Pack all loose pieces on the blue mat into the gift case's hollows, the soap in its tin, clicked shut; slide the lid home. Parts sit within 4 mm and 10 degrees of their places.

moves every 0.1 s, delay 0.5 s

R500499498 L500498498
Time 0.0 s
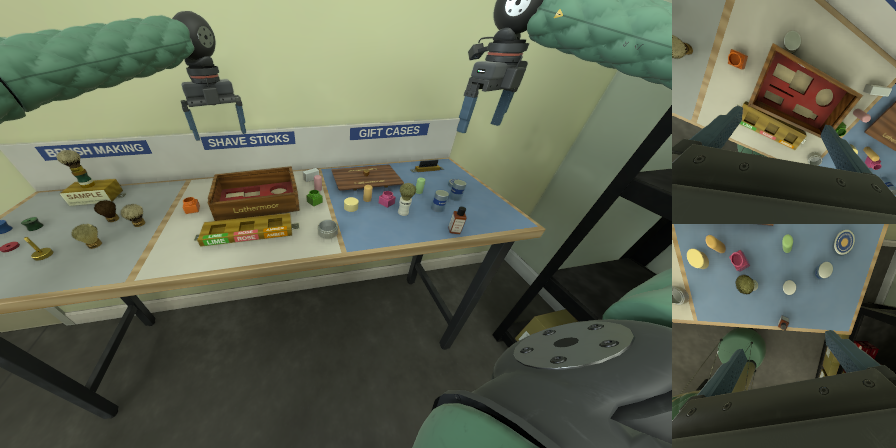C538 R584545405500600500588500548110e672524319 L420558426500600500588500548110e368519311 E472538

hold
R500499498
R500501499500501501500
R499503499e499512509
R498505500499501501500e498515512
R498507501499501502500e498519513
R497510501499502503500e499522512
R495511501499502503500e498521513
R494512501499502503500e497524515
R492514502498502503500e496529518
R490514504498502503500e494531521
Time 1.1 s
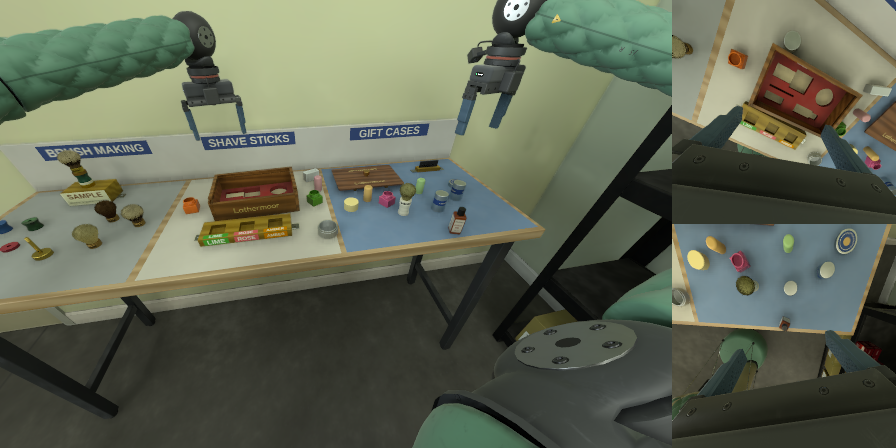C538 R584547405498600499589502546110e672526320 L420558426500600500588500548110e368519311 E472538

R487516504498502504500e492536524
R484516504498502504500
R481516504498502503500
R478517505498501503500
R475516505498501504500e484537529
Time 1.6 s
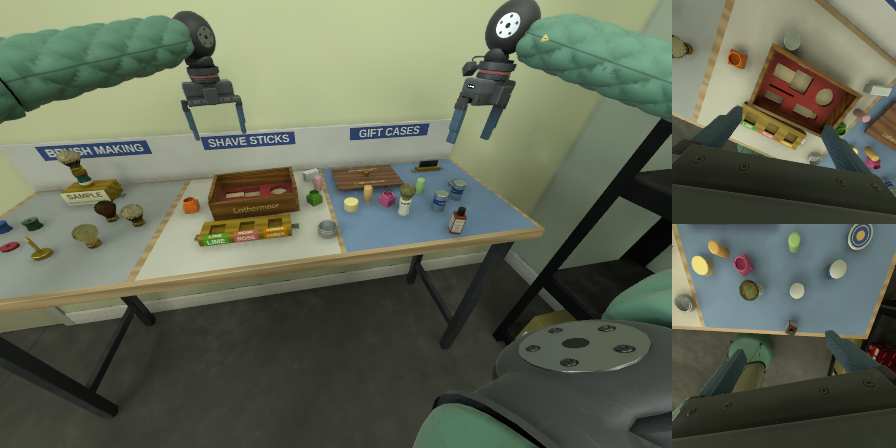C538 R581554407493600496590508543110e672534324 L420558426500600500588500548110e368519311 E472538

R472515504497501504500e482533529 Le507504506
R468514504497501503500e480531531
R462513504498500503500e475529535
R459512504498499502500e473526535
R459509503498500501500e473522533
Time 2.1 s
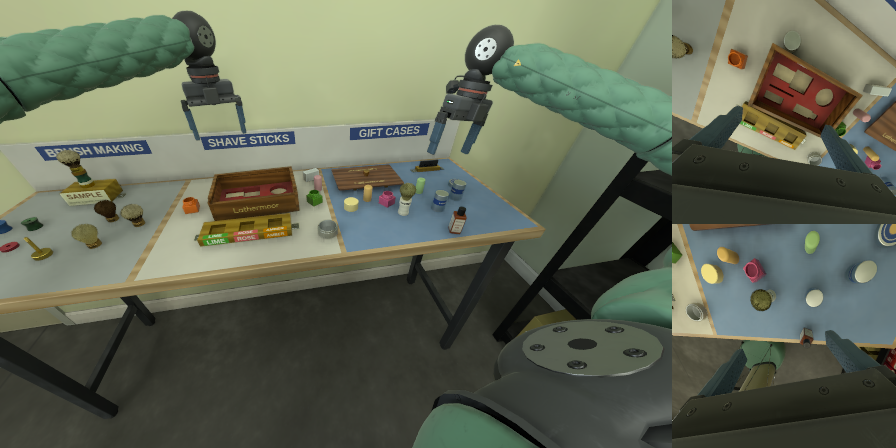C538 R572564411486599492591516539110e668548333 L420558426500600500588500548110e368519311 E472538

R456507502498500501500e471518533
R455505500499499501500e468515533
R453503499499498501500e465512534
R453502497499498500500e466507532
R453499496500498499500e464505532
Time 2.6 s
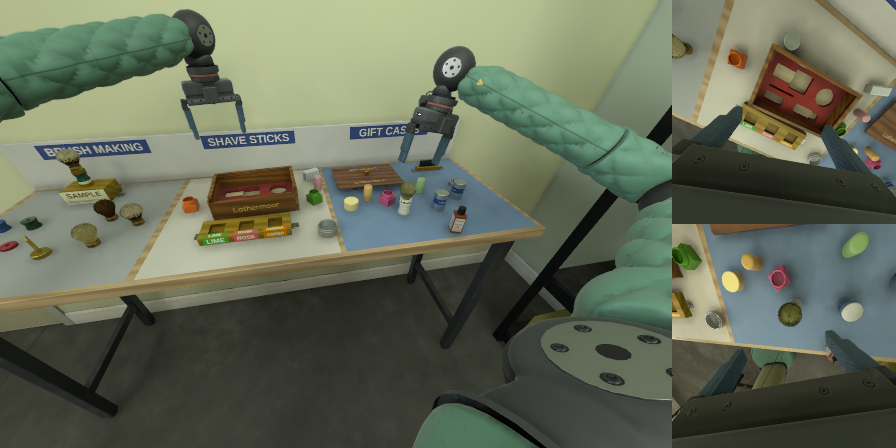C538 R554572413481597487590523538110e658561347 L421557426500600499588500548110e368519311 E472538

R453497495501498499500e464501530
R454496494501498498500e463498529
R456494492502498498500e463494527
R457493491502498498500e464493525
R458492490502499497500e462493524
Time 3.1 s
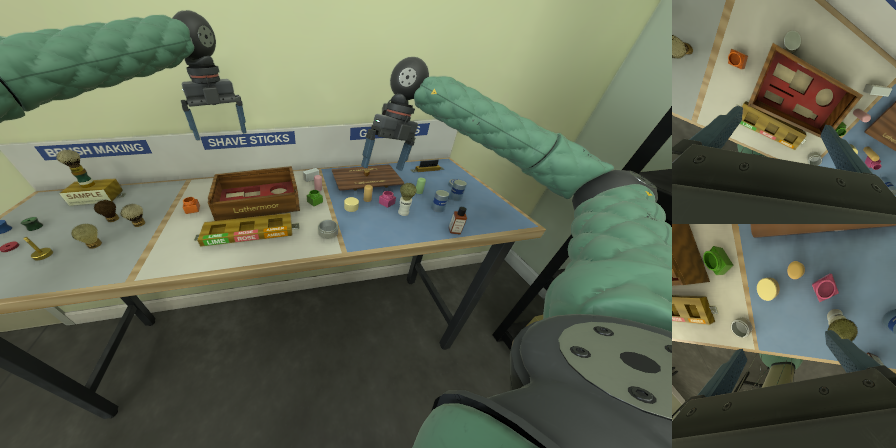C538 R530576414480597484589525539110e643567363 L421558426500600499588501548110e369519311 E472538

R459492490502499497500e464490522
R462492489503498497500e467488519
R466492489503498497500e467486517
R468491489503499497500e468485516 Le507502507
R471492490504499497500e470486514
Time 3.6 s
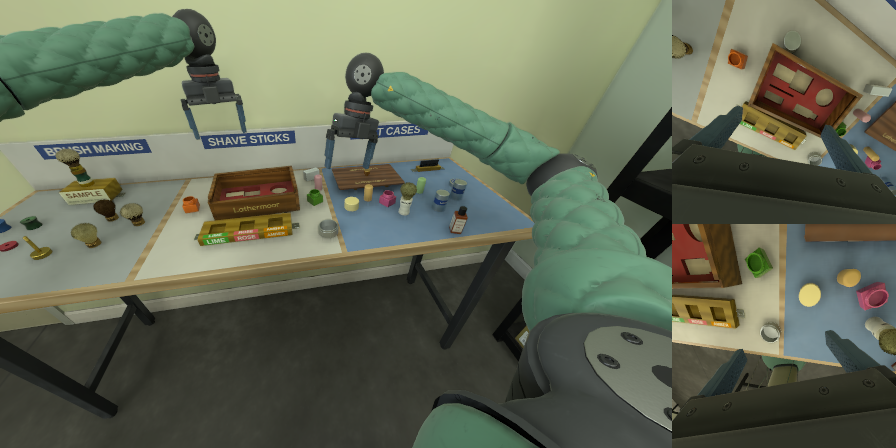C538 R506574411485598485588520543110e625564377 L421557426500600500588500548110e369519311 E472538

R474492490504499497500e472486512 Le508507507
R476492490503500497500e473484510
R479492490503500497500e475488509
R482493492503499498500e478489507 Le506507506
R485495493503499498500e483489505
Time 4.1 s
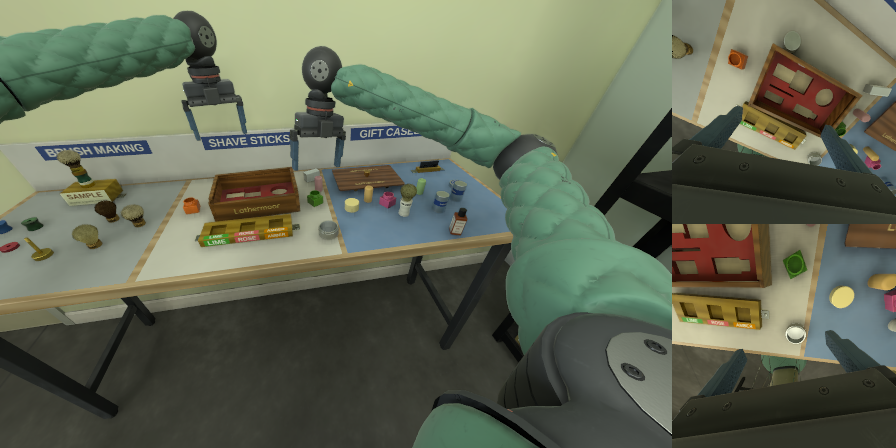C538 R486572405491599490588512546110e608556387 L421558426500600500588500548110e369519311 E472538

R487495493503500498500e482493505
R489494494e486495504
R493496495501500499500e489497503
R495497497501500499500e490499503
Re493500502
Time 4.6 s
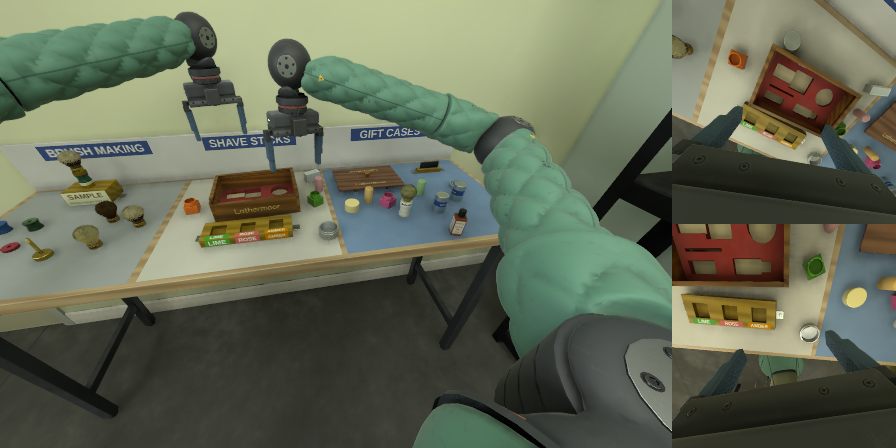C538 R474569401497600496588505548110e596548391 L421558426500600500588500548110e369519311 E472538

hold
hold
hold
hold
L499499498
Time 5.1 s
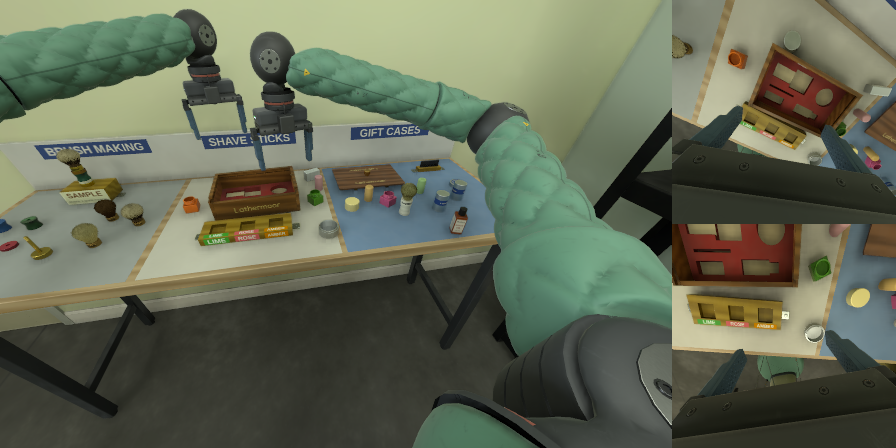C538 R469567399500600499588501548110e591543393 L422558426500600500588500548110e370519311 E472538

R499498498
R499497497
hold
R500497497
hold
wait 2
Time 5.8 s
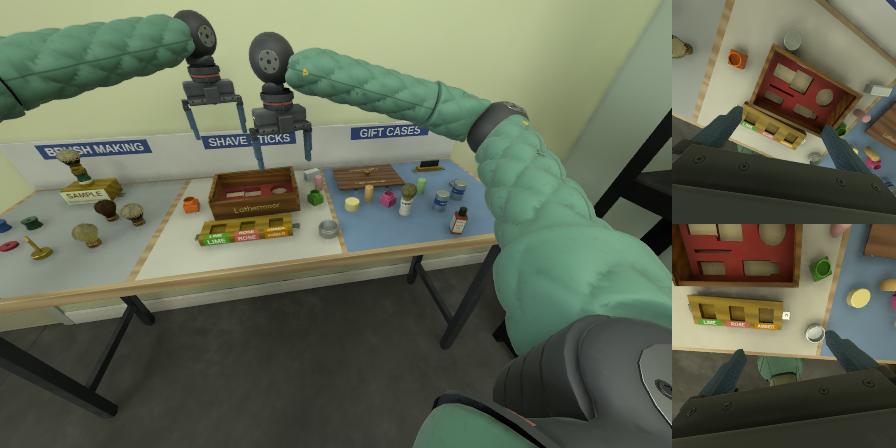C538 R469566399500600499588501548110e591542392 L421558426500600500588500548110e369519311 E472538

B500498495
B499492481
B497484464
B495478450
B495474441
B495473437
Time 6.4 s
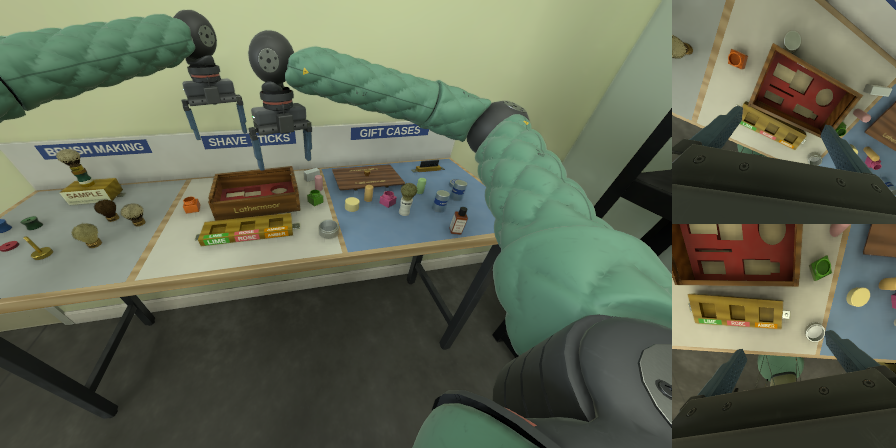C538 R469566399500600499588501548110e591542392 L421558426500600500588500548110e369519311 E472538

B494474439
B495477445
B497482459
B498490476
hold
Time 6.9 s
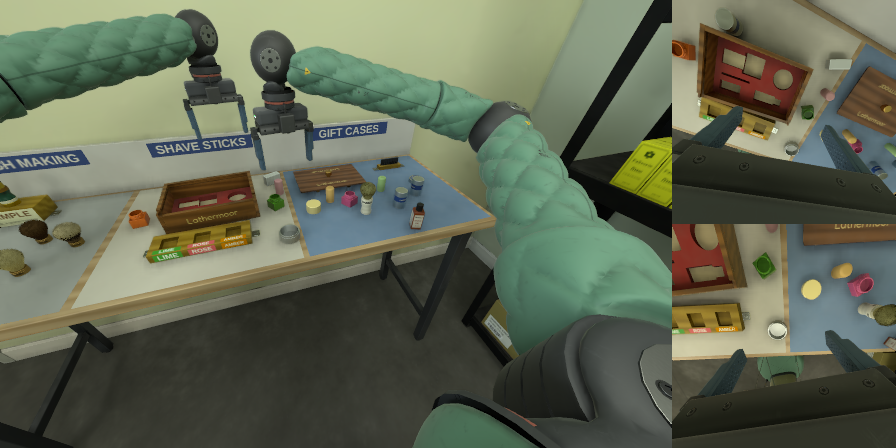C538 R470566399500600499588501547110e592542392 L422558426500600500588500548110e370519311 E472538

hold
hold
hold
hold
hold
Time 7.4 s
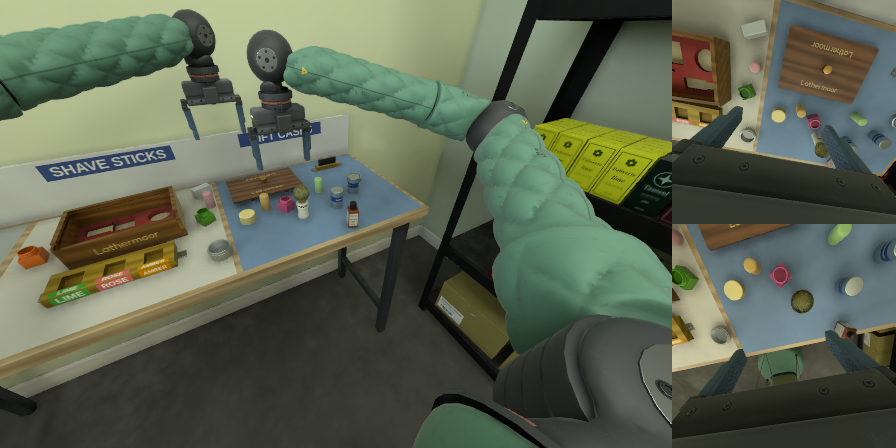C539 R468566398499600499588501548110e588542392 L420558425499600499588501548110e367519310 E472538

hold
hold
hold
hold
E509499
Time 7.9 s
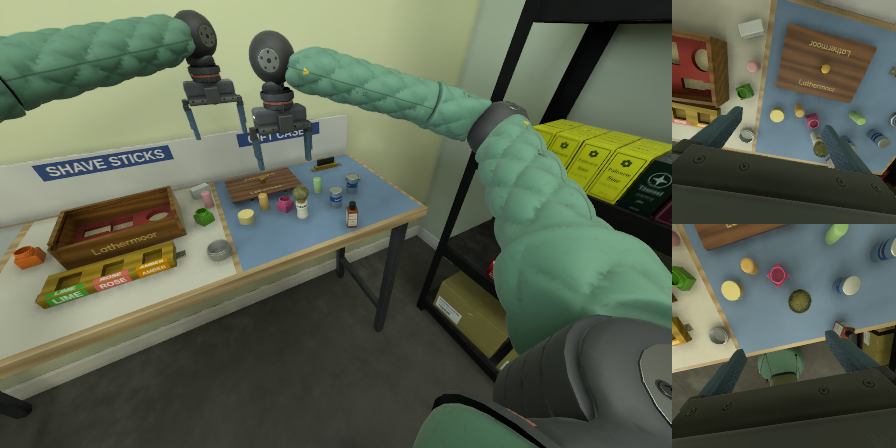C538 R469566399500600499588501548110e591542392 L422558426500600500588501548110e370519311 E472538

E532494
E563489
E588485
E595484
E579486
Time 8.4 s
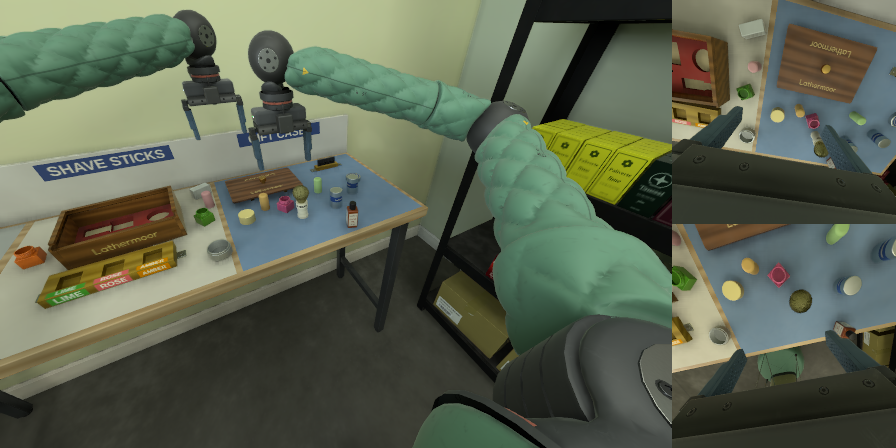C538 R469566399500600499588501548110e591542393 L421558426500600500588500548110e370519311 E472538

E550491
hold
hold
hold
hold
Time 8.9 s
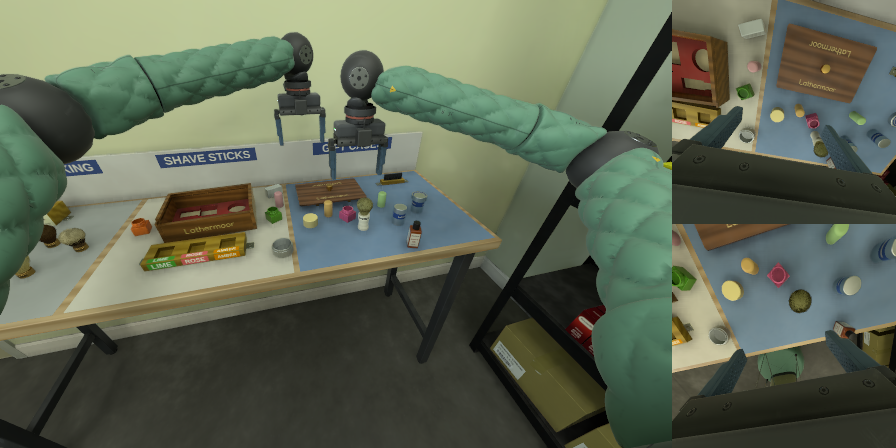C535 R522567400500600499598501518110e636543356 L485559441500600500598500518110e400520347 E490535

hold
hold
R506502501500503500500 L498506494500500500460
R515506505500507500500 L498516489500499500460
R524510508500512500500 L499526483500499500460
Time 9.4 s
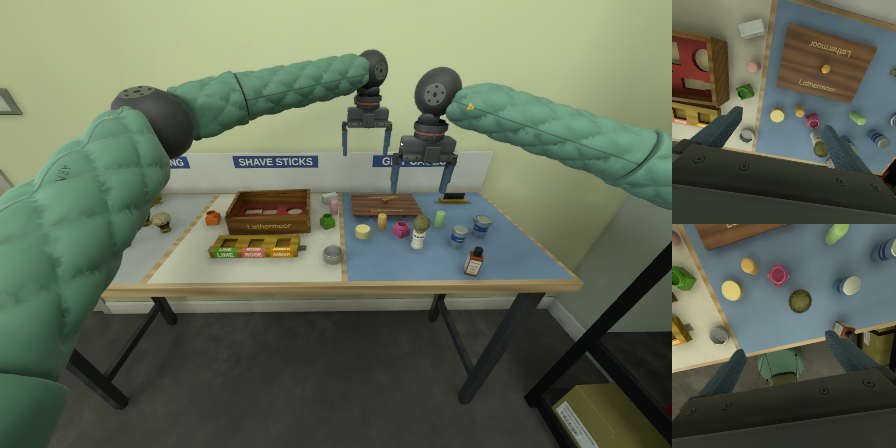C534 R551567394499600499600501500110e655543331 L522559440500600500600500501110e422520363 E500533

R529513510501514499500 L499533480500499500469
R532514511501515499500 L498538477500499500500e490520503
R530513511500515500500 L498539476500498499500
R524509508500512500500 L498540475
R516506506501508499500 L498540476500499500500
R507502503501504499500 L498537477500498500500e494521502
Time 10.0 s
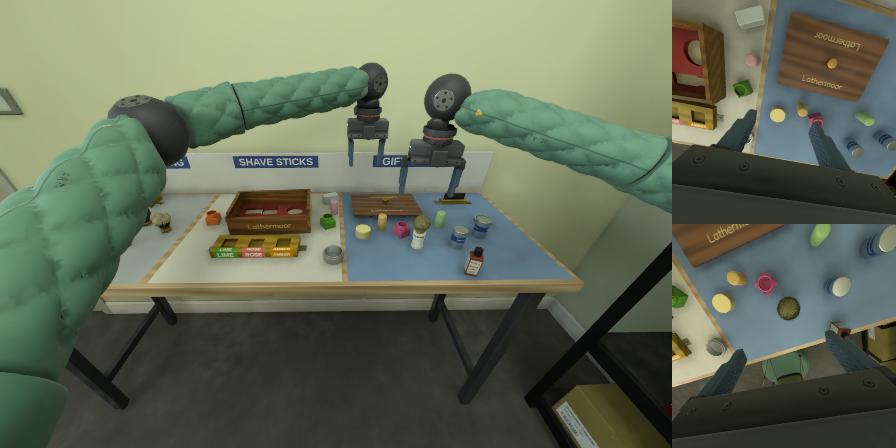C534 R559571397499600500599501487110e658545328 L522568435499600500600501502068e418524363 E500533

R502500500500501500500 L499533479e497518502
L498527483e499516502
L499518488
L499508493
L499501497500499500500
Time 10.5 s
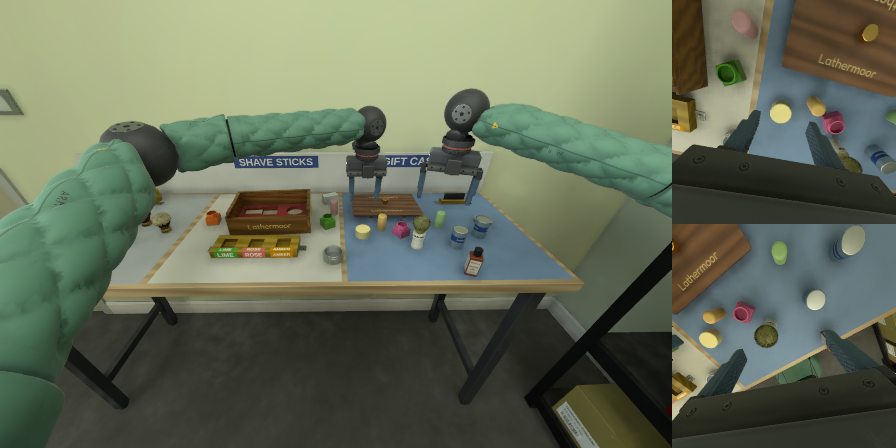C534 R572577402500600500594500467110e665549321 L521591422500600500600500504064e409534364 E500533

hold
hold
hold
hold
L499497499
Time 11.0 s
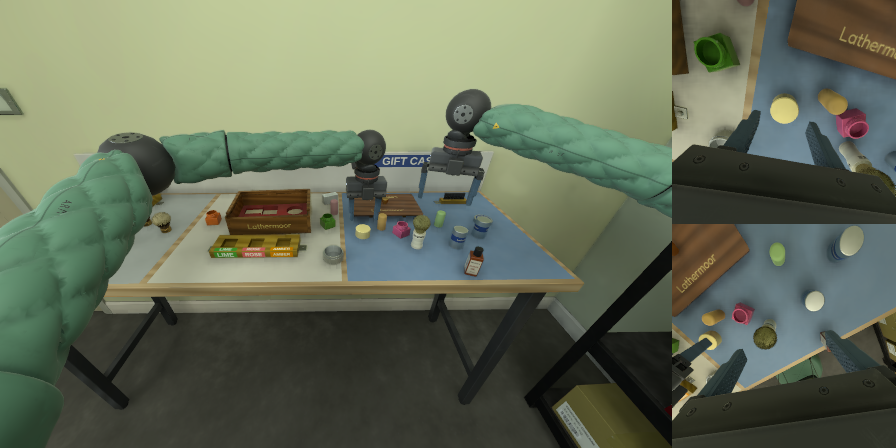C534 R572577402500600500594500466110e665549321 L521601416500600500600500506064e406539364 E500533

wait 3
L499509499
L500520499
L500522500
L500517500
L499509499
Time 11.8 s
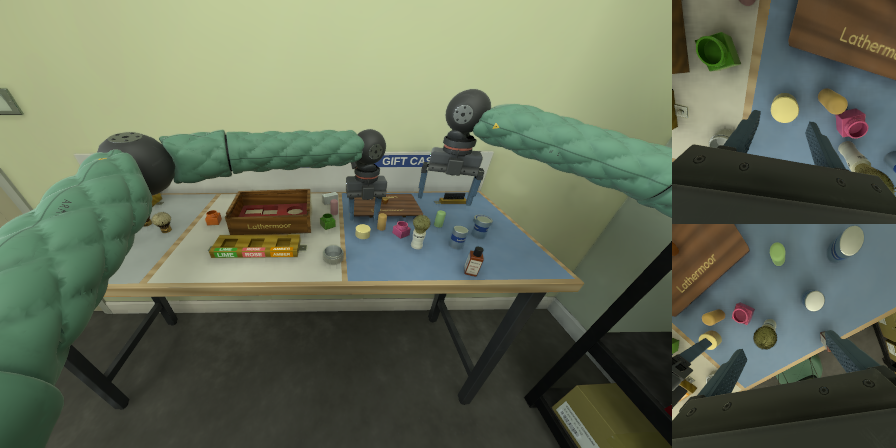C534 R572577402500600500594500466110e665549321 L521601416500600500600500506064e406539364 E500533

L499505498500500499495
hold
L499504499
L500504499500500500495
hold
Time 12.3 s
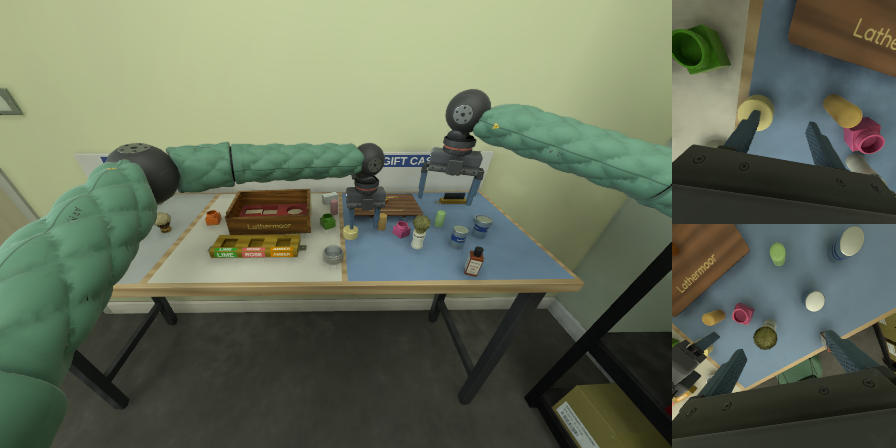C534 R572578402500600500594500466110e665549321 L521610416500600500600500506064e406544364 E500533

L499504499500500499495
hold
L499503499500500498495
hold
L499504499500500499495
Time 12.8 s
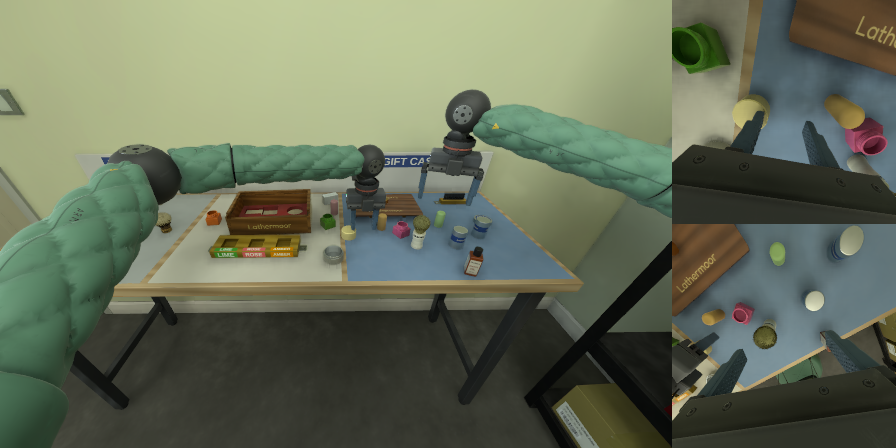C533 R572578402500600500594500466110e665549321 L521611417499600500600501506055e407544365 E500533

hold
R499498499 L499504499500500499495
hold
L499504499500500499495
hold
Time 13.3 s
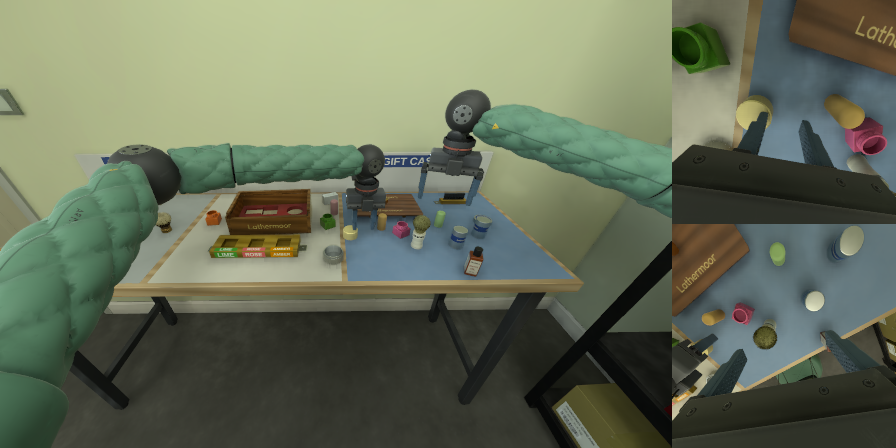C533 R572578402500600500594500466110e665549321 L521611417499600500600501506040e406544365 E500533

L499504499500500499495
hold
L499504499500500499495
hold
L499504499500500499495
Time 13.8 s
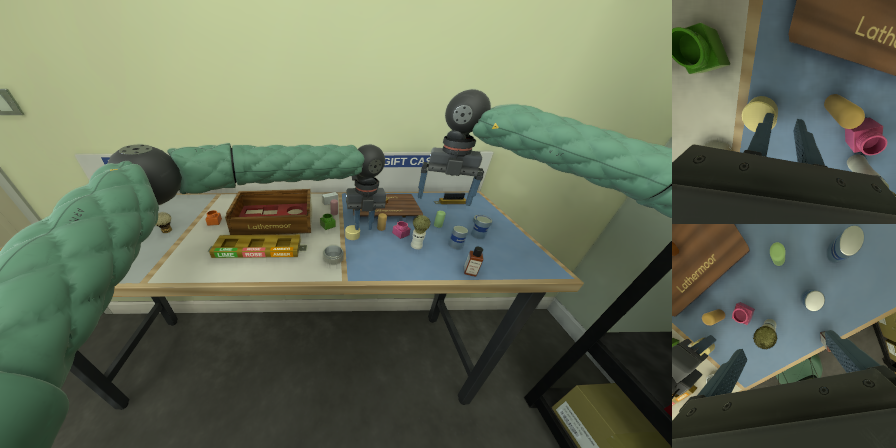C533 R572577402500600500594500466110e665549321 L521611417499600500600501506030e407544365 E500533

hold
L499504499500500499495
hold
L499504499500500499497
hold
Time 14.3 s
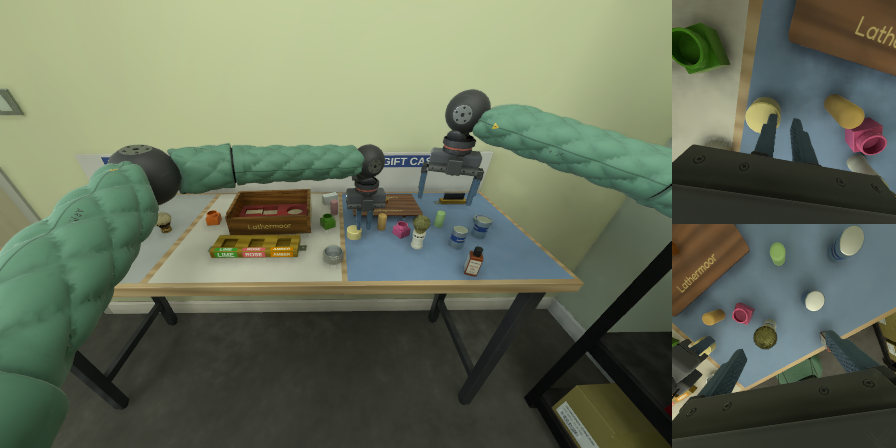C533 R572577402500600500594500466110e665549321 L521610417499600500600501506015e406544365 E500533

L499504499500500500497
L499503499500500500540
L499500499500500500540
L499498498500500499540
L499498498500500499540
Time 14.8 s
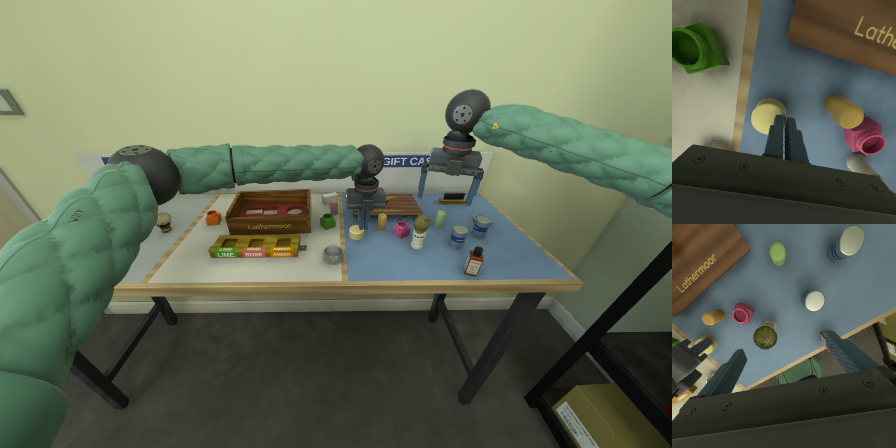C533 R572577402500600500594500466110e665549321 L521610417500600500600500506005e406545365 E500533

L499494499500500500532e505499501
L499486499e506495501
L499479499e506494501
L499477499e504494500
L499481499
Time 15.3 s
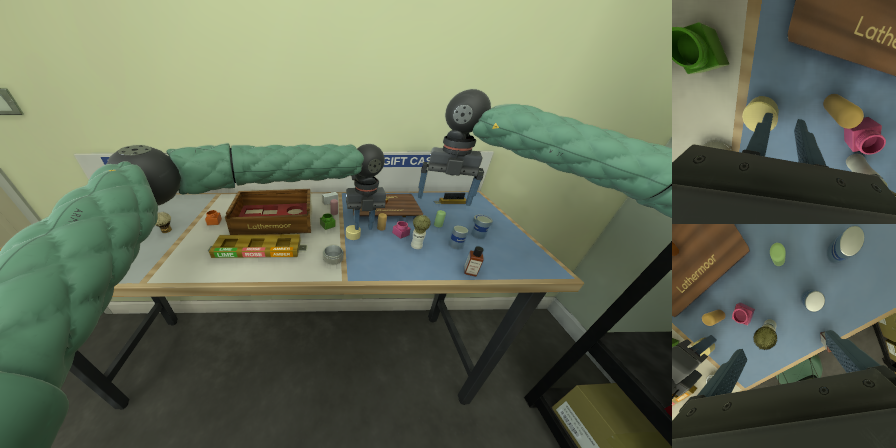C534 R572578402500600500594500466110e665549321 L521610416500600500600500506040e406545364 E500533

hold
L499497499
hold
hold
L489499497
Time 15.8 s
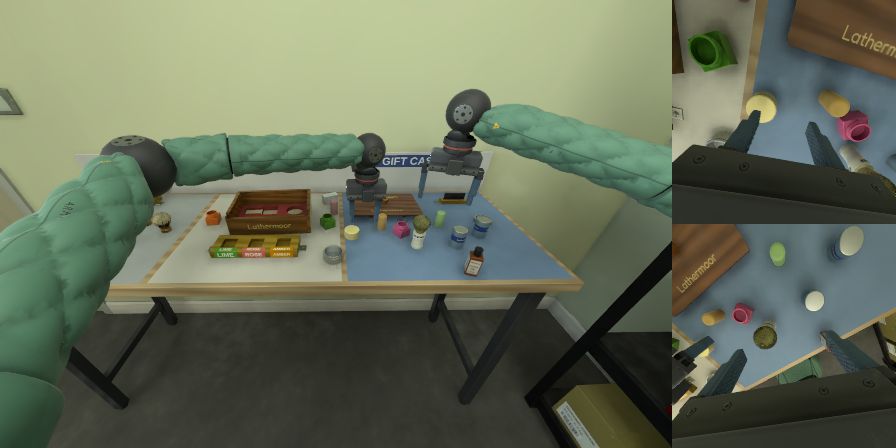C534 R572577402500600500594500466110e665549321 L521602416500600500600500506064e406540364 E500533

L479500496
L476504496
L481509497
L490513498501500500500
L497514499
L500513499e506509503
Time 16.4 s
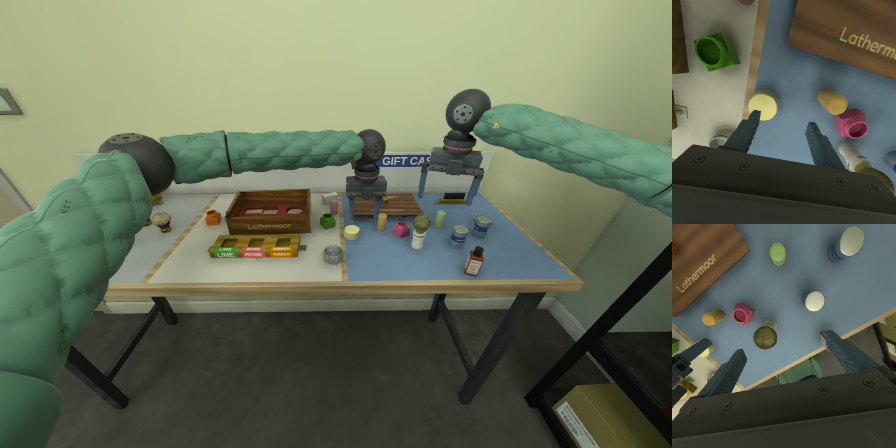C534 R572577402500600500594500466110e665549321 L520601416500600500600500506064e404539363 E500533

L500511499e507507503
L499508499
L499505499500500500495
L499502499
L499501499500500499495
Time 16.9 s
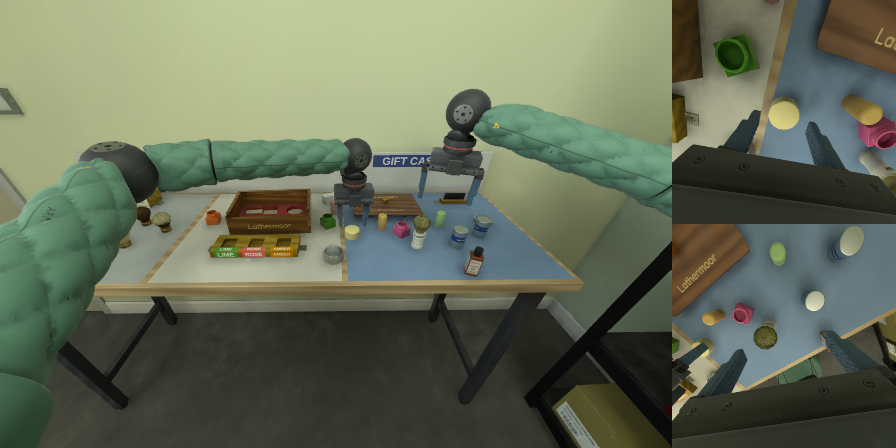C534 R572577402500600500594500466110e665549321 L513607415500600500600500506064e398543362 E500533

hold
L499499499500500500495
hold
L499498499500500500495
L499498499
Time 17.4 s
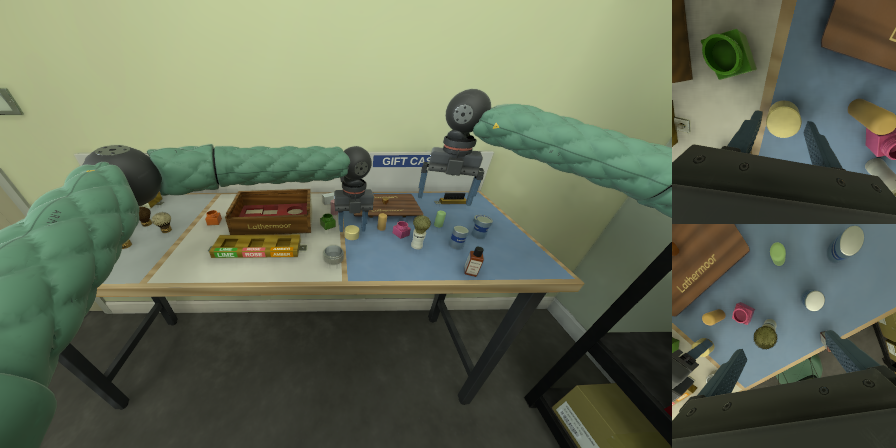C534 R572577402500600500594500466110e665549321 L513612415500600500600500506059e398544362 E500533

L499498499500500500495
hold
hold
L499489499
L498479497
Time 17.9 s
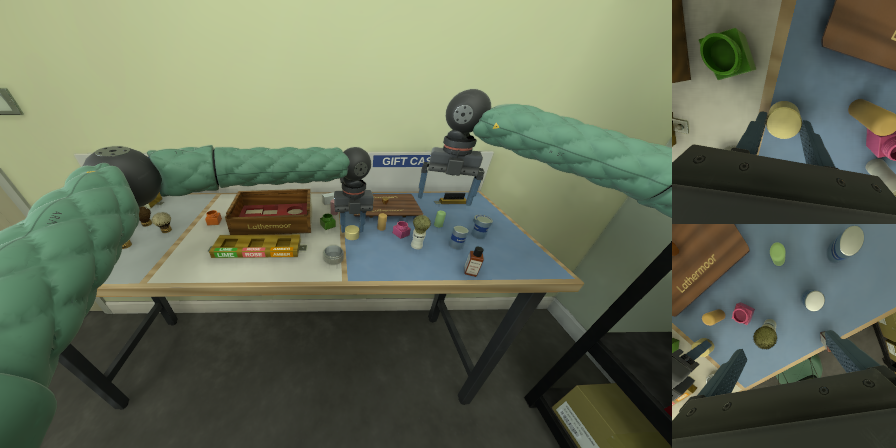C534 R572577402500600500594500466110e665549321 L512612415500600500600500506047e398544362 E500533

L492472487
L485472476
L478479466e476490490
L475490460
L475494460
L477497464
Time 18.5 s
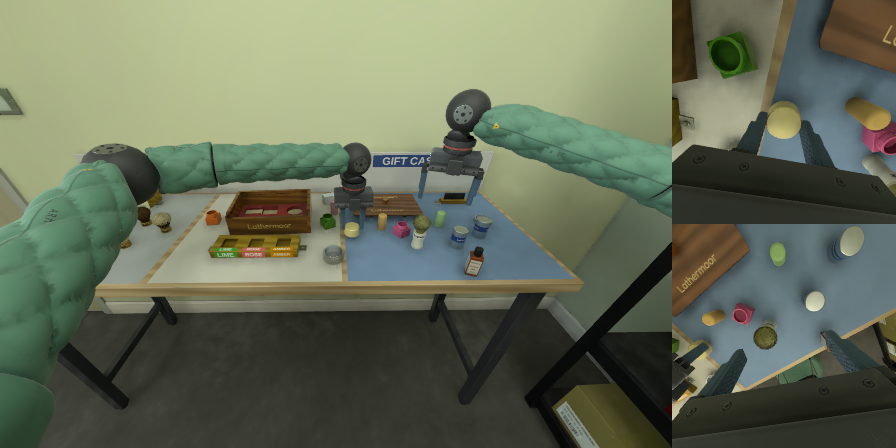C534 R572578402500600500594500466110e665549321 L512608415500600500600500506046e397543361 E500533

L485503476
L493508488
L498506495
hold
hold
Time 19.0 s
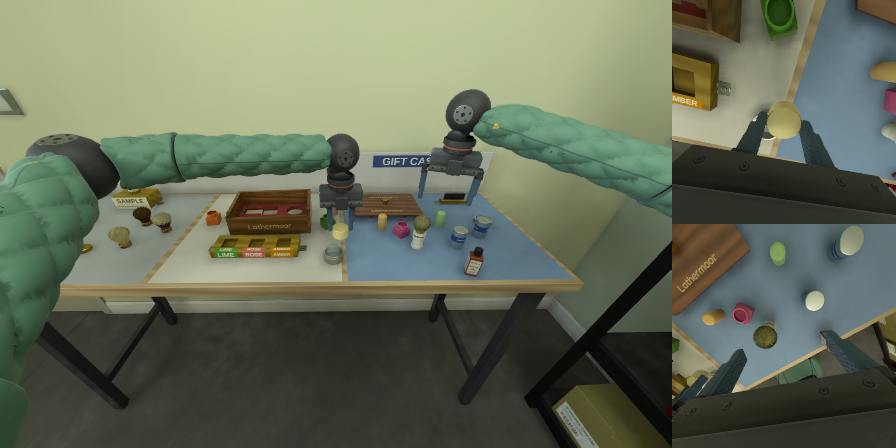C533 R572577402500600500594500466110e665549321 L502599398500600501600500506046e383538355 E500533

hold
L499501496
L499503493e501502501
L499504493
L499504494
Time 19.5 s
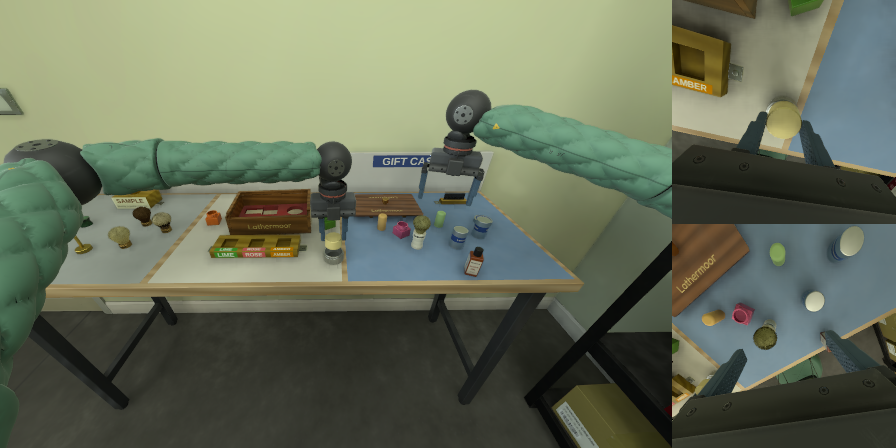C534 R572578402500600500594500466110e665549321 L498602391500600500600500506046e378539353 E500533

L499505496
L499504499
L499503500
L499503499
hold
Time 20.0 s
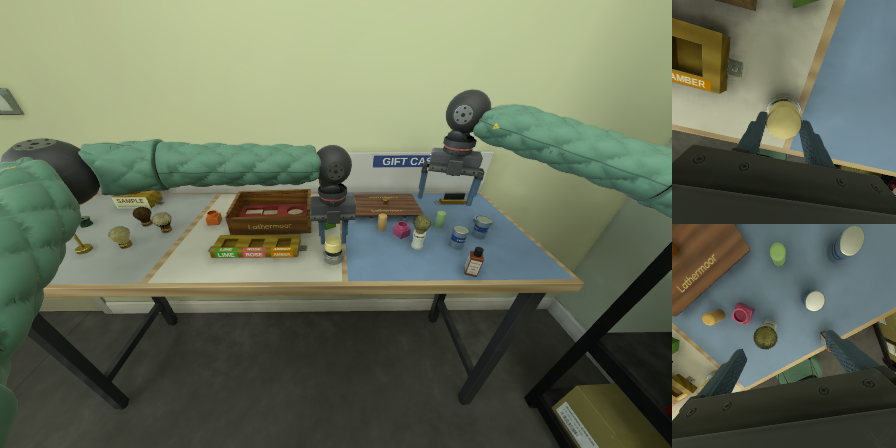C533 R572578402500600500594500466110e665549321 L498604389500600500600500506046e377539353 E500533

hold
hold
L499503499
L499508499
L499510499
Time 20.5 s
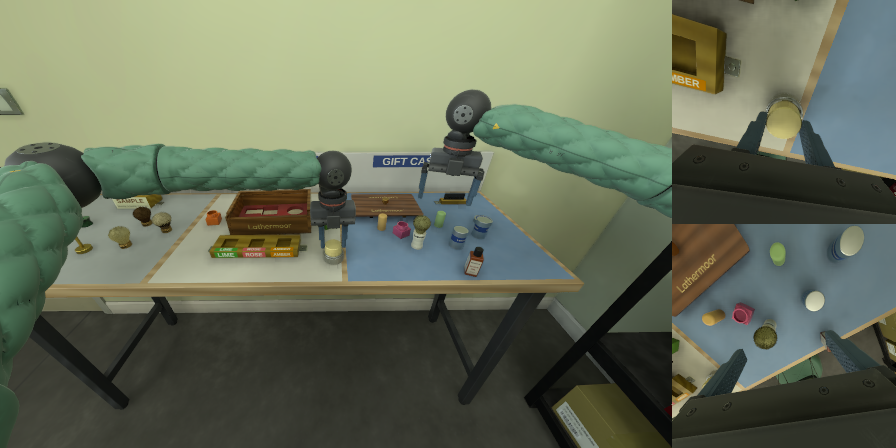C534 R572578402500600500594500466110e665549321 L498606388500600500600500506046e377540353 E500533

L500508499500500500510
L500504499
hold
hold
hold
hold
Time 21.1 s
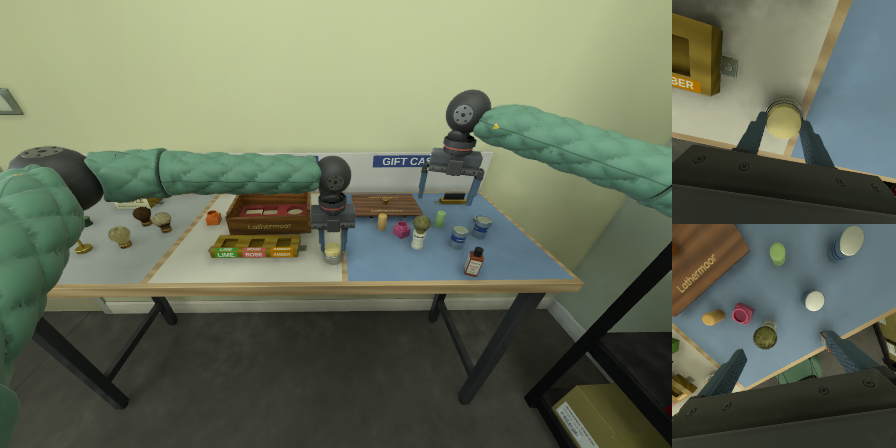C533 R572578402500600500594500466110e665549321 L498610388500600500600500506046e377542353 E500533

R506501504500503500462 L499489499
R516505509500506500500 L497479497
R526509514500508500500e503504496 L487475489e489489493
R533512519500510500500 L475476481
R537514522501512500500 L466476475
R538515523501512499500 L463478473
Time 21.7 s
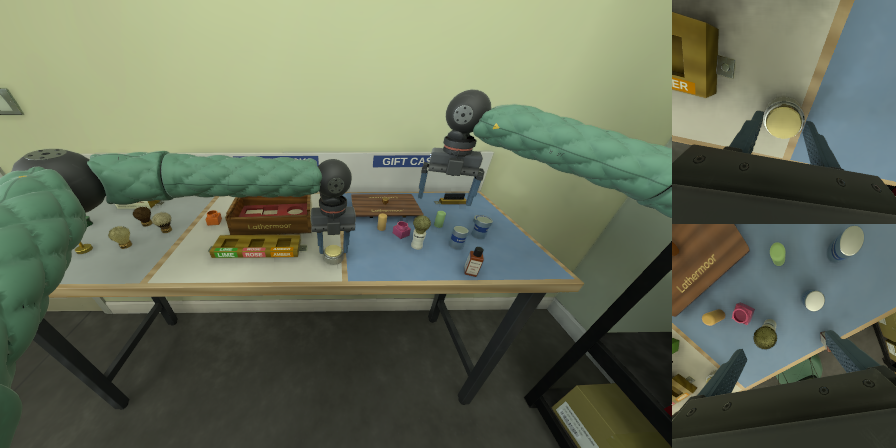C534 R572578402500600500594500466110e665549321 L498611388500600500600500506056e377543353 E500533

R540515524500513499500 L462479471
R540515524500513500500 L463479471e468494475
R541516524500513500500 L462479471e466494472
R541515523501512499500 L462479471e466495470
R539515523501512499500 L463479472
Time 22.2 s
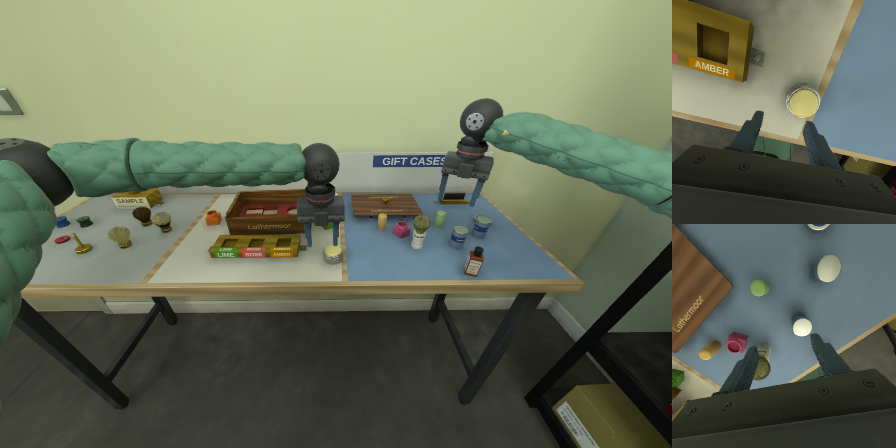C533 R587584411499600500588501452072e669551317 L489599382500600500600500506056e368537347 E500533

R539516523501513500500 L462478472500500500500
R537517523500513500500 L464479473
R532516519500511499500 L468482475
R521518513501509499500e493505510 L474485480
R509517505501506499500 L481489486
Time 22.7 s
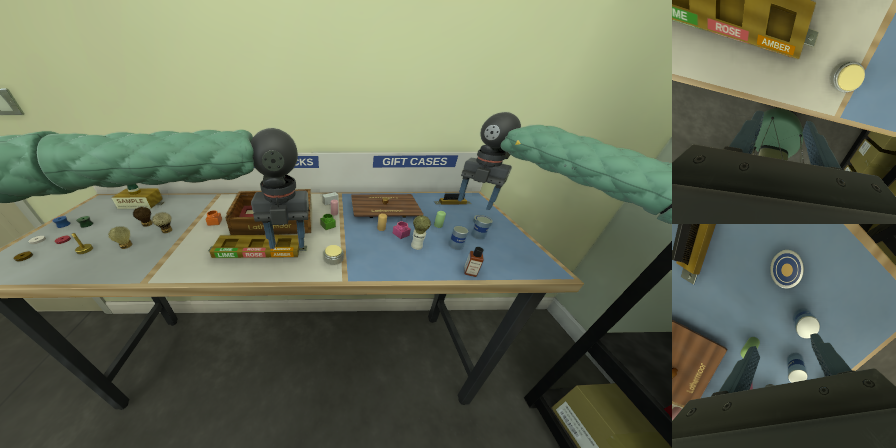C533 R609593425500600500574500432072e671555315 L470589367500600501600500506056e348533331 E500533

R501509500501503500500 L490494492
R499502499500501500500
hold
hold
hold
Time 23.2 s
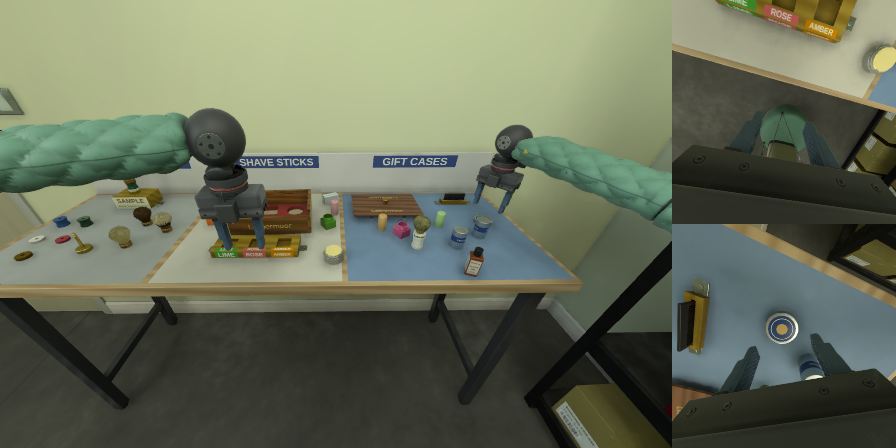C533 R628603436500600500557500418072e670558316 L452579354501600501600499506056e333533313 E500533

hold
hold
R500497499
hold
hold
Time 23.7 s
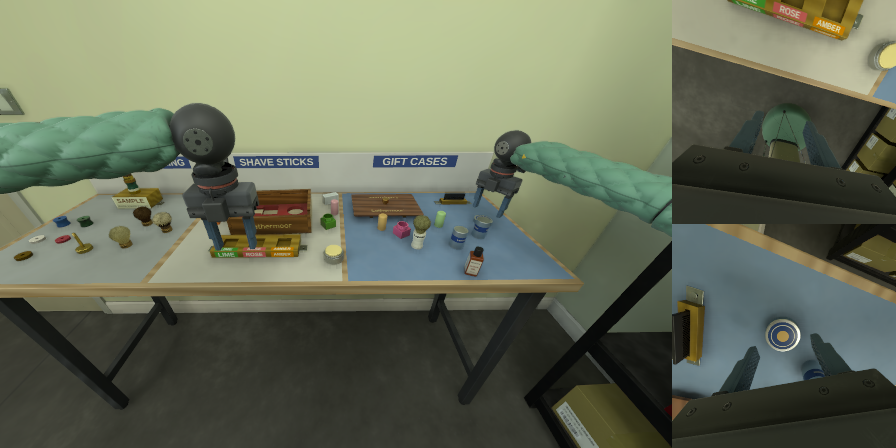C533 R628606437500600500555500417072e670558316 L450578352500600500600500506056e331533311 E500533

hold
R499509499
R499520500
R499522500
R499516500
R499510499
R499504499501500500460
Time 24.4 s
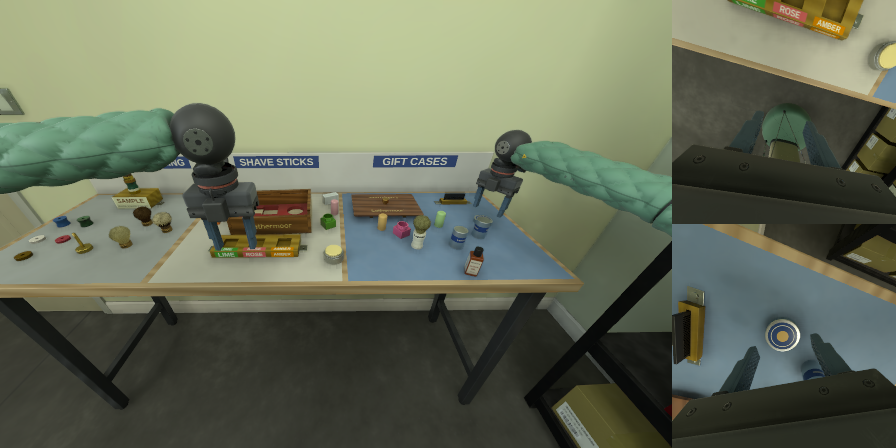C533 R629605437500600500555500417072e670558316 L450578352500600500600500506056e331533311 E500533

R499501499501500500460
R499500499500500500460
R499499499500500500460
R499499499500500500490
R499499499500500500490
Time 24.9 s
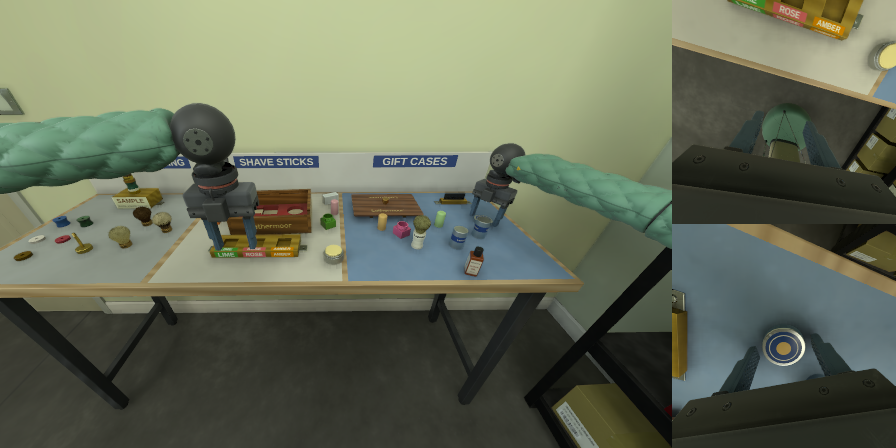C533 R628615437500600500555500417072e669562316 L450578352500600500600500506056e331533311 E500533

R499499499500500500490 L499499499
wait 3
R499487499
R498474499
R494459497499500501500
R488451495
R478449491499500501500e493483510 Le501502503
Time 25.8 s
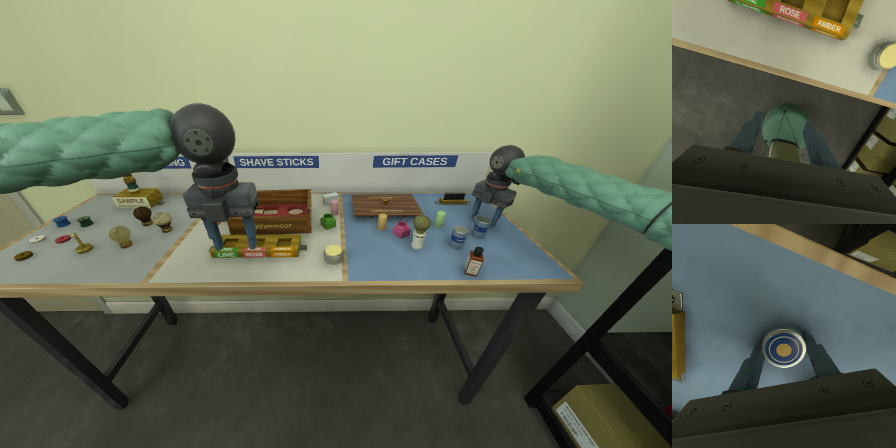C533 R628616437500600501555500416056e670562316 L450578352500600500600500506056e331533311 E500533

R468454488499500502500
R459467485
R452479483499500501500
R448487481498500501500
R446492481498500502500
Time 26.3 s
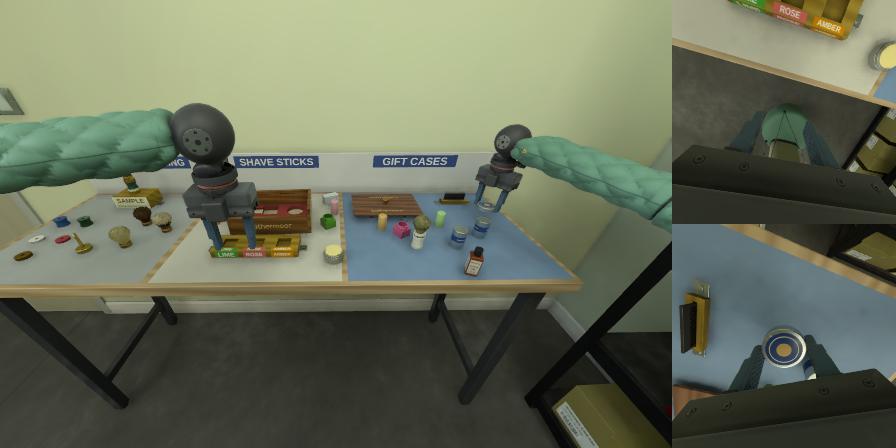C533 R625599436499600500555500416056e669558317 L450578352500600500600500506056e331533311 E500533

R445496480499500502500e487500516
R447497480e487499515
R446496480499500502500 Le502500502
R447497481
R446496480499500502500
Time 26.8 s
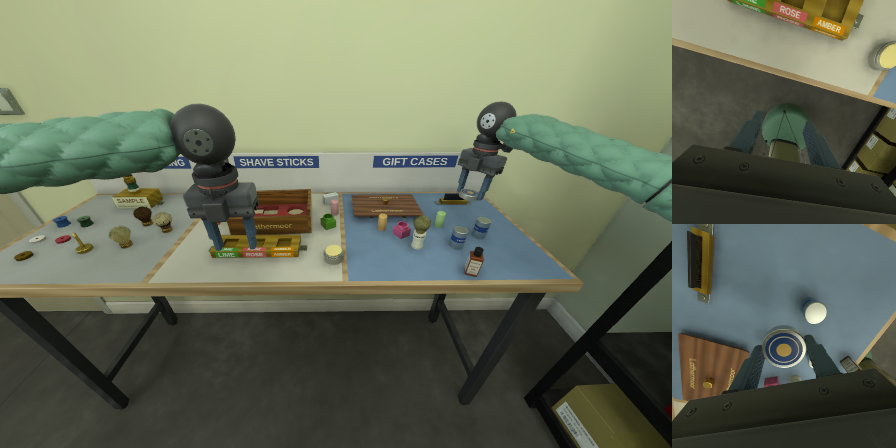C533 R601586427496600497555500416056e667553320 L450578352500600500600500506056e331533311 E500533

R448498480
R447497481499500502500
R447496481
R448496481499500501500e475500523
R447497480499499501500e474499523
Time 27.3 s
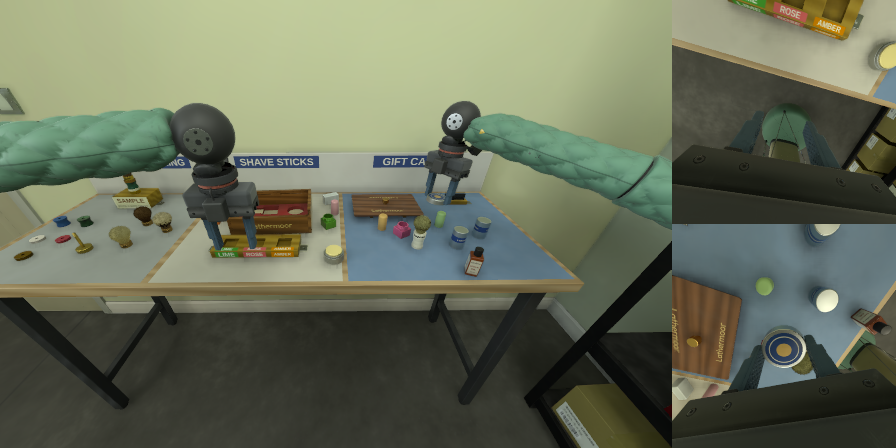C533 R572585417494600496555500416056e661552327 L450578352500600500600500506056e331532310 E500533

R447497480499500502500e472499523
R447497480499500502500
R448497481
R448498481499500502500
R449507481
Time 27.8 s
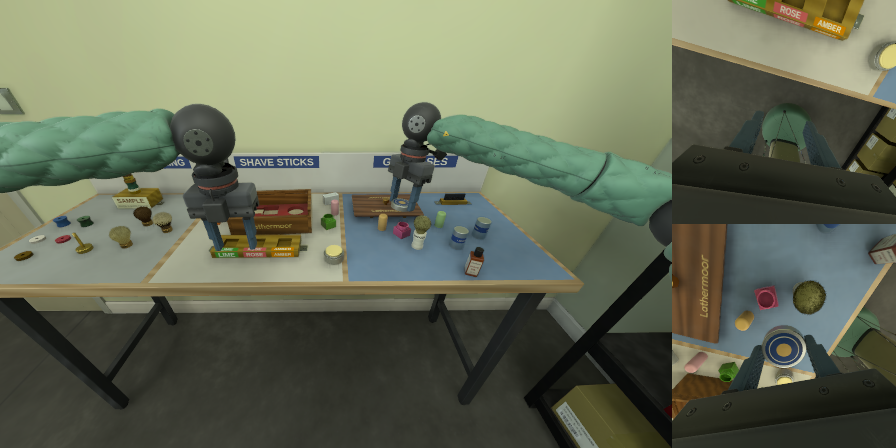C533 R544584406492600495555500416056e651552337 L450578352500600500600500506056e331532310 E500533

R456518483499500502500
R469531487
R483538492499500502500e490521506
R494534496
R499524498
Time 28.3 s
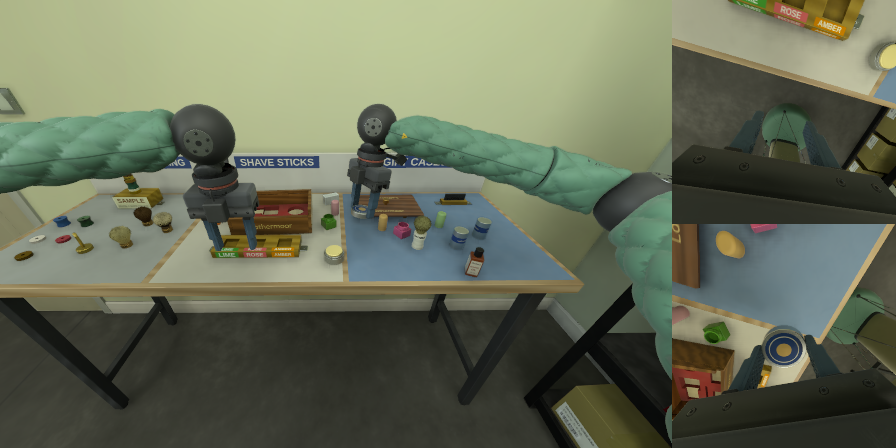C533 R515584396489599493555500416056e636551348 L450578352500600500600500506056e332532310 E500533

R500511499
hold
R501499499
hold
hold
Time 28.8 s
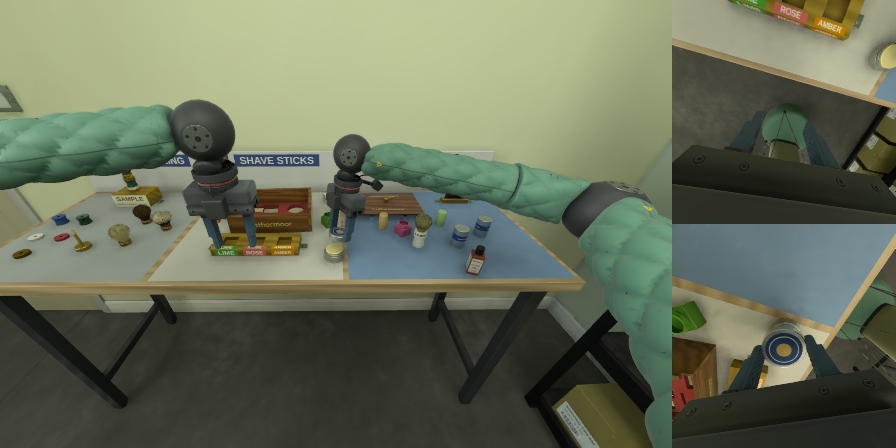C533 R503599391487599491555500416056e628557353 L450576352500600500600500506056e332531310 E500533

hold
R502499500
R503499500
hold
hold
R501499499
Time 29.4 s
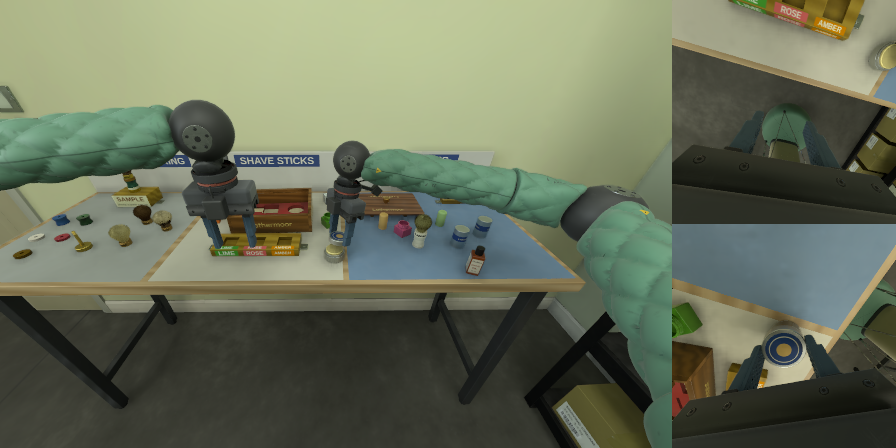C533 R502602391487599491555500416056e628559353 L450577352500600500600500506056e332531310 E500533

hold
R500499499
R497503496
R494507494
R494508494
R495508495
R498508496
R499506498
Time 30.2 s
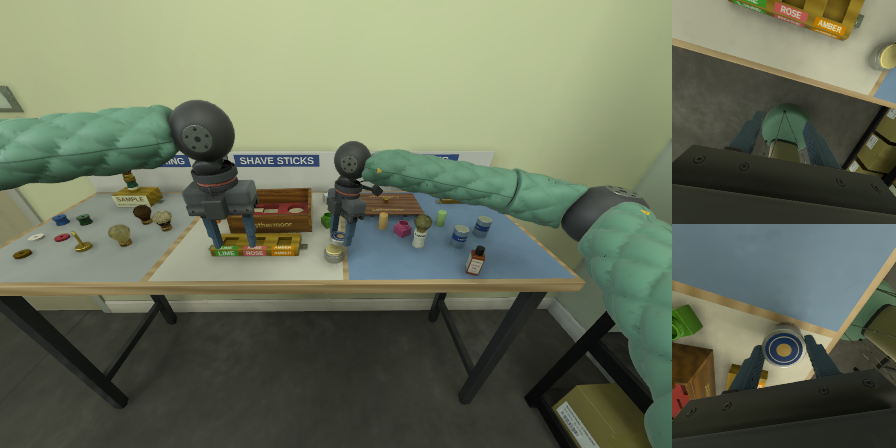C533 R503602392487599491555500416056e628560353 L450577352500600500600500506056e332531310 E500533

R499503498
R498500497
R498499497502500499500
R498499498503500496500
R498500498504500494500
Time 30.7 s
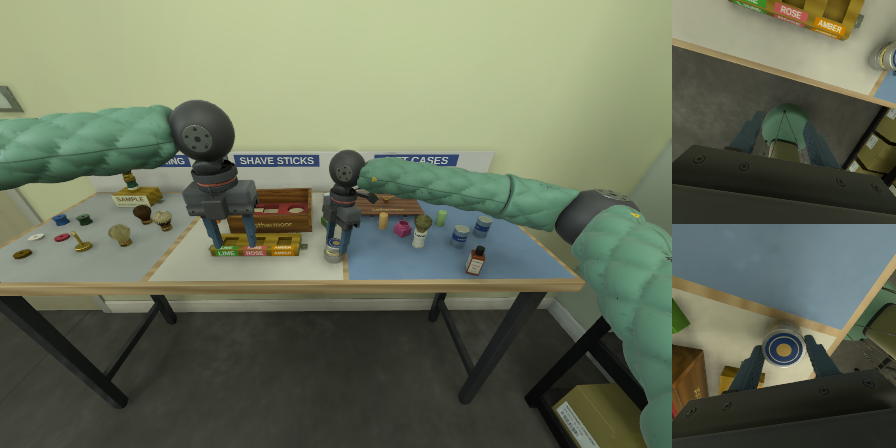C533 R500607389487599491555500416056e626562354 L450577352500600500600500506056e332531310 E500533

R499501498505500492500
R500501498505500493500
R500501498503500495500
hold
hold
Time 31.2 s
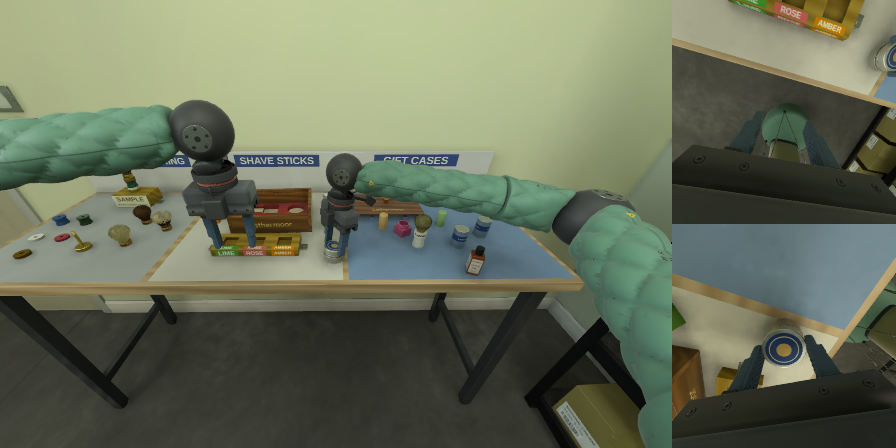C533 R499608389490599493555500416056e625562355 L450577352500600500600500506056e332531310 E500533

hold
R501504499
R501508499
R501511499
R501514499500500500500
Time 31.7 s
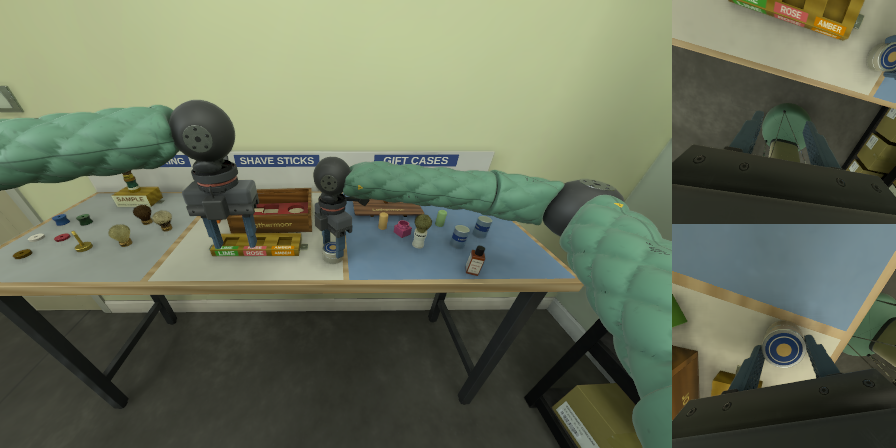C533 R498609388500600500555500416056e620558357 L450577352500600500600500506056e332531311 E500533

R501515499
hold
hold
hold
R501505499
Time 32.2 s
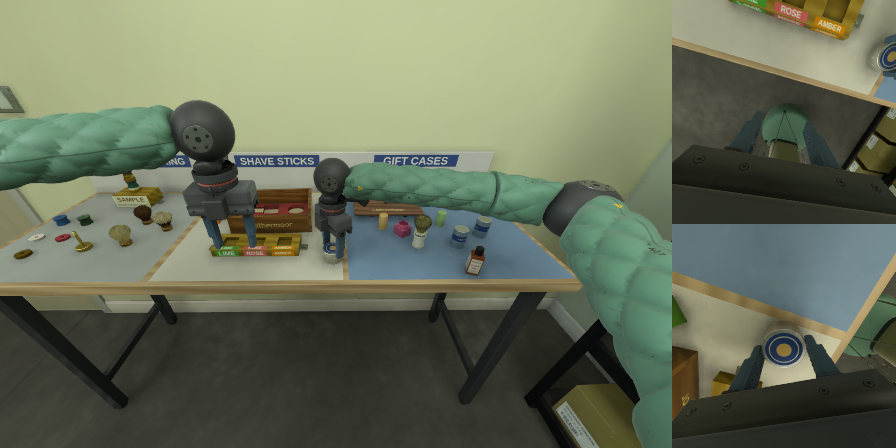C533 R498610389500600500555500416056e620559358 L450577352500600501600500506056e332531311 E500533

R502498499
R501492499
R501487498
R501488498
R501494498
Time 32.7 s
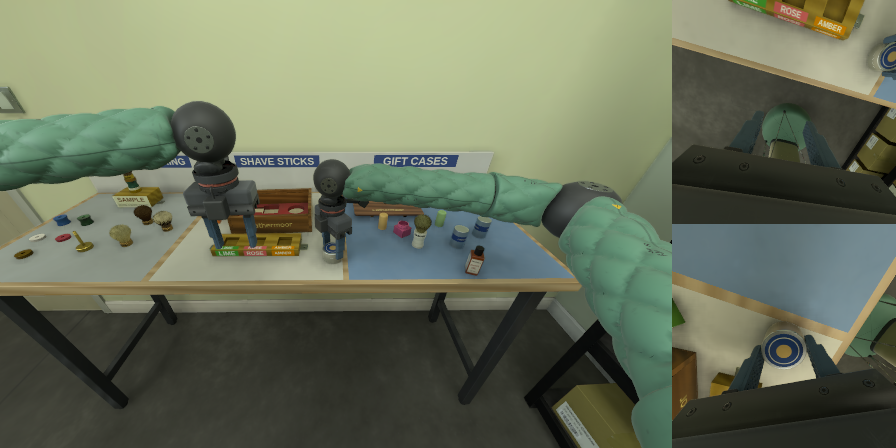C533 R498611389500600500555500417056e620559358 L450577353500600500600500506056e332531311 E500533

hold
hold
hold
R501498499
hold
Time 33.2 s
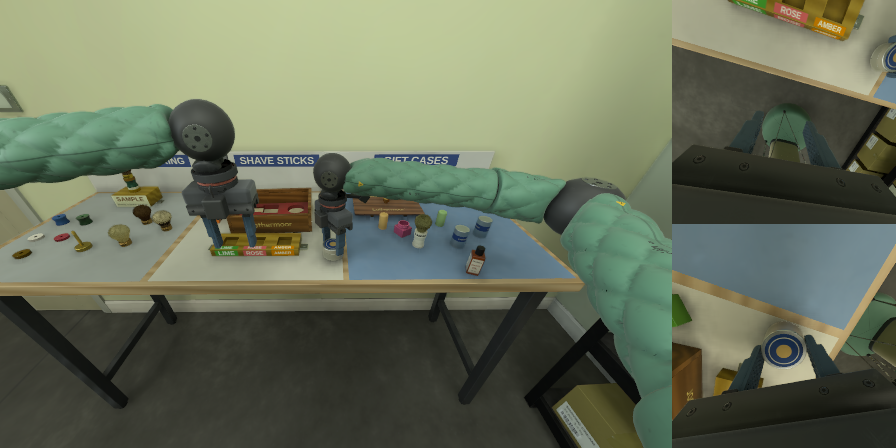C533 R498607388500600500555500416056e620557357 L450576352500600501600500506056e332531310 E500533

R503496500499500502500
R507493503497500506500
R510490505495500508500
R510489505494500509500
R508492503496500507500
R504495501
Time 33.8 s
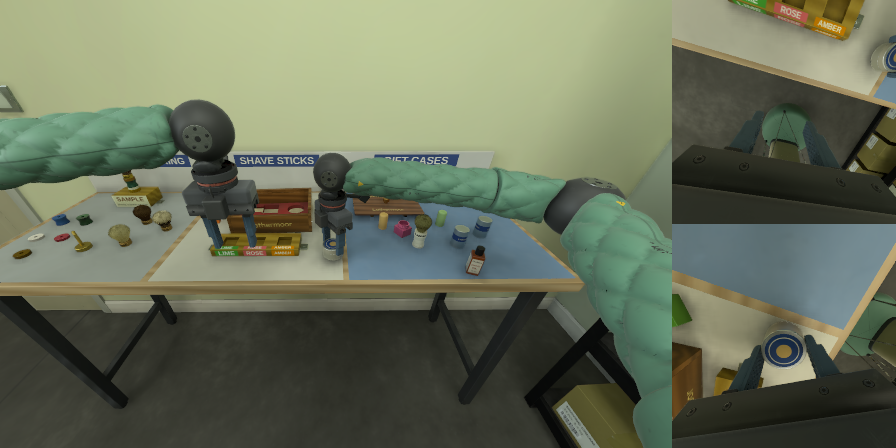C533 R498607388500600500555500416056e620557357 L450577352500600500600500506056e332531310 E500533

hold
hold
hold
hold
R501487500
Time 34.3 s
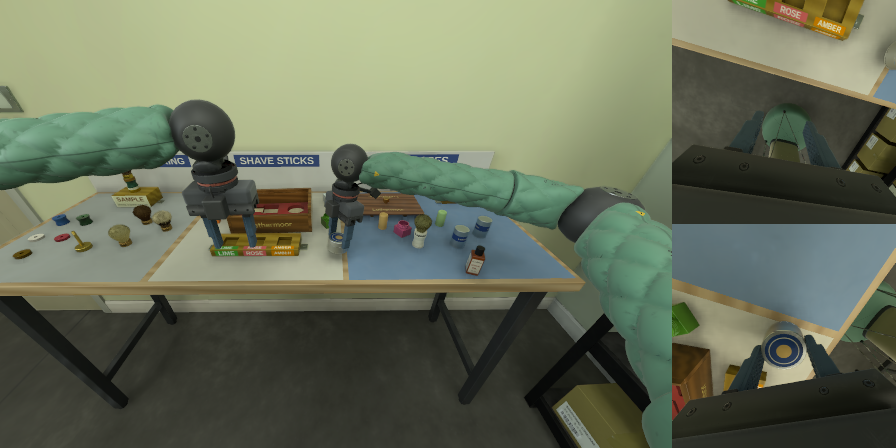C533 R502603391488599492555500416056e627561353 L450577352500600500600500506056e332531310 E500533

R500475501
R494463508501500499500e486480508 Le502502503
R488459517501499497500e477475512
R479467529502499497500
R473480539502500497500
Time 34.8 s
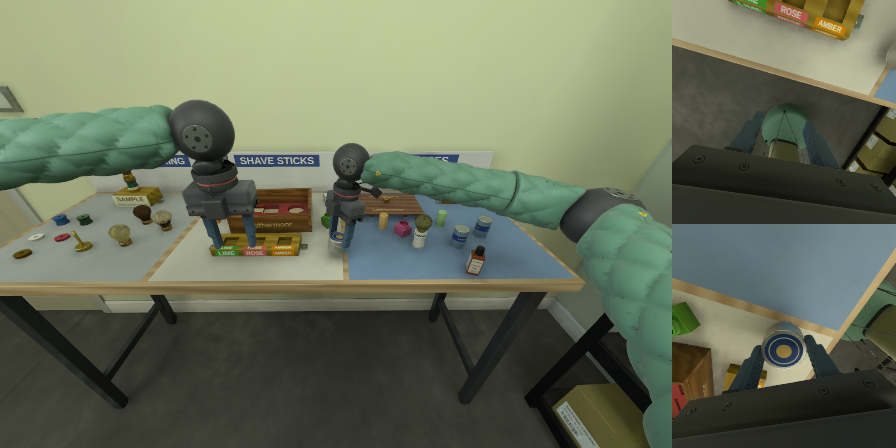C533 R502603391487599492555500416056e628561353 L450577352500600500600500506056e332531310 E500533

R471490544502500498500
R470493545502500498500
R469494545502500498500
R469494544502499498500
R470495544503499498500
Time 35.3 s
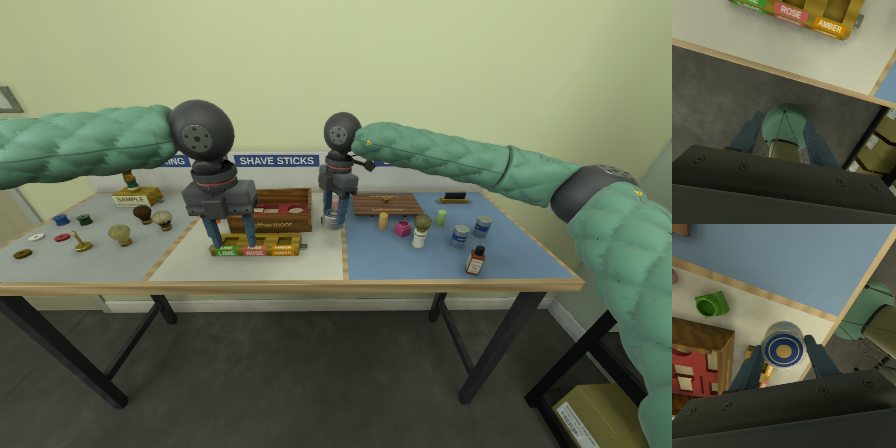C533 R497586399490599493556500417056e619550358 L450576352500600501600500506056e332531310 E500533

R470497544503500498500
R471506543503500498500
R474516540503500498500
R482530528503500498500
R490539516503499498500
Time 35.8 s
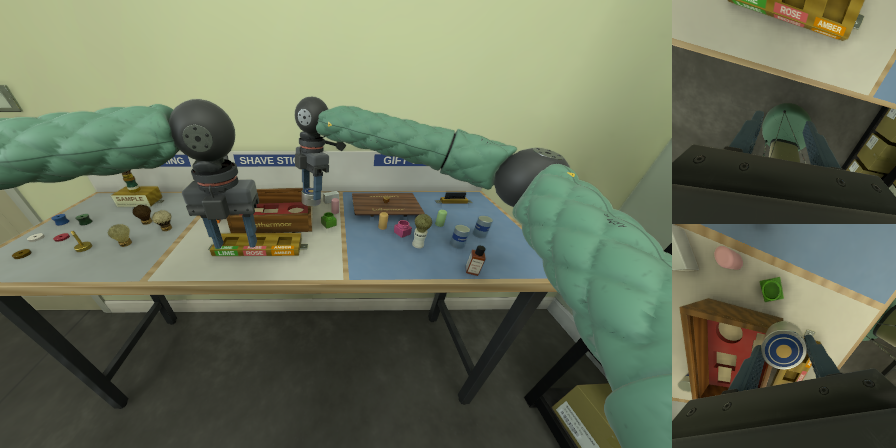C534 R480583423495600495556499417056e593545366 L450577352500600500600500506056e332531310 E500533

R498535507
R501524501
R501512499
hold
hold
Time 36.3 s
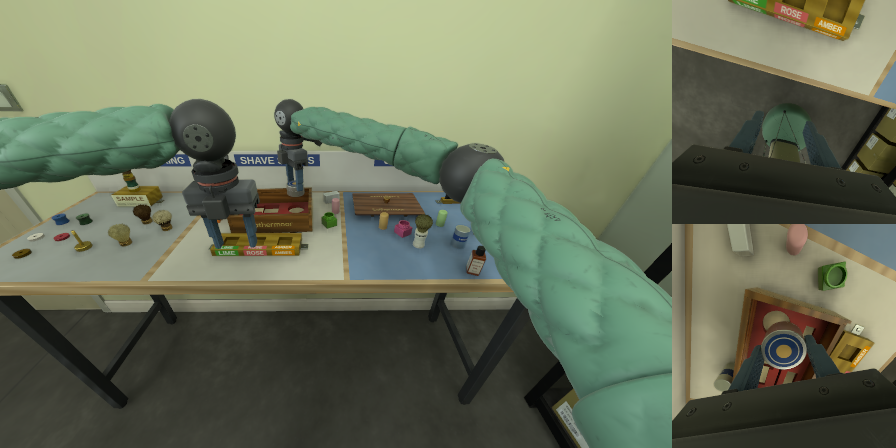C534 R465589444499600498556499417056e568546369 L451577352500600500600500506056e333531310 E500533

hold
hold
R501501499
R502504499
R501505499
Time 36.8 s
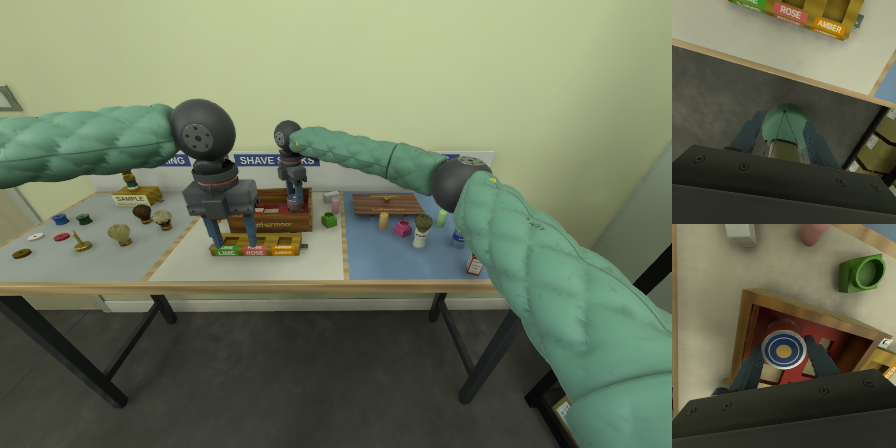C534 R464601446500600500557500418056e566551370 L451576351500600500600500506056e333531310 E500533

R501503499
R501502499
R501502499
hold
hold
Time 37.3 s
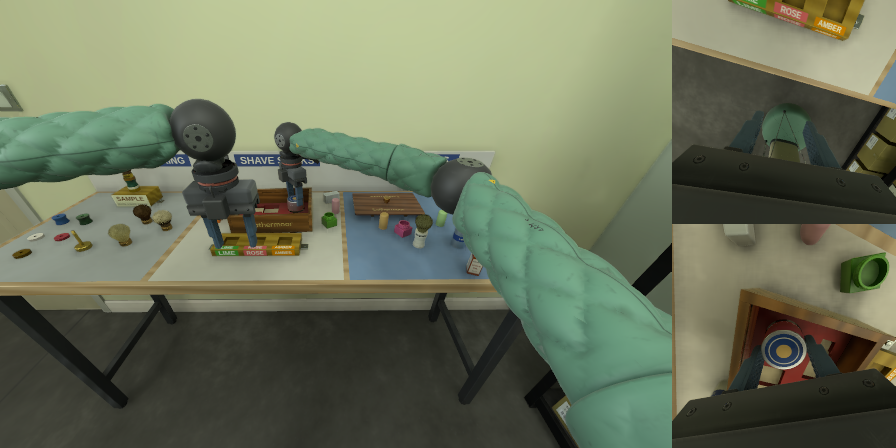C534 R464603446500600500557500418056e566552370 L451577351500600500600500506056e333531310 E500533

hold
hold
hold
R501498498
hold
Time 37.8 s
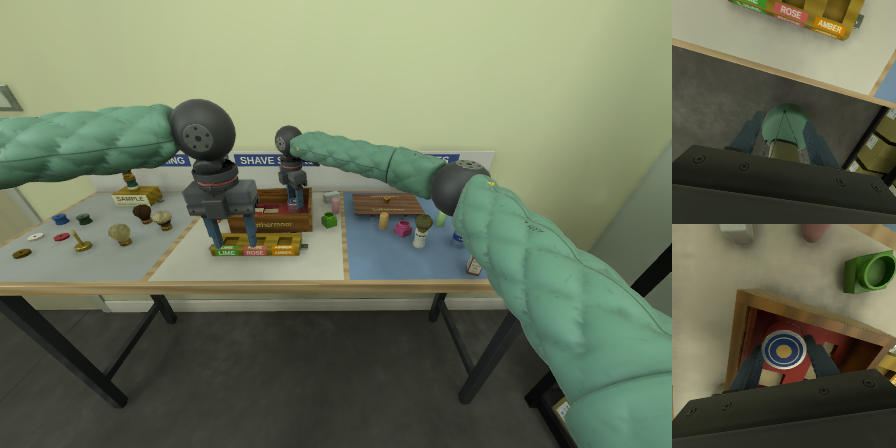C534 R464605446500600500557500418056e566553370 L451576351500600500600500506056e333531310 E500533

hold
hold
R501502499
R500506499500500500510
R501505499500500500507
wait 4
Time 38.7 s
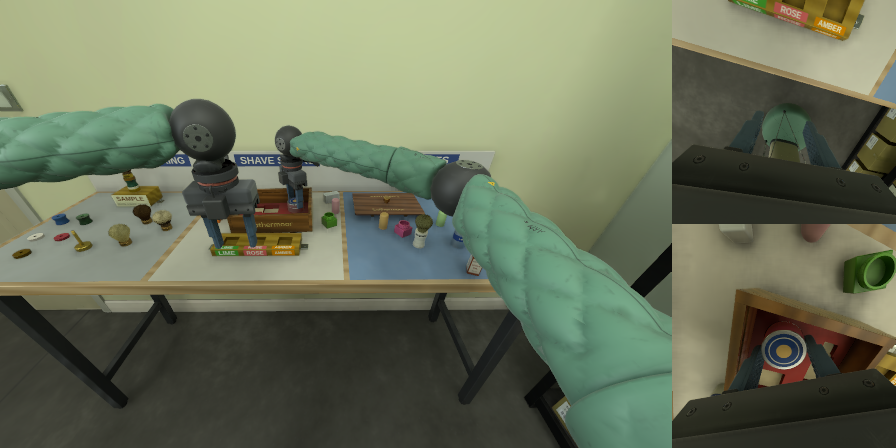C534 R464605446500600500557500418056e567553370 L451576351500600500600500506056e333531310 E500533

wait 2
R501487499500501500500
R501474499
R505461502500502500500
R511456507500504500479
R524466518500506500500
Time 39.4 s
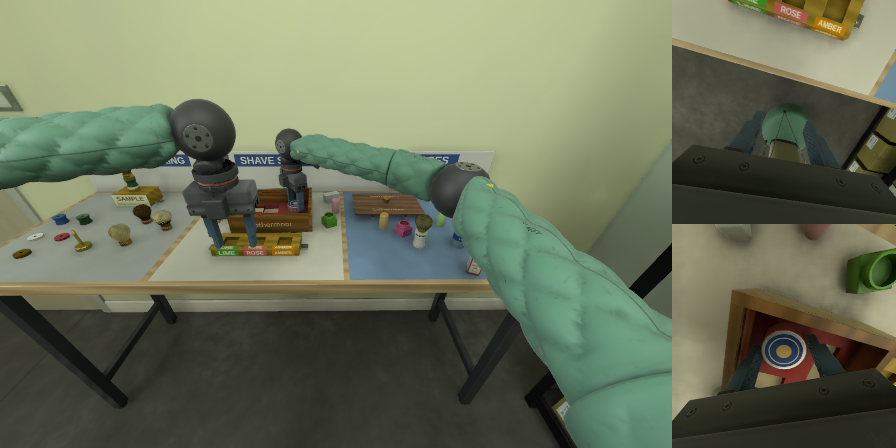C534 R464607446500600500557500418063e566554370 L451577351500600500600500506056e333531310 E500533

R535482527500506500500
R541501531500505500500
R541512532500504500500
R539517530500504500500
R536517527501503500500
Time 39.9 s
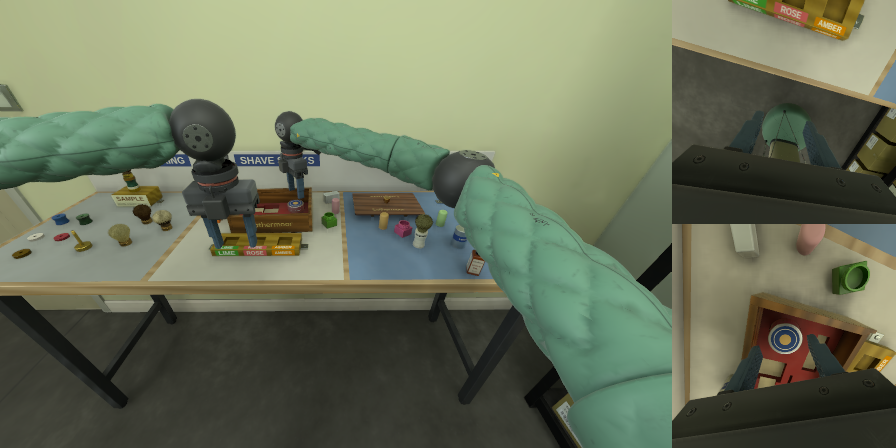C534 R466593448500600500554500416063e567547370 L451576351500600500600500506056e333531310 E500533

R528513521501503500500
R521509515
R511503507
R505500501
hold
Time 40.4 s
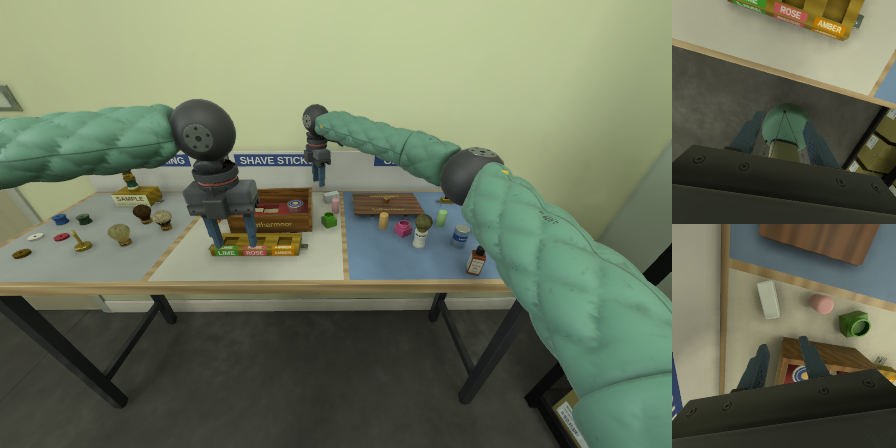C534 R486594465500600499546499411042e570547369 L451577351500600500600500506056e333531310 E500533

hold
R501509499500501500500
R501520499
R501522499
R501517499
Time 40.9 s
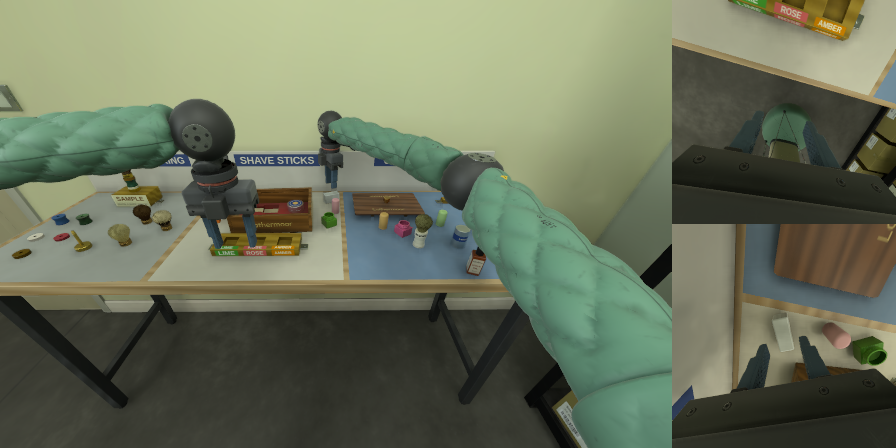C534 R495599472500600500544500410042e571549369 L451576351500600500600500506056e333531310 E500533

R501509499
R501504498501500500460
R501502498500500500460
R501501499500500500460
R501500499500500500475
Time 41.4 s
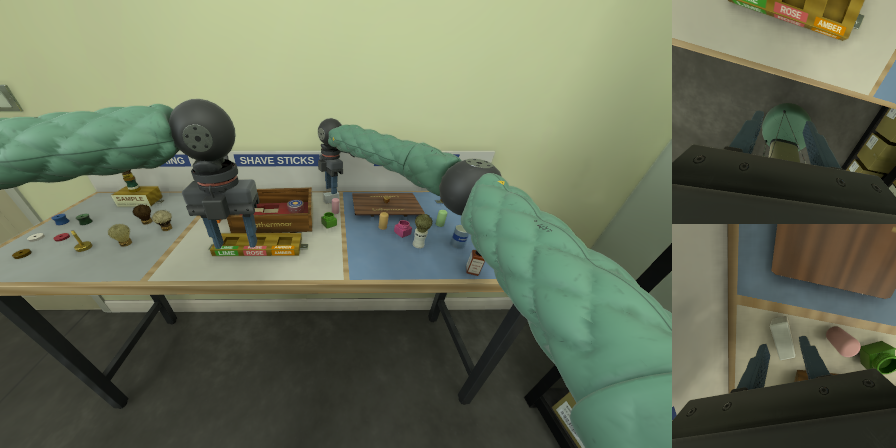C534 R495606472500600500543500410042e571553369 L451577351500600500600500506056e333531310 E500533

hold
hold
hold
hold
R501488498500501500500
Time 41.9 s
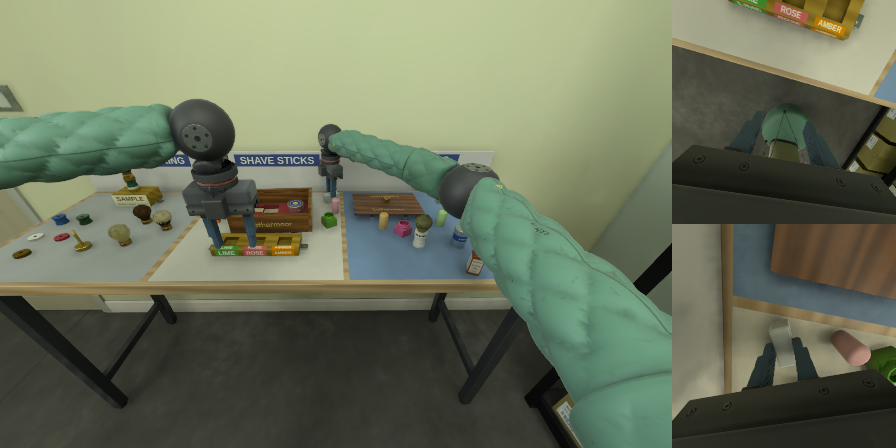C534 R495609472500600500543500410025e571555370 L451576351500600501600500506056e333531310 E500533

R500474498500502500500
R497458496500503500500
R493449493500505500500
R485450487500506500500
R476456481500507500500
R466468474500508500500
R460482470500507500500
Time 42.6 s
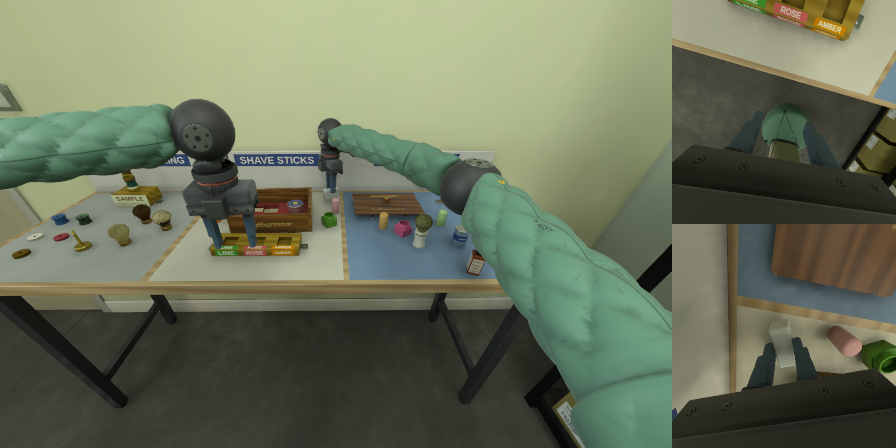C534 R495602472500600500541500409025e571552369 L451577351500600500600500506056e333531310 E500533

R457496467500506500500
R457505467500506501500
R456511467500506501500
R456514466500505500500
R457515467500504500500
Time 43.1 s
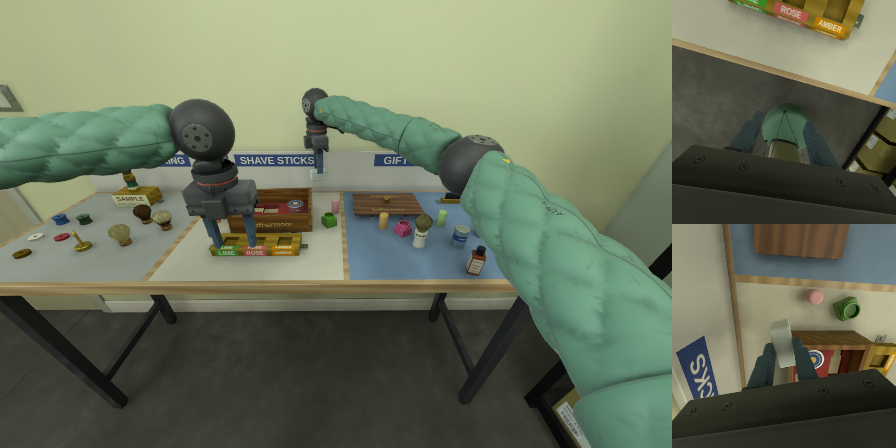C534 R482581463500600500529500404025e568541369 L451576351500600500600500506056e333531310 E500533

R458515468500504501500
R459514468500505501500
R457514467500505500500
R460513469500505500500
R463514471500504500500
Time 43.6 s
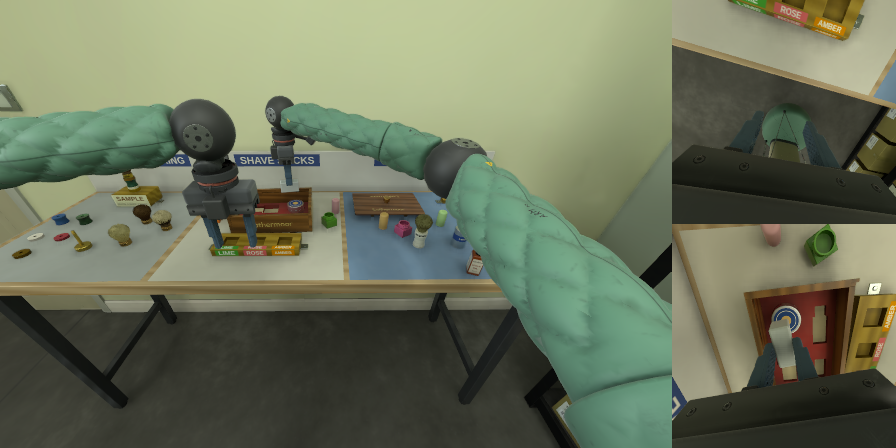C534 R458586445501600500519500402025e560542369 L451577351500600500600500506056e333531310 E500533

R475514480500503501500
R487513489
R497507496
R500501498500500500500
R501498499
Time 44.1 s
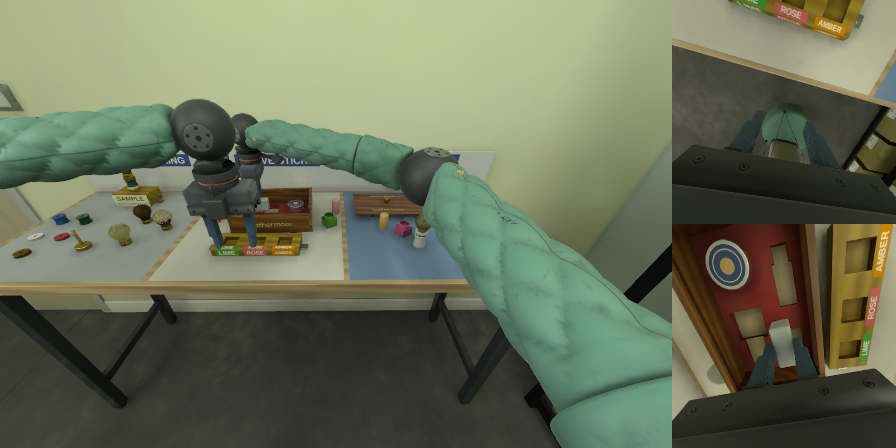C534 R436595429500600500510500401025e549547369 L451577351500600500600500506056e333531310 E500533

hold
hold
R502501499
R502503499
R501504499
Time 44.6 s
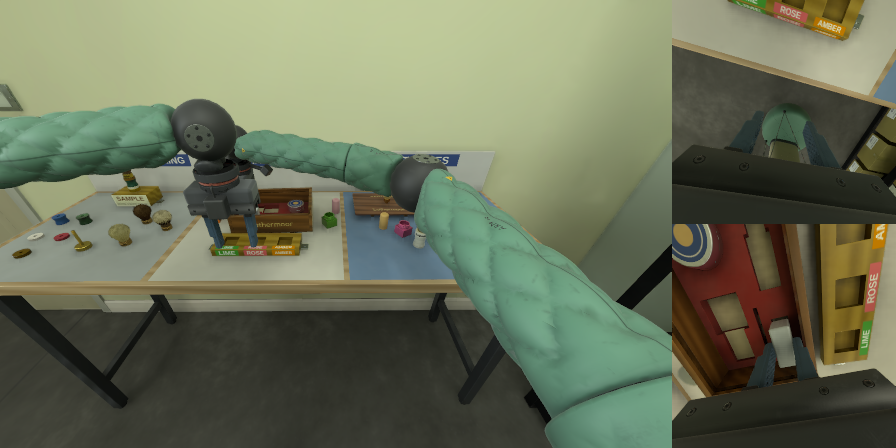C534 R430600425500600500508500400025e544550368 L451577352500600500600500506056e333531311 E500533

R501503499
R501503499
R501502499
R501501498
hold
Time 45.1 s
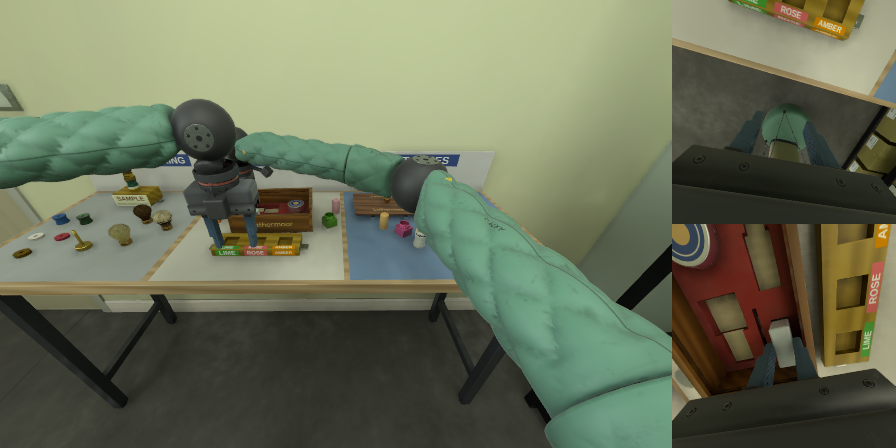C534 R430601425500600500508500400025e544550369 L451577352500600500600500506056e333531311 E500533

R501498499
hold
R501498499
R501502499
R501506499500500500510
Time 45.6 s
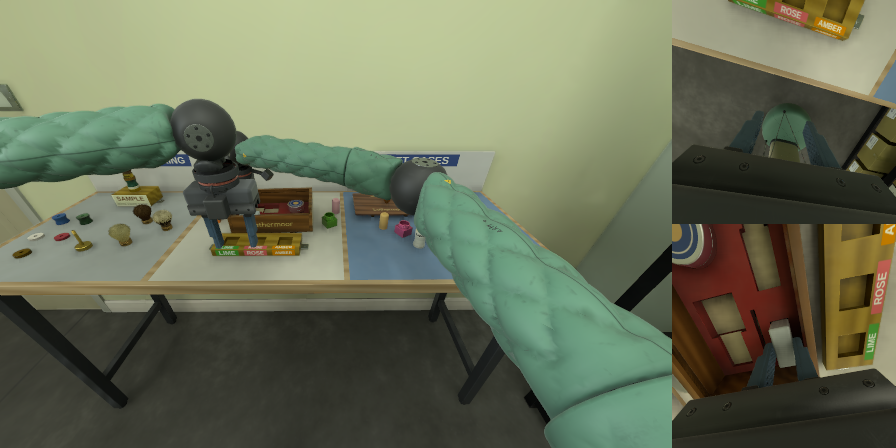C534 R430604425500600500508500400025e544552369 L451577352500600500600500506056e333531311 E500533

R501505499500500500507
hold
hold
hold
hold
hold
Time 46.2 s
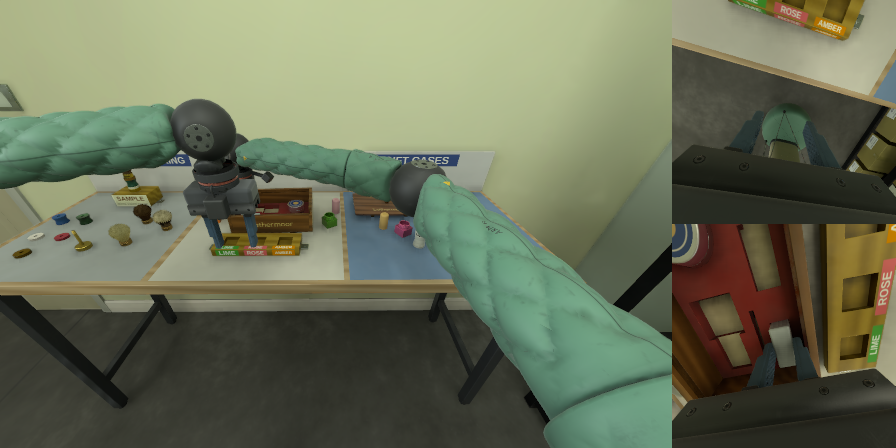C533 R430606425500600500508500400029e544553369 L451576352500600500600500506056e333531311 E500533

hold
R501487498 L512501500502501500495
R504475498 L524503501505502499500
R516467499 L538505502508503499495
R530468499500501500500 L547507503509504499495
R544474500 L554508504511504499500e535496538
R552486499 L555509505511504498500e537495536
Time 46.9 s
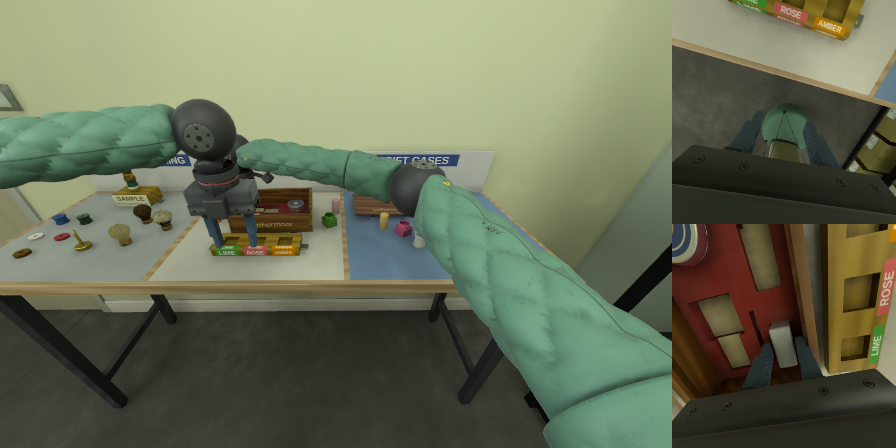C533 R430606425500600500508500400032e544553369 L452577352500600501600500506056e333531311 E500533

R555492499 L554509504511504498500
R554492499500501500500 L552508504512504498500
R554491499 L553508503512505498500
R554491499499501500500 L553508503511505498500e547501532
R555491499 L554508504511504498500e549500530
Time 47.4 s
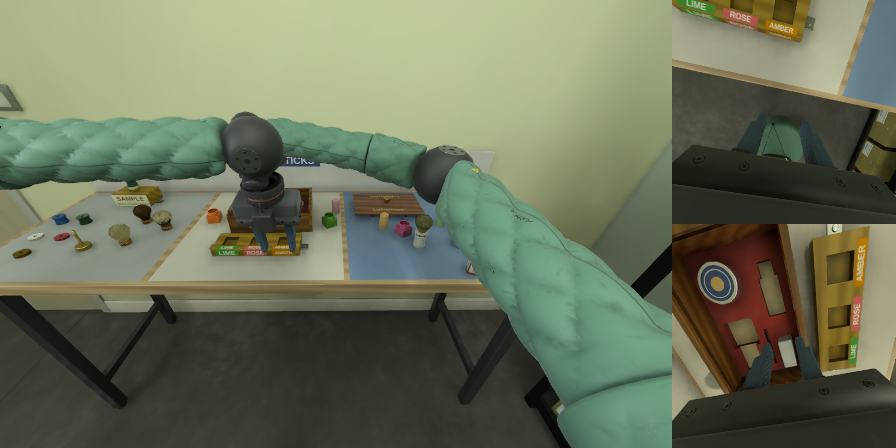C533 R444592425500600500507500400032e556546369 L474581354503599517600497499046e347528326 E500533

R556492499 L555508504512504497500e551502528
R555492499500501500500 L554508503512504498500e551504526
R554491499 L552508503511505498500e550507523
R554492499 L553508503511505498500e553506520
R554492499 L554507504511504498500e554506518
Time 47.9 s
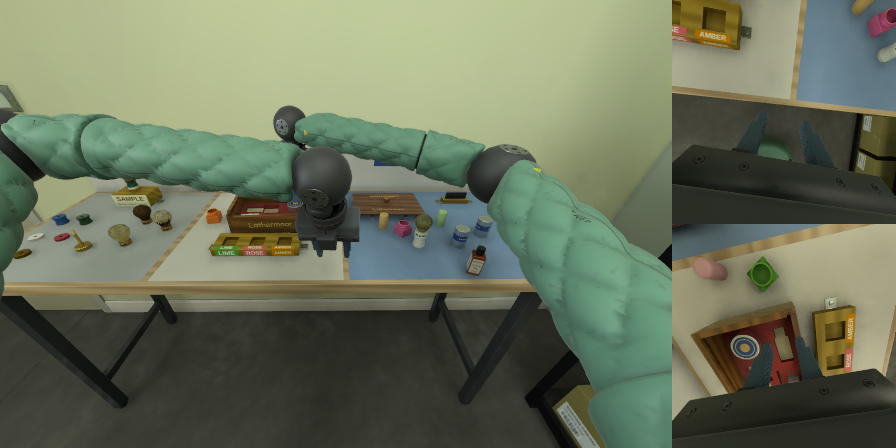C534 R473588425500600500506500400032e583545368 L502586357508593536599496490046e371525345 E500533

R554492499500501500500 L553507503511504498500e554508515
R555491499 L554507503512505498500e555509513
R554492499500501499500 L553507503512504498500e554507510
R554491500 L553507503512504498500e553509508
R554491500 L552507504512505497500e551510505
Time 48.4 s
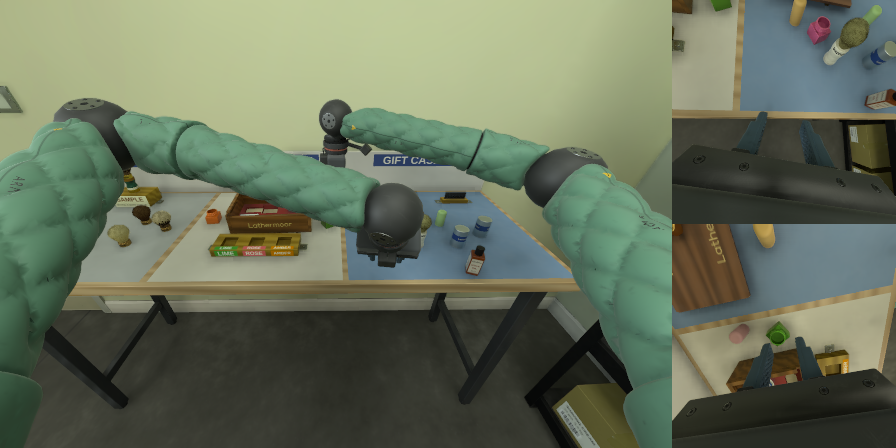C534 R502585426499600500505500400032e608544361 L531592359514583554598495481046e401524359 E500533

R553491499500501500500 L552507504511505498500e549510503
R552492499 L550506503511504498500e550509500
R553492499 L546506502510504498500e547510498
R551491499 L536504502508503498500e535509498
R547491499500501499500 L524503501506502499500e523508499
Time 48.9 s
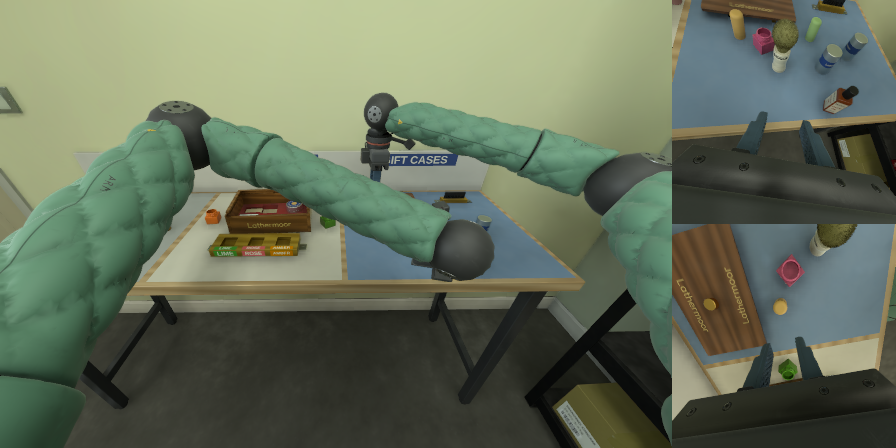C534 R532581426500600500503500400032e629544351 L560596362521569569596497473046e431526365 E500533

R538493500 L512500500e511506500
R525495500 L502498500501501499500
R512497499
hold
R499498499
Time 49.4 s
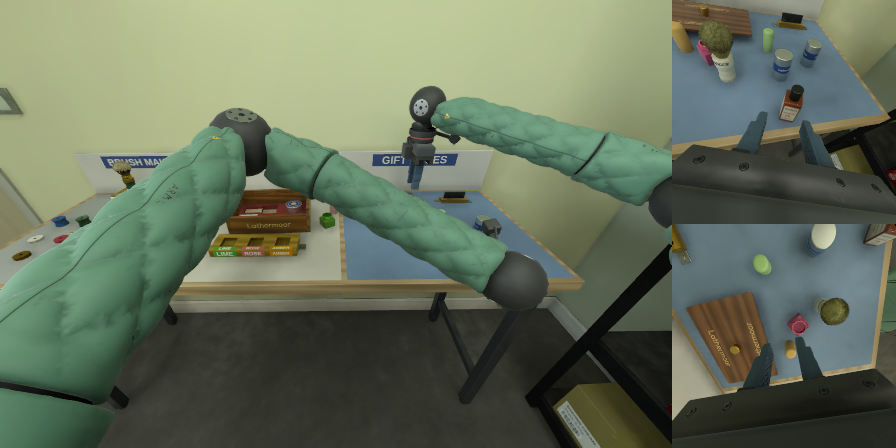C534 R560577426500600500502500400032e646544339 L583601364528556578594500466046e456529365 E500533

hold
hold
hold
R498498499
R496498499
hold
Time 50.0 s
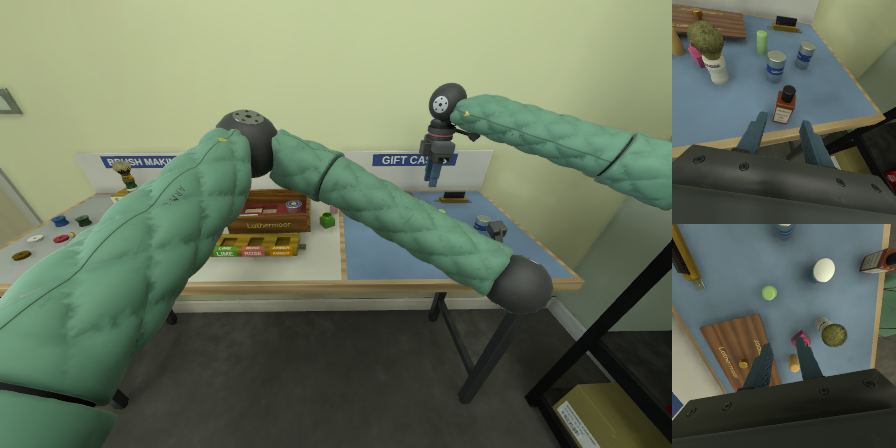C534 R570576427500600500502500400032e652543333 L585601364530554579594500465046e459529365 E500533

hold
hold
L503505509500499500500
L506512519
L507514521500499500500e503512502
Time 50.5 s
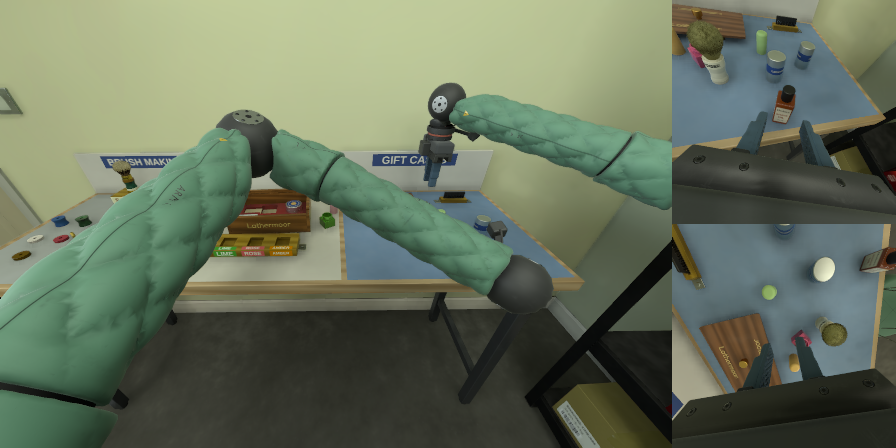C534 R569576427500600500502500400032e652543334 L585601364529554579594500465046e459529365 E500533

L505510516
L503505509
L501502504500500500460
L500500501500500500460
L500500500501500500460
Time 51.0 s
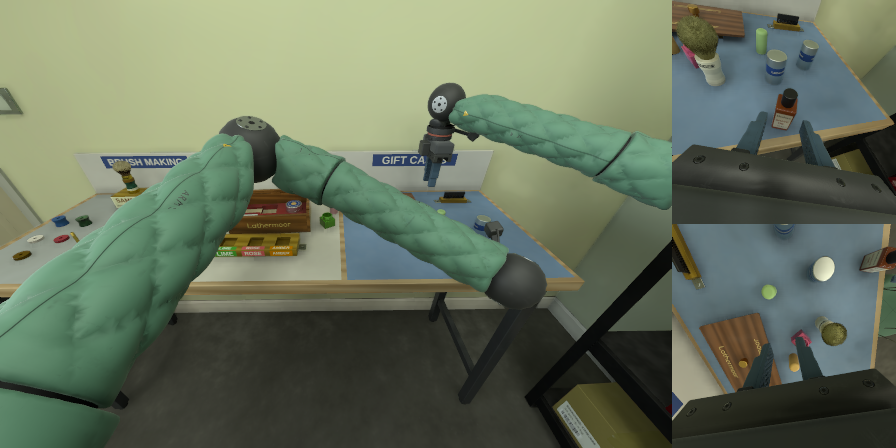C533 R569576427500600500502500400032e652543334 L587604370528555579594500466046e459532366 E500533

L499499500501500500460
L499499499500500500490
L499499499500500500490
L499499499500500500490
hold
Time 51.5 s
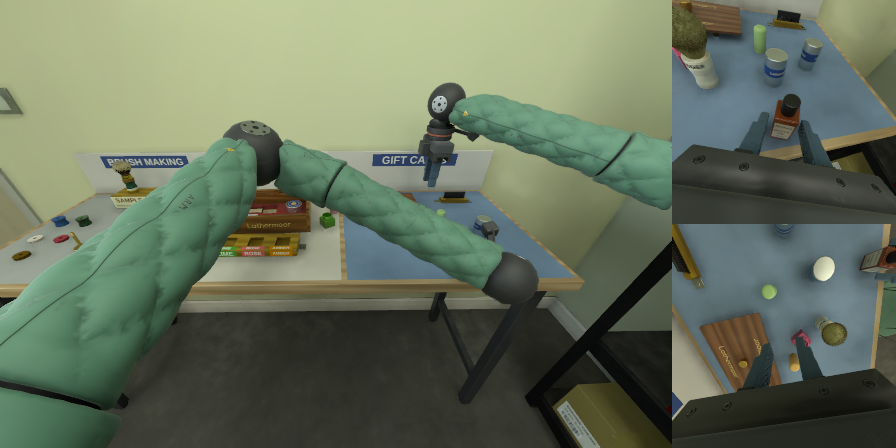C534 R569576427500600500502500400032e652543334 L589607374528555579594500466032e460534366 E500533

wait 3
L499488499499501501500
L497478500497503504500e492487499
L486472504495505507500e479478499
L474473508493508510500e466476499
L462481514491508511500e455482500
L454488519491508511500e450486499
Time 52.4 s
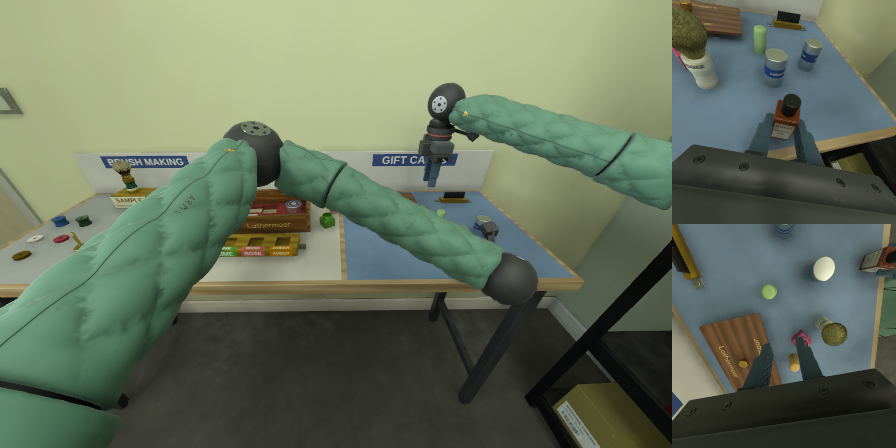C533 R569576427500600500502500400032e652543334 L589607374528554579594500466029e461534366 E500533

L452493520492508511500e450490498
R500499499 L451493520492509511500e450492496
L452494518491508511500e456492494
L451493519491508511500e457494493
L450492520492508511500e459495492
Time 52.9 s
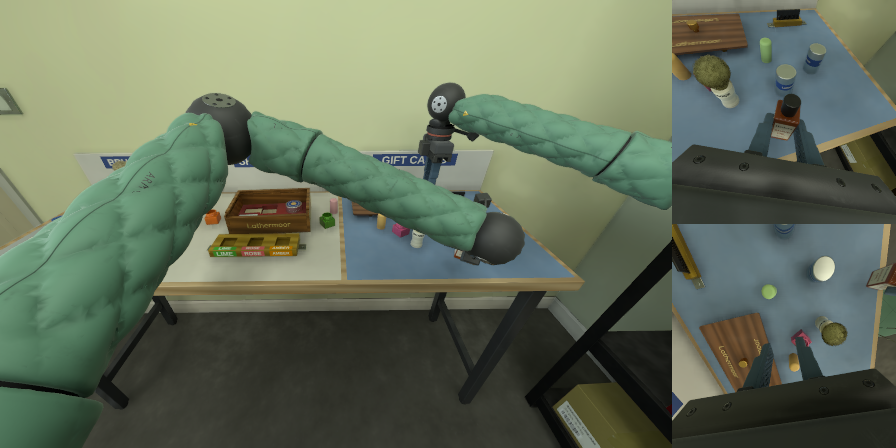C533 R569576427500600500502500400032e652543334 L579596378527566570589509456029e446522365 E500533

L451493519492508511500e464497492
L451493519492508511500e467499492
L449493520492508512500e468501492
L450493520492508512500e471501492
L451493519492508511500e476502493
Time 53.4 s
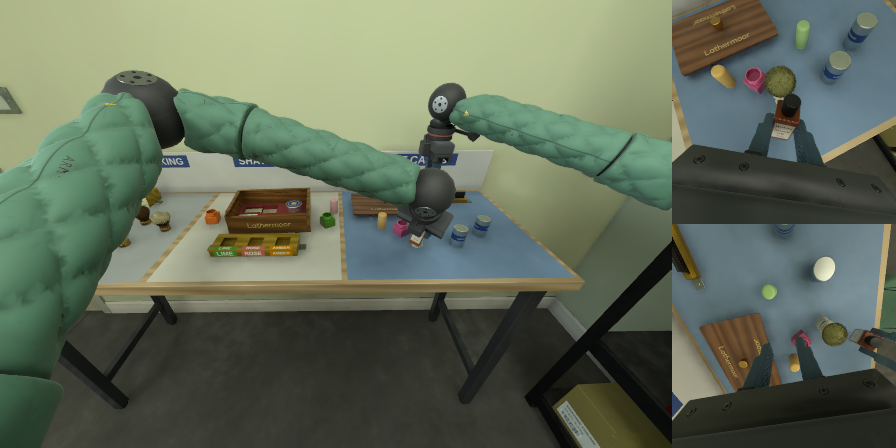C534 R570576426500600500502500400032e652543333 L553593389522582554578518440029e419515361 E500533

L450492519492508511500e478503493
L449492520492508512500e481504494
L450492519491509512500e484504495
L449492519491509511500e486504496
L450492519492508511500e490503497
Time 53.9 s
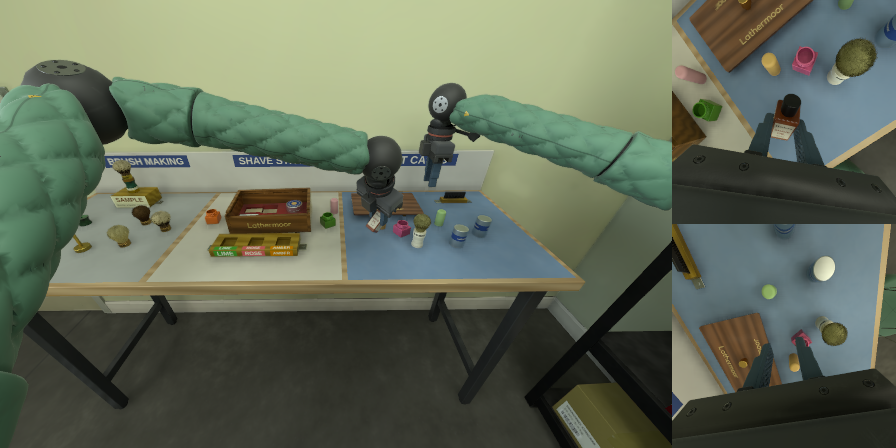C534 R570576427500600500502500400032e653544333 L527590400511592537564522426029e399512355 E500533

L450492520493508511500e493503498
L450491520492508512500e495504499
L449491520492508512500e496503499
L450493519492509512500e499502500
L452497518492509512500e503503503
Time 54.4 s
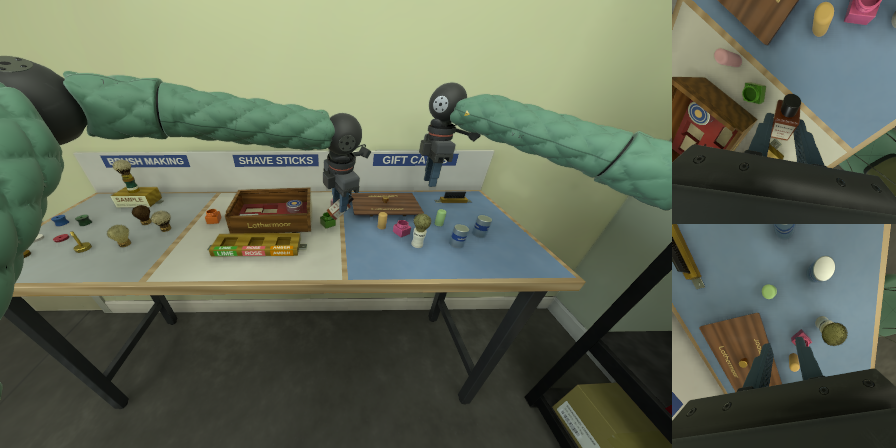C534 R570576426500600500502500400032e653544333 L500587411496598521546520413029e387511350 E500533

L458507515492509512500e507507507
L466516512492509512500e513511511
L476528508492509512500e518516515
L486533504493507511500e521519517
L494529501495505508500e518518515
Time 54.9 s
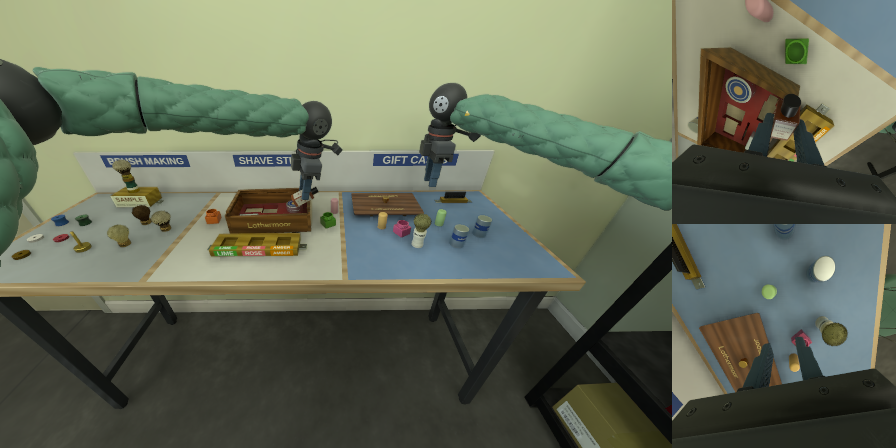C534 R570576426500600500502500400032e653544333 L473583422478597508528514405029e381510346 E500533

L497523499e514516512
L499510499500501501500
L499502498
hold
hold
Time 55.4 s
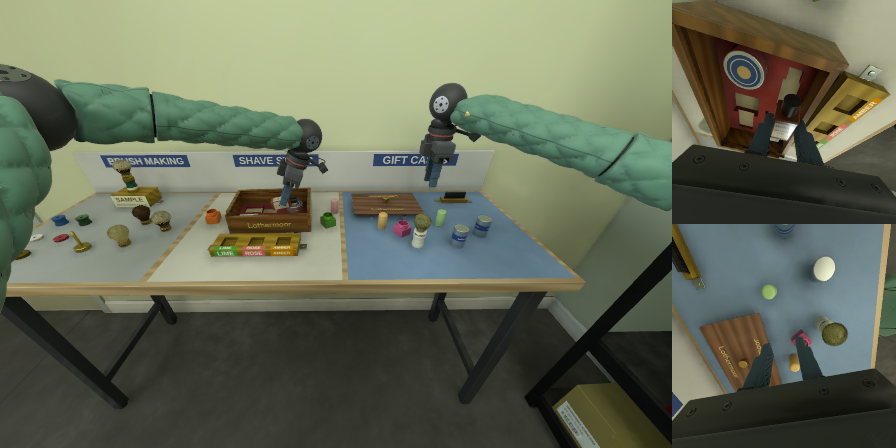C534 R570576426500600500502500400032e653544333 L457594428458591498510502401029e385514349 E500533

hold
hold
L499502498
L498506498
L498507498
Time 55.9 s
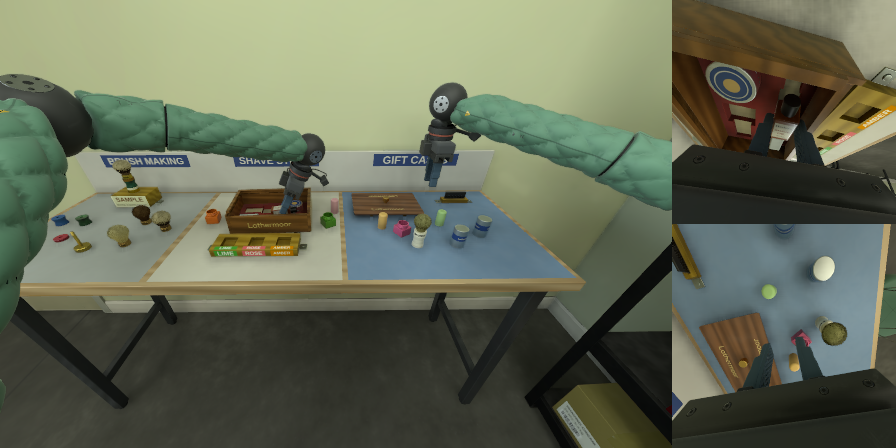C534 R570576426500600500502500400032e653543333 L456601428455589497508500400029e386516351 E500533

L499506499
L499504499
L498503499
L497501499500500502500
L497501499500500505500
L499501499500500506500
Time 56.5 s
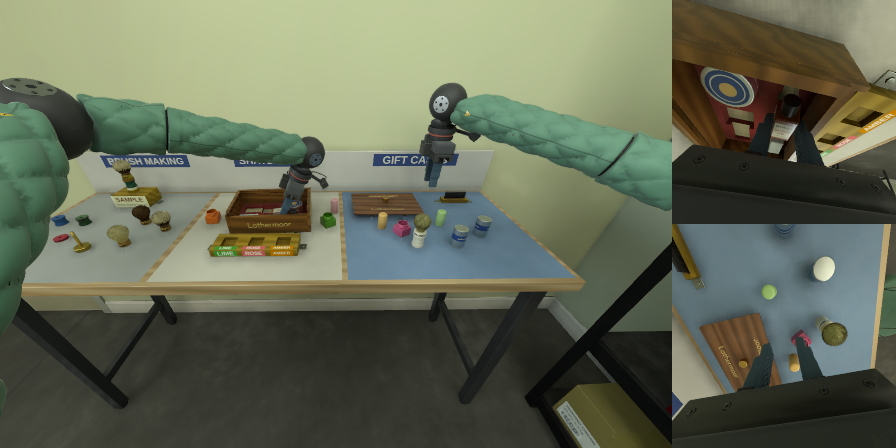C534 R570576426500600500502500400032e653544333 L456603427455589497508500400029e386517352 E500533

L500501499500500507500
hold
L499499499500500502500
hold
hold
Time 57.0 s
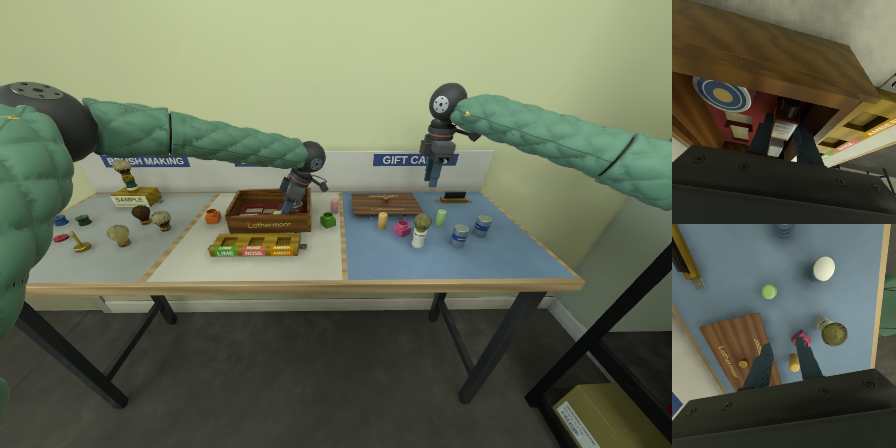C534 R570576426500600500502500400032e653544333 L456606427452588497508500400029e388518352 E500533

L499501499500500500508
L499503499500500500510
L499503499500500500503
hold
hold
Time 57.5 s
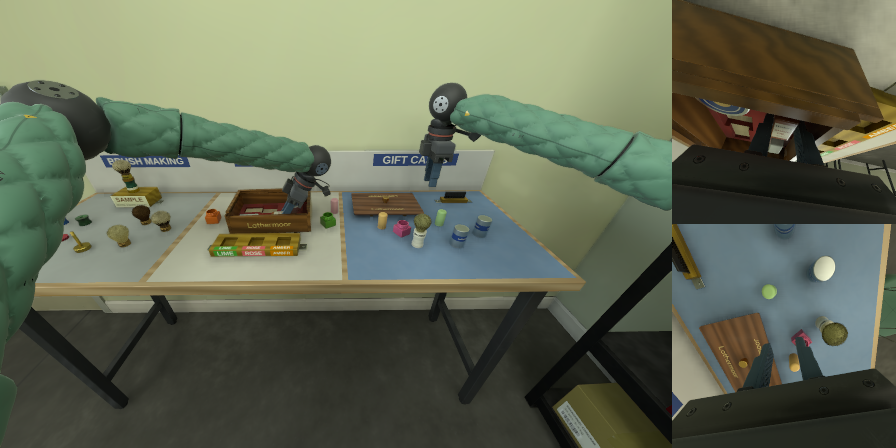C534 R570576426500600500502500400032e653543333 L456606427446584496508501400029e391518354 E500533

hold
hold
hold
hold
R506502506500500500488 L499488498500499499500e506499502
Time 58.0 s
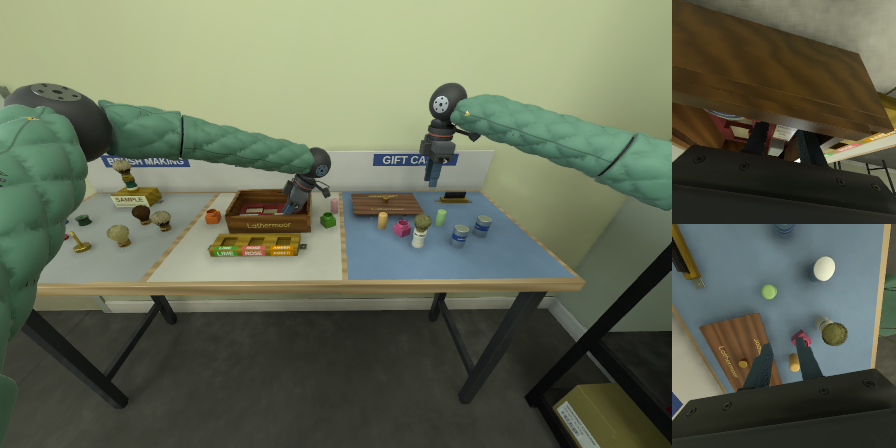C534 R570576426500600500502500400032e653544333 L456608427446584496508501400032e391519354 E500533

R515506514 L500475497500499498500e503493499
R524510523 L502463492501497494500e493490494
R530513529 L503459483502495491500e484489489
R533515533 L503463469503493489500e476490485
R535516534500500500500 L505472456503493489500e472494484
R536516535 L506481449502494489500e471498484
R536516535 L507488447502494490500e472501484
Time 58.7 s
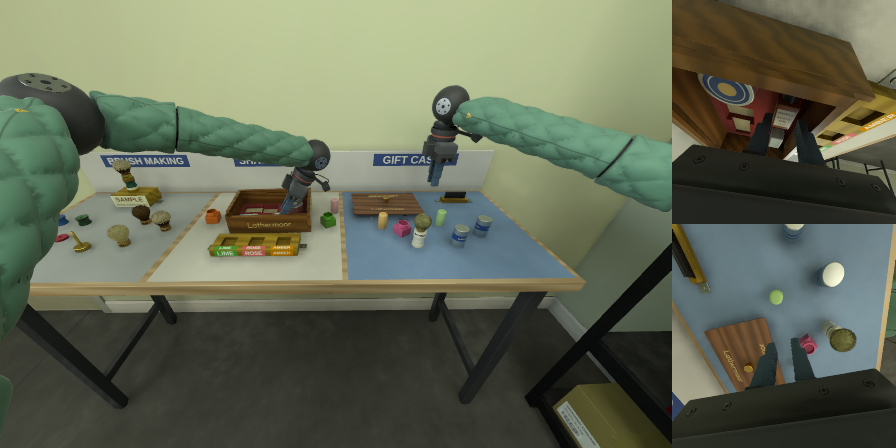C534 R575578431500600500502500400020e653544333 L456601427448585496509500400032e390516353 E500533

R536517535 L507490445502494490500e474502484
R537517535 L507490444502494490500e474502483
R535516534 L506490445501494490500e476504484
R531514531 L506490446501494491500e477504484
R525510524 L507490446501494490500e478504484
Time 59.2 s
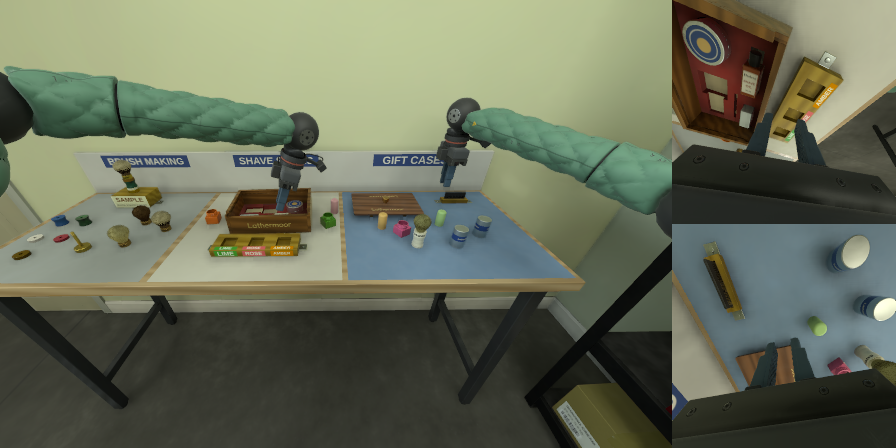C534 R594587450500600499502499400020e650548336 L459586407466594496521503402032e375509342 E500533

R518506516 L507490446502494490500e478504483
R509502508 L506490447502494491500e481504484
L506491450501495491500e482504484
L505492460501496492500
L504494472500497495500
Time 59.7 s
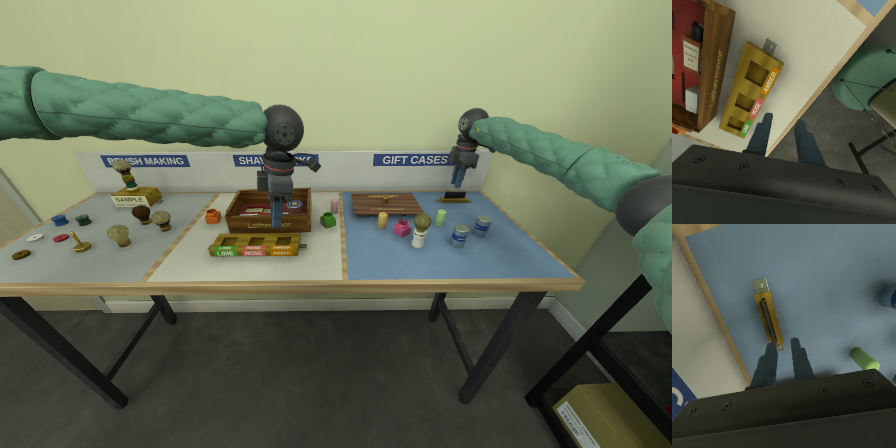C534 R612597468499600499502499400020e641550343 L463581378483599498532503405032e359507330 E500533

L502497486
L501499495500499499500
hold
hold
hold
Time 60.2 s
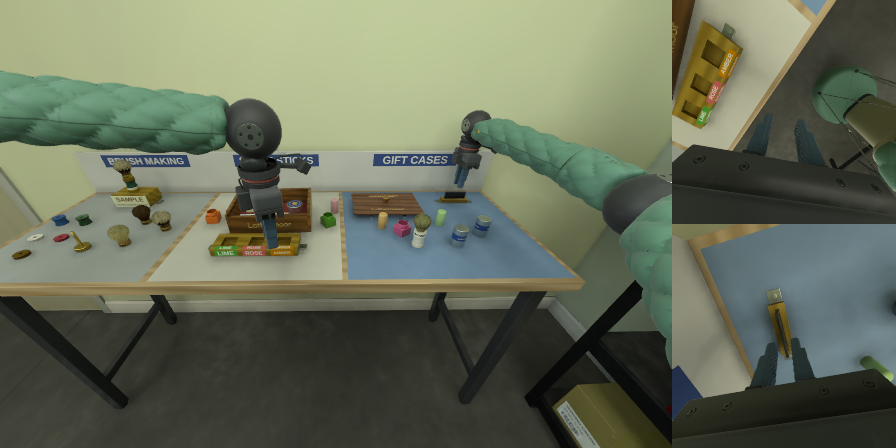C533 R616598472500600500502500400020e638551347 L467576354499600501541501409032e348507320 E500533

R499498498
L499499499
R500498498
R500498498
hold
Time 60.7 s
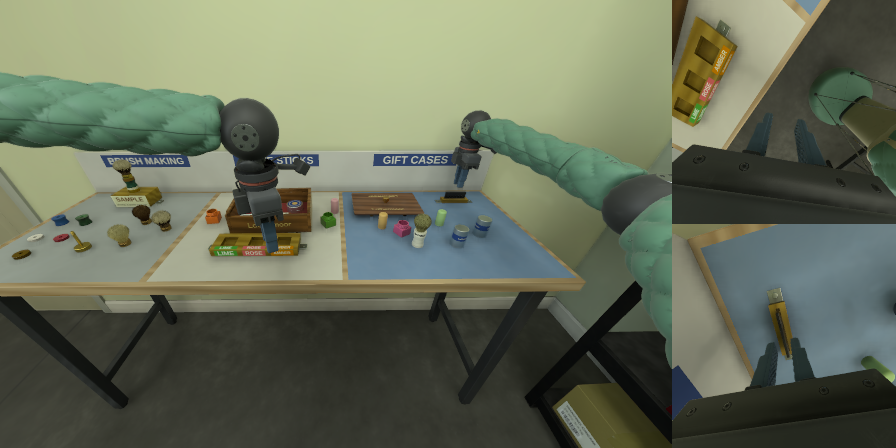C534 R616598472500600500502500400020e638551346 L468576352500600501542501409032e346508318 E500533

hold
R499509499
R499519500
R499521500
R500515499
R500509498
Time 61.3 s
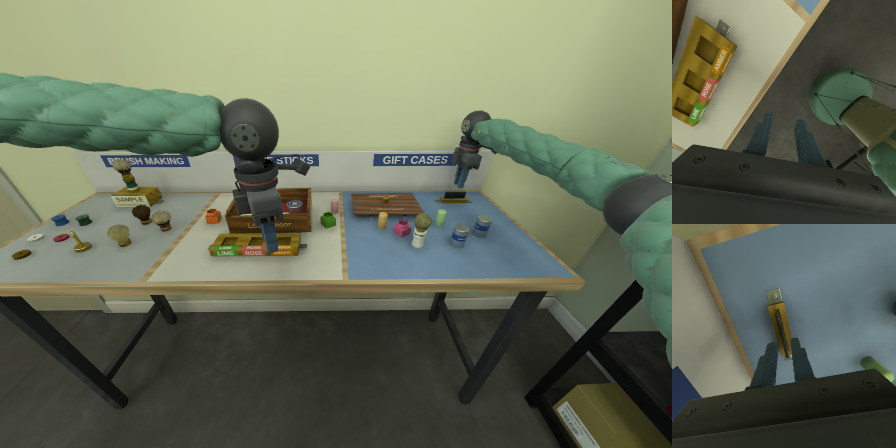C534 R616598472500600500502500400020e638551346 L467576352500600500542500409032e346508318 E500533

R499505498501500500480
hold
R499500499
hold
hold
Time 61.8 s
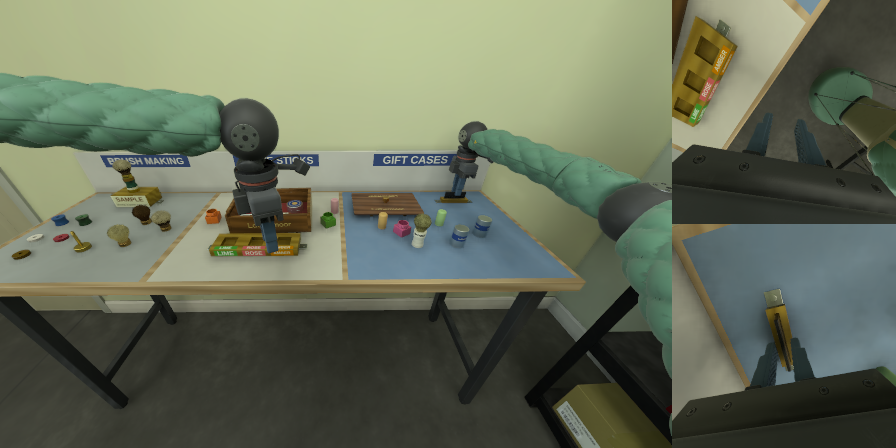C534 R616608472500600500502500400020e638555346 L467576352500600500542500409032e346508318 E500533

hold
hold
R500487498
R498475498
R486466496
R472465493
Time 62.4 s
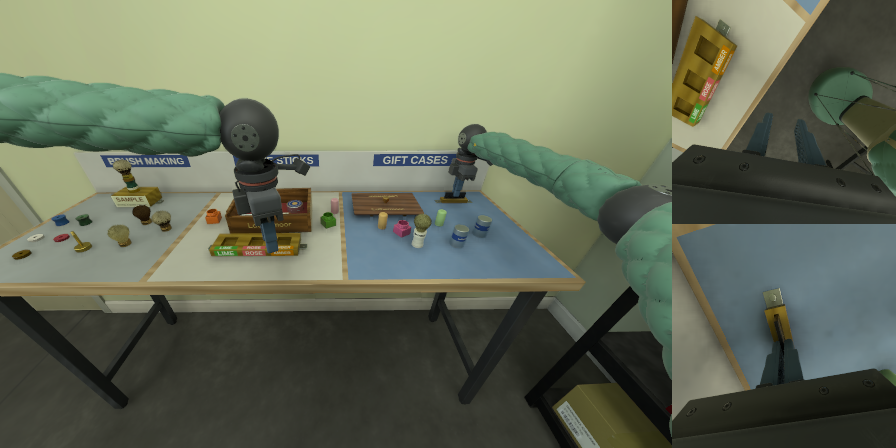C533 R616609472500600500502501400004e639556346 L467576352500600500542500409032e346508318 E500533

R458474491
R448487489499499500500
R444494488
R445494489
R444493488
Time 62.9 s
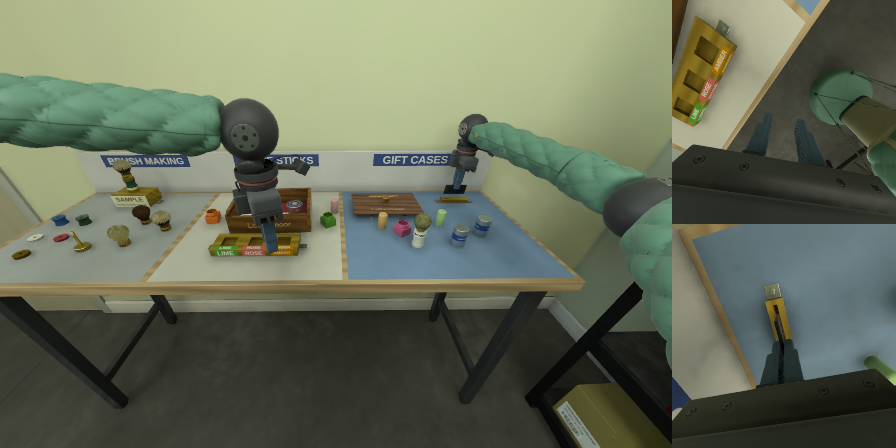C534 R612599471500600501502501400004e638552346 L467576352500600500542501409032e346508318 E500533

R445493487e479499513
R446493488e478498512
R446493488500499501500
R445494488
R445495488500499500500
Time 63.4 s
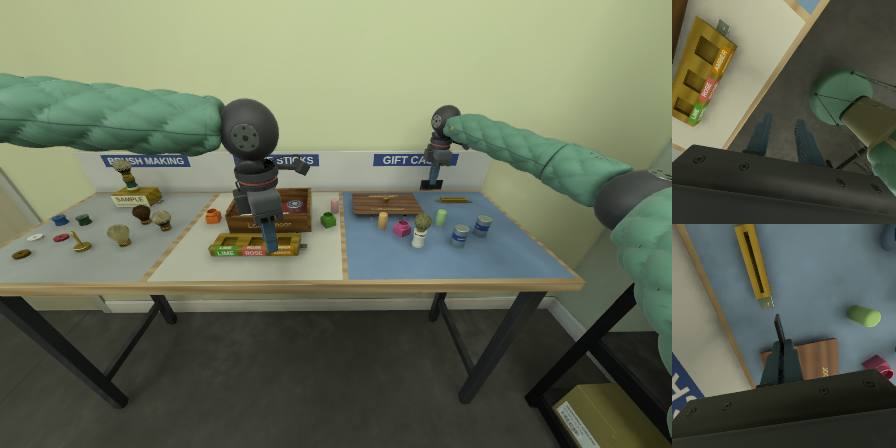C534 R585593466500600500503500400004e635550348 L467576352500600500542500409032e346508318 E500533

R446495488
R447494488
R445493488
R445493488
R448494488
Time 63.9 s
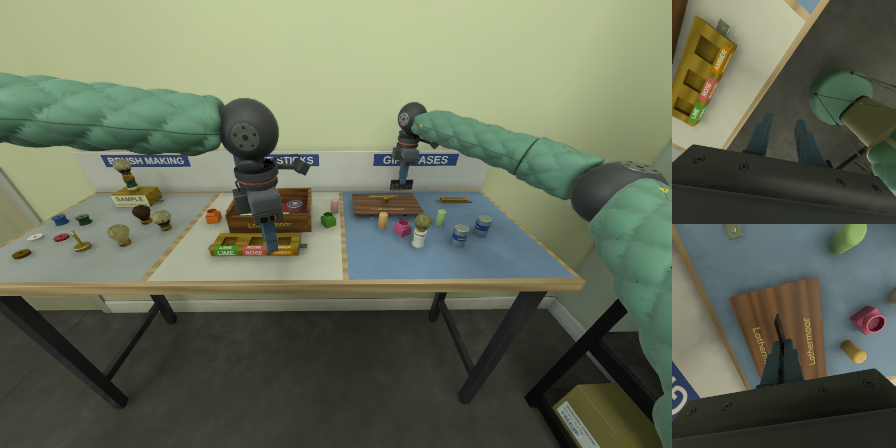C534 R555590459500600500504500400004e627548353 L467576352500600500542500409032e347508318 E500533

R447494488500499501500
R446494488
R447494488
R447494487
R447494487500499500500
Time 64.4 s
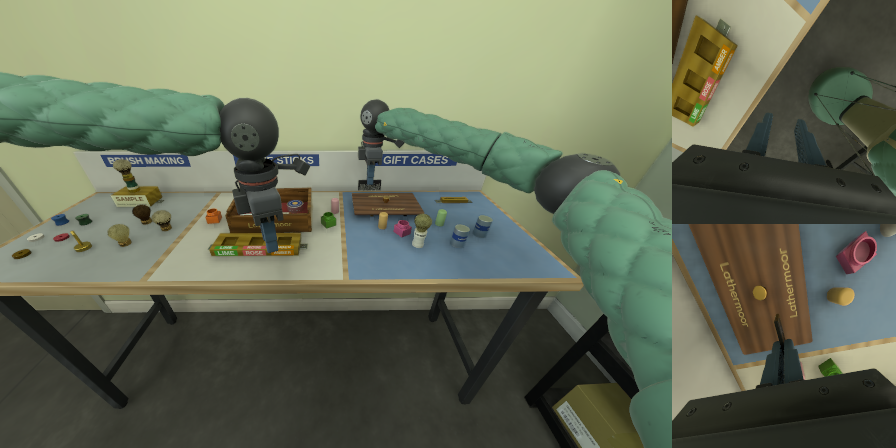C534 R526588453500600500504500400004e613547360 L468576352500600500542500409032e347508318 E500533

R446494488
R448493489
R448493488
R446493487
R447494488501499500500
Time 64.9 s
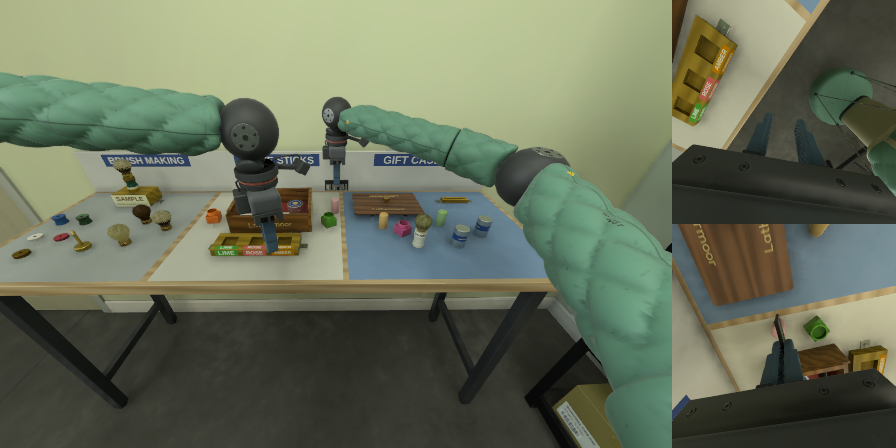C534 R497586447500600500505500400004e596545365 L468576352500600500542500409032e347507318 E500533

R447494488
R447494488
R448496488
R450504488
R455515489500499501500
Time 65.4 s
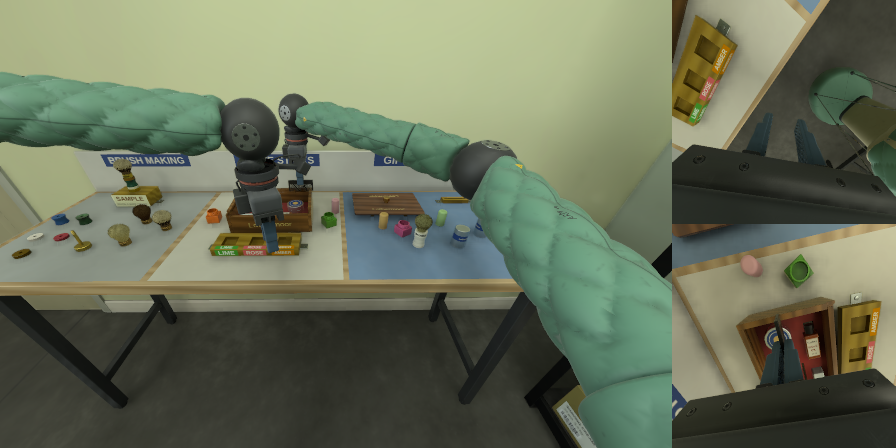C534 R468583441500600499506499400004e574543369 L468576352500600500542500409032e348507318 E500533

R468529492
R481539495
R493534498
R499524498
R501511498
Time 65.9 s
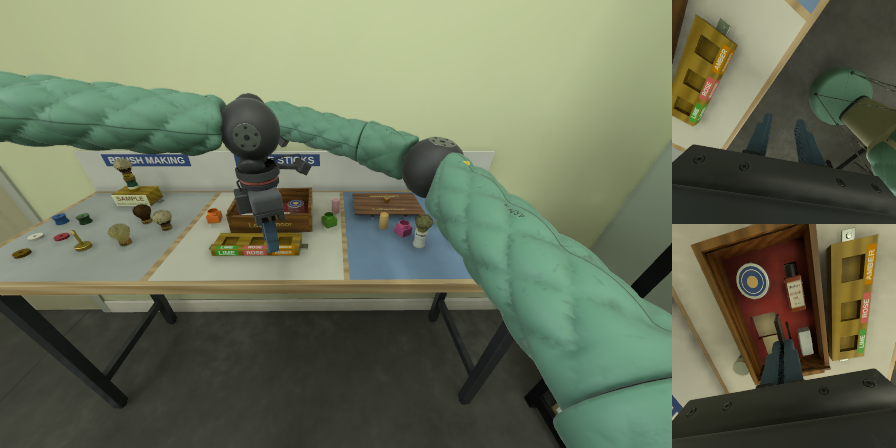C533 R440584435500600500507500400004e549542368 L468576352500600501542500409032e348507319 E500533

hold
hold
hold
hold
hold
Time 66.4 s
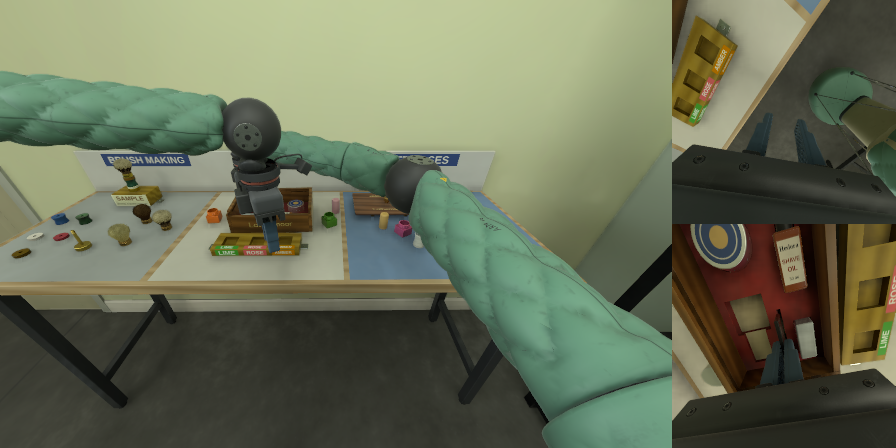C534 R432600433500600500508500400004e541550368 L468576352500600500542500409032e349507319 E500533

R502499500
R503499500
R503498500
hold
hold
hold
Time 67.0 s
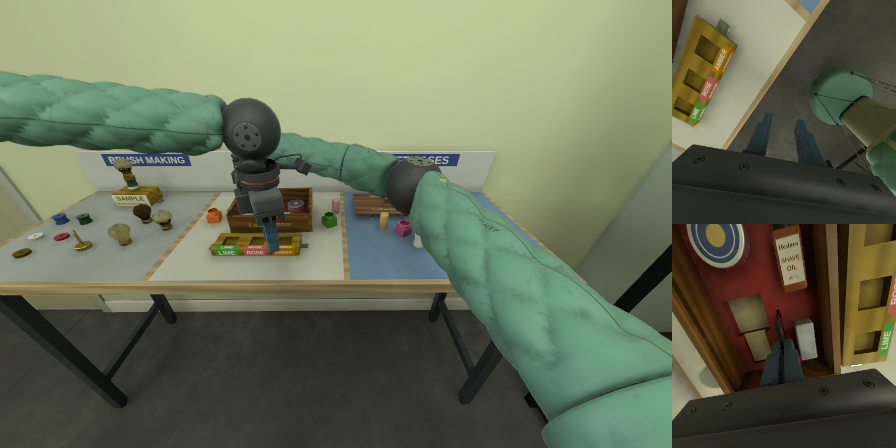C534 R432601433500600500508500400004e541551368 L468576352500600500542500409032e349507319 E500533

R501501498
R502504497
R502505498
R501503499
R501502499
R501502499
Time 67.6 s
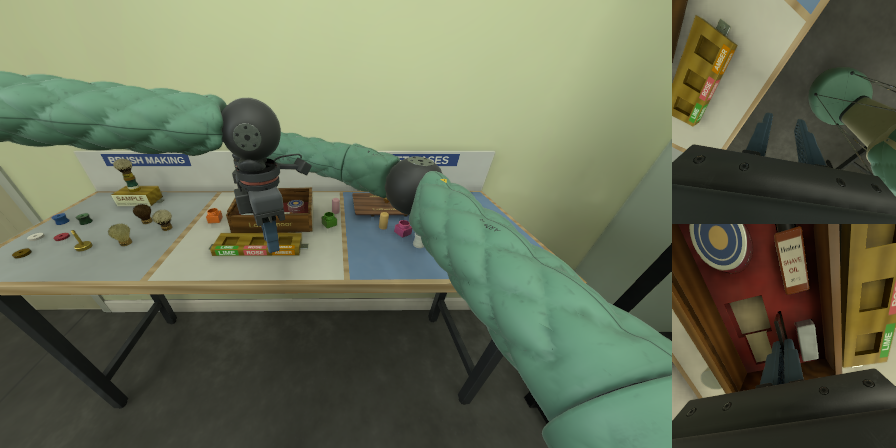C534 R432601434500600500508500400004e542551368 L468576352500600500542500409032e348507319 E500533

R501501499
hold
hold
hold
hold
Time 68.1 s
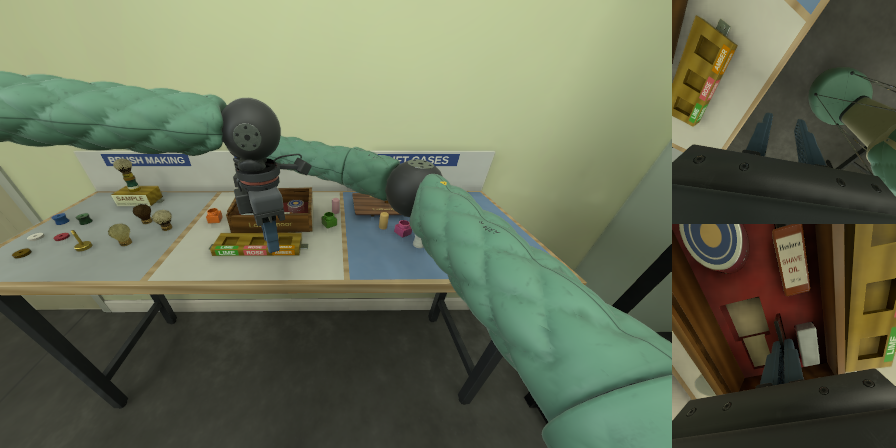C534 R433604433500600500508500400004e542552368 L468576352500600500542500409032e348507319 E500533

hold
R500498498
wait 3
R501502499
R501506499500500500510
R501504499500500500509
R501500499
hold
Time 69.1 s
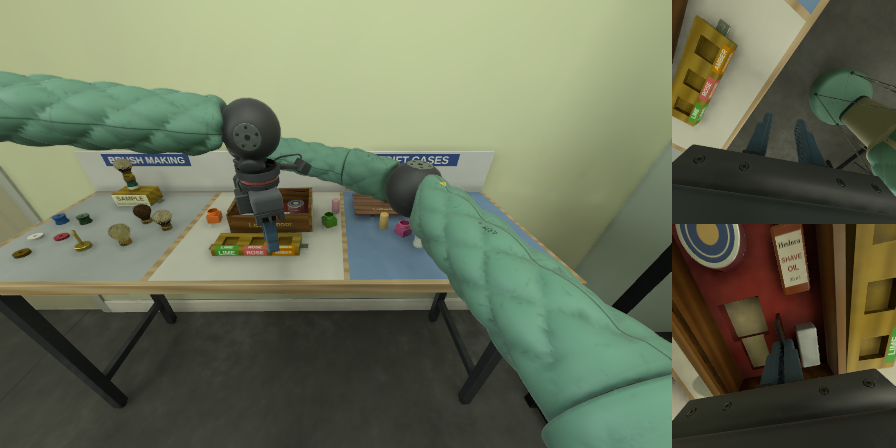C534 R432604433500600500508500400004e542553368 L468576352500600500542500409032e349507319 E500533

hold
hold
hold
hold
R502488499500499500500 L511501503502499498520
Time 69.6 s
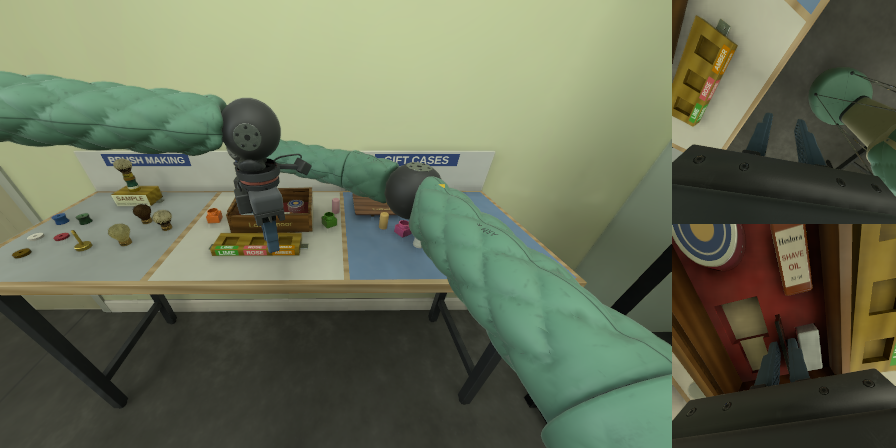C534 R432606433500600500508500400013e542554368 L468576352500600500542500409032e349507319 E500533

R503476499501497500500 L522504508504496495500
R513468500501492500500 L534508514507494493500e516503519
R525467502500487500500 L543510518509492491500e521503523
R540474504499484500500 L549511520510491489500e525505525
R549485506500484500500 L550511521511491488500e526508525
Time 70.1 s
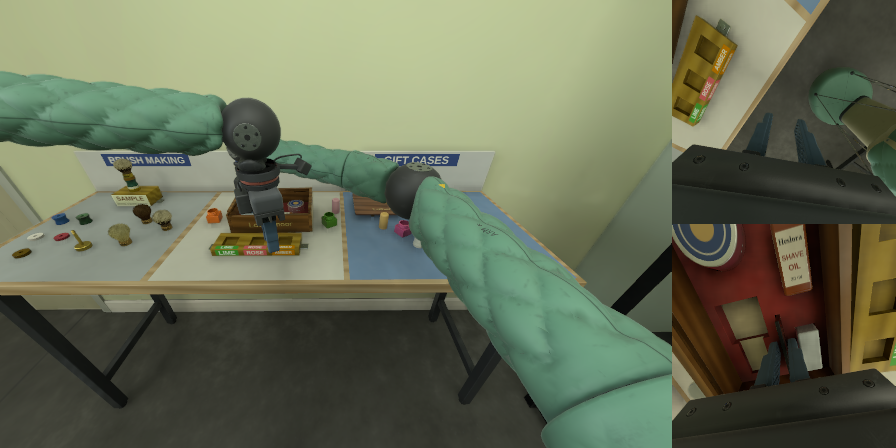C534 R432606433500600500508500400013e542554368 L469576352500600501542501409032e349507319 E500533

R551491506500486500500 L549511521511491489500e527509526
R552491506500486500500 L550511521511490488500e530511528
R552490506500485500500 L549511521511490488500e532511527
R552490506500485500500 L549510521512491488500
R553490506499485500500 L550510521512491488500
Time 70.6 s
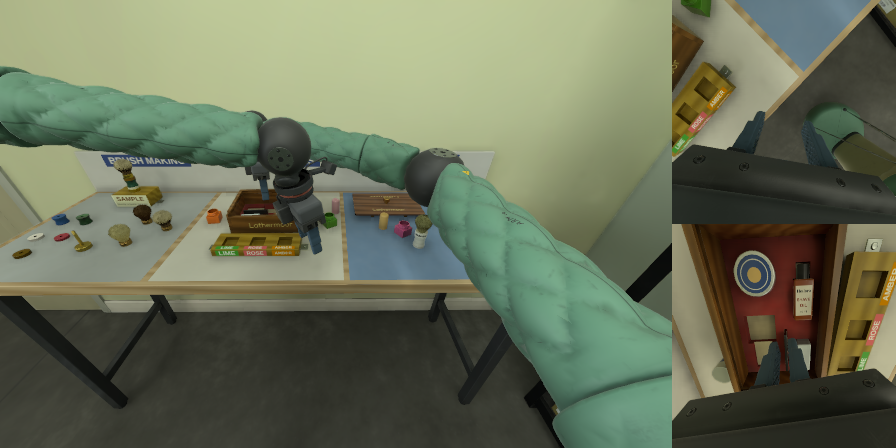C534 R445592435500600500528500404013e551547369 L489582361515598516554506416052e359507329 E500533

R552491506499485500500 L548509521511490488500
R551491506500486500500 L547510521511490488500e539524527
R552491506500486500500 L548510522511491489500
R553490506500485499500 L549509521512491489500
R553490506500485499500 L549509521512490488500e544536525
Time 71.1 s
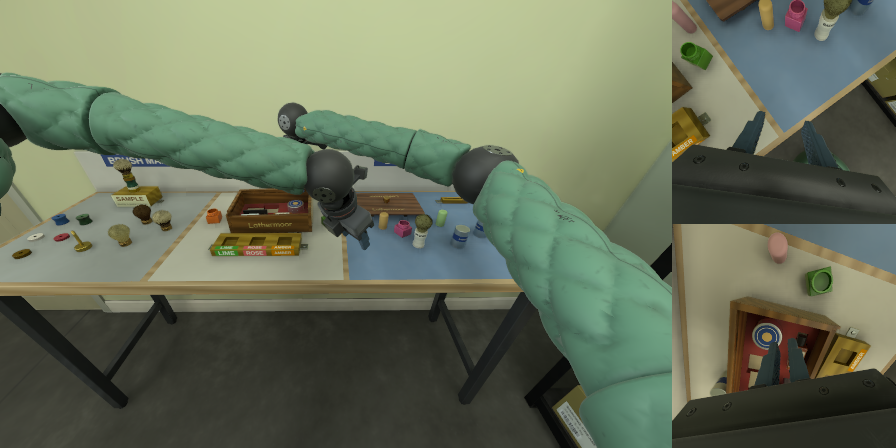C534 R473588439500600501554501416013e576545369 L515589373529587539570509429052e376510343 E500533

R552490506500485500500 L546509520511490488500e543537522
R551490506500485500500 L542508519510491490500e542534518
R551490506500485500500 L533506515509493492500e534529513
R550491506500486500500 L522503510507495494500e523522508
R550490506500486499500 L510501505
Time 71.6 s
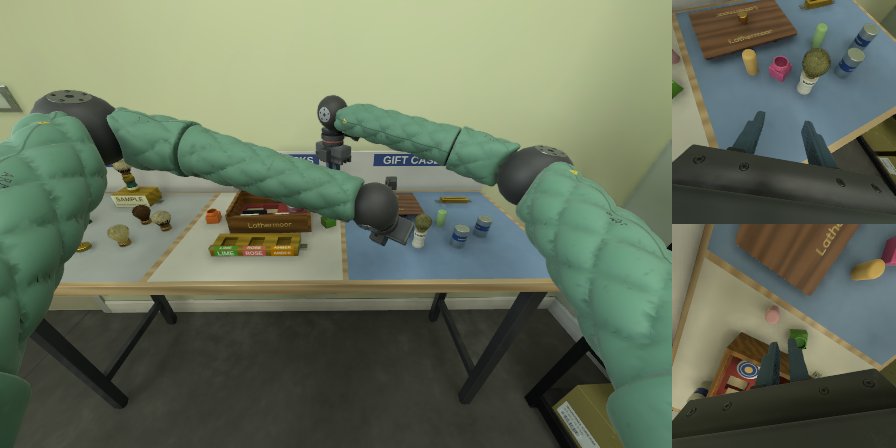C534 R500584443500600500575500434013e596545365 L540595385537570561582506444052e397521357 E500533

R550490506500485499500
R548491506500486500500 L498498499500500499500
R546492506500487500500
R536493504500489500500
R523495502500493499500
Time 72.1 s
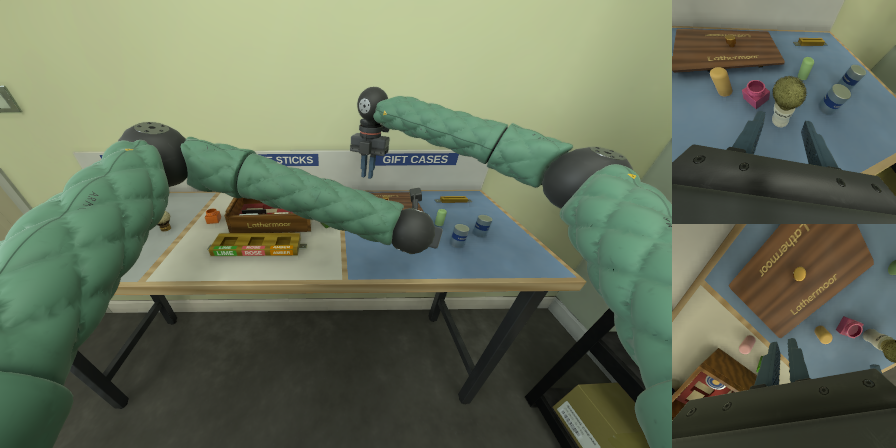C534 R528579447499600500590501457013e614543358 L558599393537555575589501455052e416534365 E500533

R511496501500497499500
hold
R499498499 L499498499
hold
hold
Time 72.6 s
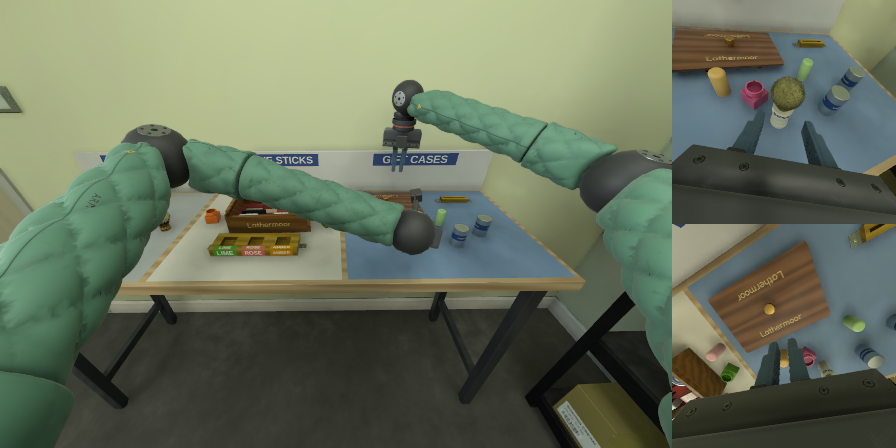C534 R551576451499600500598501480013e627543352 L558599394538555575589500455052e416536365 E500533

hold
R497498498
hold
R497498499
hold
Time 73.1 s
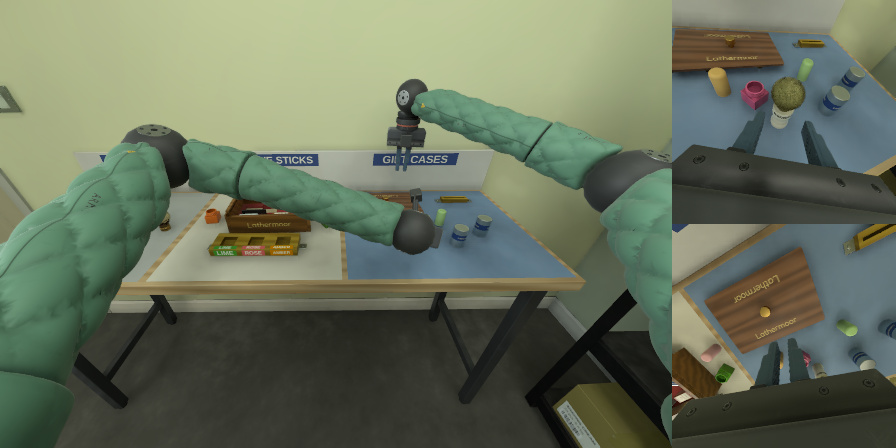C534 R554575451500600500598500481013e628542351 L558599394538555575589500455052e416536365 E500533

hold
hold
L504505509
L508511519
L508513520e509513503
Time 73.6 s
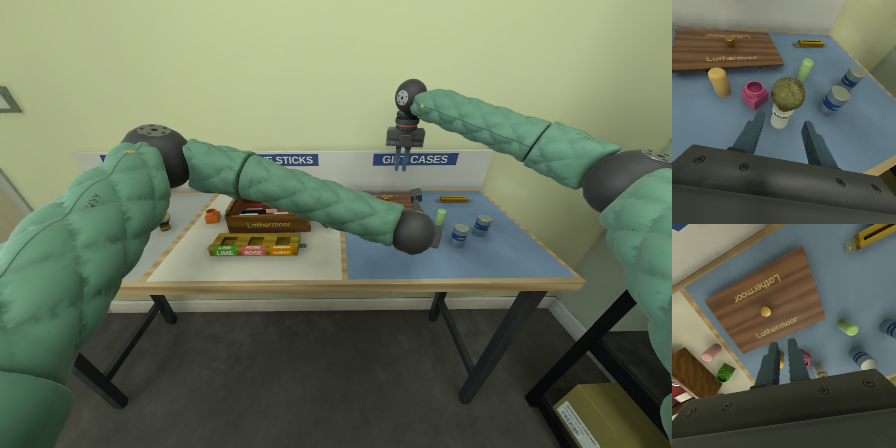C534 R553575451500600500598500481013e628542351 L558599394538555575589500455052e416536365 E500533

R499499499e493501505 L506510515
Re493500505 L504505509501500500500
L502501504501500500460
L501501501500500500460
L500499501500500500460
L499499500500500500490
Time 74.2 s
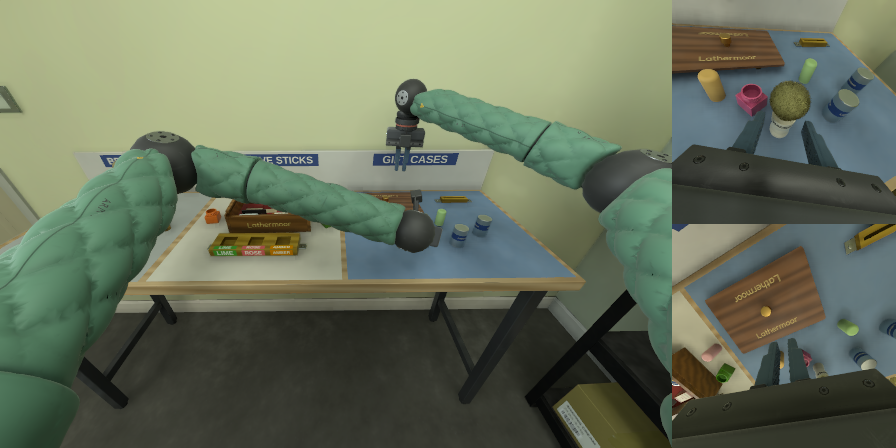C534 R553575451500600500598500481013e628542351 L560603400538555575589500455052e419539366 E500533

L499499499500500500490
L499499499500500500490
hold
hold
hold
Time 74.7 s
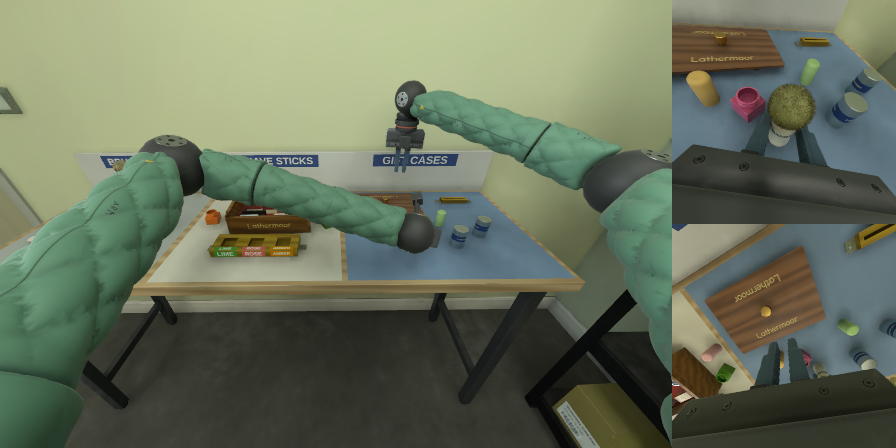C534 R553576451500600500598500481013e628542351 L562606403537554575589500455034e421541367 E500533

L499488499499501501500
L497477499497502504500
L491465501495504508500
L483462503493507511500e487459490
L470467507492508512500e478460487
L459477511491508513500e471469486
L452487514491507513500e469480487
L448491517491507513500e468486487
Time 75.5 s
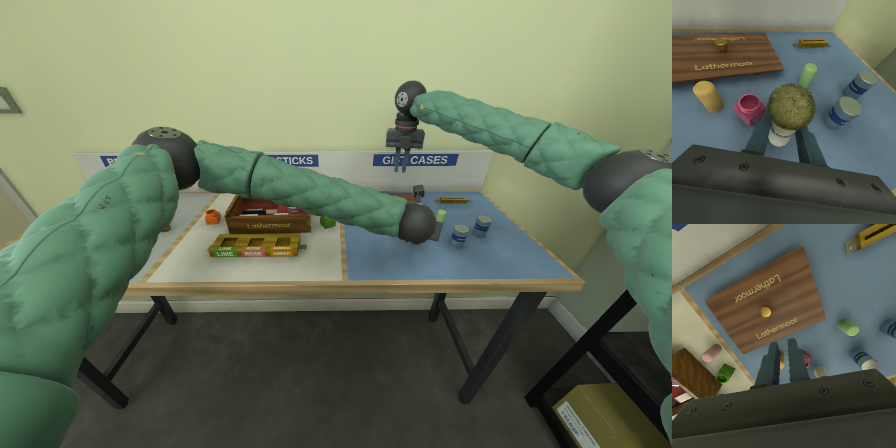C534 R553577451500600500598500481013e628542351 L561600403537558573588503453033e420537366 E500533

L449494516492507512500e469491488
L449494516493507512500e473496490
L448493516492507512500e475497490
L447492516492507513500
L448493516492507513500
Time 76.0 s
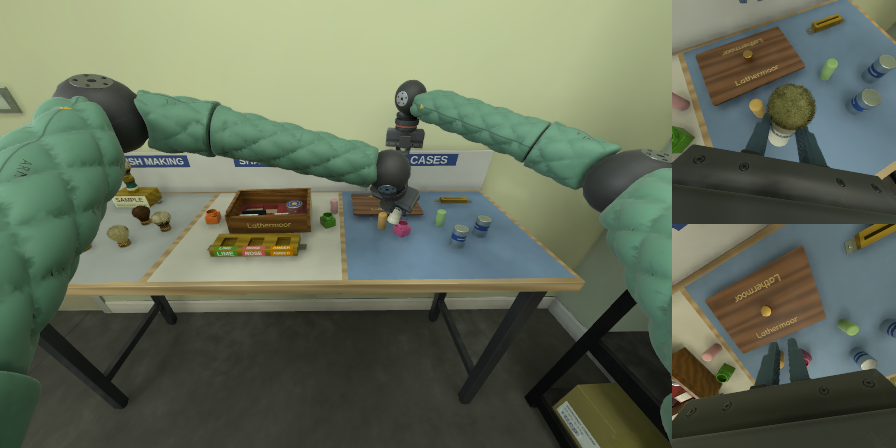C534 R553576451500600500598500481013e628542351 L542588409530576557579514440033e406516358 E500533

L447493516492507512500e483504494
L446493516492507512500e485503494
L448492515493507512500e489503496
L447492516493507513500e492503497
L447492517492507513500e494503498
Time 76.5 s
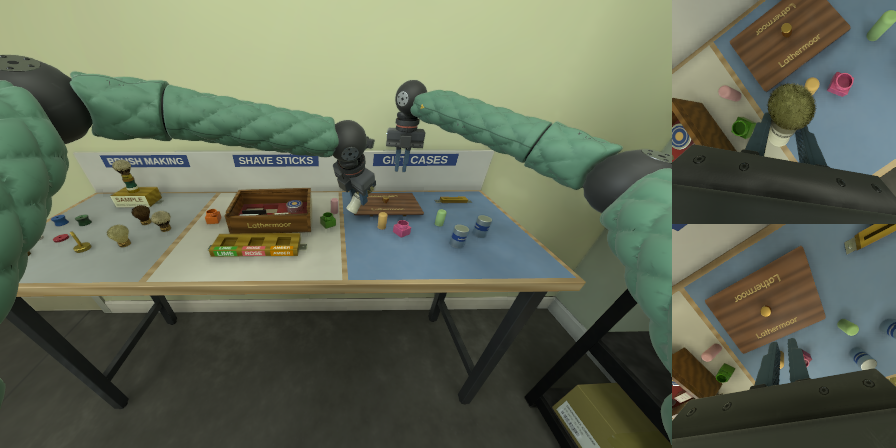C534 R553576451500600500598500481013e629542351 L514585418518589541566520427033e390510351 E500533

L446493517492507513500e497504500
L448492516493507512500e499503501
L447492516493507512500e500502501
L446491516492507513500e503501502
L447493516492507513500e506503505
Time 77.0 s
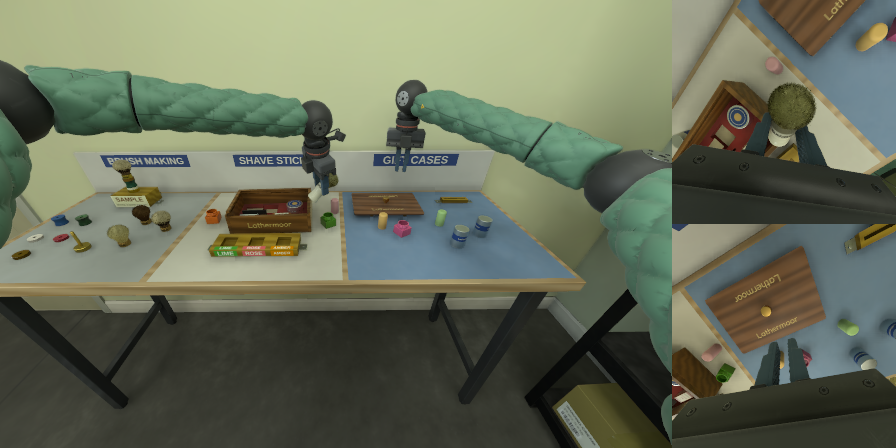C534 R553576451500600500598500481013e629542351 L486582428501597526550522416033e380509345 E500533

L449496516492507513500e508505507
L452503515492507514500e511507509
L458510512492508515500e515509512
L465521509491508515500e518513515
L473529507491508514500e521516518
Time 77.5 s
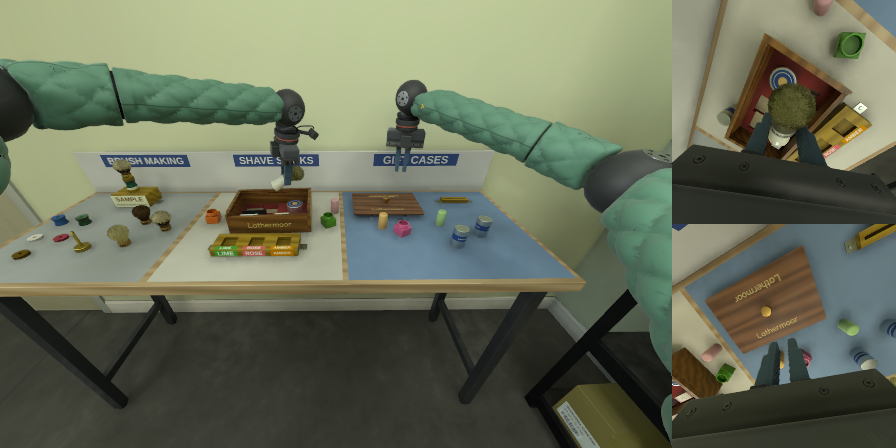C534 R553576451500600500598500481013e629542351 L457578437482598512534517407033e376508342 E500533

L482537505492508514500e524520520
L489538502494507512500e524522520
L495532500496505508500e520521517
L498521499498502504500e514519513
L500511498e511514510
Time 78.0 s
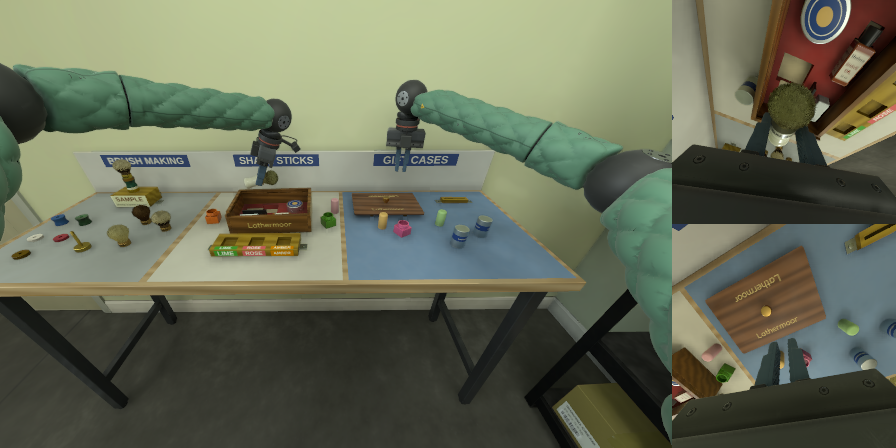C534 R553576451500600500598500481013e629542351 L434585444459591500517507402033e378509344 E500533

hold
hold
hold
hold
hold
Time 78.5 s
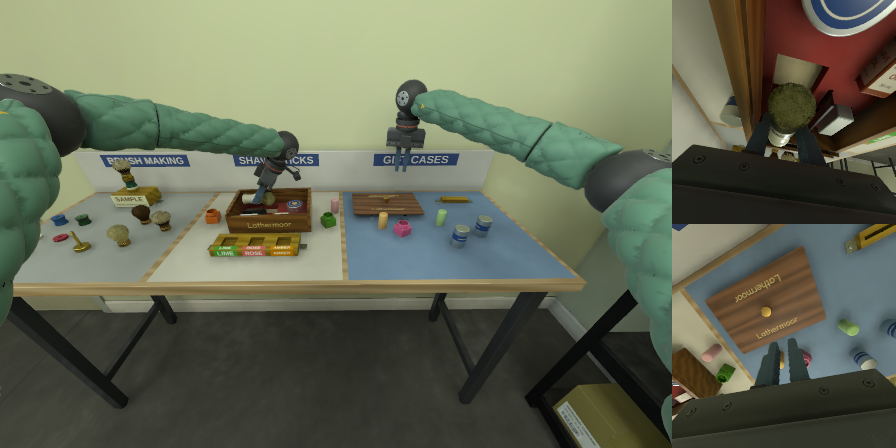C534 R553576451500600500598500481013e629542350 L430602444446584496507500400033e385516350 E500533

L500499499
L501499499
hold
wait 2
L499502498
L499507498
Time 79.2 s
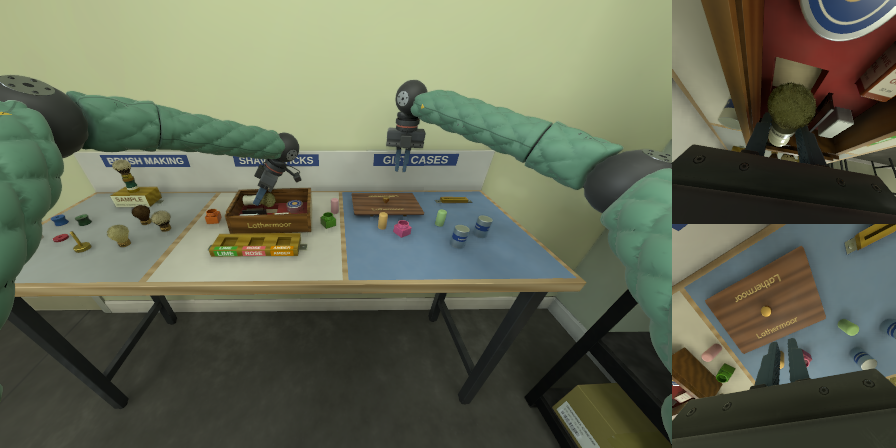C534 R553576451500600500598500481013e629542351 L430602445446584496508500400033e385516350 E500533

L500509498
L500508499500500500508
L500508499
L499507499500501500510
L500503498500501500507
L500500498500500500500
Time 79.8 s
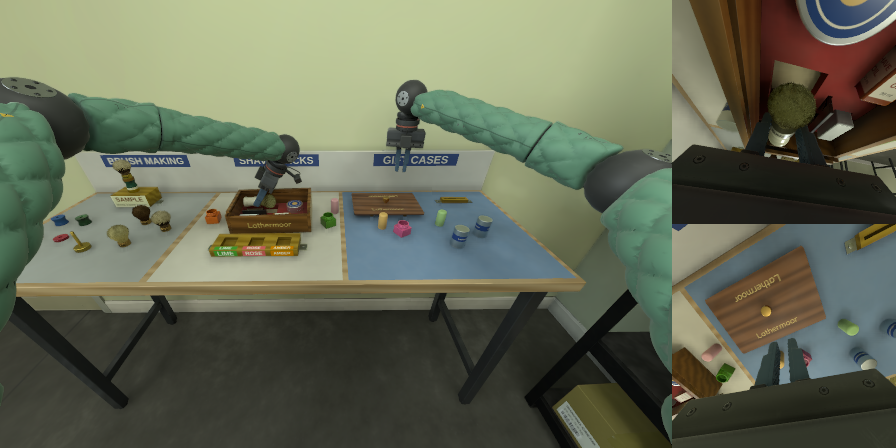C534 R553576451500600500598500481013e629542351 L430604445446584496508500400033e385517351 E500533

hold
hold
hold
hold
hold
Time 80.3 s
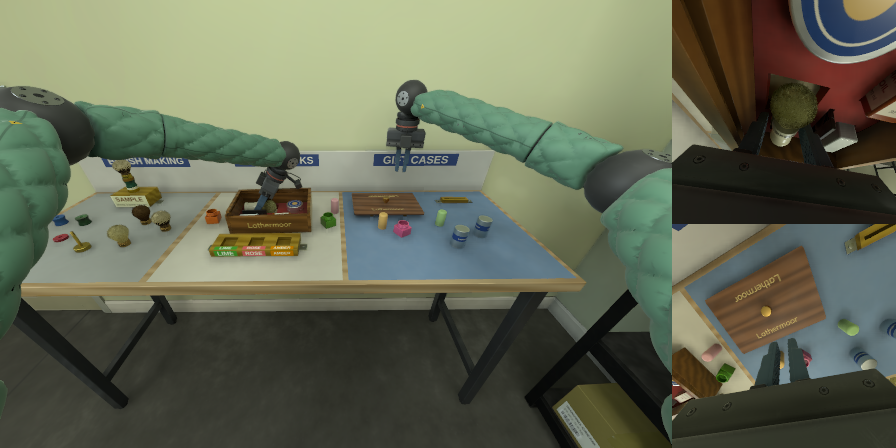C534 R553576451500600500598500481013e629542351 L430608444446584496507500400043e385520351 E500533

hold
hold
hold
hold
R497507502504497500529 L499489499500500499500
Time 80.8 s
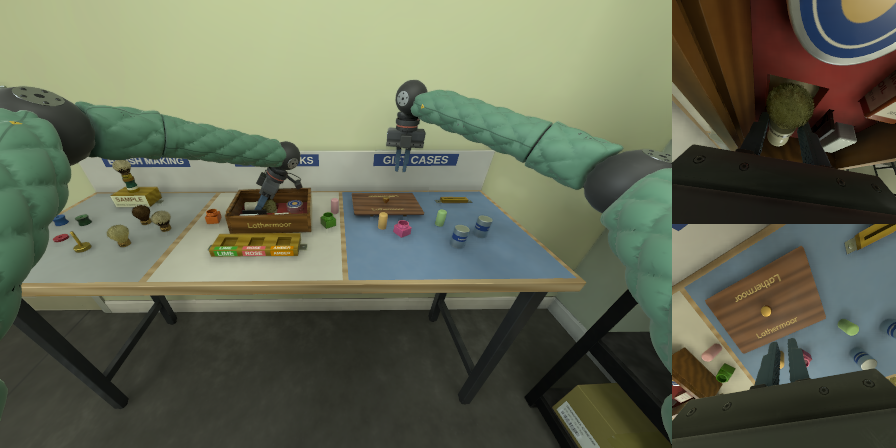C534 R553576451500600500598500481013e629542351 L431608444446584496507500400041e385520351 E500533

R494517506508495499500 L500479500500500497500e504498501
R492526510511493499500 L501470502501500492500e497496497
R491529512514492499500 L501465504501500487500e490498494
R489532513515491499500 L500461506501499483500e488500494
R489531513514492499500 L501460507501499483500
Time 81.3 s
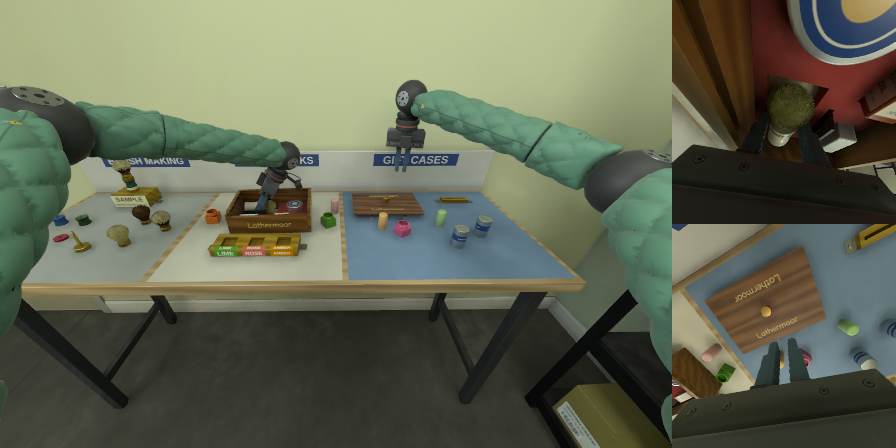C534 R553576451500600500598500481013e629542351 L431608444446584496507500400041e385520351 E500533

R491527511512493499500 L500460508501500483500
R494518508509495499500 L501462508501500483500
R496509504505497500500 L501465506502499484500e495504499
R498501500 L502473505502500486500
R500498498501500500500 L502489503501500488500
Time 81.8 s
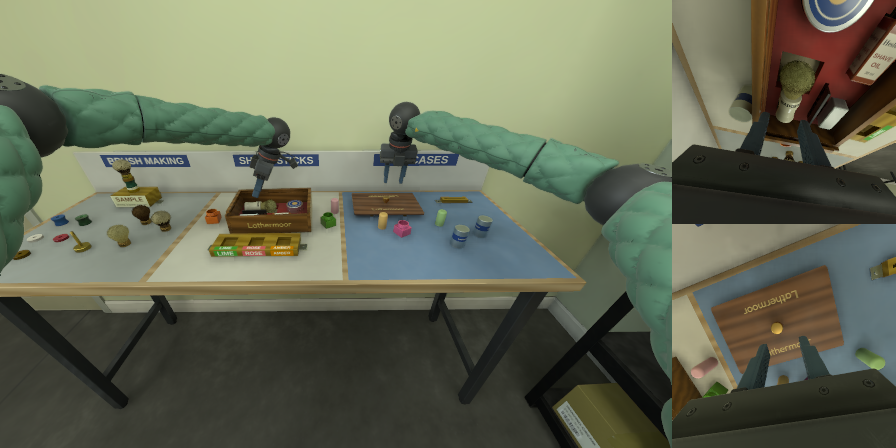C534 R549590457500598521600501494042e632549350 L431593446461592497507500400041e379515347 E500533

L502504501500500490500
L501507500500500494500
hold
hold
hold
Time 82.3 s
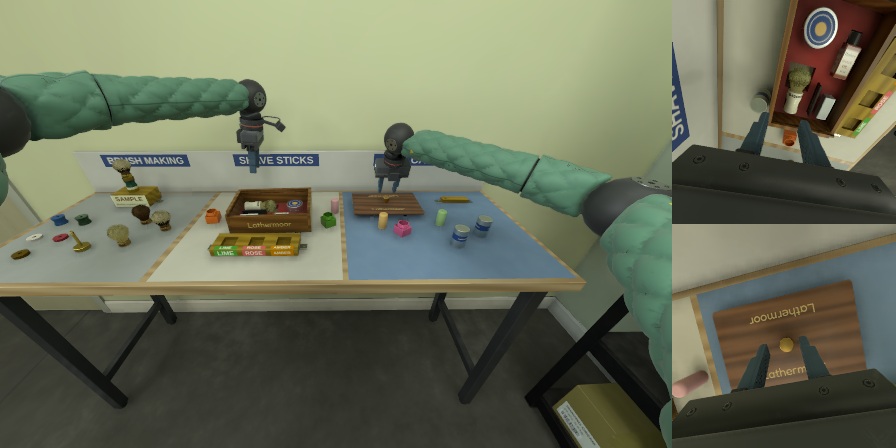C534 R546599461499594534600500502042e633554349 L432574451490600500508500400041e371514341 E500533

hold
hold
R501499500
R502499500
hold
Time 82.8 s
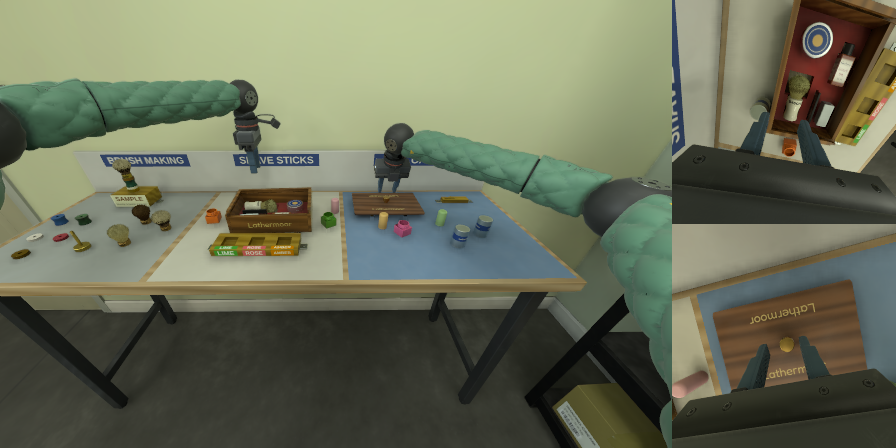C534 R546599461499594534600500502042e634554349 L432576451500600500508500400041e368518341 E500533

hold
hold
R500509498
R500519499
R500521499
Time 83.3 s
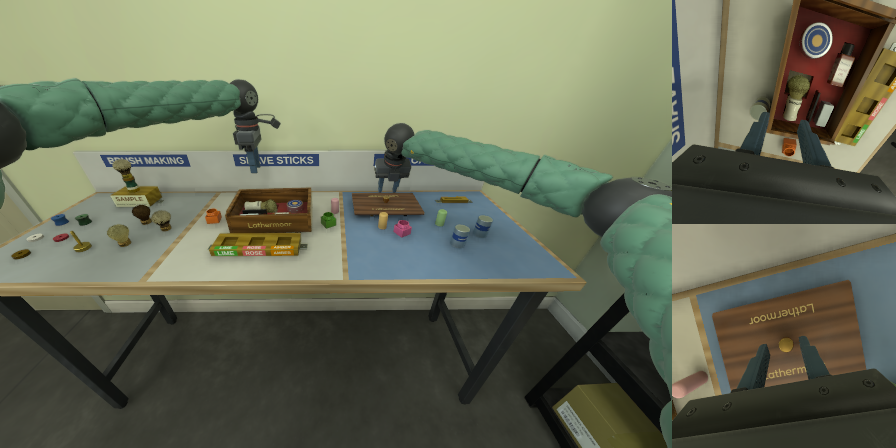C534 R547599461499594534600500502042e634554349 L432576452500600500508500400041e368518341 E500533

R500516499
R500510499
R500505499500500500460
R500501498500500500460
R500500498500500500460
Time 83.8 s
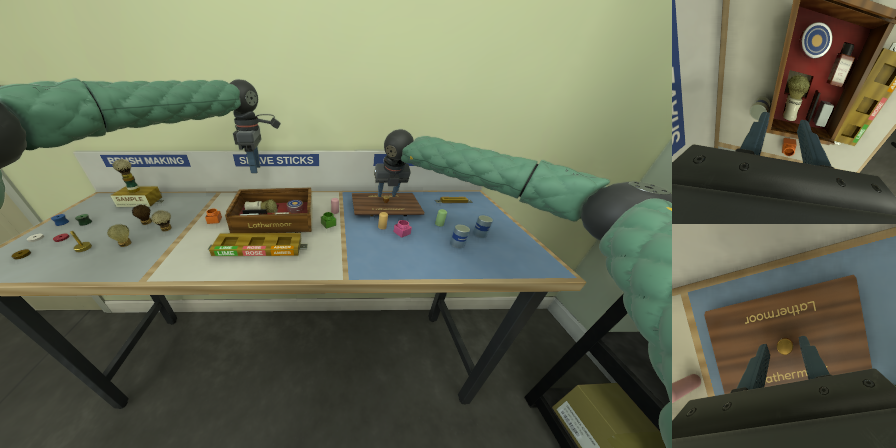C534 R547605461499594534600500502042e634556349 L432576452500600500508500400041e368518341 E500533

R501500499500500500473
hold
hold
hold
hold
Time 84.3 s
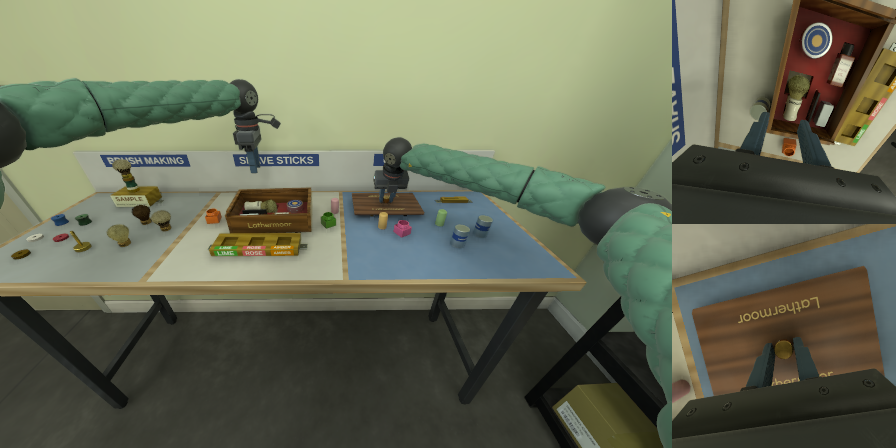C534 R547609461500594534600500502023e634559349 L432576451500600500508500400041e368518341 E500533

R500488499 L506503504501500496460
R499475498 L512508509501500492500
R494460495 L517514514501500489500
R488453490500499500500 L520516517501500486500e515526517
R476455483 L522517518501501485500e517528518
R466466476499499500500 L521515518502500486500
R459478470 L518514515501500488500
R458489469 L512509510501500491500
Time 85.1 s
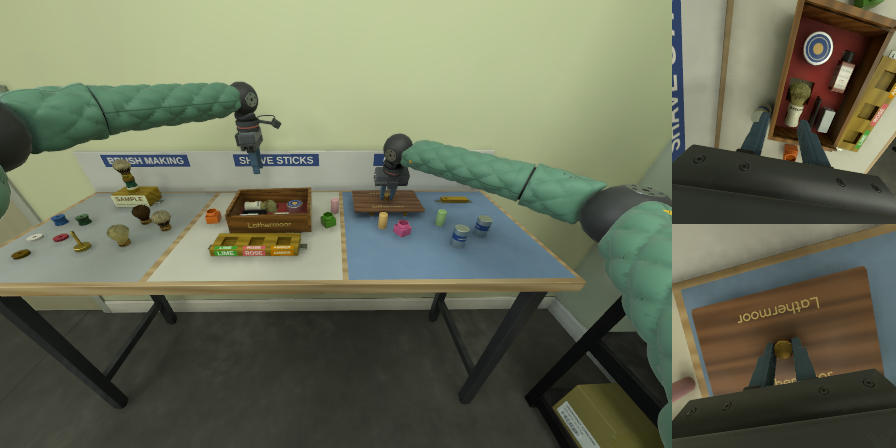C534 R546605461499594534600500502023e633557349 L435578454506600501508500400030e368520342 E500533

R456495468499499500500 L507504505501500495500
R455496467
R455496467e476497512
R456496468
R455496467499499500500
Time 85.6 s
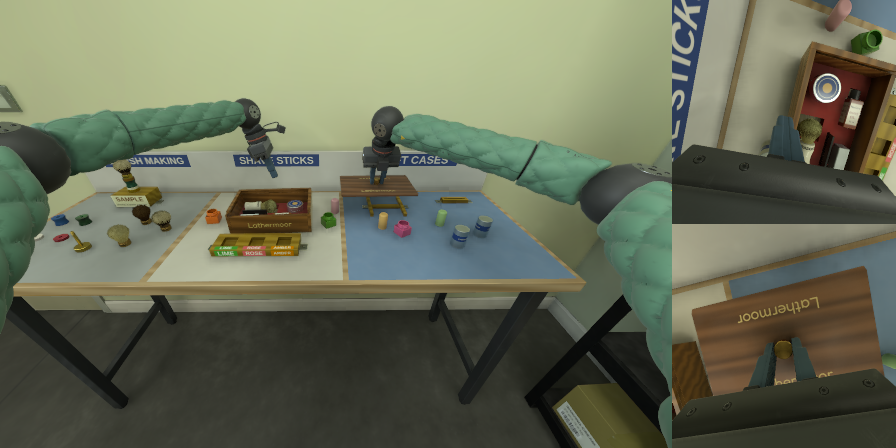C534 R533586451499594533600500503023e630548351 L446587464530595502507500400000e372532348 E500533

R456496468 L501498499
R454497467
R455496467500499501500
R457496468
R456496467499499500500
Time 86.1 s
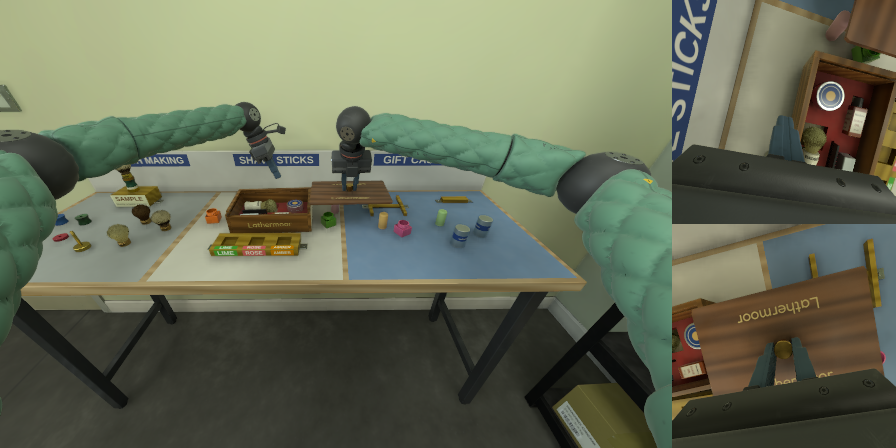C534 R508585433499595533600500504023e620544356 L447588465534594503507500400000e373534348 E500533

R456496468499499500500
R455496467
R455497467
R457499468500499500500
R461508471499499500500
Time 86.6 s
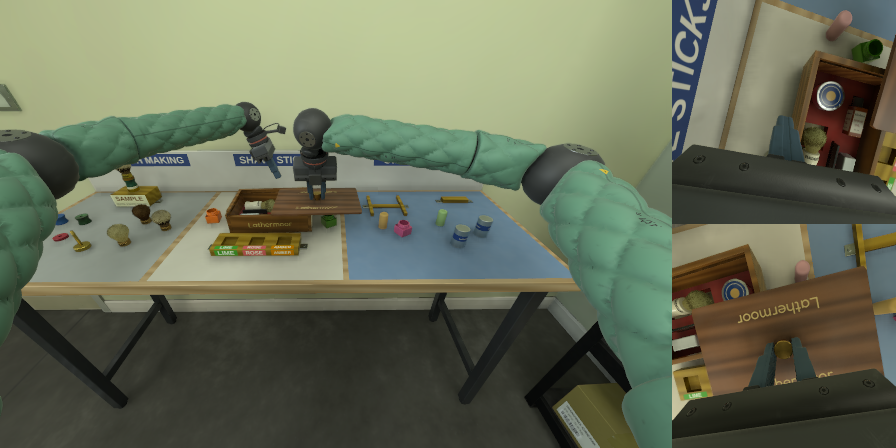C534 R484584416498595532600500505023e605543362 L447588465534594503507500400000e373534348 E500533

R468518476499499501500
R481523485
R494521494
R500512497
hold
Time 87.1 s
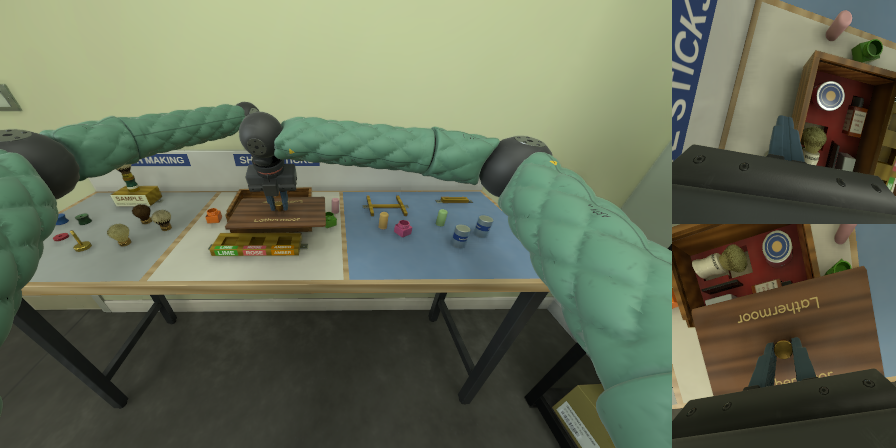C534 R459583399499595531600499506023e585540367 L448588465534594503507500400000e374534348 E500533

hold
R501498499
hold
hold
L502498499
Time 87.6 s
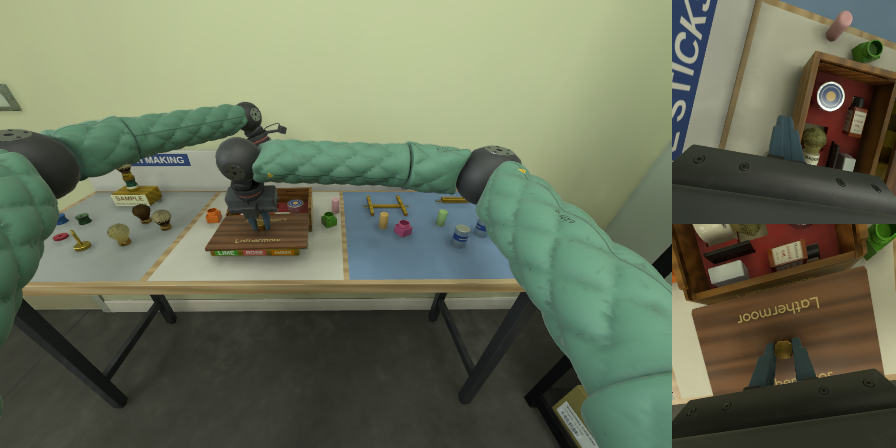C534 R450594392497595530600500507023e577546368 L448588465534594503507500400000e374534348 E500533

R502498500 L503498498
L502498498
hold
hold
hold
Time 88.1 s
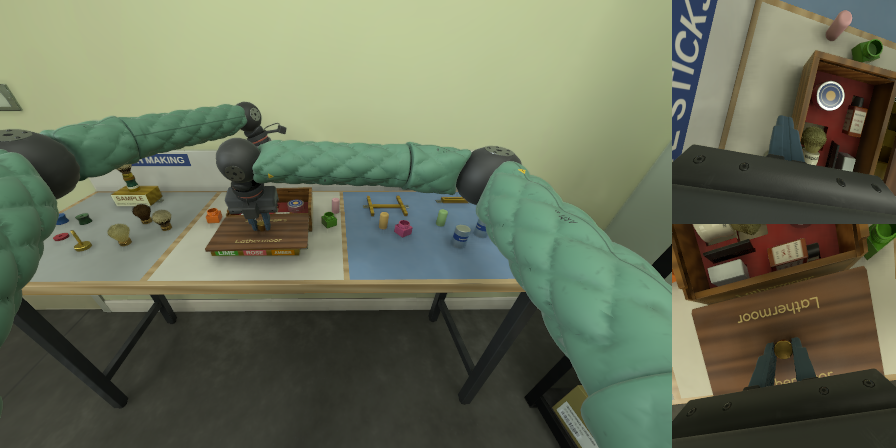C534 R450594392498595530600500507023e577546368 L448588465534594503507500400000e374534349 E500533

R500498503 L501506497
R499499508 L500515495e504512504
R499499509 L500522495e505514506
R500498508 L501522496e506515506
R501499507 L502522497
R501500506 L501518497
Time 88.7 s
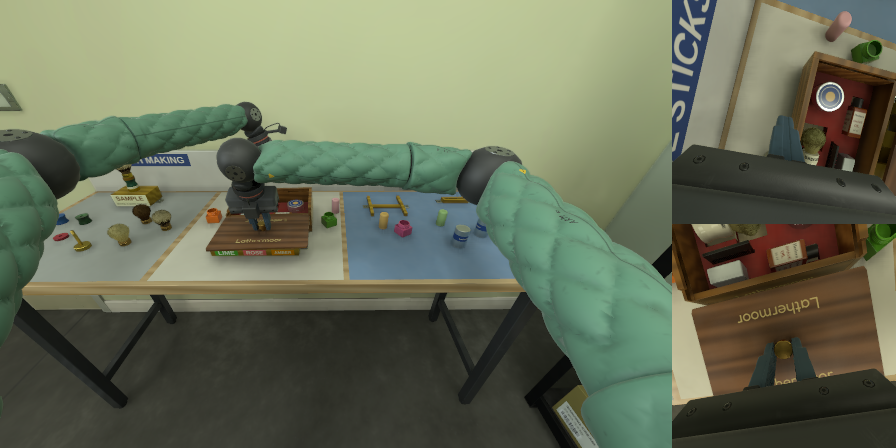C534 R450594392498595530600500507023e578546368 L448588465534594503507500400000e374534349 E500533

R501500504 L501512495
R501500504 L501505494
R500500506500500500500 L501500496
R500499508
R501498509
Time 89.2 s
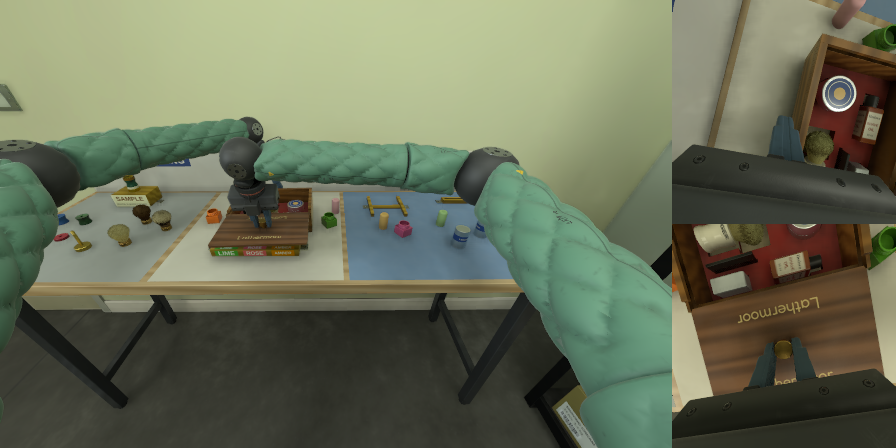C534 R450595397498595530600500507023e577546368 L448600464534594503507500400000e372539348 E500533

R501498508
hold
R501499501
hold
R501498500
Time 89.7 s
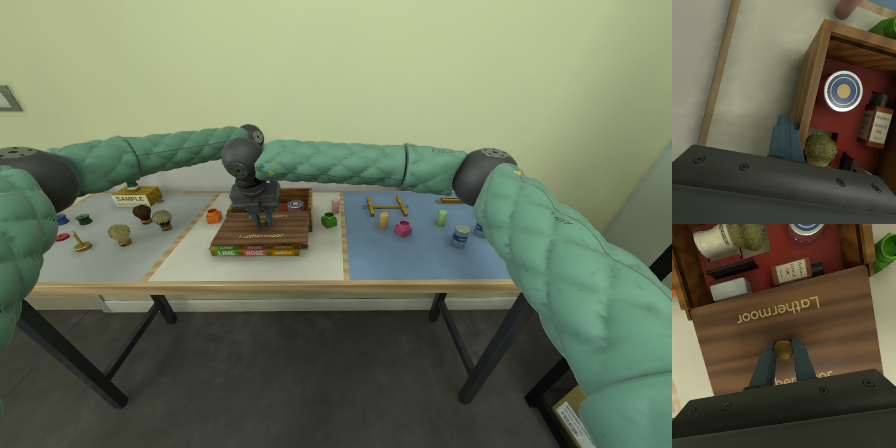C534 R450596401498596529600500507023e576547369 L448604462534594503507500400000e371541348 E500533

R501498501
R500498509501500500500
R500499517
R499499524501500500500
R499499528502500500500
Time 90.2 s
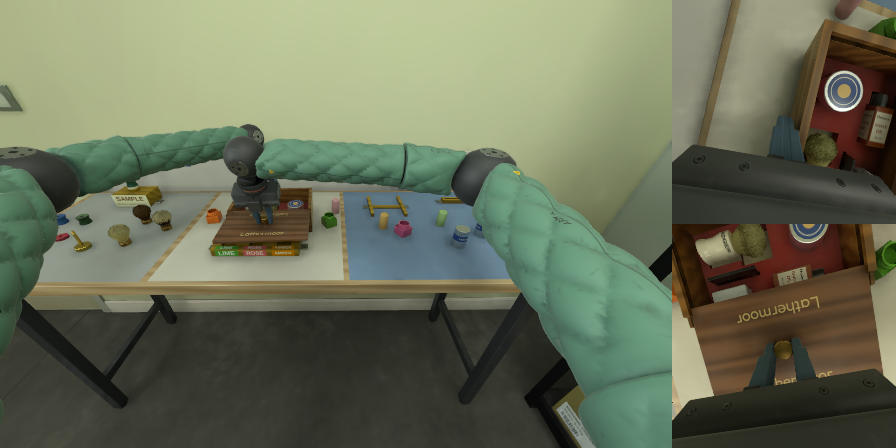C534 R449596403498596530600500507023e576547369 L448604462534594503507500400000e371541348 E500533

R499499531
R498499533
R499499534
R499498534
R499498531
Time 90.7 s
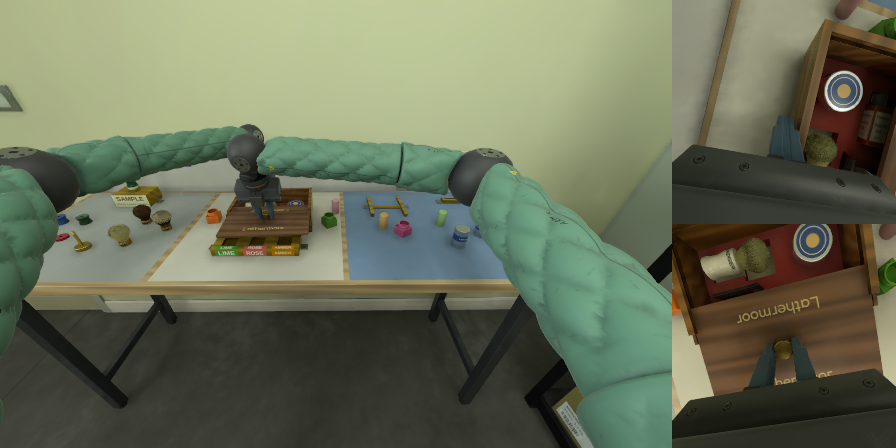C534 R449596411498595530600500508023e574547369 L448604462534594503507500400000e371541348 E500533

R499499527
R500498520
R501498513
R501498510
R500499508
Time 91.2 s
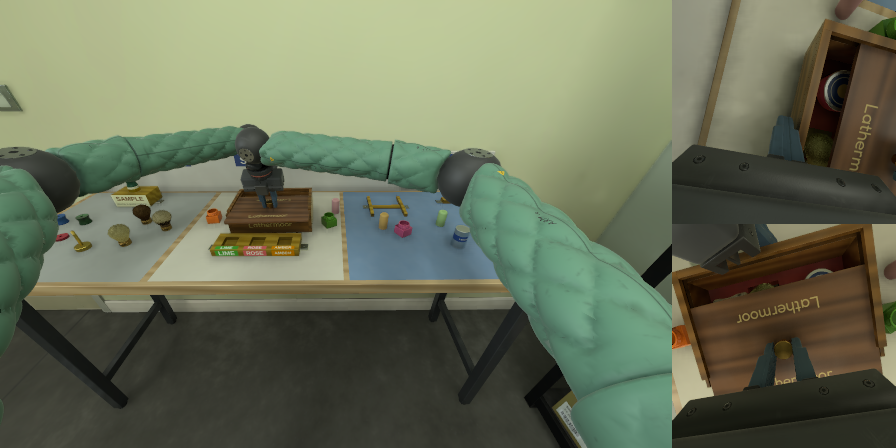C534 R447596428498595530600500507023e569547369 L448604462534594503507500400000e371541348 E500533

hold
R501498501
hold
hold
hold
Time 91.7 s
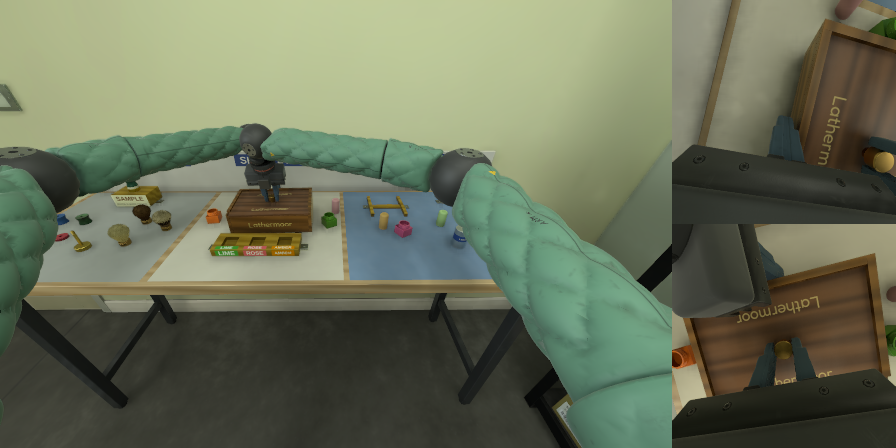C534 R447596437498595531600500507023e565547369 L448604462534594503507500400000e371541348 E500533

hold
hold
R501499500500500500517
R501499499 L501497499
L501490503
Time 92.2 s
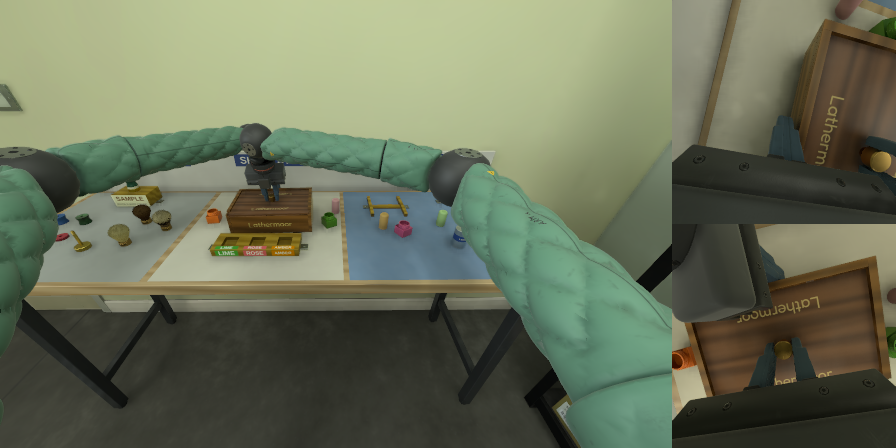C534 R447596437498595531600500507023e564547369 L448604462534594503507500400000e371541348 E500533

R501496498 L501481506
R501489498 L501467506e517493509
R501480497 L501456504500500500540e516486506
R501468492 L501449503e517485507
R501460487 L500451502e518487508
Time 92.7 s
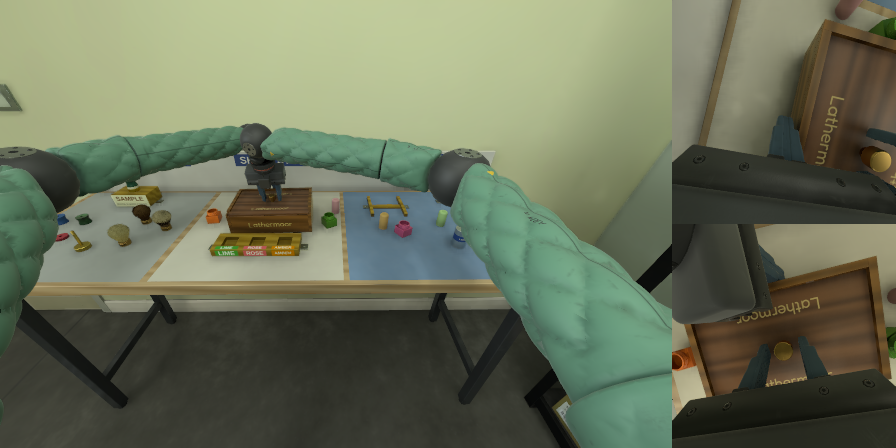C534 R447596437498595530600499507040e564547369 L448604462534594503507500400000e371541348 E500533

R501458484 L501460502e518491508
R502461484 L501472502e517495508
R502468487 L501485501e513503507
R501477490 Le511505507
R501487494
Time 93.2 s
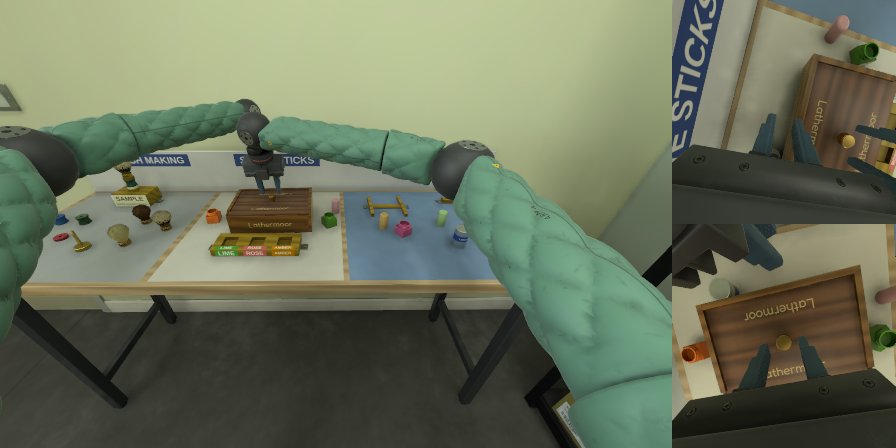C534 R447586435498595531600499507040e564543368 L448584466534594503507500400034e374533348 E500533

hold
hold
hold
hold
hold
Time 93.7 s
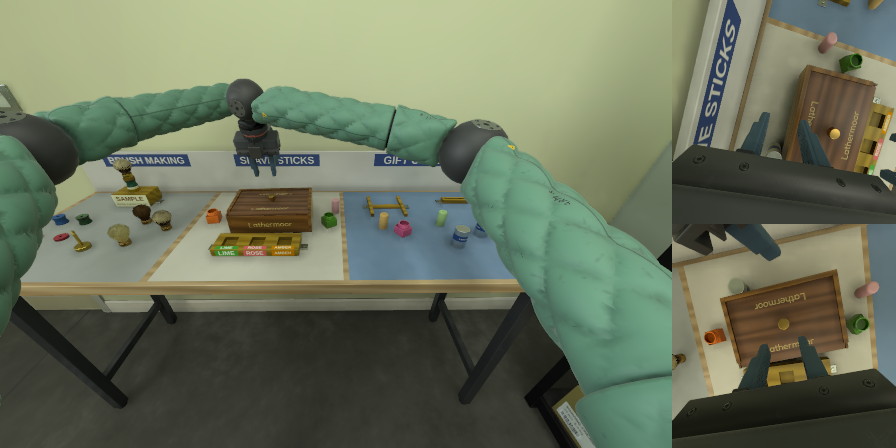C534 R447570429498595531600500507040e566534367 L448574467534594503507500400040e377528349 E500533

L501498498
R500498498
hold
hold
hold
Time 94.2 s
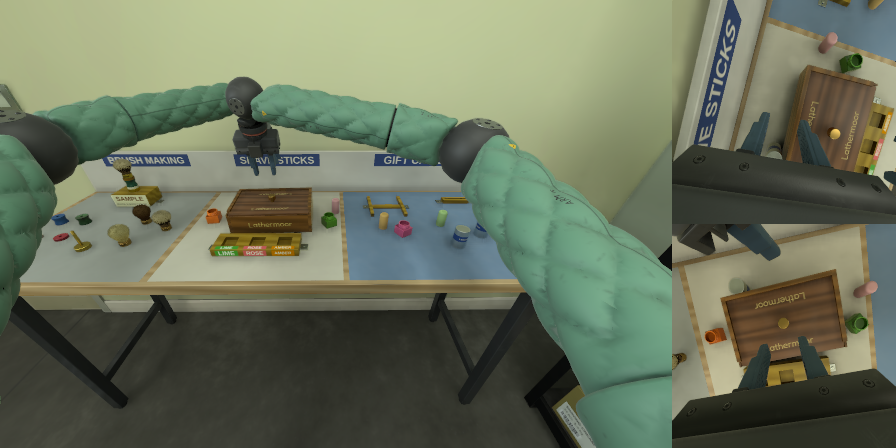C534 R447570429498595530600499507040e566533367 L448574467534594503507500400040e377527349 E500533

hold
hold
hold
hold
hold
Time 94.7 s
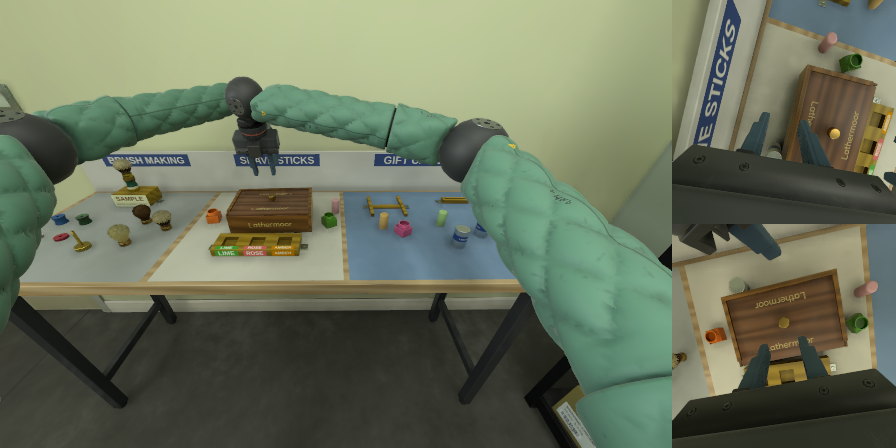C534 R447570429498595530600499507040e566533367 L448574467534594503507500400040e377527349 E500533

hold
hold
hold
hold
hold
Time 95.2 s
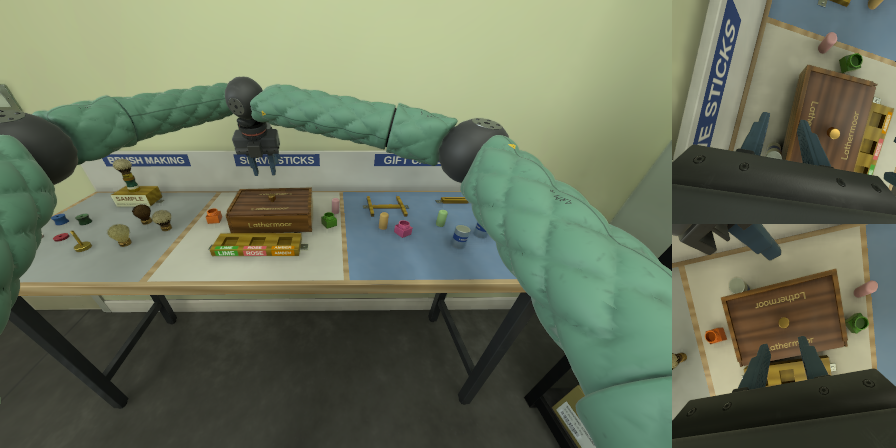C534 R447570429498595530600499507040e566533367 L448574467534594503507500400040e377527349 E500533

hold
hold
hold
hold
hold
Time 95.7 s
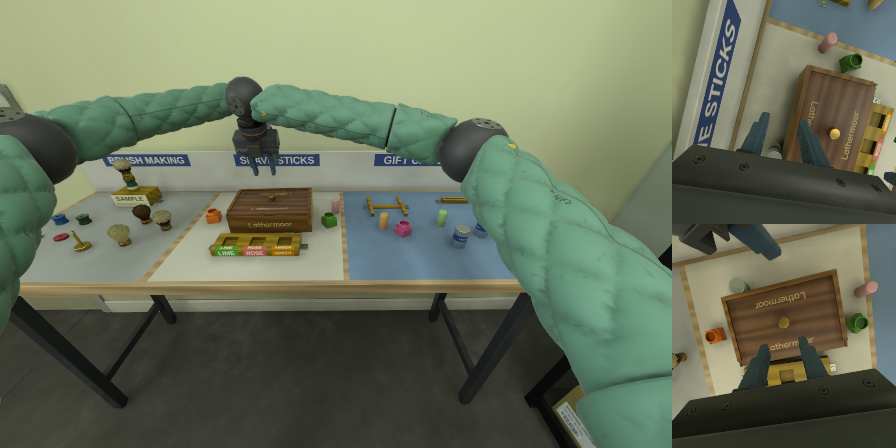C534 R447570429498595530600499507040e566533367 L448574467534594503507500400040e377527349 E500533

done
